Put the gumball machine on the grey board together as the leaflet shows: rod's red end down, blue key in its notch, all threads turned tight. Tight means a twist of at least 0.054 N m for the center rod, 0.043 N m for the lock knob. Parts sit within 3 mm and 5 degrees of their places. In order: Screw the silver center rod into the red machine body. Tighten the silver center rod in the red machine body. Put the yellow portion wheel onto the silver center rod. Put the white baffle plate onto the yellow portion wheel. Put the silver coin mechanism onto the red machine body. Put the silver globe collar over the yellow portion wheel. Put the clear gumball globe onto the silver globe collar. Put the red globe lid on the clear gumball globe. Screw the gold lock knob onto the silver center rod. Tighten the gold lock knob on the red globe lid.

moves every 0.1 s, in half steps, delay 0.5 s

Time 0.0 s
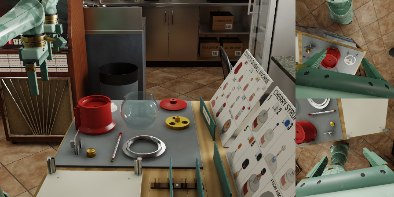C523 R417594504500600500502500400110e380557445 L405594595500600499496501600110e375548661

hold
B501500502
B504500507
R500500500 L500500500 B509500515
B513500523
B517500529
B520500535
B523500540
B525500544
B526501546
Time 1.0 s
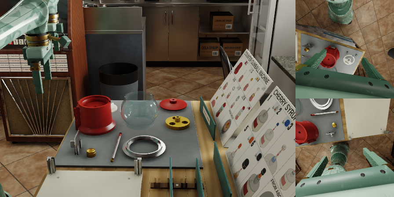C523 R422594508500600500506500400110e388557448 L406594599500600499493501600110e374548663

B526501546
B526500545
B526500545
B524500541
B521500536
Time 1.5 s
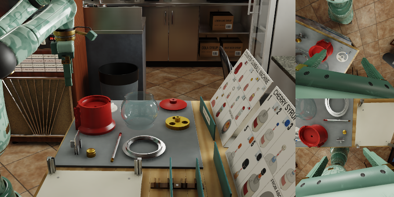C523 R440594526500600500521500402110e414557462 L411595613500600499478501598110e369548672

B518500531
B514501525
B510500517
B505500510
hold
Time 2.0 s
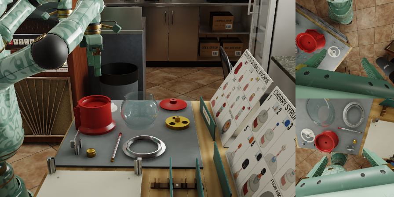C523 R456594547500600500535500406110e440557480 L413595629500600499464501593110e363548681

hold
hold
hold
hold
hold
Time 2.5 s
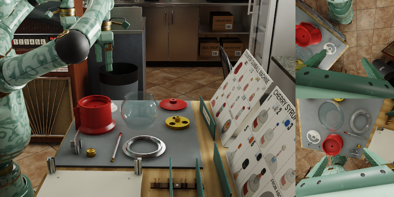C523 R460594555500600500541500409110e448557487 L413595635500600499458501591110e360548684

hold
hold
L503500499499500497500
L510500499499502494500
L517500499498502492500
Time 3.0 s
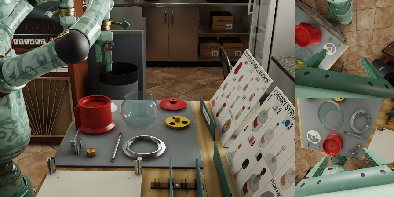C523 R460594555500600500541500409110e448557487 L413595635500600499458501591110e361548684

L527500499497502486500e499502502
L534500498498504482500e497500501
L542496498497508479500e498504503
L550494499496508473500e502508504
L559492500497510467500e500510507
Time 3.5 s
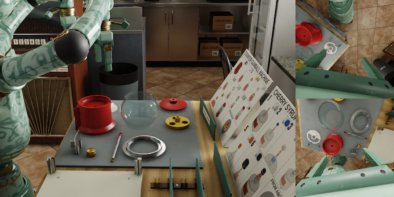C523 R460594555500600500540500409110e448557487 L415595635504600499459503591110e361549684

L568486501498514463500e499512509
L574480500498516458500e499514509
L583472501500518452500e497512508
L584462502505522448500e497512508
L586450503508526443500e499516509
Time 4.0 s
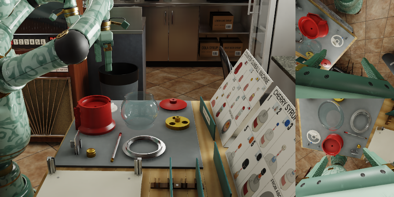C523 R460594555500600500540500409110e448557487 L427594635524597496467513593110e361550685

L585440501511528438500e498518511
L582428498516532434500e498518511
L574416496523534431500e497520512
L564408494530536429500e498520511
L550404489536536426500e494520513
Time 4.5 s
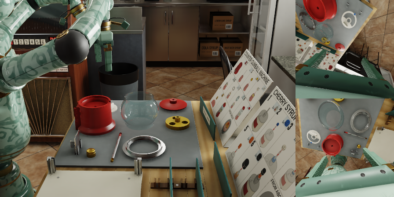C523 R460594555500600500540500409110e448557487 L449586636560580490491518598110e361554687

L535400482543538423500e494520513
L517400473548540422500e498522511
L499410468555538423500e497526512
L482420462560536422500e497526512
L467434455565538423500e495522511
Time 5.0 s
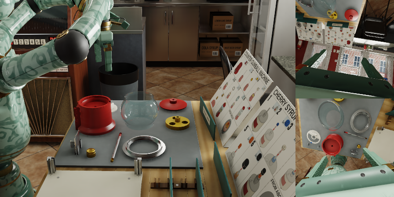C523 R460594555500600500540500409110e448557487 L467565635591537480525489596110e361558689

L454454449568538425500e498526511
L446478448570536426500e498528511
L440498449574536426500e499524509
L438518448576536430500
L439538451580536435500
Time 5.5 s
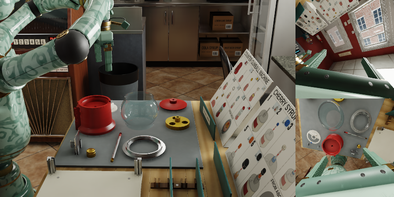C523 R460594555500600500540500409110e448557487 L466543626588491454525426563110e360562691

L446552458580536440500
L453566469581536445500e508496495
L460578484580536450500
L468586501579534456500
L475588517576532464500e511486490
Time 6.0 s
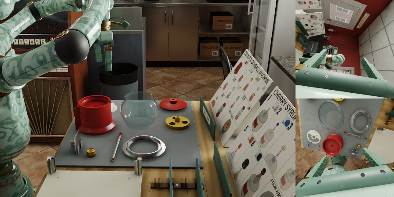C523 R460594555500600500540500409110e448557487 L452544613559488420478402498110e359567693

L480584530573530471500e510490492
L486580543570528476500e510490492
L490572553564524482500e508486491
L492564559560520489500e504488493
L492554559555518493500e507490493
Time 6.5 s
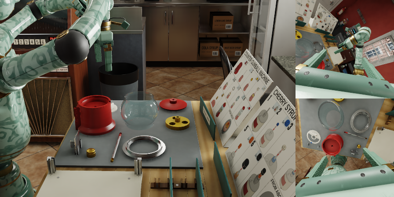C523 R460594555500600500540500409110e448557487 L443564610536530412434441453110e361565692

L495542559548516496500e507490493
L496534554542512498500e504490493
L495528552536510500500e503492495
L496522547533508500500e503492495
L495514540528506501500e503492495
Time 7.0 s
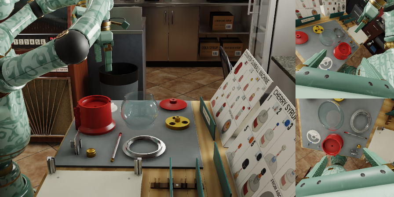C523 R460594555500600500540500409110e448557487 L440583624526570434417481447110e363563690

L496510531521504501500e505496496
L497506522513502502500
L497504515509502501500
hold
hold
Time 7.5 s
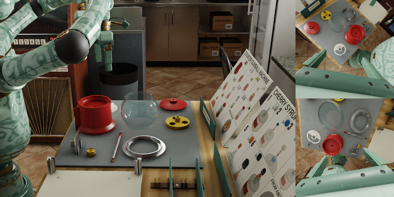C523 R460594555500600500540500409110e448557487 L439590637522587456413497451110e363561689

L500498500502500501500
hold
hold
R504524483500524500460 L498500499
R506550468500550500460
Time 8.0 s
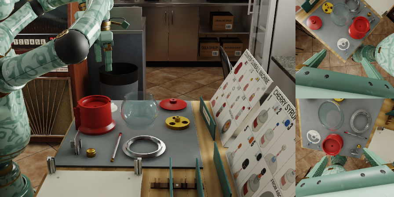C523 R460594555500600500540500409110e448557487 L438591641520590462412500452110e364560689

R511570457500566500460
R512574453500572500464
R512576453500574500500
R512576453500574500500
R512576453500574500500
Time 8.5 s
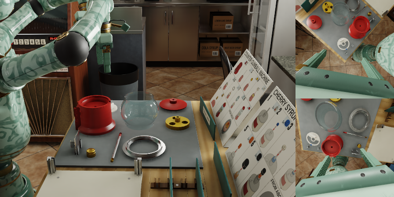C523 R461599552500600500525500403070e449561484 L438591641520591463412500452110e364560689

R513576451500576500500
R512574453501574498500
R512576453501574498500
R512576453500574500500
R512576453500576500500
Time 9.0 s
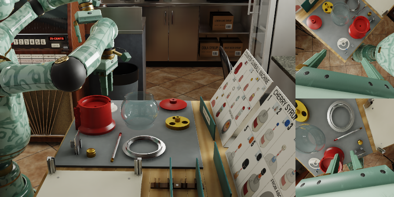C523 R464619540500600500459499409034e446575472 L438591641520591463412500452110e364560689

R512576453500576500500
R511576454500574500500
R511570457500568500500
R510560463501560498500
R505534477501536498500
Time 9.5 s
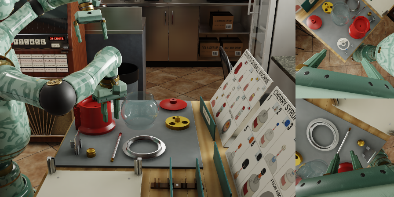C523 R468639527500600500411500455034e440586461 L439591641520591463412500452110e364560689

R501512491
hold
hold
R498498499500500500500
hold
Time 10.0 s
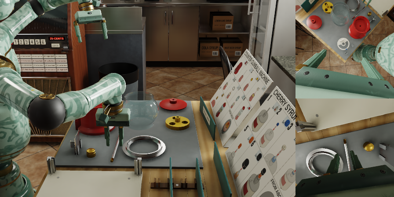C523 R470656517500600500400500508034e435592456 L439591641520591463412500452110e364560689

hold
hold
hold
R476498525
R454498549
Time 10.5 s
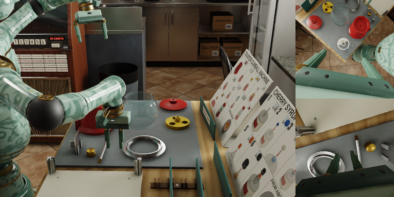C523 R470656517500600500400500508034e434592455 L439591641520591463412500452110e364560689

R443496563500502500500
R447496556
R465498535
hold
R497500501
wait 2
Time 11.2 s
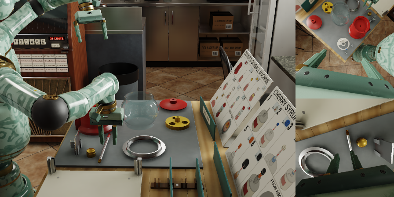C523 R461655527501600500400501509034e439593460 L438591641520591463412500452110e364560689

hold
R501516498500500500492
R503534499
R502540501
R500536500
R500530500500498500500
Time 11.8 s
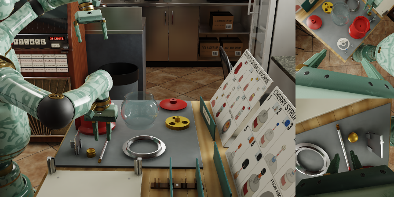C523 R458655530500600500400500509034e440593461 L439591641520591463412500452110e364560689

R498526499
R498516499
hold
R500504500
R500504500500500500474
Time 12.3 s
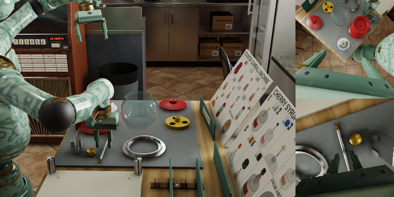C523 R459664530500600500400500509026e440597462 L439591641520591463412500452110e364560689

hold
R498504499
hold
hold
hold
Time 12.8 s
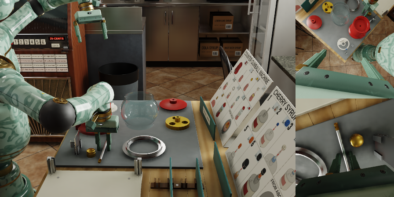C523 R459666530501600500400501508009e440597462 L438591641520591463412500452110e364560689

R498476499497508501500
R498448496492518502500e509476508
R497432493480536506500
R494432494470552509500
R493434500471564512500
R490434508475568512500
R487436520483572511500
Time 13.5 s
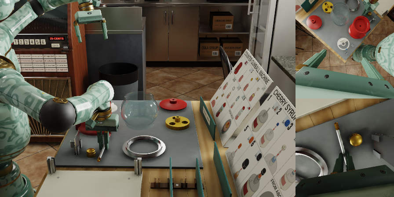C523 R459661529500600497401500515009e441595462 L439591641520591463412500452110e364560689

R485440531490572508500
R483446537495570504500
R484452540499564502500
R486460536501554498500
R489468531503544499500
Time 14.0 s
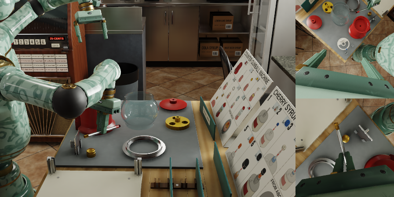C523 R457645531484597481424500565009e448590472 L439591641520591463412500452110e364560689

R487464535499550504500
R483456544500562512500
R480452549499566521500
R479452551502564530500
R478454548507560538500
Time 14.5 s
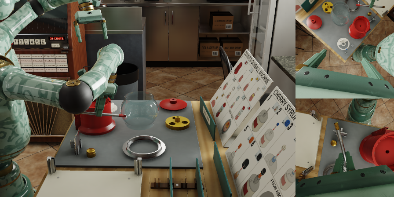C523 R454633540475596491468500595009e450590476 L439591641520591463412500452110e364560689

R479456546512558544500
R481456545518554545500
R483456544523552549500
R486456543531548548500
R487456542536546547500
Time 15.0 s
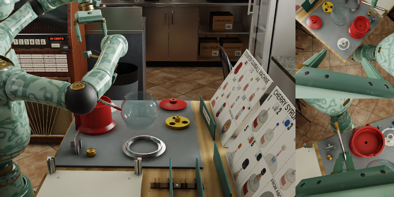C523 R449622553456589511524500597009e453594481 L439591641520591463412500452110e364560689

R490458541539548542500
R494460539542548539500
R498462537546548535500
R500468533549550532500
R504486527546552525500
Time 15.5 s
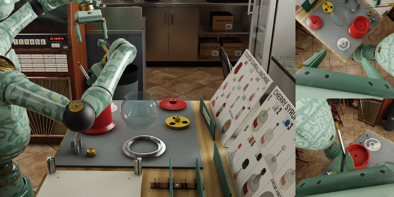C523 R445611564438558553565500576009e449609478 L439591641520591463412500452110e364560689

R508504517538552518500
R507518507527538510500
R503528502514522504500
R502540501
R499544502
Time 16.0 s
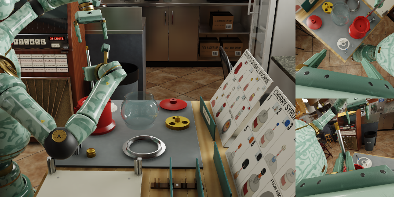C523 R444603574459514590591500541009e434626468 L439591641520591463412500452110e364560689

R497530501
hold
hold
hold
hold
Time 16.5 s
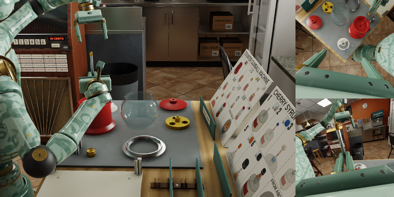C523 R445611575477500597597500523009e422634464 L439591641520591463412500452110e364560689

hold
R499506504
R501514510498500499500
R501518510
R500518507
R499516502
R498514499
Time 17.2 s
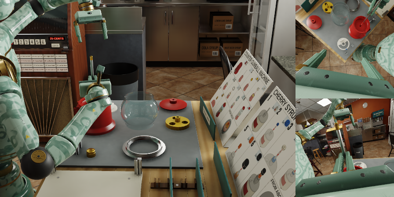C523 R445612575476500597597500524009e422635464 L439591641520591463412500452110e364560689

hold
R500502500
hold
hold
R500504500498500499515
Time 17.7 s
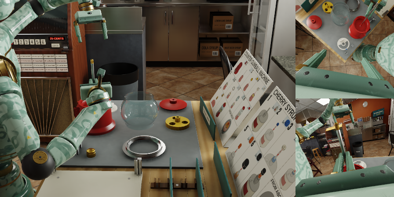C523 R445617577476501597597500524009e421637465 L439591641520591463412500452110e364560689

hold
R500502500
hold
hold
hold
hold
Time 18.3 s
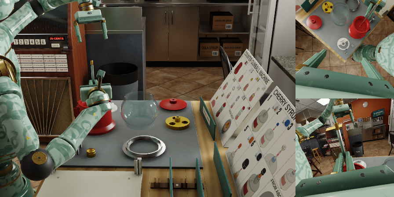C523 R445618577476501597597499524024e421637465 L438591641520591463412500452110e364560689

R504498476 L504500486502476501460
R513498451 L507500471505450503460
R525494433 L507498459507434504460
R539490425 L507498459507430504465
R562482423 L511500462506426506500
R579474422 L509500461505426508500
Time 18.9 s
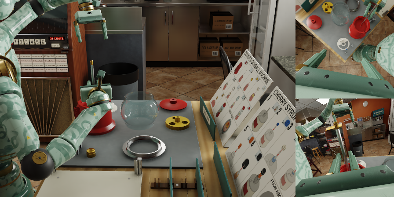C523 R446618575476502597597499524024e420636464 L439591640522591464415499447096e364560688

R587470425502500501500 L507498459503426507500
R589470422e531474504 L505498460502426508500
R588470424e535474508 L502500461502428508500
R590470425e542470513 L505500460500426507500
R588470426e547468519 L504500457499426509500
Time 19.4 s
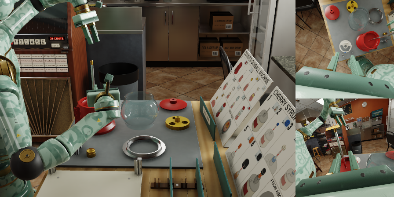C523 R458615557476502597597500524024e419629457 L441591630532594487462500407034e369552682

R586470427 L502498456497426508500
R575474436 L502498456496428507500
R557480453 L501500458496428507500
R532488476 L499500457494428506500
L501498455494428506500
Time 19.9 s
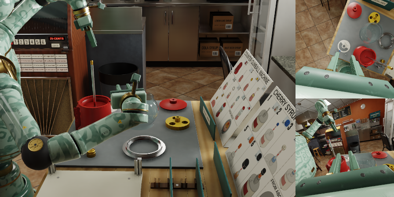C523 R482607537476501597597500524024e428621459 L443591619526596507528500404034e379544667

R501498498 L502498453492428505500
L502500453492428505500
L502500453492428502500
L502500453492428502500
L503500452491428499500
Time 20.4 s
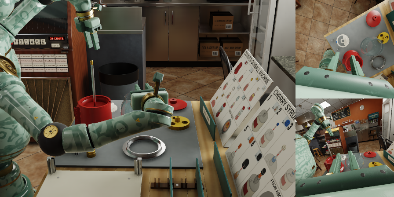C523 R494603527477501597597501523024e437616464 L444591608512598516581500442034e388541651

L504500450491428499500
L504498450491428496500
L504498450491428496500
L506498451491428496500
L507498452492428495500
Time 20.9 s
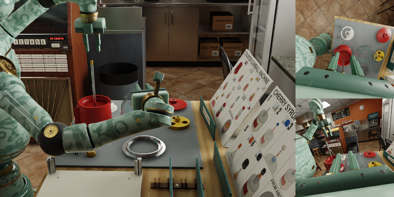C523 R494603526477501597597501523024e437616464 L445591595500599512600500503034e394544639

L506500454493430493500
L505500460494440494500
L503500478498464496500
hold
L498498499498498499500
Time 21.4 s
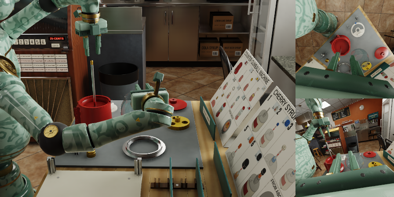C523 R494603527477501597597501523024e437616464 L447591582498600503577500564034e397547631

hold
hold
hold
L494510501500484500490
L490522501500468500500
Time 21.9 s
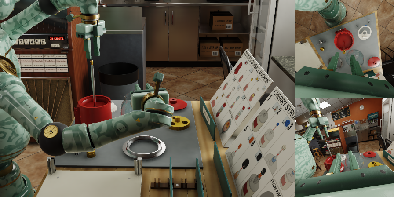C523 R494603526477501597597501523024e437616464 L448591577500600500555500583034e398548628

L491532499500470500500e515528517
L494534498500482500500e533566519
L498532499500492500500e532570516
L500528500e521554511
L497516501
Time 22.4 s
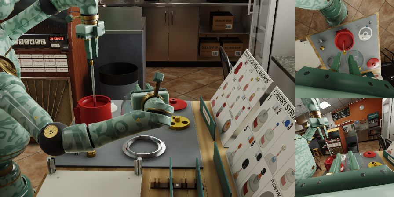C523 R494603526477501597597501523024e437616464 L447593577500600500546500589024e399549629

L496506499500500500500
R497498501501500498500
hold
hold
hold
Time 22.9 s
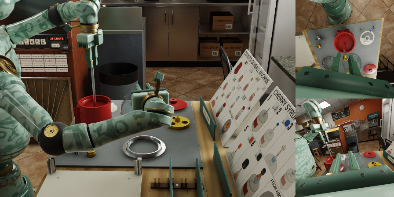C523 R494603527477501597597501523024e437616464 L446601577500600500538500593024e405562633

L500500500500500500476
hold
hold
hold
L498500499500526500500
L498500499500570500500
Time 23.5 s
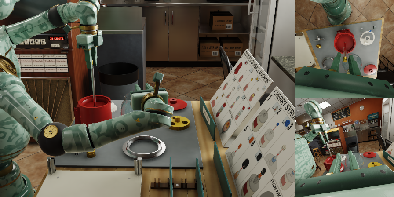C523 R494603527477501597597500523024e436616464 L446600577500600500538500593013e405562633

L498500499500604500500
L498500499500616500500
L500500500502618501500
L500500500502618501500
L499500502500618500500
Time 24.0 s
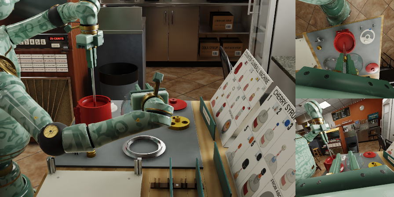C523 R494603527477501597597500523024e436616464 L446600577500600500557500582009e404561633

L500500500500618500500
L500500500500618500500
L500500500500616500500
L500500500500618500500
L500500500500618500500e500500500
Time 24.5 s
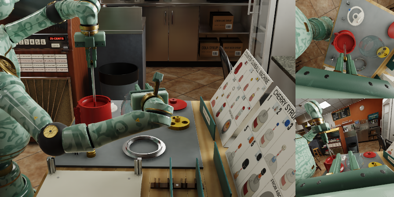C523 R494603527477501597597500523024e436616464 L446601577500600500600500490009e403557633

L500500500500618500500
L500500500500618500500
L500500500500618500500
L500500500500618500500
L501500498500618500500
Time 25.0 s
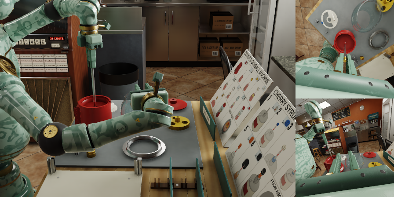C523 R494603527477501597597500523024e436616464 L446601577500600500540500408009e402555632

L501500498500618500500
L501500498500616500500
L501500498500618500500
L501500498500618500500
L499500497500618500500
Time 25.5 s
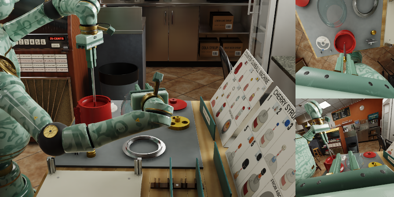C523 R494603527477501597597500523024e436616464 L446601577500600500439500421009e401553632

L498500499500618500500
L498500499500618500500
L498500499502618501500
L498500499502618501500
L498500499502618501500
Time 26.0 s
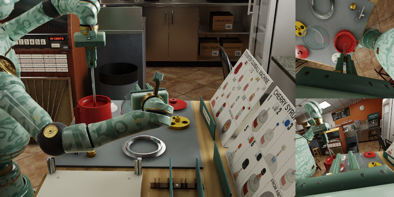C523 R494603527477501597597500523024e436616464 L446601577500600500401500515009e400552632

L498500499500618500500
L498500499500592500500
L498500499502548501500
hold
hold
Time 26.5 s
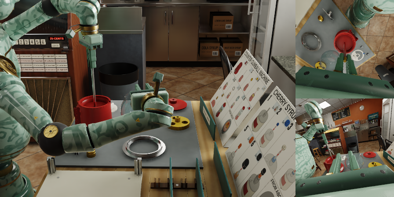C523 R494603527477501597597500523024e436616464 L446601577500600500465500594009e400550631

hold
L498500499500500500511
hold
hold
hold
L499498502500474500500
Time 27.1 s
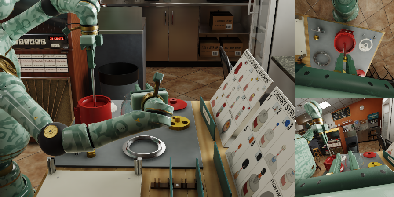C523 R494603527477501597597500523024e436616464 L446601577500600500507500600009e399550631

L499500502500430500500e503506502
L499500502500398500500
L500500500500388500500
L498498499501384498500
L498498499501386498500
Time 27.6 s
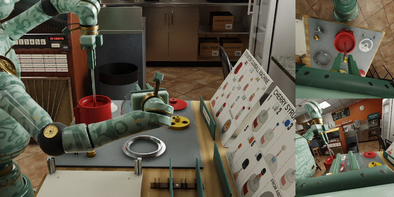C523 R494603527477501597597500523024e436616464 L446601576500600500500500600020e399550631

L497498501498384499500
L499500502498386499500e506510506
L499500502500386500500
L498500499501386498500
L498498499501384498500
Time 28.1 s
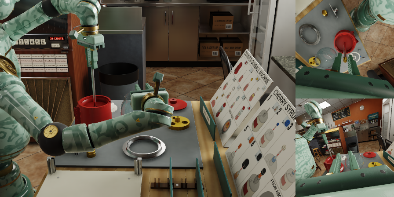C523 R494603527477501597597500523024e436616464 L446601576500600501417500555020e400551631

L498498499500384500500
L500498500498386499500
L500500500499386497500
L497500501501384498500
L497500501500386500500e506512502
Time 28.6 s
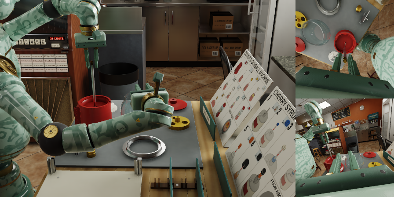C523 R494603527477501597597500523024e436616464 L446601577500600500410500456020e401552632

L498500499500384500500
R500498500 L500500500500384500500
L500498500500386500500
L497498501500386500500
L497498501501386498500
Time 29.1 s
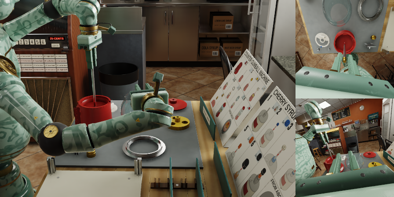C523 R494603527477501597597500523024e436616464 L446601576500600500491500400020e401554632

L497500501501384498500
L498500499500384500500
L500500500500386500500e506516502
L500498500500386500500
L500500500500384500500
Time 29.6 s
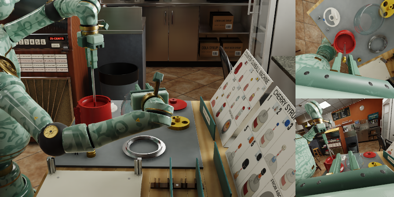C523 R494603527477501597597500523024e436616464 L446601577500600500582500442020e402556633

L498498499500386500500
L497500501501386498500
L497500501501410498500
L497498501498454499500
hold
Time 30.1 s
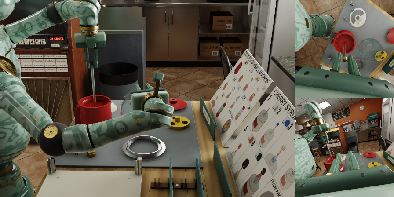C523 R494603527477501597597500523024e437616464 L446601577500600500591500542020e404559633

L500500500500498500500
L500500500
hold
L497498501500502500480
hold
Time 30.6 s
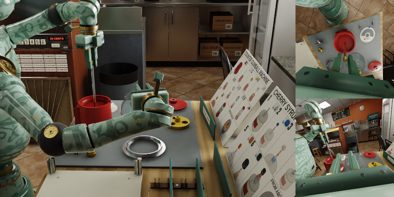C523 R494603527477501597597500523024e437616464 L446601577500600500550500587020e404561633

hold
hold
L498500499500524500500
L498500499500568500500
L498500499500602500500
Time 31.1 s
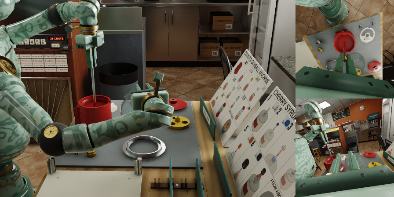C523 R494603527477501597597500523024e437616464 L446601577500600500550500587009e404561633

L500500500500616500500
L499500502500616500500e498492499
L499500502500614500500
L500500500500616500500
L500500500501616498500
L500500500501616498500
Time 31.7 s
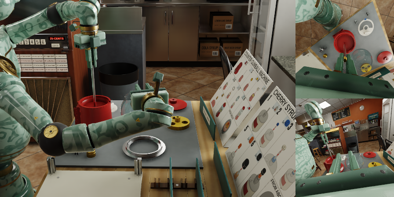C523 R494603527477501597597500523024e437616464 L446601577500600500587500550009e403558633

L500500500502616501500
L500500500502616501500
L500500500500616500500
L500500500500616500500
L500500500500614500500
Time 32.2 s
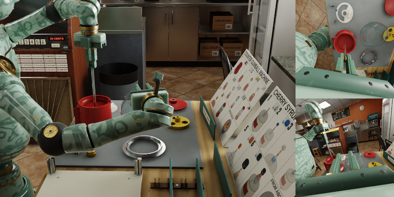C523 R494603527477501597597500523024e436616464 L446601577500600499587500450009e402556633

L500500500500614500500
L500500500500616500500
L501500498500616500500
L501500498500614500500e501502498
L501500498500616500500
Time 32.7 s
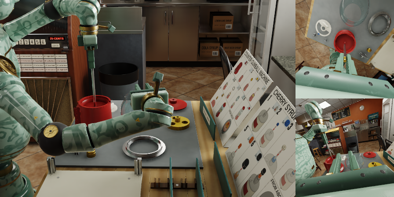C523 R494603527477501597597500523024e436616464 L446601577500600500500500400009e401553632

L501500498500616500500
L501500498500616500500
L499500497500616500500
L499500497500614500500
L498500499500614500500
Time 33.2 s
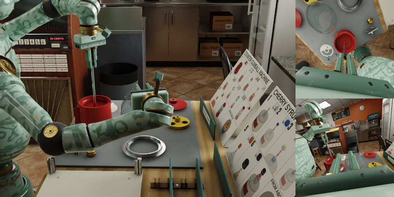C523 R494603527477501597597500523024e436616464 L446601577500600500414500449009e401553632

L498500499500616500500
L498500499502616501500
L498500499502616501500
L498500499502614501500
L498500499502590501500
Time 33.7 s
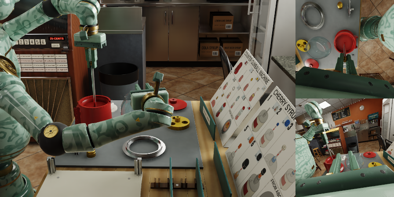C523 R494603527477501597597500523024e436616464 L446601577500600500413500549009e400551632

L498500499502548501500
hold
hold
hold
L497500501500500500510
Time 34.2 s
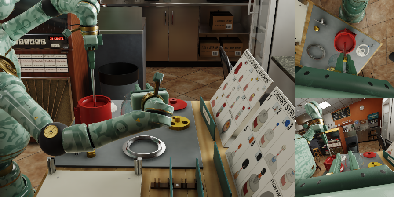C523 R494603527477501597597500523024e436616464 L446601577501600500497500600009e400550631

hold
hold
hold
hold
hold
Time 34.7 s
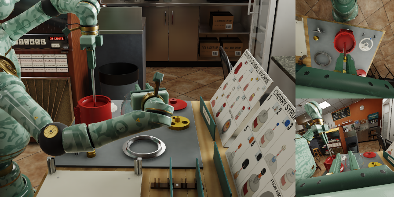C523 R494603527477501597597500523024e436616464 L446601577501600500509500600009e399550632

L500500500500474500500
L500498500500430500500
L500498500500396500500
L498498499500386500500e503508502
L497500501500386500500
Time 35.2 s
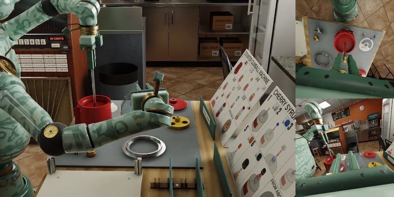C523 R494603527477501597597500523024e436616464 L446601577500600500509500600019e400550632

L499500502500384500500
L499500502501384498500
L498498499501384498500
L498498499498386499500
L500500500498386499500
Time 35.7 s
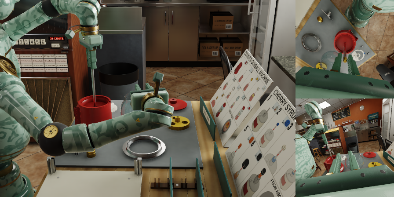C523 R494603527477501597597500523024e436616464 L446601576500600500432500573019e400552631

L499500502501384498500
L498498499501384498500e504508501
L498498499501384498500
L500500500498386499500
L499500502498384499500
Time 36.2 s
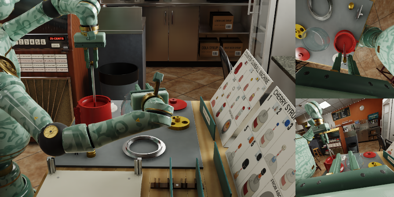C523 R494603527477501597597500523024e436616464 L446601577500600500402500478019e400552632

L497500501500384500500
L498498499500384500500
L498498499500386500500
L500498500500386500500
L499500502501384498500e506512502
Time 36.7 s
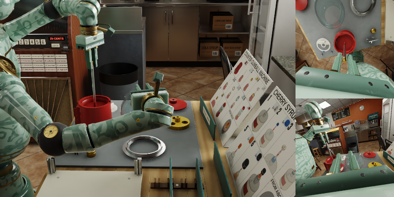C523 R494603527477501597597500523024e436616464 L446601577500600500470500405019e401554633

L497500501501384498500
L498500499500384500500
L500498500500384500500
L498500499500384500500
L497500501500386500500
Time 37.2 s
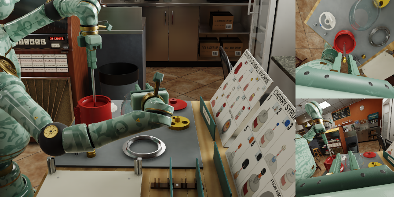C523 R494603527477501597597500523024e436616464 L446601577500600500567500426019e402556633

L497500501500386500500
L499498502500384500500
L498498499500384500500e507518500
L500500500501408498500
L500500500501454498500
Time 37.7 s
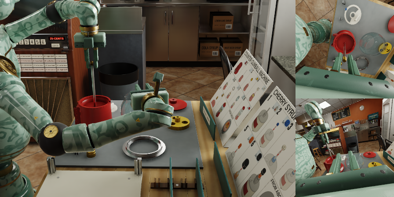C523 R494603527477501597597500523024e436616464 L446601576500600500598500521019e403558633

hold
hold
hold
hold
L498498499500500500481
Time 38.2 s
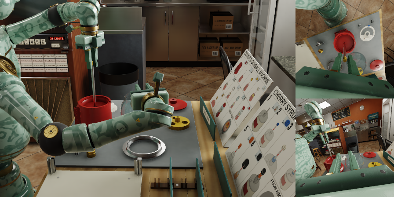C523 R494603527477501597597500523024e436616464 L446601577500600501550499586019e404561633

hold
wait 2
L497500501500524500500
L497500501500568500500
L497500501500604500500
L497500501500614500500
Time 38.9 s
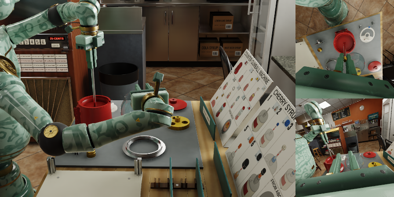C523 R494603527477501597597500523024e436616464 L446601577500600500550500586009e404561633

L499500502500616500500
L500500500502616501500
L500500500502614501500
L499500502500614500500
L499500502500616500500
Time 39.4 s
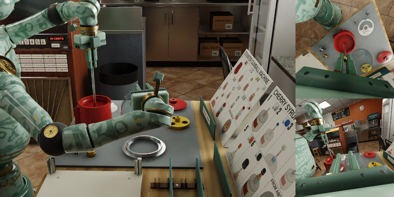C523 R494603527477501597597500523024e436616464 L446601577500600500587500550009e403559633

L500500500500616500500
L500500500500616500500
L500500500500616500500
L502500501500614500500
L502500501500614500500
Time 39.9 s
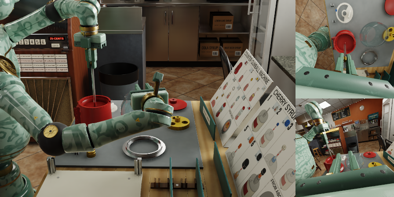C523 R494603527477501597597500523024e436616464 L446601577500600500587500450009e402556633

L500500500500614500500
L501500498500616500500e500502500
L501500498500616500500
L501500498500616500500
L501500498500616500500
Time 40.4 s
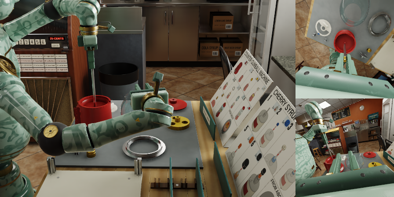C523 R494603527477501597597500523024e436616464 L446601577500600500501500400009e401553632

L501500498500614500500
L501500498500616500500
L499500497500618500500
L499500497500616500500
L499500497500616500500
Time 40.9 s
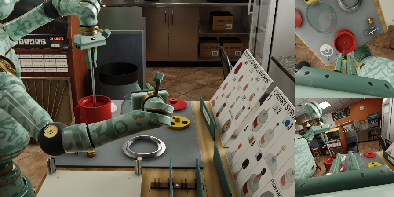C523 R494602527477501597597500523024e436616464 L446601577500600500414500449009e401553632

L498500499500614500500
L498500499502616501500
L498500499502616501500
L498500499502616501500
L498500499502590501500
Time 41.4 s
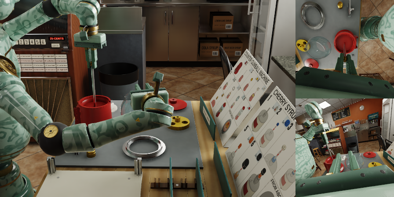C523 R494603527477501597597500523024e436616464 L446601577500600500413500549009e400551632

L498500499502546501500
L497500501500514500500
hold
hold
hold
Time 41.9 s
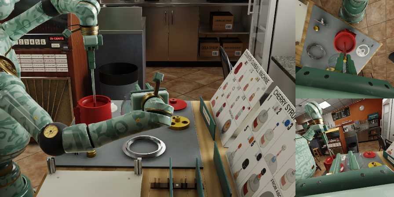C523 R494603527477501597597500523024e436616464 L446601577501600500496500600009e400550631

L498500499500500500511
hold
hold
hold
L499500502500474500500
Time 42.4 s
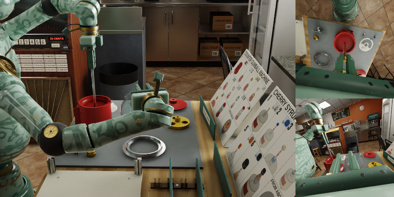C523 R494603527477501597597500523024e436616464 L446601577501600500509500600009e400550632

L499500502500430500500
L499498502500398500500
L498498499500386500500e504508501
L498498499500386500500
L500500500500384500500
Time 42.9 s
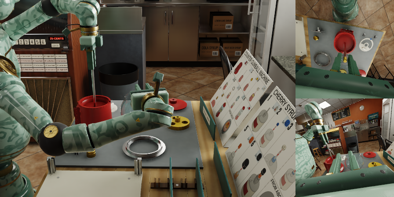C523 R494603527477501597597500523024e436616464 L446602576501600500502500600020e400550632

L498500499500386500500
L497500501499386497500
L497498501499384497500
L499498502500384500500
L500500500500384500500
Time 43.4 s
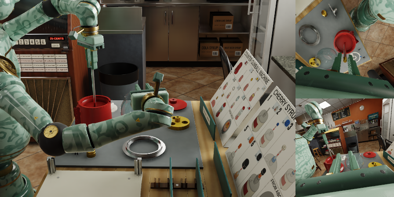C523 R494603527477501597597500523024e436616464 L446602577500600500418500557020e400552631

L500500500501384498500
L498498499501386498500e503508502
L497498501498384499500
L498500499498386499500
L500500500500384500500
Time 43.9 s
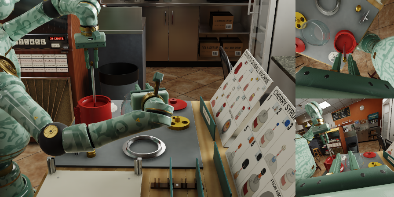C523 R494603527477501597597500523024e436616464 L446602577500600500409500458020e401552632

L498498499500386500500
L498498499501386498500
L499500502501386498500
L499500502500384500500e506512502
L499500502500384500500
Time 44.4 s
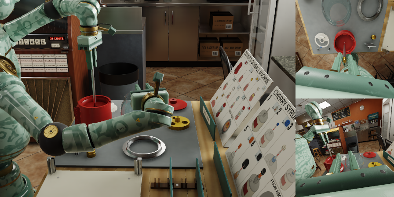C523 R494603527477501597597500523024e436616464 L446602577500600500491500400020e401554632

L498500499500386500500
L498498499500386500500
L498498499500384500500
L497500501500386500500
L497500501501386498500
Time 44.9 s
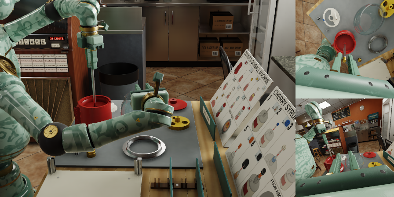C523 R494603527477501597597500523024e436616464 L446602577500600500581500442020e402556633

L500498500501384498500e506518502
L500498500498384499500
L500500500498410499500
L497500501500454500500
hold
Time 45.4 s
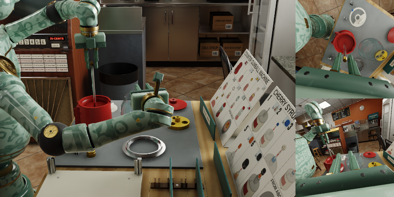C523 R494603527477501597597500523024e436616464 L446602577500600500591500540020e403558633

hold
hold
L500498500500502500480
hold
L498498499500500500500
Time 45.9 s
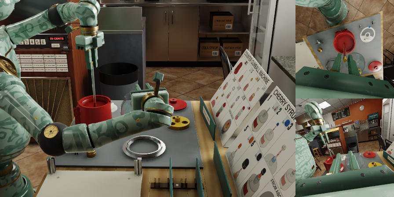C523 R494603527477501597597500523024e437616464 L446602577500600500550500586020e404561633

hold
L498498499500524500500
L498498499500570500500
L498498499500602500500
L498500499500614500500
L500500500500616500500
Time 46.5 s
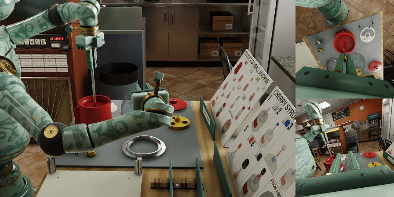C523 R494603527477501597597500523024e437616464 L446602577500600500551500586009e404561633

L500500500500616500500
L500500500500614500500
L500500500501616498500
L500500500501616498500
L500500500500614500500
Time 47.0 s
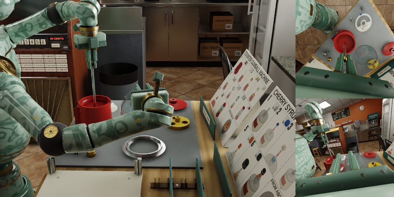C523 R494603527477501597597500523024e436616464 L446602577500600500596500530009e403558633

L500500500500614500500
L500500500500616500500
L500500500500616500500
L500500500500616500500
L500500500500616500500
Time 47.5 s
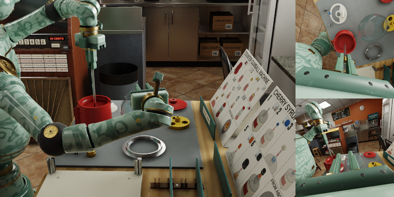C523 R494603527477501597597500523024e436616464 L446602577500600500574500432009e402555633

L500500500500616500500
L500500500500614500500
L500500500500614500500
L501500498500616500500
L501500498500616500500
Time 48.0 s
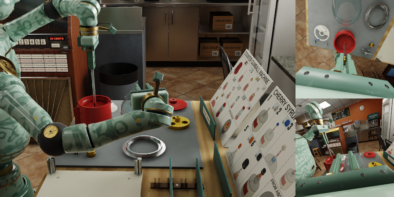C523 R494603527477501597597500523024e436616464 L446602577500600500478500402009e401553632

L500500500500616500500
L498500499500614500500
L498500499500616500500
L498500499500616500500
L498500499500614500500
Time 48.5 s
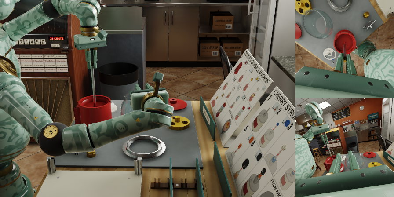C523 R494603527477501597597500523024e437616464 L446602577500600500405500470009e400552632

L498500499500616500500
L498500499502616501500
L498500499502616501500
L498500499500592500500
L498500499500546500500
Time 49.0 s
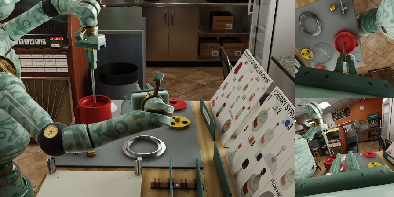C523 R494603527477501597597500523024e437616464 L446602577500600500426500567009e400551632

L500500500500512500500
hold
hold
L498500499500500500511
hold
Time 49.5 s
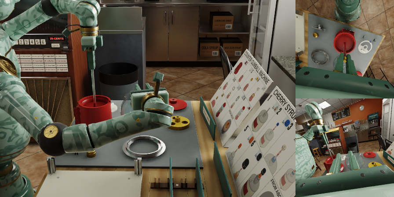C523 R494603527477501597597500523024e437616464 L446602577500600500508500600009e399550631

hold
hold
L499498502500476500500
L499498502500432500500e505508503
L499498502500400500500
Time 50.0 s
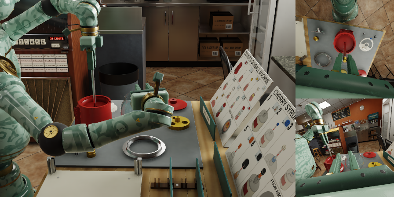C523 R494603527477501597597500523024e436616464 L446602576500600500510500599020e400550631

L500500500500388500500
L498500499501386498500
L498500499501386498500
L497498501500388500500
L499498502498386499500
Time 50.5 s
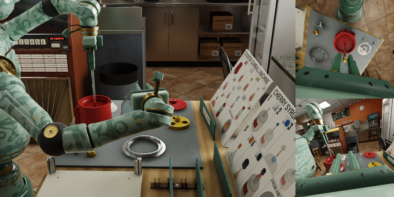C523 R494603527477501597597500523024e436616464 L446602577500600500469500595020e400551632

L500498500498386499500
L498500499500386500500
L498500499500386500500
L497500501501386498500
L499498502501386498500e505510503
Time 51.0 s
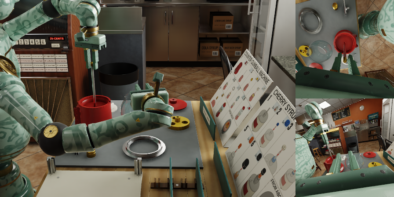C523 R494603527477501597597500523024e436616464 L446602577500600500403500523020e400552632

L499498502500388500500
L500500500500388500500
L498500499501386498500
L498498499501386498500
L498498499500386500500
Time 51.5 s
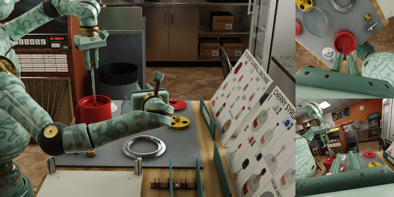C523 R494603527477501597597500523024e436616464 L446602577500600500430500429020e401553632

L499500502498388499500
L499500502500388500500
L497500501500388500500
L498498499500388500500
L498498499501410498500
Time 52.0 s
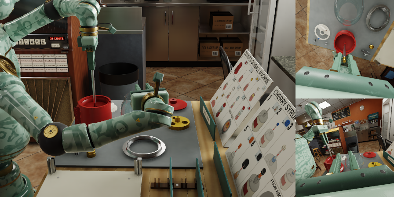C523 R494603527477501597597500523024e436616464 L446602576500600500525500403020e402555632

L500498500501454498500
L498500499500488500500
hold
hold
L499500502500500500480
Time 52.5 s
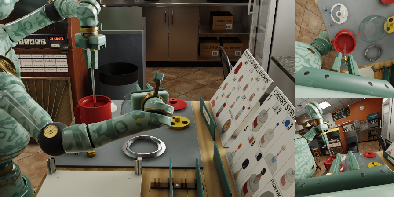C523 R494603527477501597597500523024e436616464 L446602577500600500594500465020e402556633

hold
hold
L500498500
L500498500500526500500
L500498500500574500500
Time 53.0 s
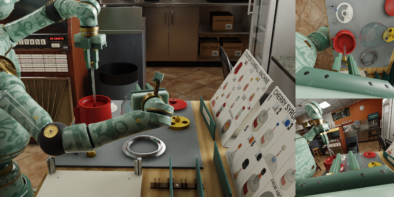C523 R494603527477501597597500523024e436616464 L446602577500600500595500470016e402556633

L500498500500610500500
L500498500500620500500e498496499
L500498500500622500500
L500498500500622500500
L500498500500622500500
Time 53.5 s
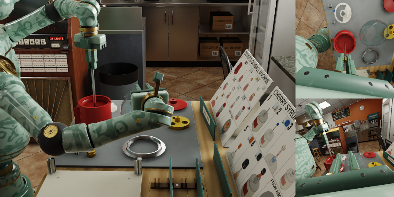C523 R494603527477501597597500523024e436616464 L446602577500600500586500448009e402556633

L500498500502622501500
L500498500502622501500
L498500499500624500500
L498500499500624500500
L500500500500624500500
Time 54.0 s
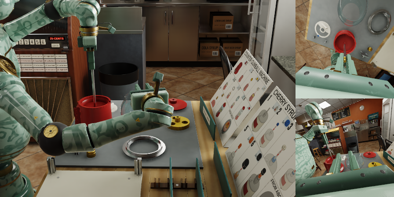C523 R494603527477501597597500523024e436616464 L446602577500600500493500400009e401554633

L500500500500624500500
L499500502500624500500
L499500502500598500500
L500500500500550500500
hold
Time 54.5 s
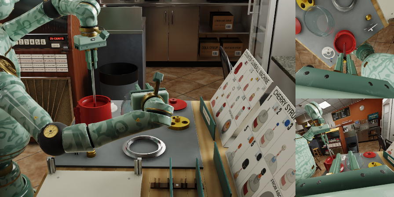C523 R494603527477501597597500523024e436616464 L446602576500600500408500461009e401552632

hold
L500500500500500500519
hold
hold
hold
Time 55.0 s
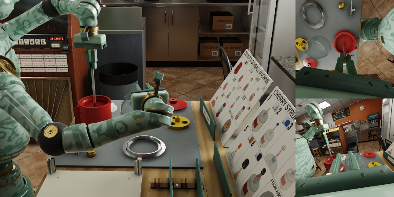C523 R494603527477501597597500523024e436616464 L446602576500600500404500527009e400551632

L497498501
hold
hold
hold
R503512514480484494532 L500474500
R508526529459468486500 L499450504
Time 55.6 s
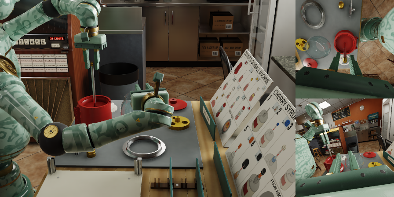C523 R494603527477501597597500523024e436616464 L446602576500600500404500527028e400552632

R512530536448458478500 L502442530
R513532535445456474500 L504452560
R514530533446456470500 L508470591
R518530531447456463500 L510488614
R522530529451456458500 L511498622
R526528526453456455500 L511498622
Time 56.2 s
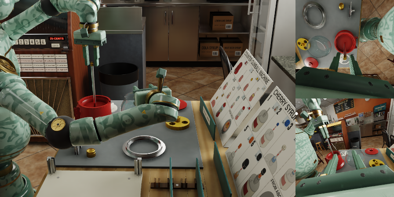C523 R495607530464520591593499537056e447606474 L446596577500600500404500527028e398547632

R527528525457454453500 L511498622
R530530527462452452500 L511498622
R534532532469450449500 L511498622
R535532537474448448500 L511498619
R538530541482446448500 L508498601
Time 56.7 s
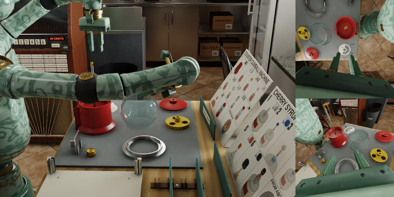C523 R500615538448567553571499571056e458584500 L449591604500600499404500527028e392546650

R540528545488444449500 L507498578
R541528551494442451500 L503498543
R542530556497440453500 L502498516
R539528554503444459500 L500498500
R534524551507448467500
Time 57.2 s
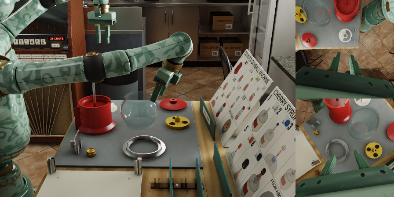C523 R509622545471595510533500594056e459580511 L452591635500600499404500527028e385547663

R529522547511452472500
R526524548512452474500
R529528555516446472500
R530532560521440468500
R527536558527436465500e496568473
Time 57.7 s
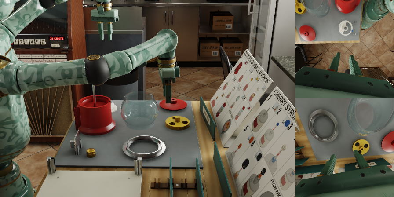C523 R520629557509600500483501598056e460584512 L452591643500600500404500527028e384547664

R522538550533436467500
R514544540540438468500
R506548530545442472500
R500546519547448476500
R497540512544456481500
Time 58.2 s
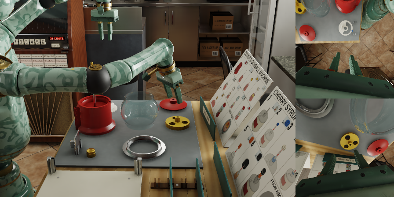C523 R528635570529593521439501579056e459595510 L452591643500600500404500527028e384547664

R497524505529474488500
R499508502
hold
R497500501503500499500
hold
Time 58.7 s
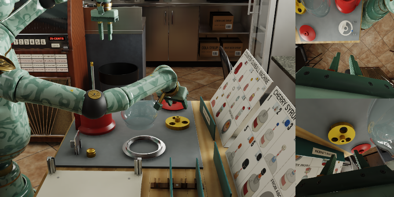C523 R530647579526572565407500537056e456612503 L452591643500600500404500527028e384547664

hold
hold
hold
hold
hold
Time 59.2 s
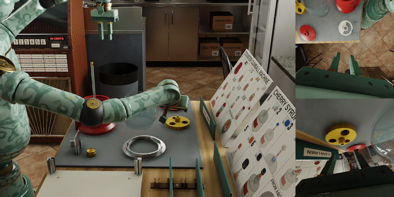C523 R530649579523564573405500530056e455615503 L452590643500600500404500527028e384547664

R497498501
L497498501
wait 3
R500516500500500500482
R501534498500502500500
R501540498
R501536498
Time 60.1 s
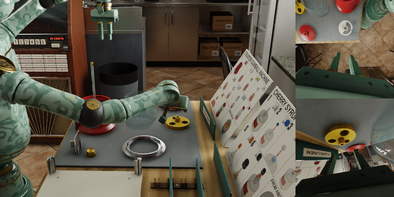C523 R530649579523564573405500530056e455615503 L452590643500600500404500527028e384547664

R500532500
R499526502
R498516499
hold
hold
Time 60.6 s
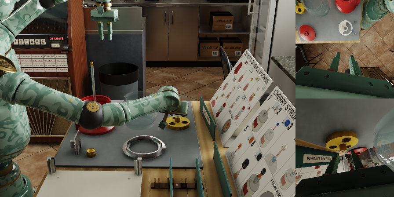C523 R530657579523564573405500531038e454618505 L452590643500600500404500527028e384547664

hold
R500498500500500500462
hold
hold
hold
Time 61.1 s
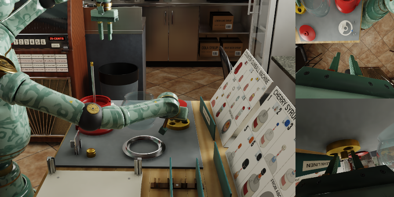C523 R530661579524564573405500531038e453619506 L452590643500600500404500527028e384547664

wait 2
R498466499
R497430501
R497394501500496500500
R490376501500492500500
R472370499500490500500
R449378498500490500500
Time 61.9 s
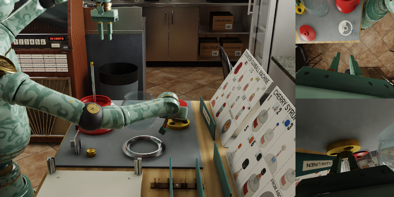C523 R530660579523564573405500531021e454619505 L452590643500600500404500527028e384547664

R426392497500490500500
R412406495500492500500
R421430497499492502500
R436450496
R440460497502494501500
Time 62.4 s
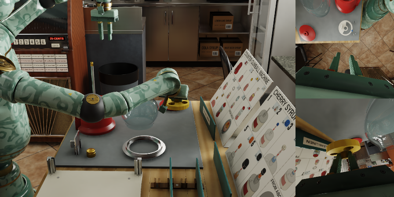C523 R527632579521564574404500526021e456606497 L452591643500600500404500527028e384547664

R433456497502494501500
R417442496502492501500e490490472
R398428496500492500500
R388424496500492500500
R386424495499490502500
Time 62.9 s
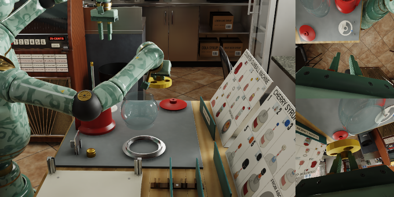C523 R508613578517565574402501521021e454601486 L452590643500600500404500527028e384547664

R393428495499490502500
R403434494500492500500
R424450496500494500500
R440460497502494501500
R435458498501494503500
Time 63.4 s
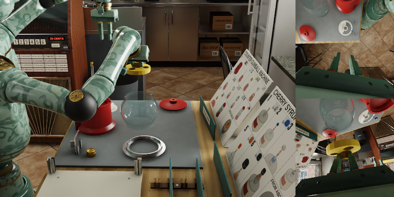C523 R484596577513564576401501516021e451596478 L452590643500600500404500527028e384547664

R418454497500492500500
R407476497500490500500
R411508494500490500500
R446542496499492502500
R479556499499494502500
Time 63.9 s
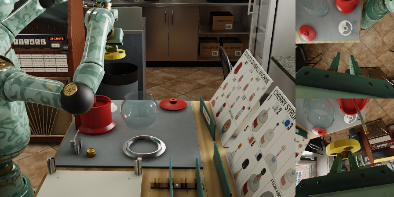C523 R464583576508564576401500511021e451589477 L452590643500600500404500527028e384547664

R497542501
R498516499
hold
hold
hold
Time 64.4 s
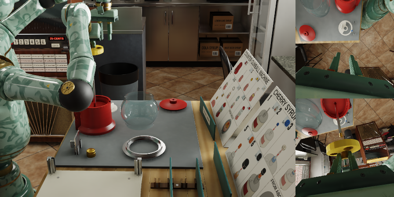C523 R445584575503565576400500504021e450591475 L452590643500600500404500527028e384547664

hold
hold
R501502506503500499500
R505508508504502498500
R505512508
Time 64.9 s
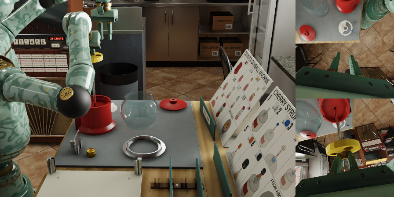C523 R445587575502565576400500503021e449592474 L452590643500600500404500527028e384547664

R501512506
R499512504
R499512502
R498508499
hold
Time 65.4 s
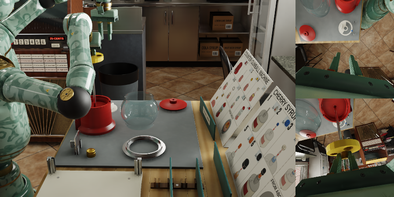C523 R446589576503564577400501504021e449593474 L452590643500600500404500527028e384547664

hold
hold
R500522500 L498498499
R500550500
R500576500
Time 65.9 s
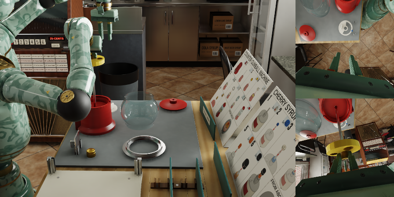C523 R446591577504564577400501504021e449595474 L452590643500600500404500527028e384547664

R500590500
R500598500502502501500
R500600500
R499596502
R500584500
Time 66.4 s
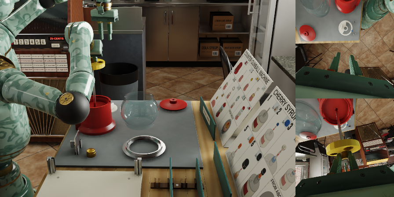C523 R446598577504563577400501504021e447599471 L452590643500600500404500527028e384547664

R500566500
R499550502
R499534502
R499528502
R500524500
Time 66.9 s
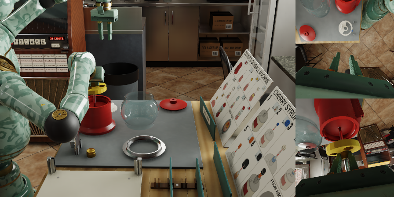C523 R446624576503563578400500504021e440609465 L452590643500600500404500527028e384547664

R500522500
R499514502
hold
hold
R499500502500500500512
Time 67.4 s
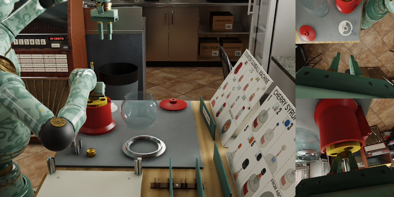C523 R446635576503563577400500504021e437612463 L452590643500600500404500527028e384547664

hold
hold
hold
hold
hold
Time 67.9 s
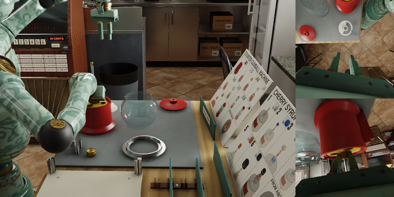C523 R446637576504563577400501504025e437613463 L452590643500600500404500527028e384547664

hold
R499484480
R499468461498500499500
R497458446487500498500
R494460443471500500500
R496468447453500503500
R498474451440498504500
R496464447448498502500
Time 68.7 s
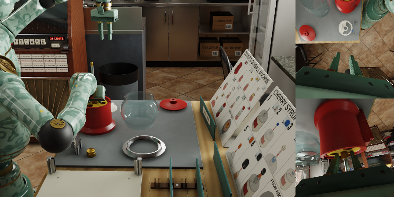C523 R446636574504564577400501504033e435609460 L452590643500600500404500527028e384547664

R497450443471500500500
R496448452512500500500
R497452467546500499500
R498458477560500499500
R501460484556500498500
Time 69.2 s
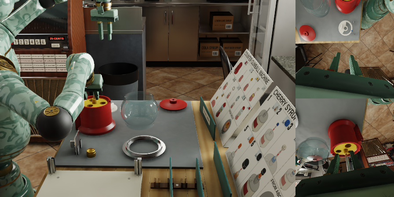C523 R446627560503586551400501504033e441599464 L452590643500600500404500527028e384547664

R503472492535502497500
R504488498516502498500
hold
hold
hold
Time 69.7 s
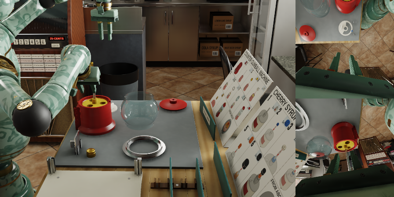C523 R445615551503571570400500503033e418586444 L452590643500600500404500527028e384547664

hold
B500501497
B499504486
B498509470
B498514455
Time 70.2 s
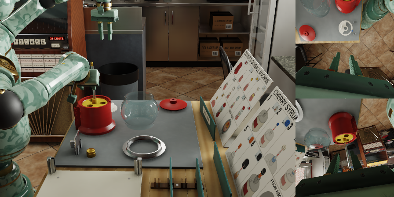C523 R445613550504563578400501504033e414583442 L452590643500600500404500527028e384547664

B498518442
B497521433
B497523429
B497523427
B497522429
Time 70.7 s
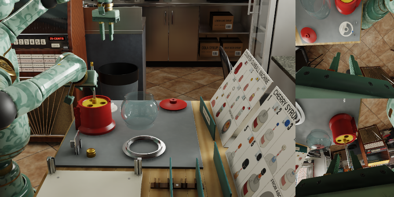C523 R443613546508563577400501510033e403583440 L455590639500600500405500533028e390547663

B497520435
B498517446
B498513459
B499508475
hold
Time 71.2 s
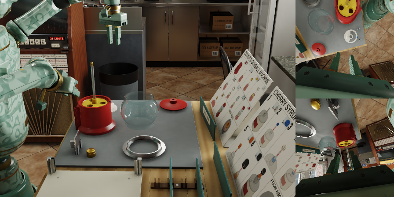C523 R431613532527563573406501534033e365583438 L465590618500600500416500555028e409547658

hold
hold
hold
R514494482 L496506502498474502540
R533488460 L496512502494448503540
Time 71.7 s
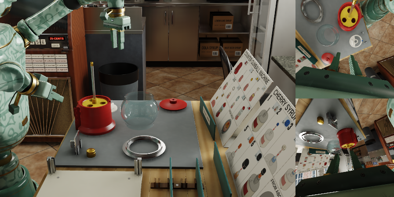C523 R422613524538563568412501548033e346583441 L469590605500600500426500567028e418547653

R552482438 L498516502491432505540
R559478428 L498518502492428503512
R554480434 L496520500492426503500
R542484449500500500500 L496518502490424501500
R526492471 L498518502488424499500
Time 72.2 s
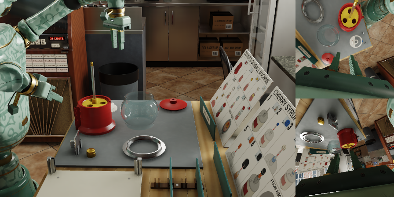C523 R424612522538563568412501548033e347583441 L469591605499600499418500557045e418548655

R509496491 L500518504490424499500
L498518504490424499500
L498516502490426497500
L500518502491426495500
L502518504491424493500
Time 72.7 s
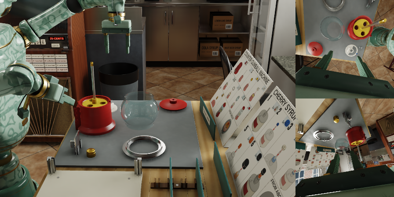C523 R437607506537563568412500547033e352587441 L468596605501600490400500495072e419553663

L501516506493424491500
L499518506495424491500
L499518506495424491500
L499518508497424492500
L501516510497426490500
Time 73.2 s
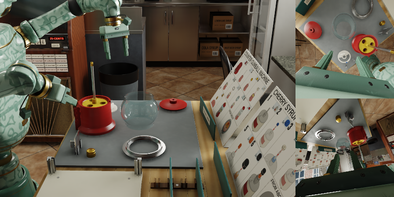C523 R438607506537563568412501548033e353587441 L469601606513598486425500433072e418558670

L499516510499426490500
L497518510501424490500
L497518510503424490500
L497518510503424490500
L495516511503424490500
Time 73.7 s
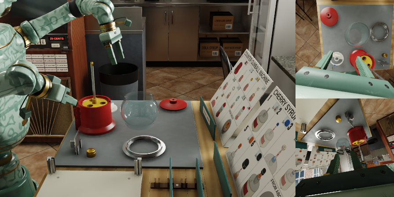C523 R438607506537563568412501548033e353587441 L469606607527596496485500401072e418559671

L493516511505424493500
L493516511507424493500
L493518511509426493500
L491518511509426495500
L489518509511424495500
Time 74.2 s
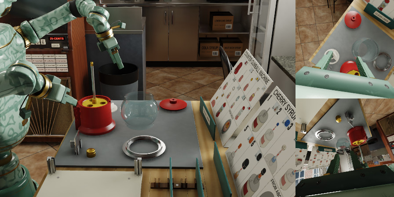C523 R438607506537563568412501548033e353587441 L468611610531593518550500413072e420558664

L489518509510426497500
L487524509510426499500
L485530508510426499500
L483536508510426501500
L481544508510426503500
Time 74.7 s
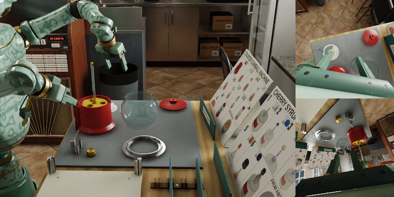C523 R438607506537563568412501548033e353587441 L466615613515590541594500465072e424558651

L481554510508426503500
L479566510507426505500
L476584513507426507500
L476594513505428507500
L478590512505434507500
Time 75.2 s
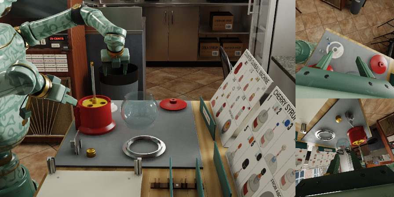C523 R438607506537563568412501548033e353587441 L463623615483585549595500532072e427566642

L481578510503444506500
L487546505502468502500
L496516502500488500500
hold
R498500500 L498498500
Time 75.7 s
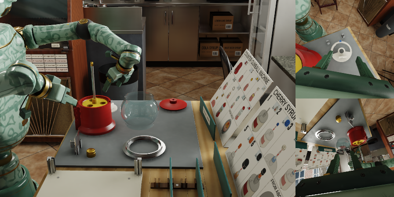C523 R438607506537563568412501548033e352587441 L457644617450580532554500584072e431586645

hold
hold
hold
hold
hold
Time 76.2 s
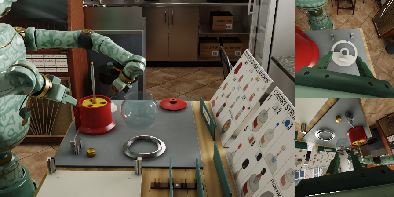C523 R438607506537563568412501548033e352587441 L455652618442579522536500593072e431591648

hold
hold
R498500498
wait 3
L502518502500500500481
L502534502
L502540502
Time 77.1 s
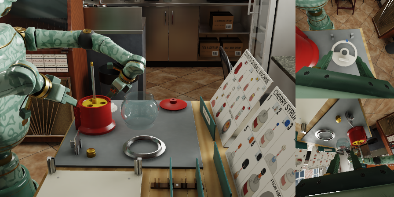C523 R438607506537563568412501548033e352587441 L455652618442579522536500593072e431591648

L502534500
L500532500
L498530500
L498518500
L500506500
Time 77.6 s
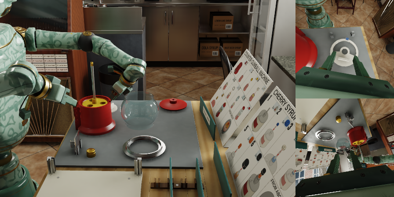C523 R438608505537563568412500548033e352587441 L456657619442578522536500593053e431595647

hold
hold
L500498502500500500460
L500498502500500500460
L498500500500500500460
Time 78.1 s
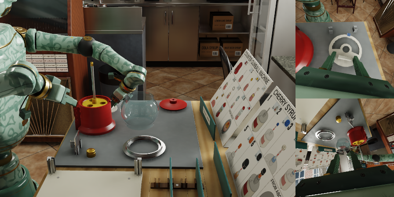C523 R438607505537563568412501548033e352587441 L456663619442579522536500593053e430599645

hold
hold
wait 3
L500466502500508500500
L502432504500518500500
L503404506500540498500
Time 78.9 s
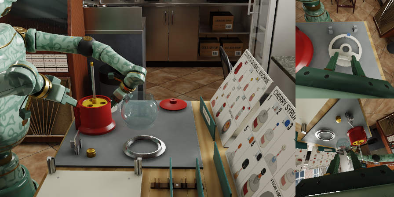C523 R438608505537563568412501548033e352587441 L456663619442579522536500593039e430599645

L503394510500562500500e501412494
L505388511502576500500
L507388509502578502500
L507388507502576502500
L507388505502574502500
L508390501502576500500
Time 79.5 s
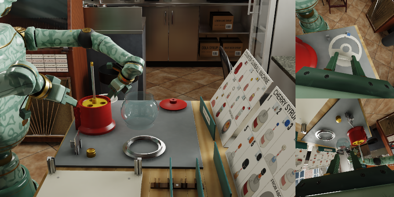C523 R438607505537563568412501548033e352587441 L456646620451579536560500580039e431585646

L505396493502576500500
L500404484502576500500
L495410475500574500500
L488422464500572500500
L483436458500566500500
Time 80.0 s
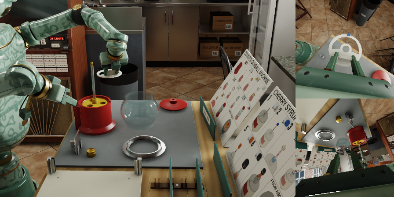C523 R438608505537563568412500548033e352587441 L459617621486579560597500523039e424558645

L479458457500552500500
L479474457500540500500
L472478444500546502500
L463472425500558502500
L454468414500566500500
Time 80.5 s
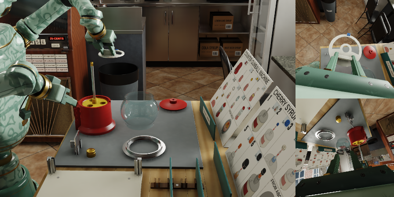C523 R438607505537563568412500548033e352587441 L457596613526579556591500458039e414541648

L456468416500564500500
L464474433500552500500
L472482446500542500500
L471488442498550502500
L466494433498560502500
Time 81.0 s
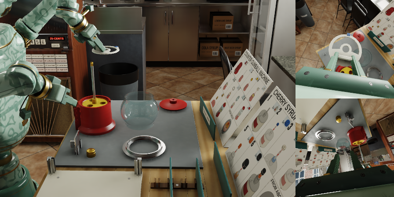C523 R438608505537563568412501548033e352587441 L449588597549579538561500421039e410536647

L472518450500554500500
L485542474500542500500e530538518
L497536494498522502500
L500516500498508502500
hold
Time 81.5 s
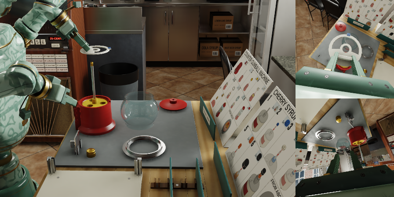C523 R438608505537563568412501548033e352587441 L441584580561579510517500401039e410536646

L498498500
hold
hold
hold
hold
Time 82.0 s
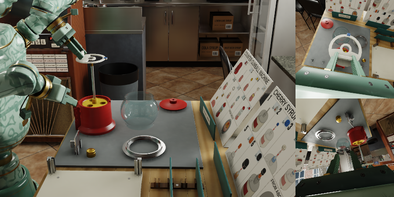C523 R438607506537563568412501548033e352587441 L439590576562579498497500400039e414541648

L502522502
L503548504
L503572504
L500584502
L498592500
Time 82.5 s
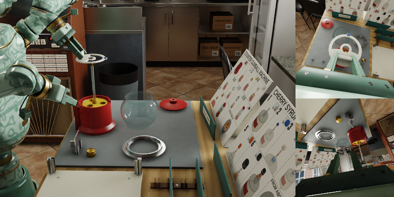C523 R438608505537563568412501548033e352587441 L439590576562579498497500400039e414541648

L498590500
L498582502
L498572502
L498560500
L498548500
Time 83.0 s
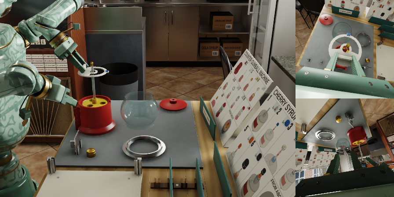C523 R438608505537563568412501548033e352587441 L440608577562579498497500400039e420550646

L498528502
hold
hold
L500498500
hold
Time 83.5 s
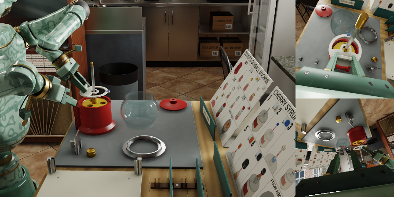C523 R438608505537563568412501548033e352587441 L439626577562579498497500400039e425559643

hold
hold
L498508500500498498500
L500520498
L500524498
L500522498500498500500
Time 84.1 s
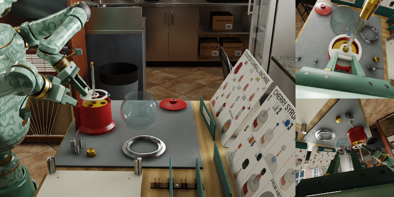C523 R438608505537563568412501548033e352587441 L440628577562579498497500400039e425560643

L498520500
L498520500
L500520500
L500518500
L500512502
hold
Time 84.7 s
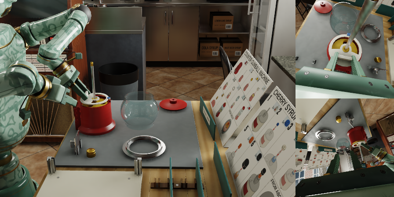C523 R438608505537563568412501548033e352587441 L440633576562578500499500400039e427563640

hold
hold
L498496502
L498480502
L500464500
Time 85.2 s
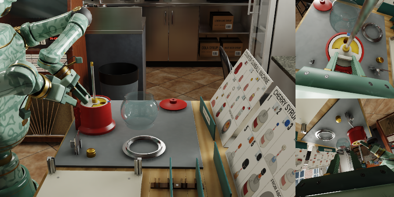C523 R438607505537563568412501548033e352587441 L440636576563578499499500400039e427565639

L500462500
L498476500
hold
L500498500
hold
hold
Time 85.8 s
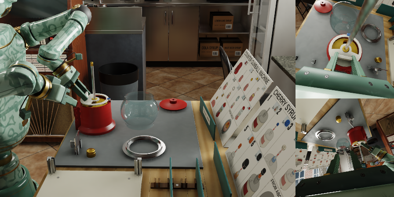C523 R438607505537563568412501548033e352587441 L440630576562578499499500400039e426562641

L500508502500502498500
L500516502
L500520502
L500520502
L500522502
L498518500
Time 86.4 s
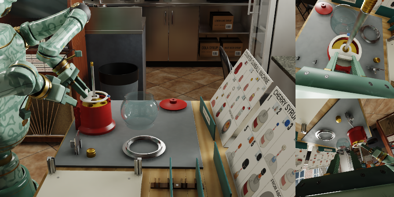C523 R438607505537563568412501548033e352587441 L440630576562578499499500400039e426561641

L498512500
hold
hold
L500502502500500500511
hold
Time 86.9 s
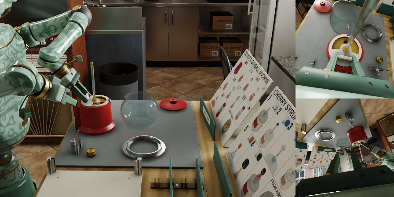C523 R438607505537563568412501548033e352587441 L440635577564577499498501400039e427564639

hold
hold
hold
hold
R500478502 L484480502
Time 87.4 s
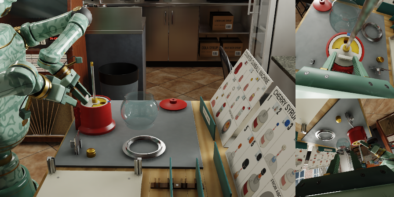C523 R438607505537563568412501548033e352587441 L440636576563578499498500400050e427565640

R498460502 L469460506502500502500
R498450502 L468446530501500510500
R498454500 L479446560502500520500
R500470502 L499450593502500532500
L513458608501500540500
R500498502 L524460616501498538500
L535458613500498532500
L552454605500500520500
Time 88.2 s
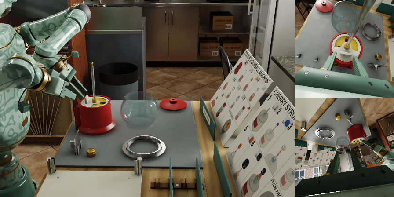C523 R438600505537563568412501548033e355588441 L434628580559581499498500400050e425559648

L569452597501500506500
L587452583501500488500
L602450573501498476500
L613450564500498464500
L616452556499500458500
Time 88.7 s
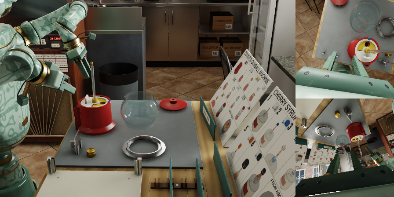C523 R438597506537563568412501548033e356588441 L440616608532595499498500400050e412561682

L605456547499500460500
L580466538500500470500
L548478522500500480500
L519490508
Le496494502
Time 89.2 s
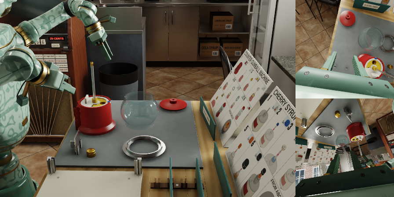C523 R438597506537563568412501548033e356588441 L464604628548588499498500400050e404563693

hold
hold
hold
R500500500502500502500
R502504502501502508500
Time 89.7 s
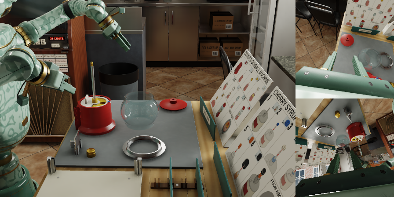C523 R438597506537563568412501548033e356589441 L478598635563578499498500400050e403564694

R506510503502504514500
R509514507504506521500e532510504
R513516510503508527500e538506505
R516518514500510534500e555504511
R518520518495512540500e565500514
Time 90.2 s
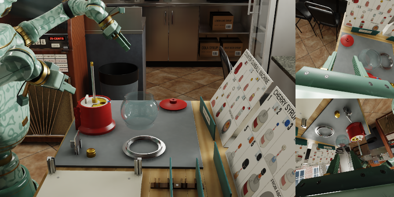C523 R438598506536564568412498548033e357589441 L478598635563578499498500400050e403563694

R519518522489514543500e570490518
R519514522483518544500e578478525
R520506520476524546500e579464532
R518500516469530543500e572448535
R517492510461534540500e568436540
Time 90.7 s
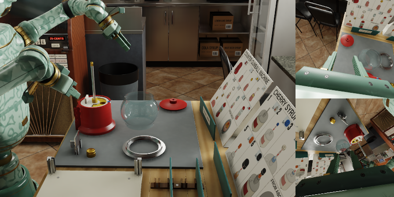C523 R442602508524571566420475555033e369591443 L478598634563578499498500400050e403563694

R516482502458538533500e557428543 Le500500500
R513472493457542525500e541422543
R512466485457546519500e533422544
R508462483462544514500e521428541
R506462483467540508500e512438536
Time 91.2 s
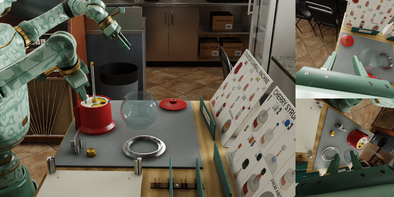C523 R447604513505589544449464578033e388580452 L478598635563578499498500400050e403563694

R502466484471534503500e505448529
R501474488480526502500e501462522
R499482492488516501500 L498498500
R498492496
hold
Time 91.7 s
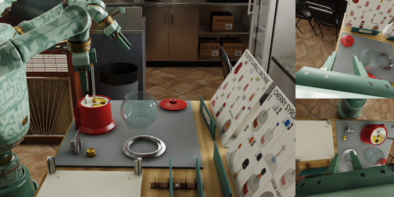C523 R450595509500599510489490599033e395562463 L478599635563578499498500400050e403563694

hold
R496510503500476500540
R493518507500450500540
R491524509500436500528
R489526511500432500500
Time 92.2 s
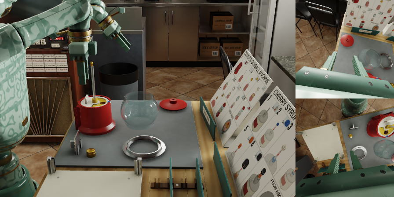C523 R450591508500600500503500600033e395556466 L478598635563578499498500400050e403563694

R489528511500428500500
R491526509500428500500
R491526509500430500500
R489528511500428500500
R489528511500428500500
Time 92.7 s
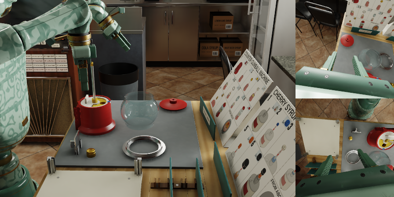C523 R449596509500600500462500593078e395558465 L478598635563578499498500400050e403563694

R489526511500428500500
R491526511500430500500
R491526509500430500500
R491526509500428500500
R489526511502428500500
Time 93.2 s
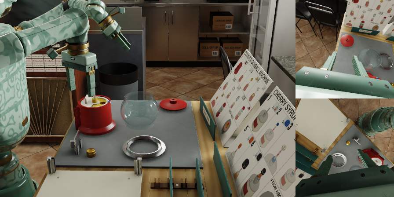C523 R446604512500600499414500550078e395560463 L478598635563578499498500400050e403563694

R489528511502430500500
R489528511500430500500
R489530511500430500500
R488534513500428500500
R486542514500430500500
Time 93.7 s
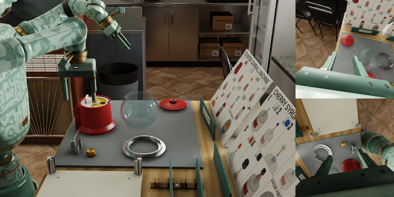C523 R444611515500600500401500487078e395562463 L478598635563578499498500400050e403563694

R482548518500430500500
R477562523500428500500
R472576529500430500500
R468592534500438500500
R465602538500444500500e525534511
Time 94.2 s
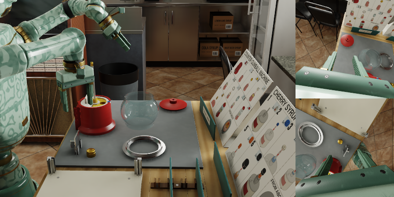C523 R441620518500600500428500430078e396565462 L478598635563578499498500400050e403563694

R468592534502456500500
R475570527502466500500
R484540514500482500500
R495514505500494500500
hold
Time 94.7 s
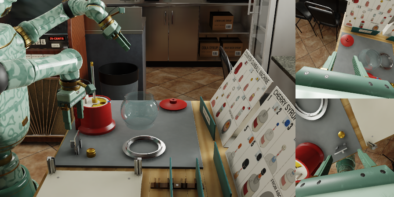C523 R434641526500600499480499402078e401572464 L478598635563578499498500400050e403563694

hold
hold
hold
R498498500
L500500498
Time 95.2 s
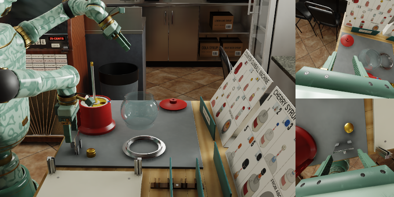C523 R431651529500600500496500400078e404576466 L478598635563578499498500400050e403563694

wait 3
R496522500500500500460
R492544499500502500460 L498498500
R494552499500502500460
R496542500500500498500
R498524500
R498508500500500500475
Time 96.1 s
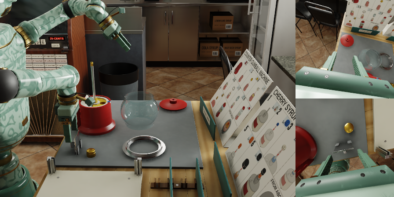C523 R431651529500600500496500400078e404577466 L478599634563578499498500400050e403563694

R500500500500500500500
hold
R500498500500500500476
hold
hold
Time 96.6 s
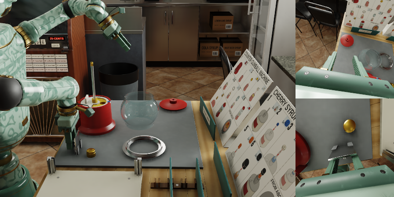C523 R430661529500600500495500400038e406582466 L478598634563578499498500400050e403563694

hold
hold
hold
R498474500
R494448503
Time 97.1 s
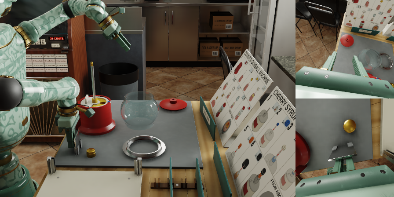C523 R430661529500600500495500400009e406582466 L478599634563578499498500400050e403563694

R477430521
R457428541
R434432563500500502500
R428440578502498504500
R441442592
R460440600
R485444593502498502500
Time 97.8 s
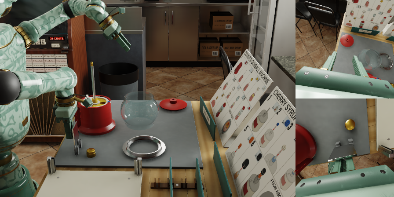C523 R426649533500600500495500400010e405576467 L478599634563578499498500400050e403563694

R506452583502498502500
R518464565
R522474551
R531474560502500500500
R538476571502498502500
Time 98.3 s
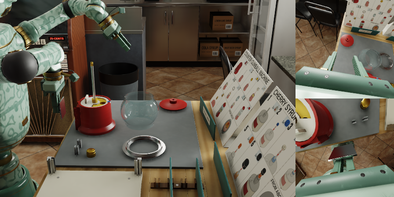C523 R414634556499600500496500400009e415567485 L478599634563578499498500400050e403563694

R528506556
R513536526
R503534504
hold
hold
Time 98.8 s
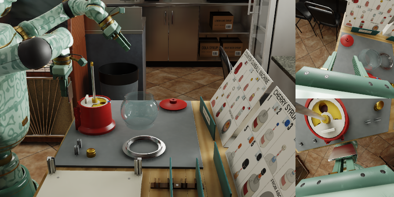C523 R421626572496600501497500400009e420563501 L478598634563578499498500400050e403563694

hold
hold
hold
R498508502500502500500
R496516503500504498500
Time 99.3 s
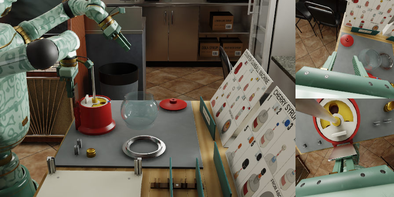C523 R423632576496600501498501400009e422567504 L478598634563578499498500400050e403563694

R496516502
R498510500
R502504500
R502502500
R502506500
R502510498
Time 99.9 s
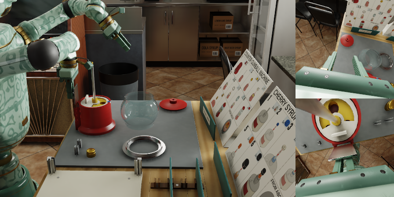C523 R422634576497600501496501400009e422568505 L478599634563578499498500400050e403563694

hold
hold
R498498500
hold
hold
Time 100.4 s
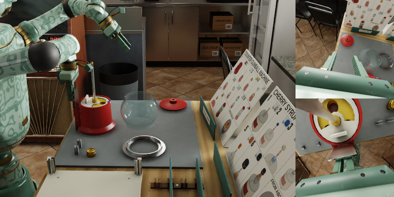C523 R423636576497600501496501400009e423569505 L478599634563578499498500400050e403563694

R498520500
R498542500
R500550500
R500544500500502500500
R500534500
R498526500
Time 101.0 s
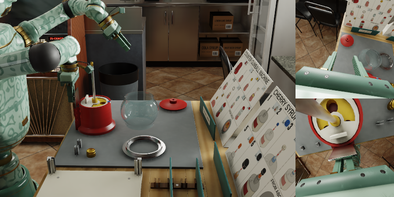C523 R423638576497600501496501400009e423570505 L478598634563578499498500400050e403563694

R498514500
hold
hold
R498502500500500500512
hold
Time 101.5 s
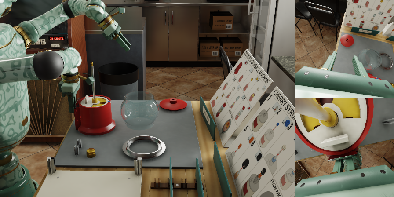C523 R423649576497600501495501400009e425577506 L478598634563578499498500400050e403563694

hold
hold
hold
R500498500
hold
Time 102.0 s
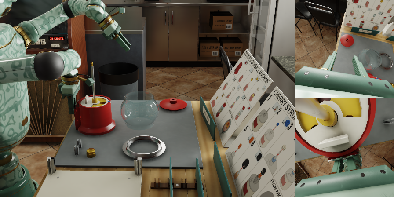C523 R423650576497600500495500400022e425577506 L478599634563578499498500400050e403563694

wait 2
R500472500
R500444500
R500426500500500502500
R498424500500504504500
R500434498502510504500
R499450492501516506500
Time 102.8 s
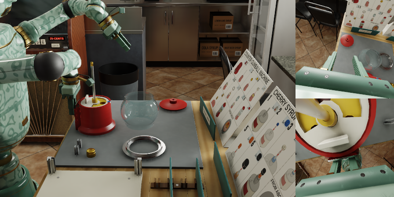C523 R423650576497600500495500400022e425576506 L478599634563578499498500400050e403563694

R502472466501528506500
R506492434499542506513
R509508406502552504500
R509518392502554504500
R507518408500544504500
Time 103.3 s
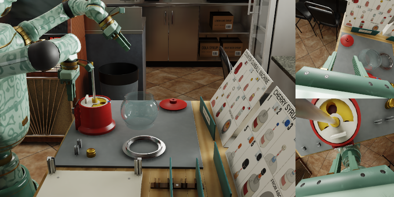C523 R423632576495600502490501400022e422567504 L478599634563578499498500400050e403563694

R508516430500536502500
R514518433500536502500
R521522424503544504500
R538530418511556509500
R559534425516566514500
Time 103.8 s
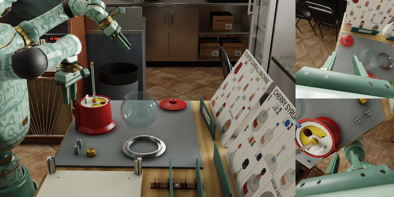C523 R425632555492599506452501412035e414570481 L478599634563578499498500400050e403563694

R581534447524568517500
R594530473532566516500
R609528499541564513500
R621526516547562508500
R628524527550560502500
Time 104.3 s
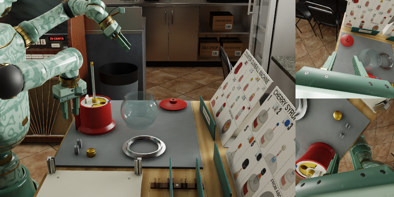C523 R432639536490598515420501440035e403579464 L478598634563578499498500400050e403563694

R629522532551558498500
R616516528543550493500
R594512521535542492500
R555506513521526492500
R521500509
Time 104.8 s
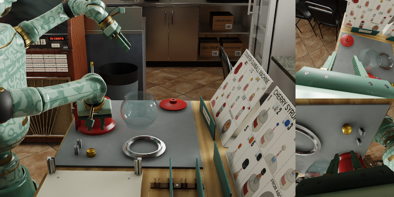C523 R459647533496586551400500494035e404594464 L478598634563578499498500400050e403563694

R503496506502502496500
hold
hold
hold
R494516497500500500485
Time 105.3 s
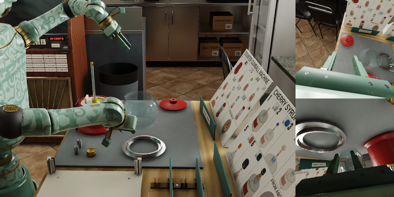C523 R482651538520568571404499528035e406605468 L478599634563578499498500400050e403563694

R490534497
R490542497
R494536497
R498532500
R500528500
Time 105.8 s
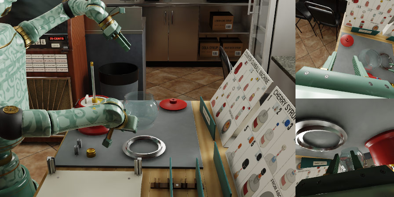C523 R482651538521567571404500528034e406606468 L478598634563578499498500400050e403563694

R498518500
R498506500
hold
R500500500500500500480
hold
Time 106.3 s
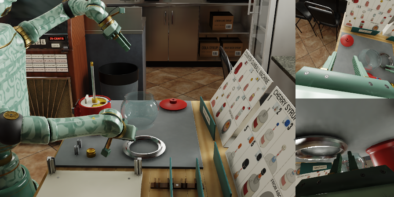C523 R480661538521567571404500528020e405611469 L478598634563578499498500400050e403563694

R498498502
hold
hold
hold
R500468500
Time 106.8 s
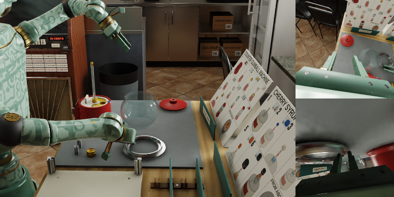C523 R480663537521567571404500528005e405611469 L478598634563578499498500400050e403563694

R500434500500498498500
R498398500500496498500
R496382500500494500500e505438489
R496370500500492500500
R496368502500490500500
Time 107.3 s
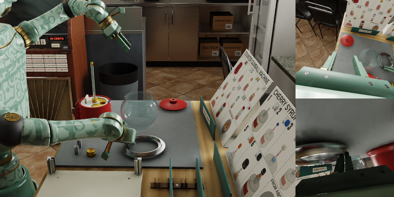C523 R480661538521567571404500528005e405610469 L478599634563578499498500400050e403563694

R494370503500492500500
R491370507500492498500
R482372514500492498500
R471376523500490500500
R458394533500490500500
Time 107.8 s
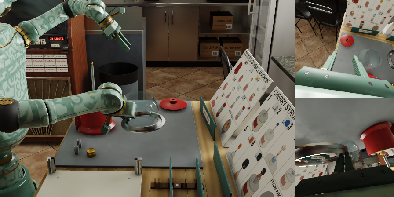C523 R480631538517567572403500523005e406595466 L478599634563578499498500400050e403563694

R447416542500492500500
R449448538500494500500
R458470533
R453478537502496500500
R440476549500494500500
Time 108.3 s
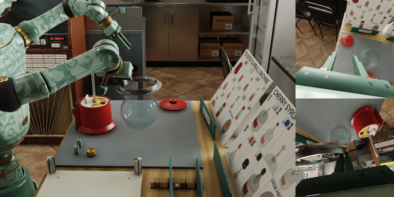C523 R474600542512567573401500516005e407581468 L478599634563578499498500400050e403563694

R420472563500492500500e496482500
R411468572500492498500e498474504
R416470564500494500500e501482506
R431474554502494500500e505482511
R445482542502494500500e505484511
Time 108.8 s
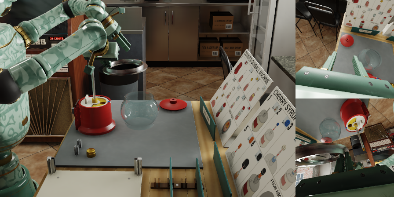C523 R461590553509567573401500512005e406577467 L478599634563578499498500400050e403563694

R451484538e505488511
R444486544500496500500
R440490549500494500500
R453504537500494500500
R476524517
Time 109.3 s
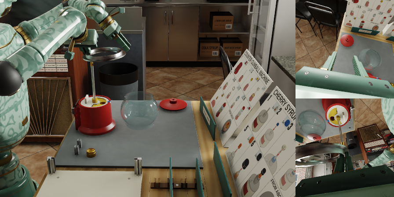C523 R442584568505567574400500507005e406572469 L478598634563578499498500400050e403563694

R492552503
R498576500
R500590500
R500596498
R500598498
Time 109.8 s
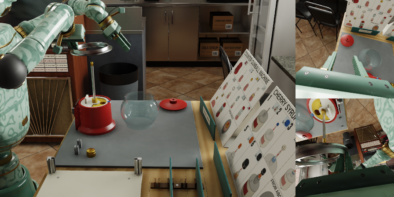C523 R430584578502567574400500503005e409571472 L478599635563578499498500400050e403563694

R500598498
R500590500e497540492
R500580500e497534494
R498568500e498530498
R498552498e498524500
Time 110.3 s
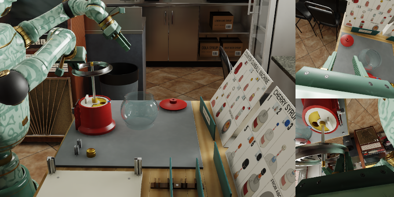C523 R430607578502567574400500503005e409583469 L478599634563578499498500400050e403563694

R498530498
hold
hold
hold
R500498500
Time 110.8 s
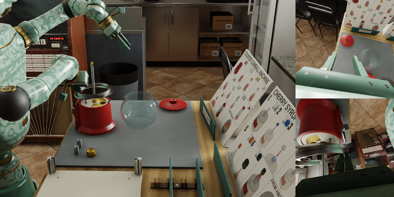C523 R430628578502567574400500503005e408592468 L478599634563578499498500400050e403563694

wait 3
R494500501499500492500
R490500503500500484500
R488502503500498484500
R490506501499498490500
R496510502501500494500
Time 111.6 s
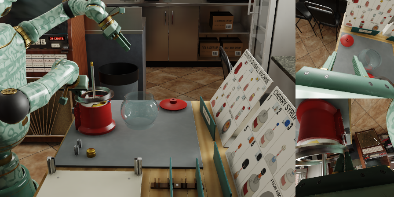C523 R430629578502567574400500503005e408593468 L478599634563578499498500400050e403563694

R498512500
hold
hold
R500500500
hold
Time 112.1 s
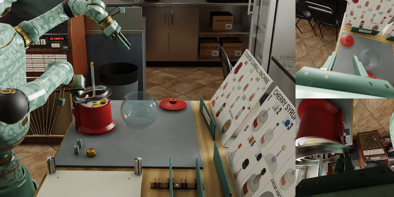C523 R428630578508567574401510502005e407593468 L478599634563578499498500400050e403563694

hold
hold
R498498500500500500512
hold
hold
hold
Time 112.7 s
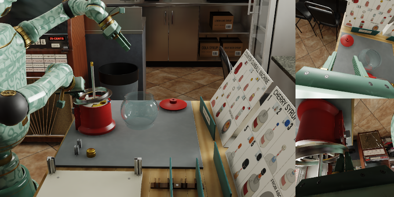C523 R428632578508567574401510502005e407594468 L478599634563578499498500400050e403563694

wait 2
R496484483 L507514473500518502520
R496466463 L515528445500538504500
R501456442 L519542422501554506500
R509456429 L521546408501562506500
R521460412500500504500 L522550402503568506500
R532466399499500506500 L522550402503568506500
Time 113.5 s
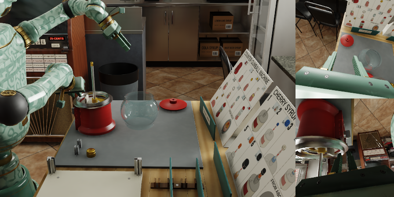C523 R428631578508567574401510502017e406593466 L478599634563578498497500400050e404564693

R539468392501500506500 L520552404503570506500
R539468390501498506500 L520552404503570506500
R539468390e456488477 L519552406505570505500
R539468390500500504500e466482484 L519550410506568503500
R539468390499500506500 L516542419504560500500
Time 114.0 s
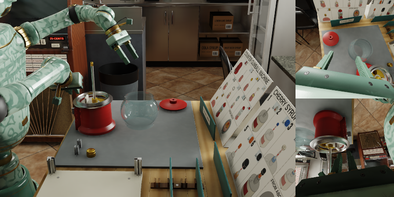C523 R431621560508567574400508503017e392589454 L484610612549582470448501415070e415572684

R537468394499500506500 L514534435504548500500
R533474409500500504500 L508520463502528500500
R527478429500500504500 L502508486
R513488461
R504496486
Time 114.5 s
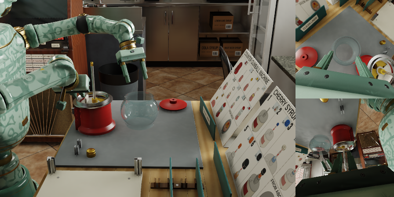C523 R441613531505567574400504503017e381586448 L490624589520586453408500460070e427580662

R500500498
hold
hold
hold
L498516502
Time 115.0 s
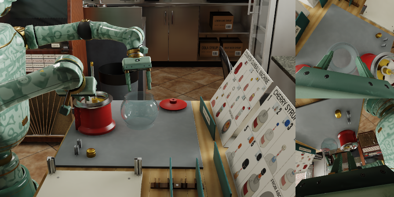C523 R448608513502567575400500503017e381585448 L491628582512587451403500477070e429581654

L496534502
L496540502
L498536502
L498532502
L498528500
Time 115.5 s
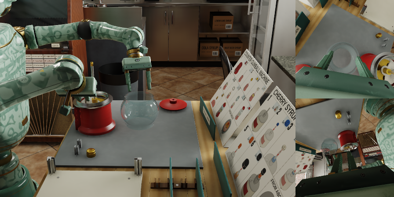C523 R448608513502567574400500503017e381585448 L491629582512587451403500477070e429582655

L500516500
L500506500500500500540
hold
hold
hold
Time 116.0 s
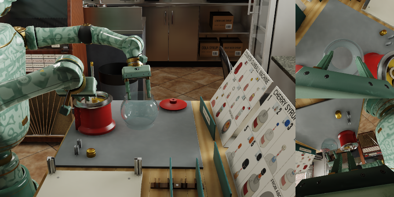C523 R448608513502567574400500503017e381585448 L491638582512587451403500477070e429587655

hold
hold
hold
hold
hold
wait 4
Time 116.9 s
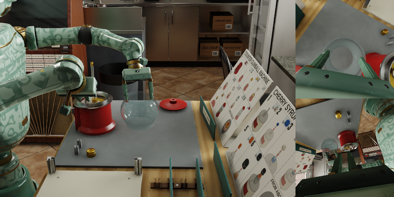C523 R448608513502567574400500503017e381585448 L491639582511587451403500477091e429588655

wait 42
L498466500
L498430500
L498394502
L498378502
L500368500
L498366498
L496366500
L490366499
L480366498500500498500
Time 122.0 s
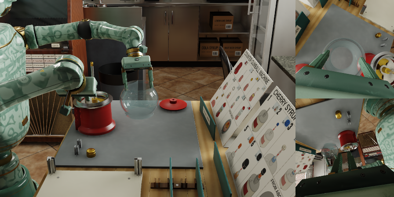C523 R448608513502567574400500503017e381585448 L491620582512587451403500477091e429577655

L468376494
L455398493
L447426492
L446454494
L446470494
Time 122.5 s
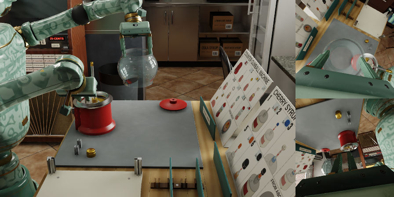C523 R448608513502567574400500503017e381585448 L489586582511587451403500477091e425559647

L429470491
L409464489
L407464489
L419470490
L433476490
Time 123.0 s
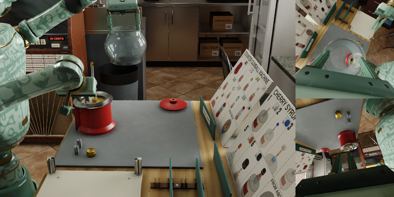C523 R448608513502567574400500503017e381585448 L476568580512587451403501477091e420549650

L439480491
L442490493
L448502494
L468528496
L488552499
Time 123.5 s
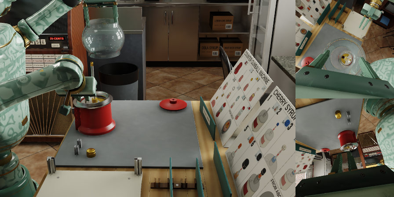C523 R448608513502567574400500503017e381585448 L456560576513586451403501476091e414544658

L500576502
L500594502e515538524
L498600502e515542524
L498600502
L498592502
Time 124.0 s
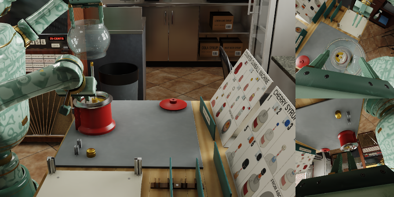C523 R448608513502567574400500503017e381585448 L446565575512586451403501477091e414546663

L498586502
L498570502
L498556502
L498530502
hold
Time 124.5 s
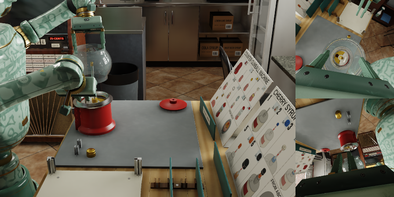C523 R448608513502567574400500503017e381586448 L446591575512586451403501477091e418557669

L498498500
hold
hold
hold
hold
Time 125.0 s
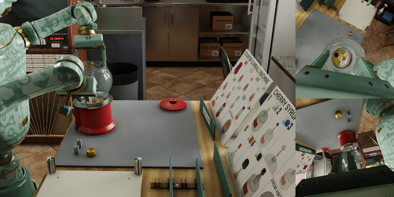C523 R448608513502567574400500503017e381586448 L446603575512586451403501477091e420563671

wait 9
L498506504500500502500
L495514505
L496518503
L496516502
L498516502
L498516502
hold
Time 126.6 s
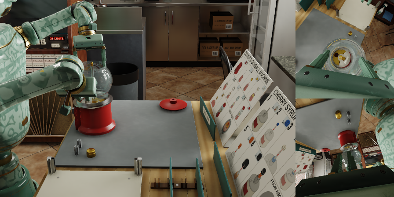C523 R448608513502567574400500503017e381586448 L446604575511587451403500477091e420564671

L498506500
L500506500
hold
hold
hold
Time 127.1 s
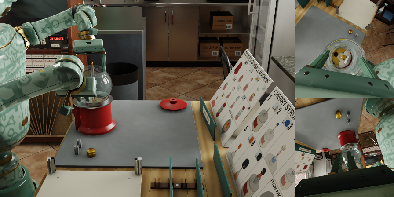C523 R448608513502567574400500503017e381585448 L445608575512586451403500477091e420566672

hold
L500494500
L500482500
L498470500
L496468500
hold
L500492500
hold
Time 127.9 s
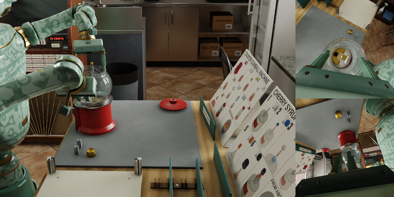C523 R448608513502567574400500503017e381586448 L445607575511587451403500477091e420565671

hold
hold
hold
hold
hold
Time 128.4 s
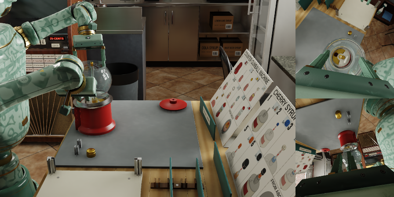C523 R448608513502567574400500503017e381586448 L445603575511587451403500477091e420564671

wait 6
L498506502
L498514502
L498518502
L498516500
L498516500
L498516500
hold
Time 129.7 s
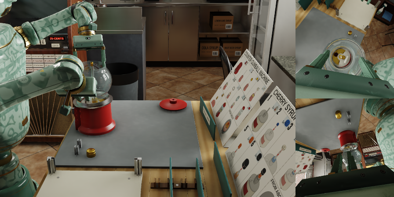C523 R448608513502567574400500503017e381586448 L445604575511587451403500477091e420564671

hold
L500504502500500500500
hold
hold
L500504500500500502500
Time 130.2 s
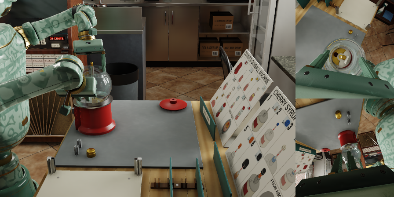C523 R448608513502567574400500503017e381585448 L445608575512586451403500477091e421566672

hold
L500500500
L500490502
L500478502
L498468500
L496470500
L498482500
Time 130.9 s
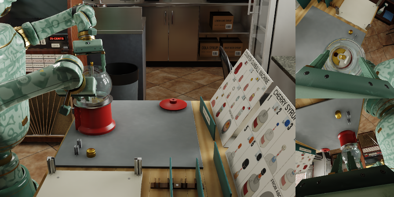C523 R448608513502567574400500503017e381586448 L445608575512586451403500477091e421566672

hold
hold
hold
hold
hold
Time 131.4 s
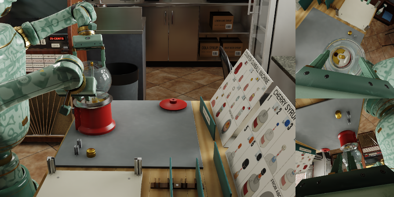C523 R448608513502567574400500503017e381585448 L445602575512586451403500477091e420564671

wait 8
L498506500
L500516500
L500520500
L500518502
L498518502
L498516502
L498508500
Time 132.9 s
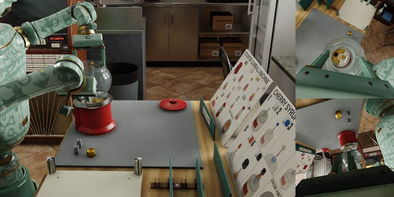C523 R448608513502567574400500503017e381586448 L445604575512586451403500477091e420565671

hold
hold
hold
hold
L500494500
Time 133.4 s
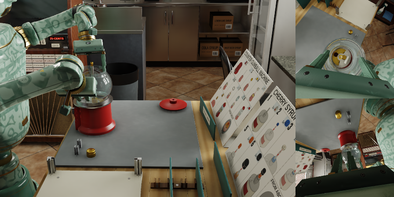C523 R448608513502567574400500503017e381585448 L445608575512586451403500477091e421567672

L500482500
L500470500
L498468502
L498478502
L498490500
hold
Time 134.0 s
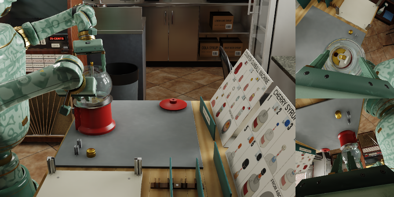C523 R448608513502567574400500503017e381586448 L445607575512586451403500477091e421566671

hold
hold
hold
hold
hold
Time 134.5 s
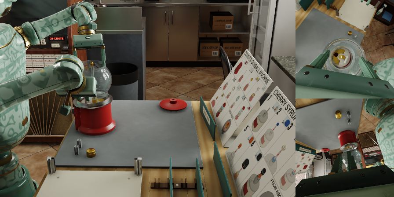C523 R448608513502567574400500503017e381586448 L445602575512586451403500477091e420564671

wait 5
L498508500
L498516500
L500520502
L500516502
L498516502
L498516500
hold
hold
L500506500
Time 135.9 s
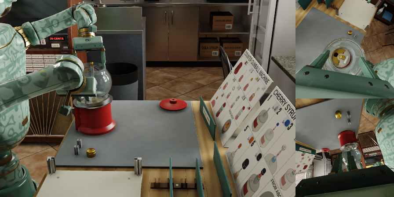C523 R448608513502567574400500503017e381586448 L445606575512586451403500477091e421566672

hold
hold
hold
hold
L500494500e496488500
L500482500e496486498
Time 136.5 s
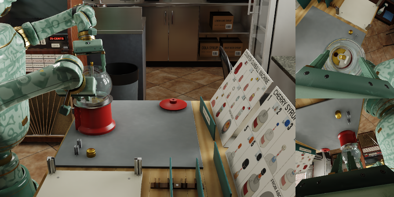C523 R448608513502567574400500503017e381586448 L445608575512586451403501477091e421567672

L498470500e496486498
L498468502e496488500
L498480502e496490502
hold
L500498500
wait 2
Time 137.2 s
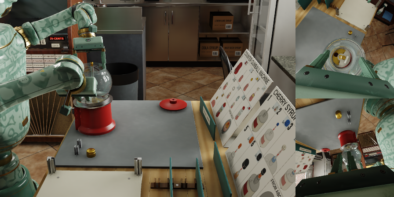C523 R448608513502567574400500503017e381585448 L445603575512586451403500477091e420564671

hold
hold
hold
hold
hold
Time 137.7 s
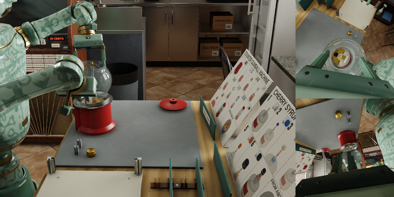C523 R448608513502567574400500503017e381586448 L445603575512586451403500477091e420563671

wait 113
L498506500
L498516500
L498520500
L500514500
L502508500500500498500
L502502500
L504498498
L504498498
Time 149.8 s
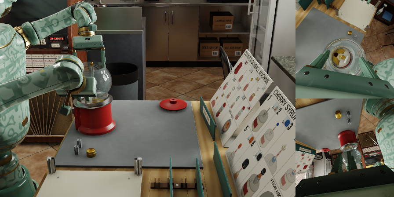C523 R448608513502567574400500503017e381586448 L445605575512586451403500477091e420565671

hold
L502500500
L500502500
L498506500
hold
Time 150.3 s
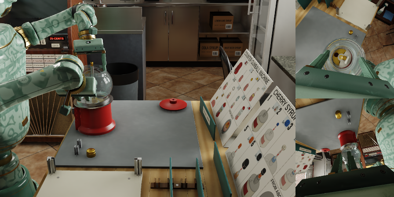C523 R448608513502567574400500503017e381586448 L446607575512586451403501477091e421565671

L498500502
hold
hold
hold
hold
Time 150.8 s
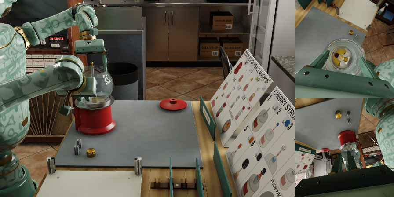C523 R448608513502567574400500503017e381586448 L446608575512586451403501477091e421566671

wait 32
L500498500500500500490
L500498500500500500490
L498498500500500500490
L498500502500500500490
hold
hold
hold
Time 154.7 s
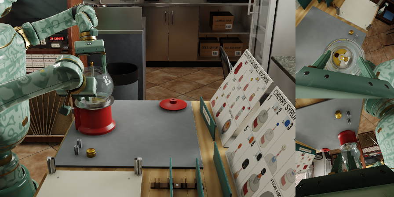C523 R448608513502567574400500503017e381586448 L446608575512586451403501477081e421566671

hold
L497476512
L493452525
L490434533500498500500
L490432533
L495440524500496500500
L502456516498492500500
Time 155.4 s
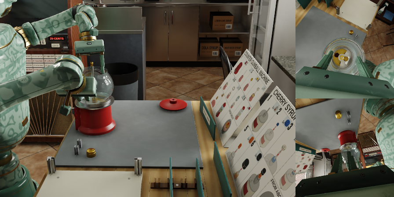C523 R448608513502567574400500503017e381586448 L446608575512586451403501477071e420565672

L521484527496484500500
L545506548492478497491
L562532568492472497500
L570546575492470497500
L559544563494476497500
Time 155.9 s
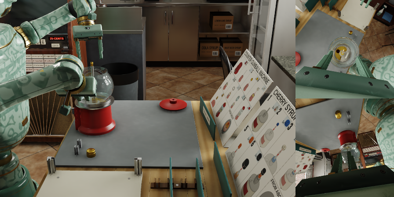C523 R448608513502567574400500503017e381586448 L445592582514586451403501474071e415559676

L547536548494482497500
L545534546495482495500
L552538551495480495500
L570550557495474495500
L587560563493470495500e494532515
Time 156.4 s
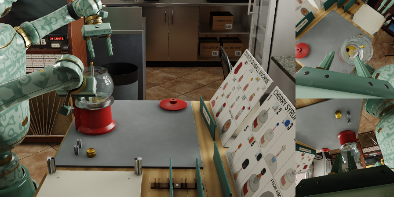C523 R448608513502567574400500503017e381586448 L458598597526583450411500454062e411567688

L600564558493468493500
L604566553493466493500
L604564541495468493500
L601558530495470491500
L582544520495476491500
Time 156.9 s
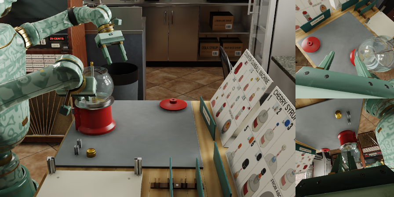C523 R448608513502567574400500503017e381586448 L473610611538579452422500438062e408575693

L563534512497480494500
L565532510497480494500
L578540507497478494500
L595554511497474492500
L601562512497470490500
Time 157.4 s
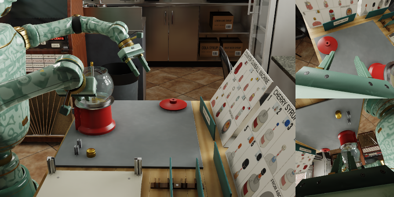C523 R448608513502567574400500503017e381586448 L499626622554574461441500419062e414584689

L579564509497472492500
L550560506497476492500
L524536503
L508512501
hold
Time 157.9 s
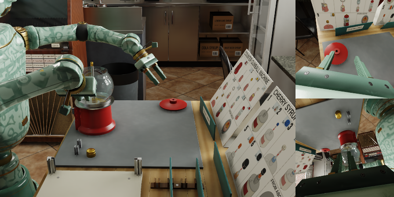C523 R448608513502567574400500503017e381585448 L520638626565570471459500409062e423593675

hold
hold
hold
L500516498500500500485
L500534496
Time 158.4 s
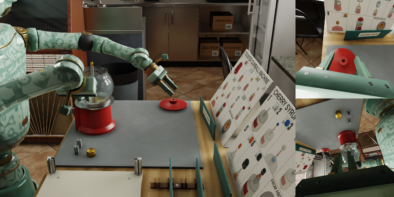C523 R448608513502567574400500503017e381585448 L529648628571567478471500404062e425599668

L500540496
L500534498
L500532500
L500526500
L498516500
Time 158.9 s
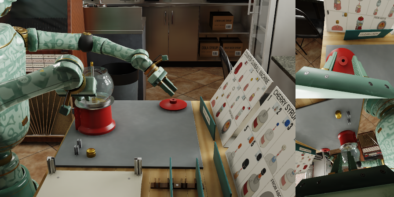C523 R448608513502567574400500503017e381585448 L529652627571567479471500404047e425601667

hold
hold
hold
L500500500500498500460
L500500500500498500460
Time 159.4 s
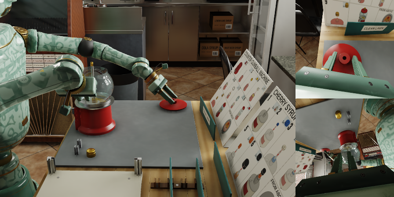C523 R448608513502567574400500503017e381585448 L530660627571567479471500404047e425605664

L498500500500500500463
hold
hold
hold
hold
hold
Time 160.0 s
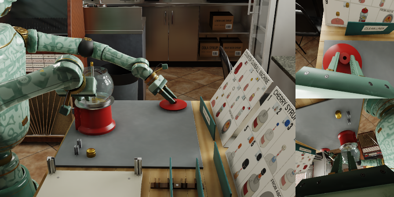C523 R448608513502567574400500503017e381585448 L530659627571567479472500404032e425605664

L498468500500504500500
L496432498500508500500
L487392490500520498500e496440536
L468380478500530500500
L446382465500536500500
L427396453500538500500
L421414452500534500500
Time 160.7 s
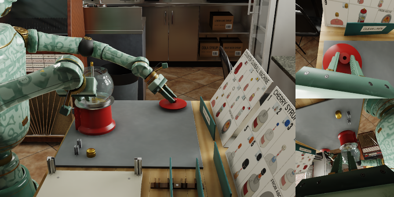C523 R448608513502567574400500503017e381586448 L529653627571567477469500405032e425602667

L425428455500530500500
L438444462500524500500
L449456470500518500500
L440448465498522500500
L421432452498528500500
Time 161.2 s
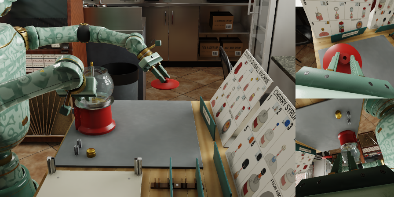C523 R448608513502567574400500503017e381585448 L516627617561567458443500418032e421588678

L408420445500532500500
L402418442500534500500
L400416442500536500500
L402418444500536502500
L408424447500534500500
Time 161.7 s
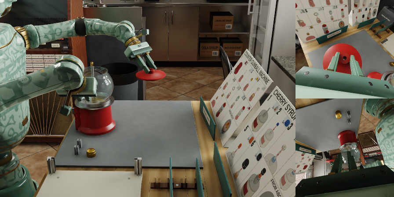C523 R448608513502567574400500503017e381585448 L499613607551567446427500431032e417582684

L419434454500528500500
L436448464500522500500
L447456470500518500500e499476490
L438450464498524500500e500470486
L419444454498532500500e505472478
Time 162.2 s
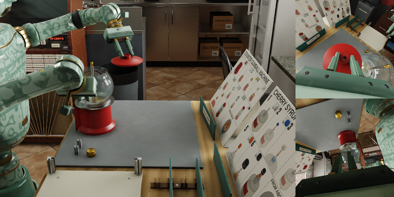C523 R448608513502567574400500503017e381585448 L475593592533567433410500456032e415573684

L409466451500540500500
L415498456500544500500
L445536473500536502500
L479556491500522502500
L496542500498510502500
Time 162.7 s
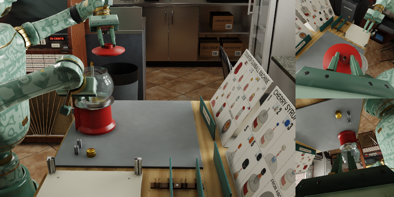C523 R448608513502567574400500503017e381586448 L458580582517567428403500477032e416567681

L498514500498504500500
hold
hold
hold
L500500502
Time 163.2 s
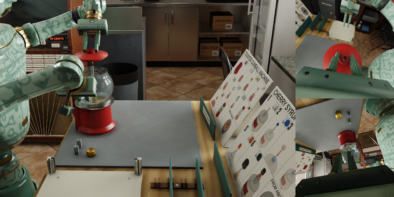C523 R448608513502567574400500503017e381586448 L446587575498567426400500502032e419572678

hold
hold
L500508500
L500520500
L500524500
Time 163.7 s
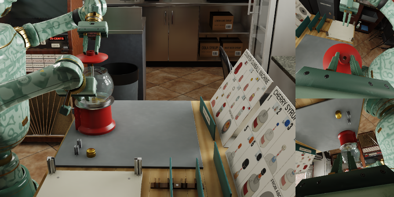C523 R448608513502567574400500503017e381586448 L446587575498567426400500503032e419572678

L500520500
L498518500
L498516500
hold
hold
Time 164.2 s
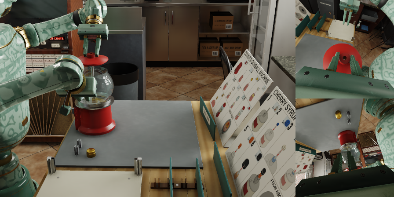C523 R448608513502567574400500503017e381586448 L446590575498567426400500503032e419574679

L498498502
hold
hold
hold
L500510500
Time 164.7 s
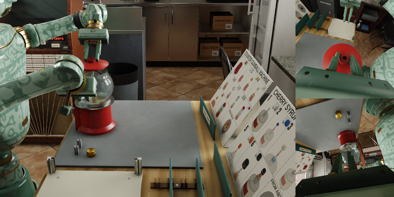C523 R448608513502567574400500503017e381586448 L446594575498567426400500503032e419576679

L498522500
L498528500
L498524502
L498514502
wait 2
L500500500500500500514
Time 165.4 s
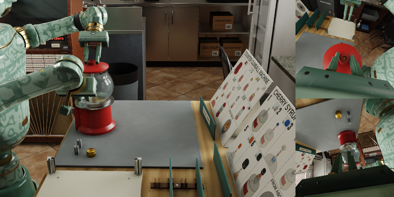C523 R448608513502567574400500503017e381586448 L446598575498567426400500503032e419578680

hold
hold
hold
hold
hold
R495526505486478498540 L500482518
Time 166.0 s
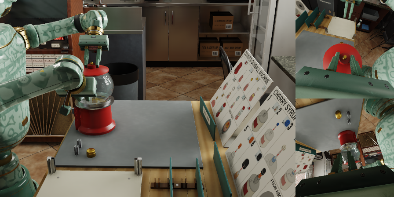C523 R448608513502567574400500503017e381586448 L446600575498567425400500503046e419579680

R493556511472456497540 L501466540
R492574515463444494535 L514460564
R492578515461440491500 L527468578
R493578511461438485500e556484539 L544480590
R495578509462436481500e548480538 L557490599
R497578510465438476500 L564498604
R501576512467438472500 L564500604
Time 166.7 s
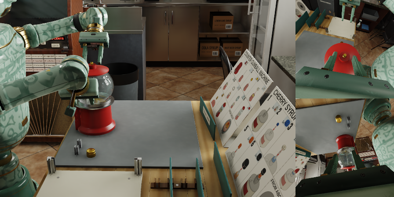C523 R447616514489576565402501482057e389585452 L447596580498567425400500503046e416577685

R503576510472438468500 L566502603
R505572513474440467500 L565500600
R507568513480444467500 L556500587
R506560515485448470500 L542498569
R501536508492468481500 L524500539
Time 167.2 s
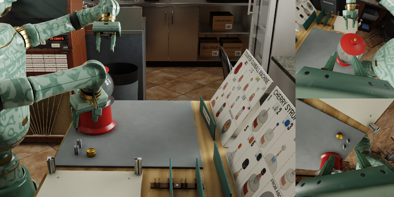C523 R446636517477594525427501432062e401582462 L460592606498566425400500503046e410578692

R500512504 L509502513
hold
hold
hold
R502518498500500500481
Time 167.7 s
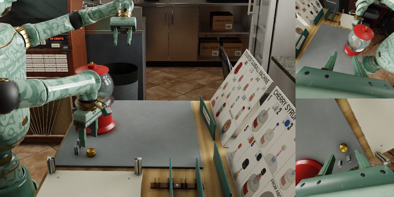C523 R447654521498600500470500405062e405585465 L473592628497566425400500503046e410577692

R504536497
R502542496
R502536498
R500532500
R500528500
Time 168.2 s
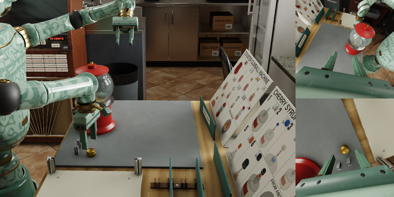C523 R448655521500600500471500404062e405585465 L474592629498567425400500503046e410577692

R498518500
hold
hold
hold
R500498500500500500460
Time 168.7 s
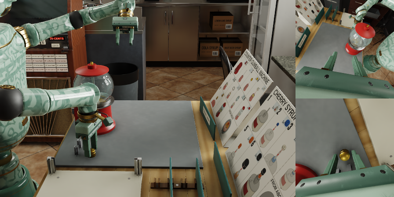C523 R448665520500600500471500404043e406590466 L474592628498567426400500503046e410577692

R500498500500500500460
R500498500500500498464
hold
R498498500500500500500
hold
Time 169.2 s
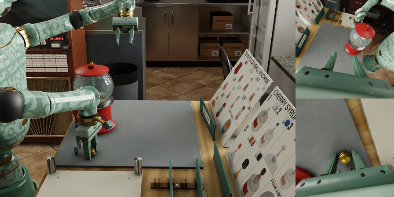C523 R448666520500600500471500404036e406591466 L474592628498567426400500503046e410577692

hold
R500468500
R498432500 L498498502
R498396500
R498380500
R498368500
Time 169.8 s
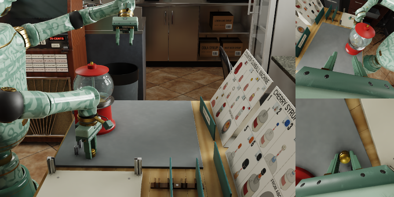C523 R448666520500600500471500404031e406591466 L474592628498567426400500503046e410577692

R498368502
R498366504
R497368510
R497370522
R498376534
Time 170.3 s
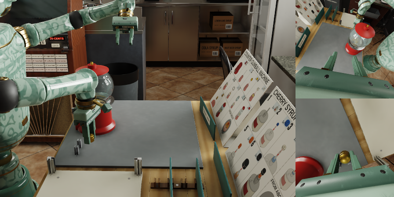C523 R448644520501600500471500404031e403578464 L474592629498567426400500503046e410577692

R496396550
R495422562
R495454558
R498474552
R496480566
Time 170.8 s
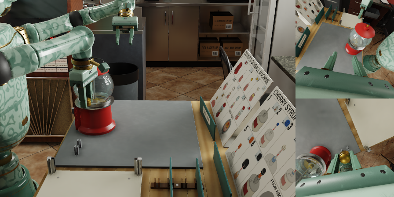C523 R448611523500600500471500404031e402560470 L474592629498567426400500503046e410577692

R493474590
R494470604
R494470604
R494476582
R495482562
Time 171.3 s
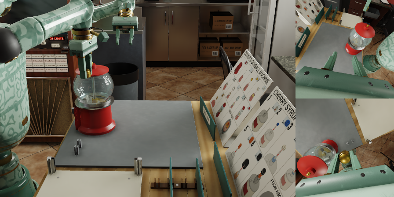C523 R447596537500600500471500404031e407552482 L474592629498567426400500503046e410577692

R496486566
R494492580
R495518562
R496542530
R500534504
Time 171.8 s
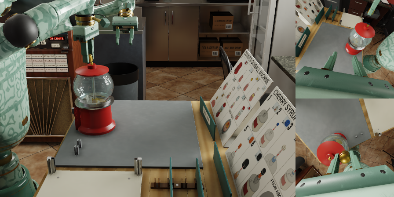C523 R446589561500600500471500404031e412547501 L474592629498567426400500503046e410577692

R500512498
R498500500500500500500
hold
hold
hold
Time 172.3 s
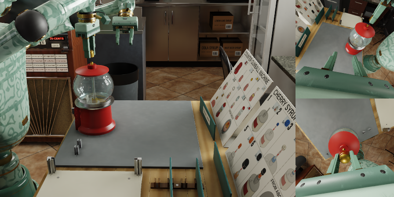C523 R445593575500600500471500404031e416550510 L474592629498567425400500503046e410577692

hold
hold
R502502500
R506506501
R506510499
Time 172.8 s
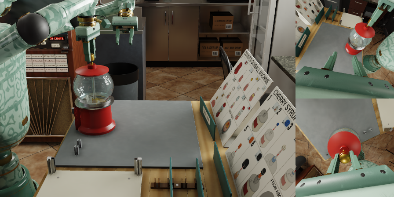C523 R445594575500600500471500404031e416550510 L474592629498567426400500503046e410577692

R504508498
R500508500
R498508500
hold
hold
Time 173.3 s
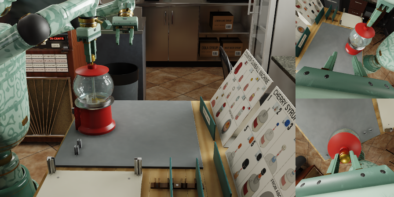C523 R446595575500600500471500404031e416551511 L474592629498567426400500503046e410577692

hold
R498500500500500500504
hold
R498500500500526500500
R498500500500572500500e504512497
R500500500500608500500
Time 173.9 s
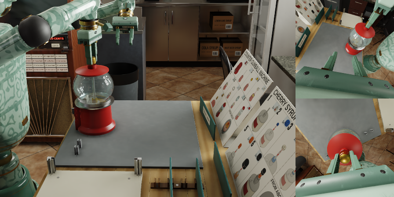C523 R447597575500600500471500404031e417552510 L474592629498567426400500503046e410577692

R500500500500620500500
R498500500500620500500
R500500500500620500500
R500500500500620500500e508518499
R500500500500622498500
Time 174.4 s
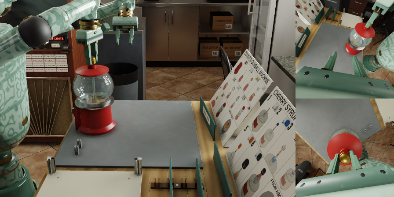C523 R447597575500600500441500419031e417553510 L474592629498567426400500503046e410577692

R500500500500622498500
R500500500500620498500
R502500500500622498500
R502500500500622500500e510522503
R502500500500620500500 Le496490502
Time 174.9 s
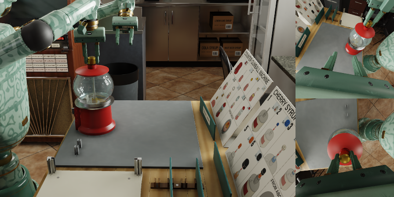C523 R446597575500600500401500515031e419556510 L473592629498567426400500503046e410577692

R502498500500622498500
R502498498500622498500
R502498498500622500500
R502498498500622500500
R502498498500622500500e509524505
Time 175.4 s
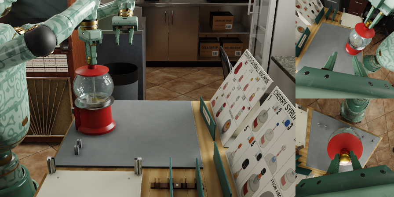C523 R446597575500600500467500595031e421561511 L473592629498567425400500503046e410577692

R502498498500622500500
R502498498498622500500e503506504
R500498496498620500500e498496498
R500498496500620500500e500496500
R500498496500620500500
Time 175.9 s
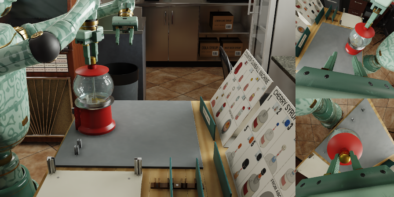C523 R446597575500600500569500572031e423566512 L473592629498567425400500503046e410576692

R500498496500622500500
R500498498500594500500
R498498498500548500500
hold
hold
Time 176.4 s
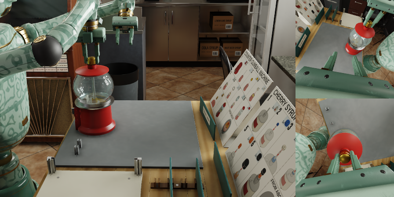C523 R446597575500600500596500471031e423568512 L474592629498567425400500503046e410576692

hold
R498500498500500500510
hold
hold
hold
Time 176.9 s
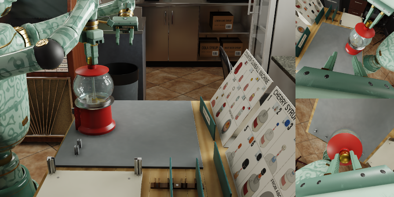C523 R447597575500600500567500426031e424570513 L474592629498567425400500503046e410576692

R500498500500472500500
R500498500500426500500
R498498500500392500500
R498498500500382500500
R498498500500380500500
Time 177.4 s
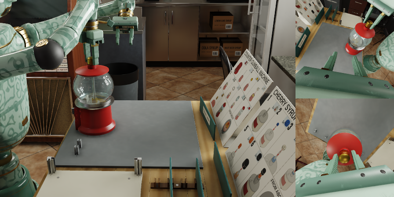C523 R447597575500600500567500426041e424570513 L474592629498567426400500503046e410576692

R498500500500380500500
R498498500500380498500
R500498500500380498500
R498498500500378500500
R498500500500378500500
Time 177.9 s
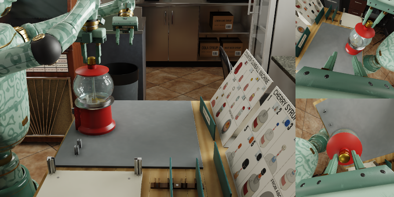C523 R447597575500600500600501505041e422564511 L474592629498567425400500503046e410576692

R500500498500380500500e495490495
R500498498500380500500
R500498500500380500500
R498498500500380500500
R498498500500380500500
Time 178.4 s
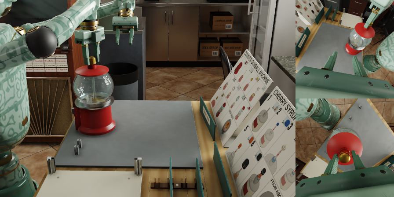C523 R446597575500600499541501591041e420559511 L474592629498567425400500503046e410576692

R498498500500380500500
R500498500502380500500
R500500500502380500500
R500500500500382500500
R498498500500380498500
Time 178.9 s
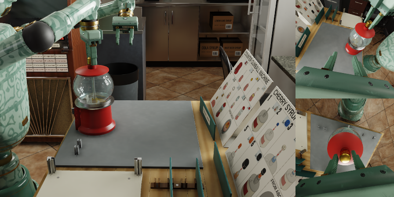C523 R447597575500600499438501579041e418555510 L474592629498567425400500503046e410576692

R498498500500378500500
R498498500500380500500
R498500500500380500500
R498500500500378500500
R498498500500380500500e500500500
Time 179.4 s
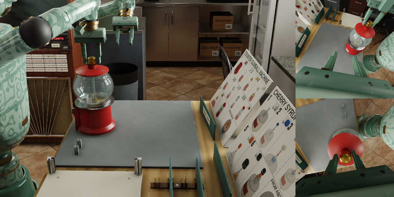C523 R447597575500600500402500482041e417552510 L474592629498567425400500503046e410576692

R500498500500380500500
R500500500500404500500
R498500500500452500500
hold
hold
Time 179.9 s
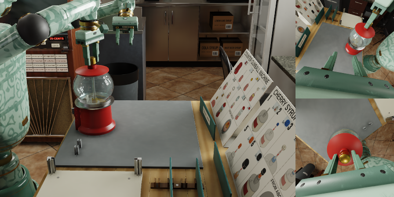C523 R446597575500600500470500405041e416550510 L474592629498567426400500503046e410576692

R500498500500500500484
hold
hold
hold
R498500498500510500500
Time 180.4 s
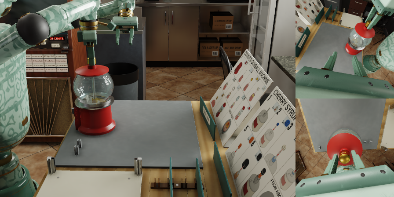C523 R447597575500600500513500401041e416550510 L474592629498567426400500503046e410576692

R498500498500550500500
R498500498500592500500
R498500500500614500500
R498500500500620500500
R498500500500622500500
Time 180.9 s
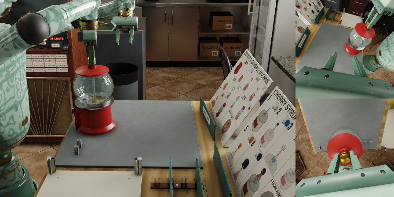C523 R447597575500600500511500401031e416550510 L474592629498567425400500503046e410576692

R500500500500620500500
R500500500500620500500e508516499
R500500500500620500500
R500500500500622500500
R500500500500620500500
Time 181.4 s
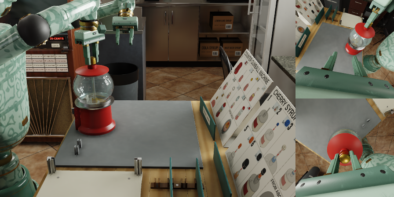C523 R447597575500600500425500434031e416551510 L474592629498567426400500503046e410576692

R500500500500620500500
R502500500500620500500
R502500500500620500500
R502500500500622498500
R502500500500622498500e508516501
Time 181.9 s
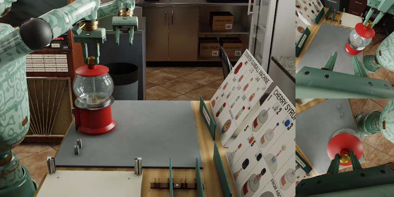C523 R446597575500600500407500537031e418554510 L473592629498567426400500503046e410576692

R502498498500620500500
R502498498500620500500
R502498498500620500500e510522503
R502498498500622500500
R502498498500622500500
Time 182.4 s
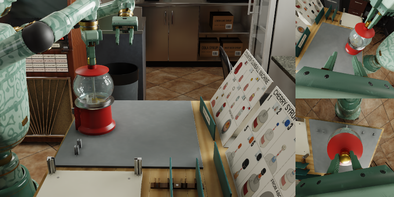C523 R446597575500600500489500599031e419557510 L473592629498567426400500503046e410576692

R500500498498620500500
R500500500498620500500
R500500500500618500500
R500500498500620500500
R500500500500620500500
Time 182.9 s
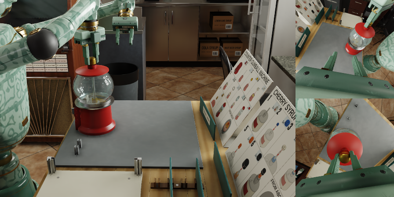C523 R446597575500600500583500555031e421562511 L474592629498567426400500503046e410576692

R500498500500612500500e507526507
R500498498500572500500
hold
hold
hold
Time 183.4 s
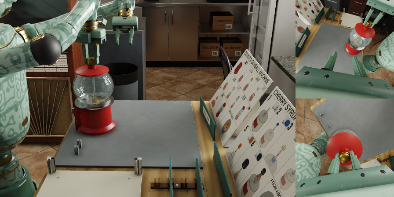C523 R446597575500600500587500452031e423566512 L474592629498567425400500503046e410576692

R500498500500500500511
hold
hold
hold
R498500500500474500500
R498500500500426500500
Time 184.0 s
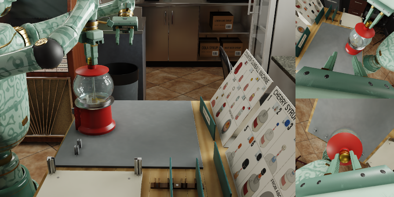C523 R446598575500600500568500426031e424569512 L474592629498567425400500503046e410576692

R500500498500392500500
R498498500500380500500
R498498500500380500500
R498498500500380500500
R500498500500378500500
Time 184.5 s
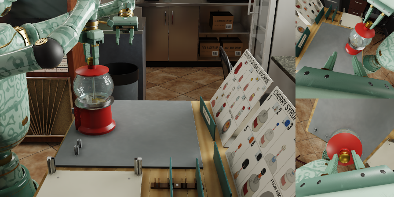C523 R446598575500600500577500436042e423568512 L474592629498567426400500503046e410576692

R500498500500380500500
R498500500500380500500e495490495
R498498500502380500500
R500500500502380500500
R500498500500378500500
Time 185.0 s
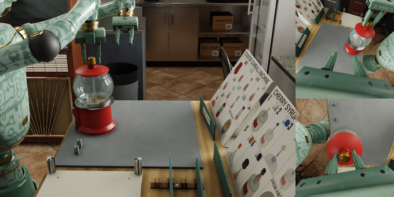C523 R447598575500600499593501537042e421561511 L474592629498567425400500503046e410576692

R498498500500378498500
R498498500500380498500
R498500498500380500500
R498500498500378500500
R500498500500378500500
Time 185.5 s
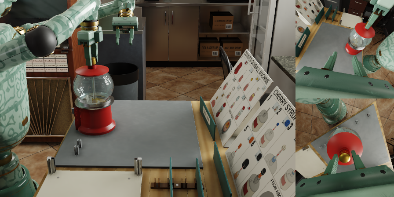C523 R447598575500600500509500600042e419557510 L474592629498567426400500503046e410576692

R498498500500380500500
R498498502500380500500
R500498500500380500500
R500500500500380500500
R498500500500378500500
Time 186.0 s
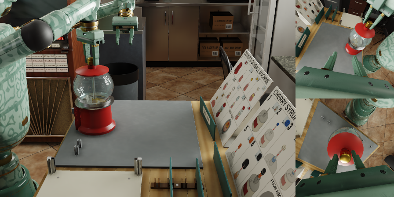C523 R447598575500600500416501554042e418553510 L474592629498567426400500503046e410576692

R498498500500380500500
R498498500500380500500e500498502
R498500500500378500500
R500500498500380500500
R500498498500406500500
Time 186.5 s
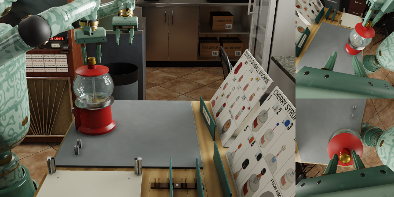C523 R447598575500600500413500450042e416551510 L474592629498567426400500503046e410576692

R498498500500452500500
hold
hold
hold
R500498500500500500484
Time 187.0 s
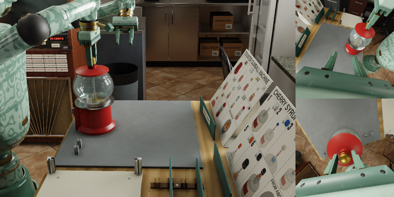C523 R447598575500600500503500400042e416550510 L474592629498567426400500503046e410576692

hold
R498500500
hold
R498500498500526500500
R498500498500574500500
R498500498500608500500
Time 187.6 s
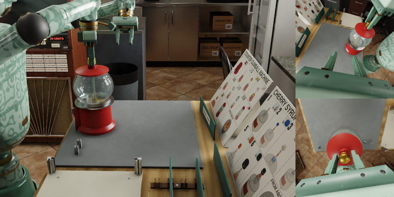C523 R447597575500600500515500401031e416550510 L474592629498567426400500503046e410576692

R498500500500618500500
R498500500500620500500
R498500500500622500500e506510501
R500500500500620500500
R500500500500620500500
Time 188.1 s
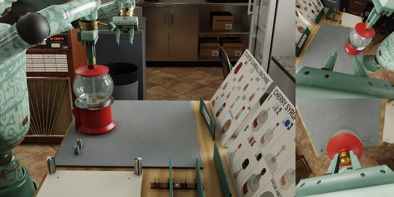C523 R447597575500600500481500402031e416550510 L474592629498567425400500503046e410576692

R500500500500622500500
R500500500500622500500e506514497
R500500500500620500500
R502500500500620498500
R502500500500622498500
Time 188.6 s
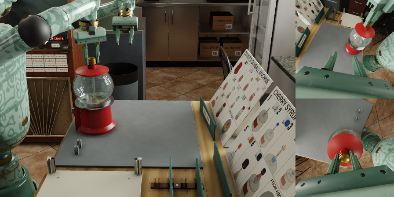C523 R446598575500600500404500471031e417552510 L474592629498567426400500503046e410576692

R502500500500622500500
R502500500500620500500e510518503
R502500500500620498500
R502500498500620498500
R502500498500620500500
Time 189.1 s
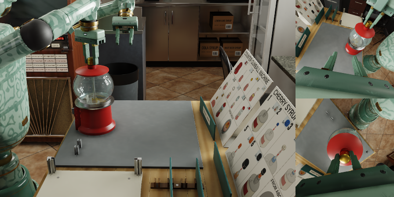C523 R446598575500600500430500572031e418555510 L473592629498567426400500503046e410576692

R502500498500622500500
R502500498500622500500
R502500498500622500500e510524503
R500500498500622500500
R500500498500622500500
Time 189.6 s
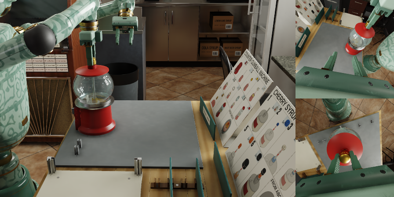C523 R446598575500600500531500595031e420559510 L473592629498567425400500503046e410576692

R500500498500622500500
R500498498500620500500
R500498498500620500500
R500498498500596500500
R500498498500550500500
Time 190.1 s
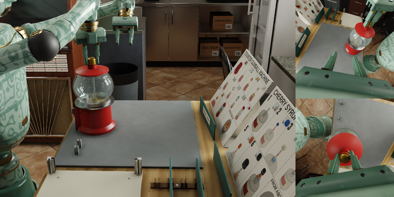C523 R446598575500600500599500516031e422564511 L474592629498567425400500503046e410576692

hold
hold
R498498498500498500511
hold
hold
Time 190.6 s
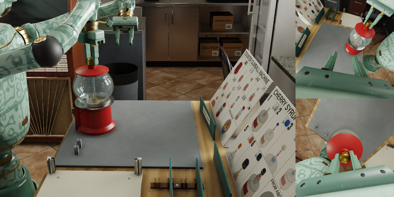C523 R447598575500600500569500428031e423568512 L474592629498567425400500503046e410576692

hold
R500500500500492500500
R500500500500450500500e500496502
R498500500500406500500
R498498500500384500500
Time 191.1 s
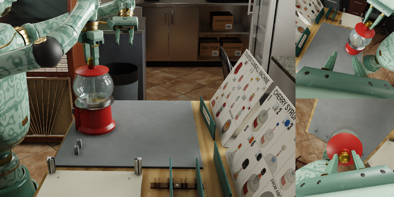C523 R447598575500600500568500427042e423568512 L474592629498567426400500503046e410576692

R498498500500380500500
R498498500500378500500
R498500500500378500500
R500498500500378498500
R498498500500378498500
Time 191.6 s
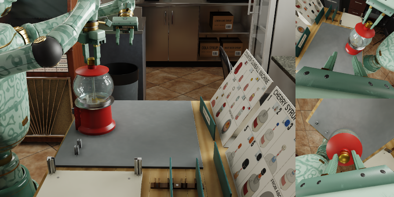C523 R447598575500600500593500463042e423565511 L474592629498567426400500503046e410576692

R498498500500378500500
R498500498500378500500e496492498
R500498500500380500500
R500498500500378500500
R498498500500378500500
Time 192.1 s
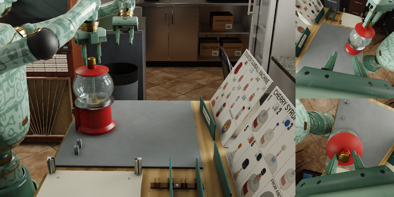C523 R447598575500600500575500566042e420559510 L474592629498567425400500503046e410576692

R498500500500378500500
R498500500500378500500
R500498500500378500500
R498498498500378500500
R498498500502378500500
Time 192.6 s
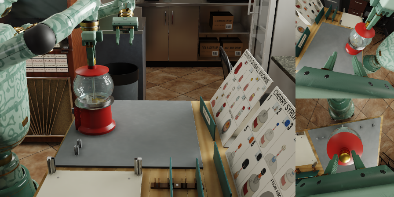C523 R447598575500600499475501597042e419556510 L474592629498567426400500503046e410576692

R498500500500378500500
R500500500500380500500
R500498500500378500500
R500498500500378500500
R498498500500380500500
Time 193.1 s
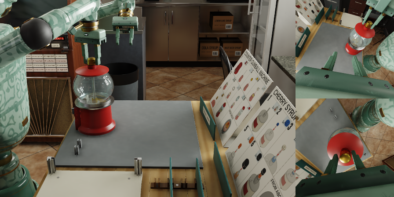C523 R447598575500600499402500521042e417553510 L474592629498567425400500503046e410576692

R498500500500380500500
R498500500500378500500
R498498500500386500500
R498498500500426500500
R500498500500470500500
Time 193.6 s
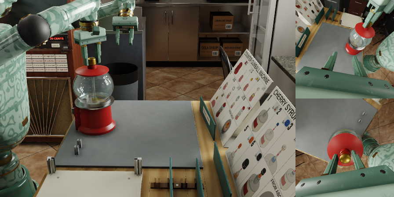C523 R447598575500600500437500423042e416550510 L474592629498567426400500503046e410576692

hold
hold
R498500500500502500484
hold
hold
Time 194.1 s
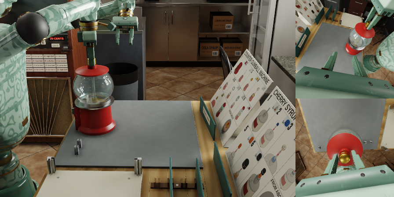C523 R447598575500600500519500402042e415549510 L474592629498567426400500503046e410576692

hold
R498500498500508500500
R498500498500548500500
R498500498500592500500e508510501
R498500498500616500500
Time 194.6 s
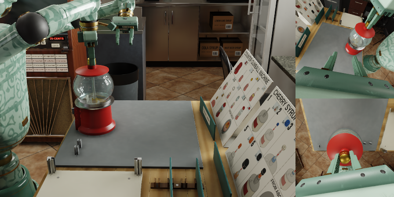C523 R447598575500600500519500402031e415549510 L474592629498567425400500503046e410576692

R498500500500622500500
R498500500500622500500
R498500500500622500500
R500500500500622500500
R500500500500622500500
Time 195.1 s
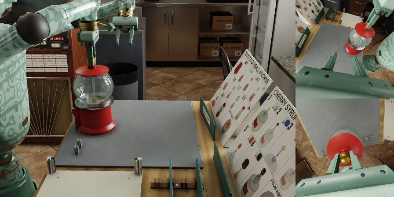C523 R447598575500600500475500403031e416551510 L474592629498567425400500503046e410576692

R500500500500622500500
R500500500500622500500e508516499
R500500500500622498500
R502498500500622498500
R502500500500620498500
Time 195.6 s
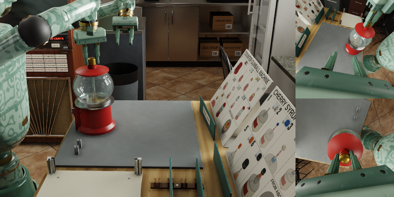C523 R446598575500600500402500479031e417552510 L474592629498567426400500503046e410576692

R502500500500622500500
R502498500500624500500
R502498498500624500500e508516501
R502498498500620498500
R502498498500620498500
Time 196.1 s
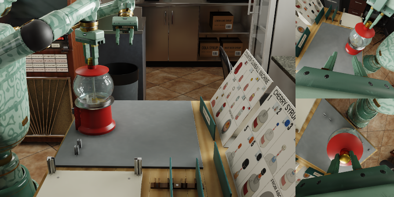C523 R446598575500600500436500577031e418555510 L473592629498567426400500503046e410576692

R502498498500622498500
R502498498500622500500
R502498498500620500500e509522505
R500498498500622500500
R500498498500622500500
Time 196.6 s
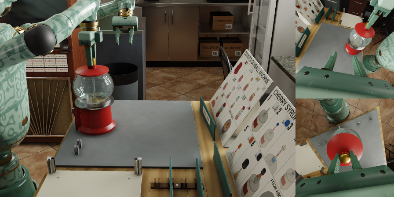C523 R446598575500600500540500592031e420559510 L473592629498567425400500503046e410576692

R500498498500622500500
R500498498500622500500
R500498498500614500500
R500498498500574500500
hold
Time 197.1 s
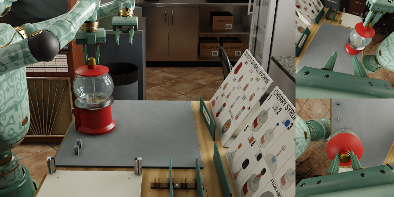C523 R446598575500600500600500506031e422564511 L474592629498567425400500503046e410576692

hold
R498498498500500500500
hold
hold
R498498498500500500511
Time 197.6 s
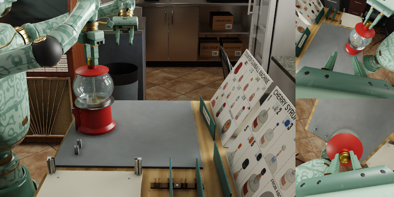C523 R447598575500600500568500427031e423567512 L474592629498567425400500503046e410576692

hold
R498498498500490500500
R500500500500450500500
R500500500500406500500e498492498
R498498500500382500500
R498500500500378500500
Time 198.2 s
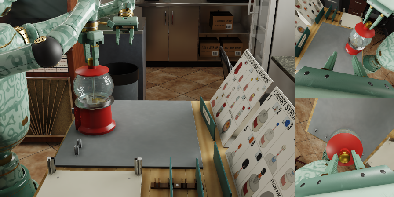C523 R447598575500600500568500426042e423567512 L474592629498567426400500503046e410576692

R498498500500378500500
R498498500500380500500
R500498500500380500500
R500500500500380500500
R498498500500378500500
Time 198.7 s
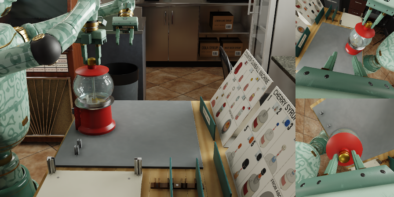C523 R447598575500600500600500496042e422564511 L474592629498567426400500503046e410576692

R498498500502378500500
R498498500502380500500
R498500500500380500500
R498498500500378498500
R500498500500378500500
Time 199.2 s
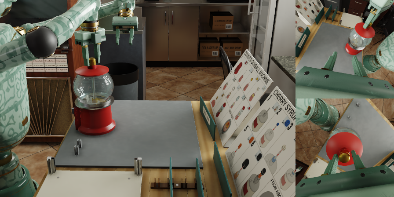C523 R447598575500600499549501587042e420559510 L474592629498567426400500503046e410576692

R500498500500378500500e498494502
R498500500500378500500
R498500500500378500500
R500498498500378500500
R498498500500378500500
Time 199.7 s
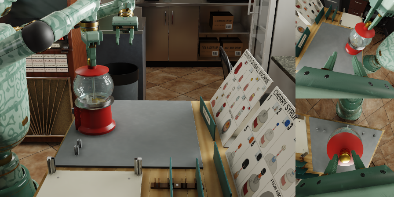C523 R447598575500600499444501583042e418554510 L474592629498567425400500503046e410576692

R498498500502378500500
R498500500500378500500
R500500500500378500500
R500498500500378500500
R500498500500380500500
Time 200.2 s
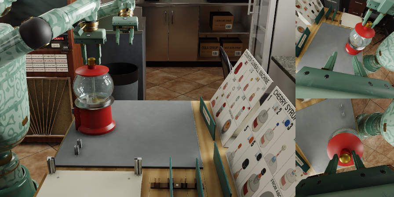C523 R447598575500600499401500488042e417552510 L474592629498567426400500503046e410576692

R498500500500380500500
R498500500500386500500
R498498500500426500500
hold
hold
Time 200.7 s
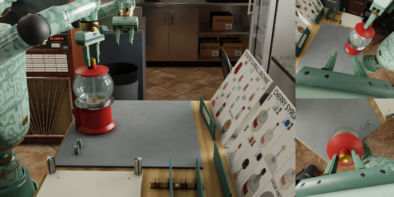C523 R447598575500600500466500406042e416550510 L474592629498567425400500503046e410576692

hold
R498500500500500500484
hold
hold
R500498498
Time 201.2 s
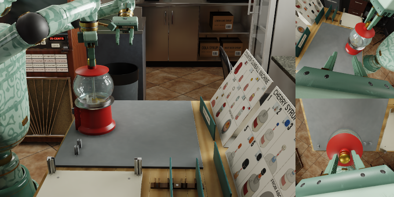C523 R447598575500600500519500402042e415549510 L474592629498567426400500503046e410576692

R500498498500526500500
R500498498500574500500
R500498498500608500500e504508498
R498498500500620500500
R498498500500622500500
R500498500500622500500
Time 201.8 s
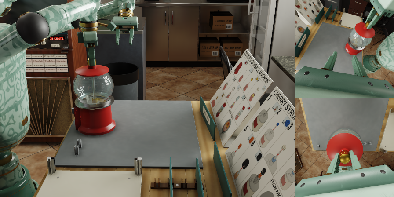C523 R447598575500600500518500402031e415549510 L474592629498567425400500503046e410576692

R500498500500620500500
R500498500500622500500e506512499
R500498500500622500500
R500498500500622500500
R500498500500620498500
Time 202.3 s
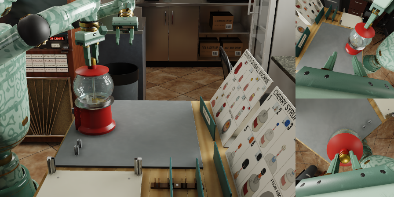C523 R447598575500600500428500430031e416551510 L474592629498567426400500503046e410576692

R500498500500622498500
R502498500500622500500
R502498500500622500500e508516501
R502498500500620500500
R502498498500622498500
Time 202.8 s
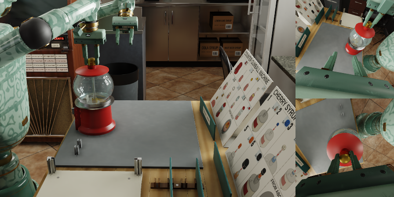C523 R446598575500600500405500532031e418554510 L473592629498567426400500503046e410576692

R502498498500622498500
R502498498500620500500
R502498498500620500500
R502498498500622500500e509520505
R502498498500622500500
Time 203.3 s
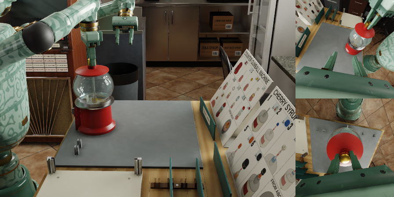C523 R446598575500600500486500599031e419557510 L473592629498567426400500503046e410576692

R500498498500620500500
R500498498500622500500
R500498498500622500500
R500498498500620500500
R500498498500620500500e509524505 Le500502500
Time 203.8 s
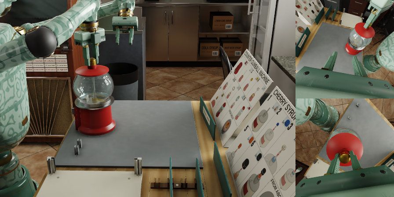C523 R446598575500600500582500558031e421562510 L473592629498567425400500503046e410576692

R500498498500596500500
R500498498500552500500
hold
hold
hold
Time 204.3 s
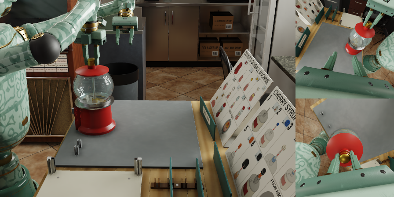C523 R446599575500600500589500454031e423566511 L474592629498567425400500503046e410576692

R500500498500500500515
hold
hold
hold
hold
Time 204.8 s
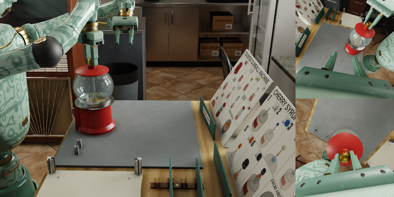C523 R446598575500600500569500428031e423568512 L473592629498567425400500503046e410576692

hold
R498472500
R498444500
R498428502
R498430500
R503446488
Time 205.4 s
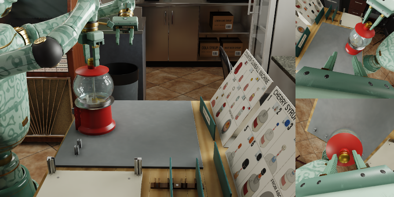C523 R447599575500600500569500428046e423568511 L474592629498567426400500503046e410576692

R509466473
R521486446
R529498425
R527504429
R521506440
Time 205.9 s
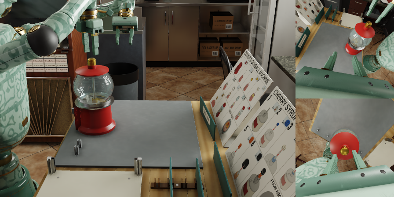C523 R447584575500600500569500428046e419556514 L474592629498567425400500503046e410576692

R524510432
R533514413
R541516394
R544518382
R547520379
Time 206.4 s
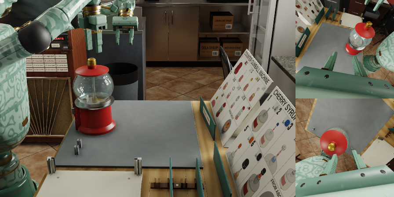C523 R453582560500600500569500428046e417555503 L474592628498567426400500503046e410576692

R544520382
R538516398498500498500
R530512419
R518506454
hold
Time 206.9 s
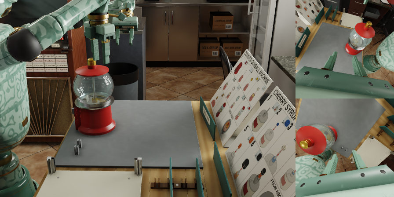C523 R462587535499600500569501428046e413558488 L474592629498567426400500503046e410576692

hold
hold
hold
hold
hold
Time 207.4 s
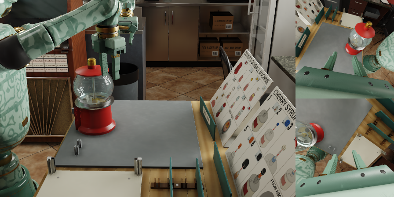C523 R470590514500600500569500428046e411559482 L474592629498567426400500503046e410576692

hold
hold
hold
hold
hold
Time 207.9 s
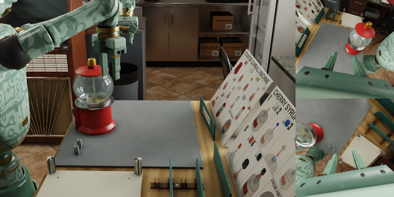C523 R470590514500600500569500428046e411559482 L474592629498567426400500503046e410576692

hold
hold
hold
hold
hold
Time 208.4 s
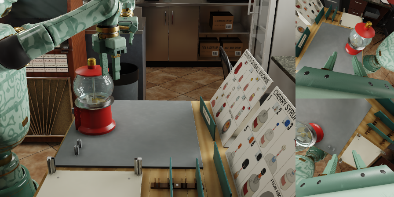C523 R470590514500600500569500428046e411559482 L474592629498567426400500503046e410576692

done
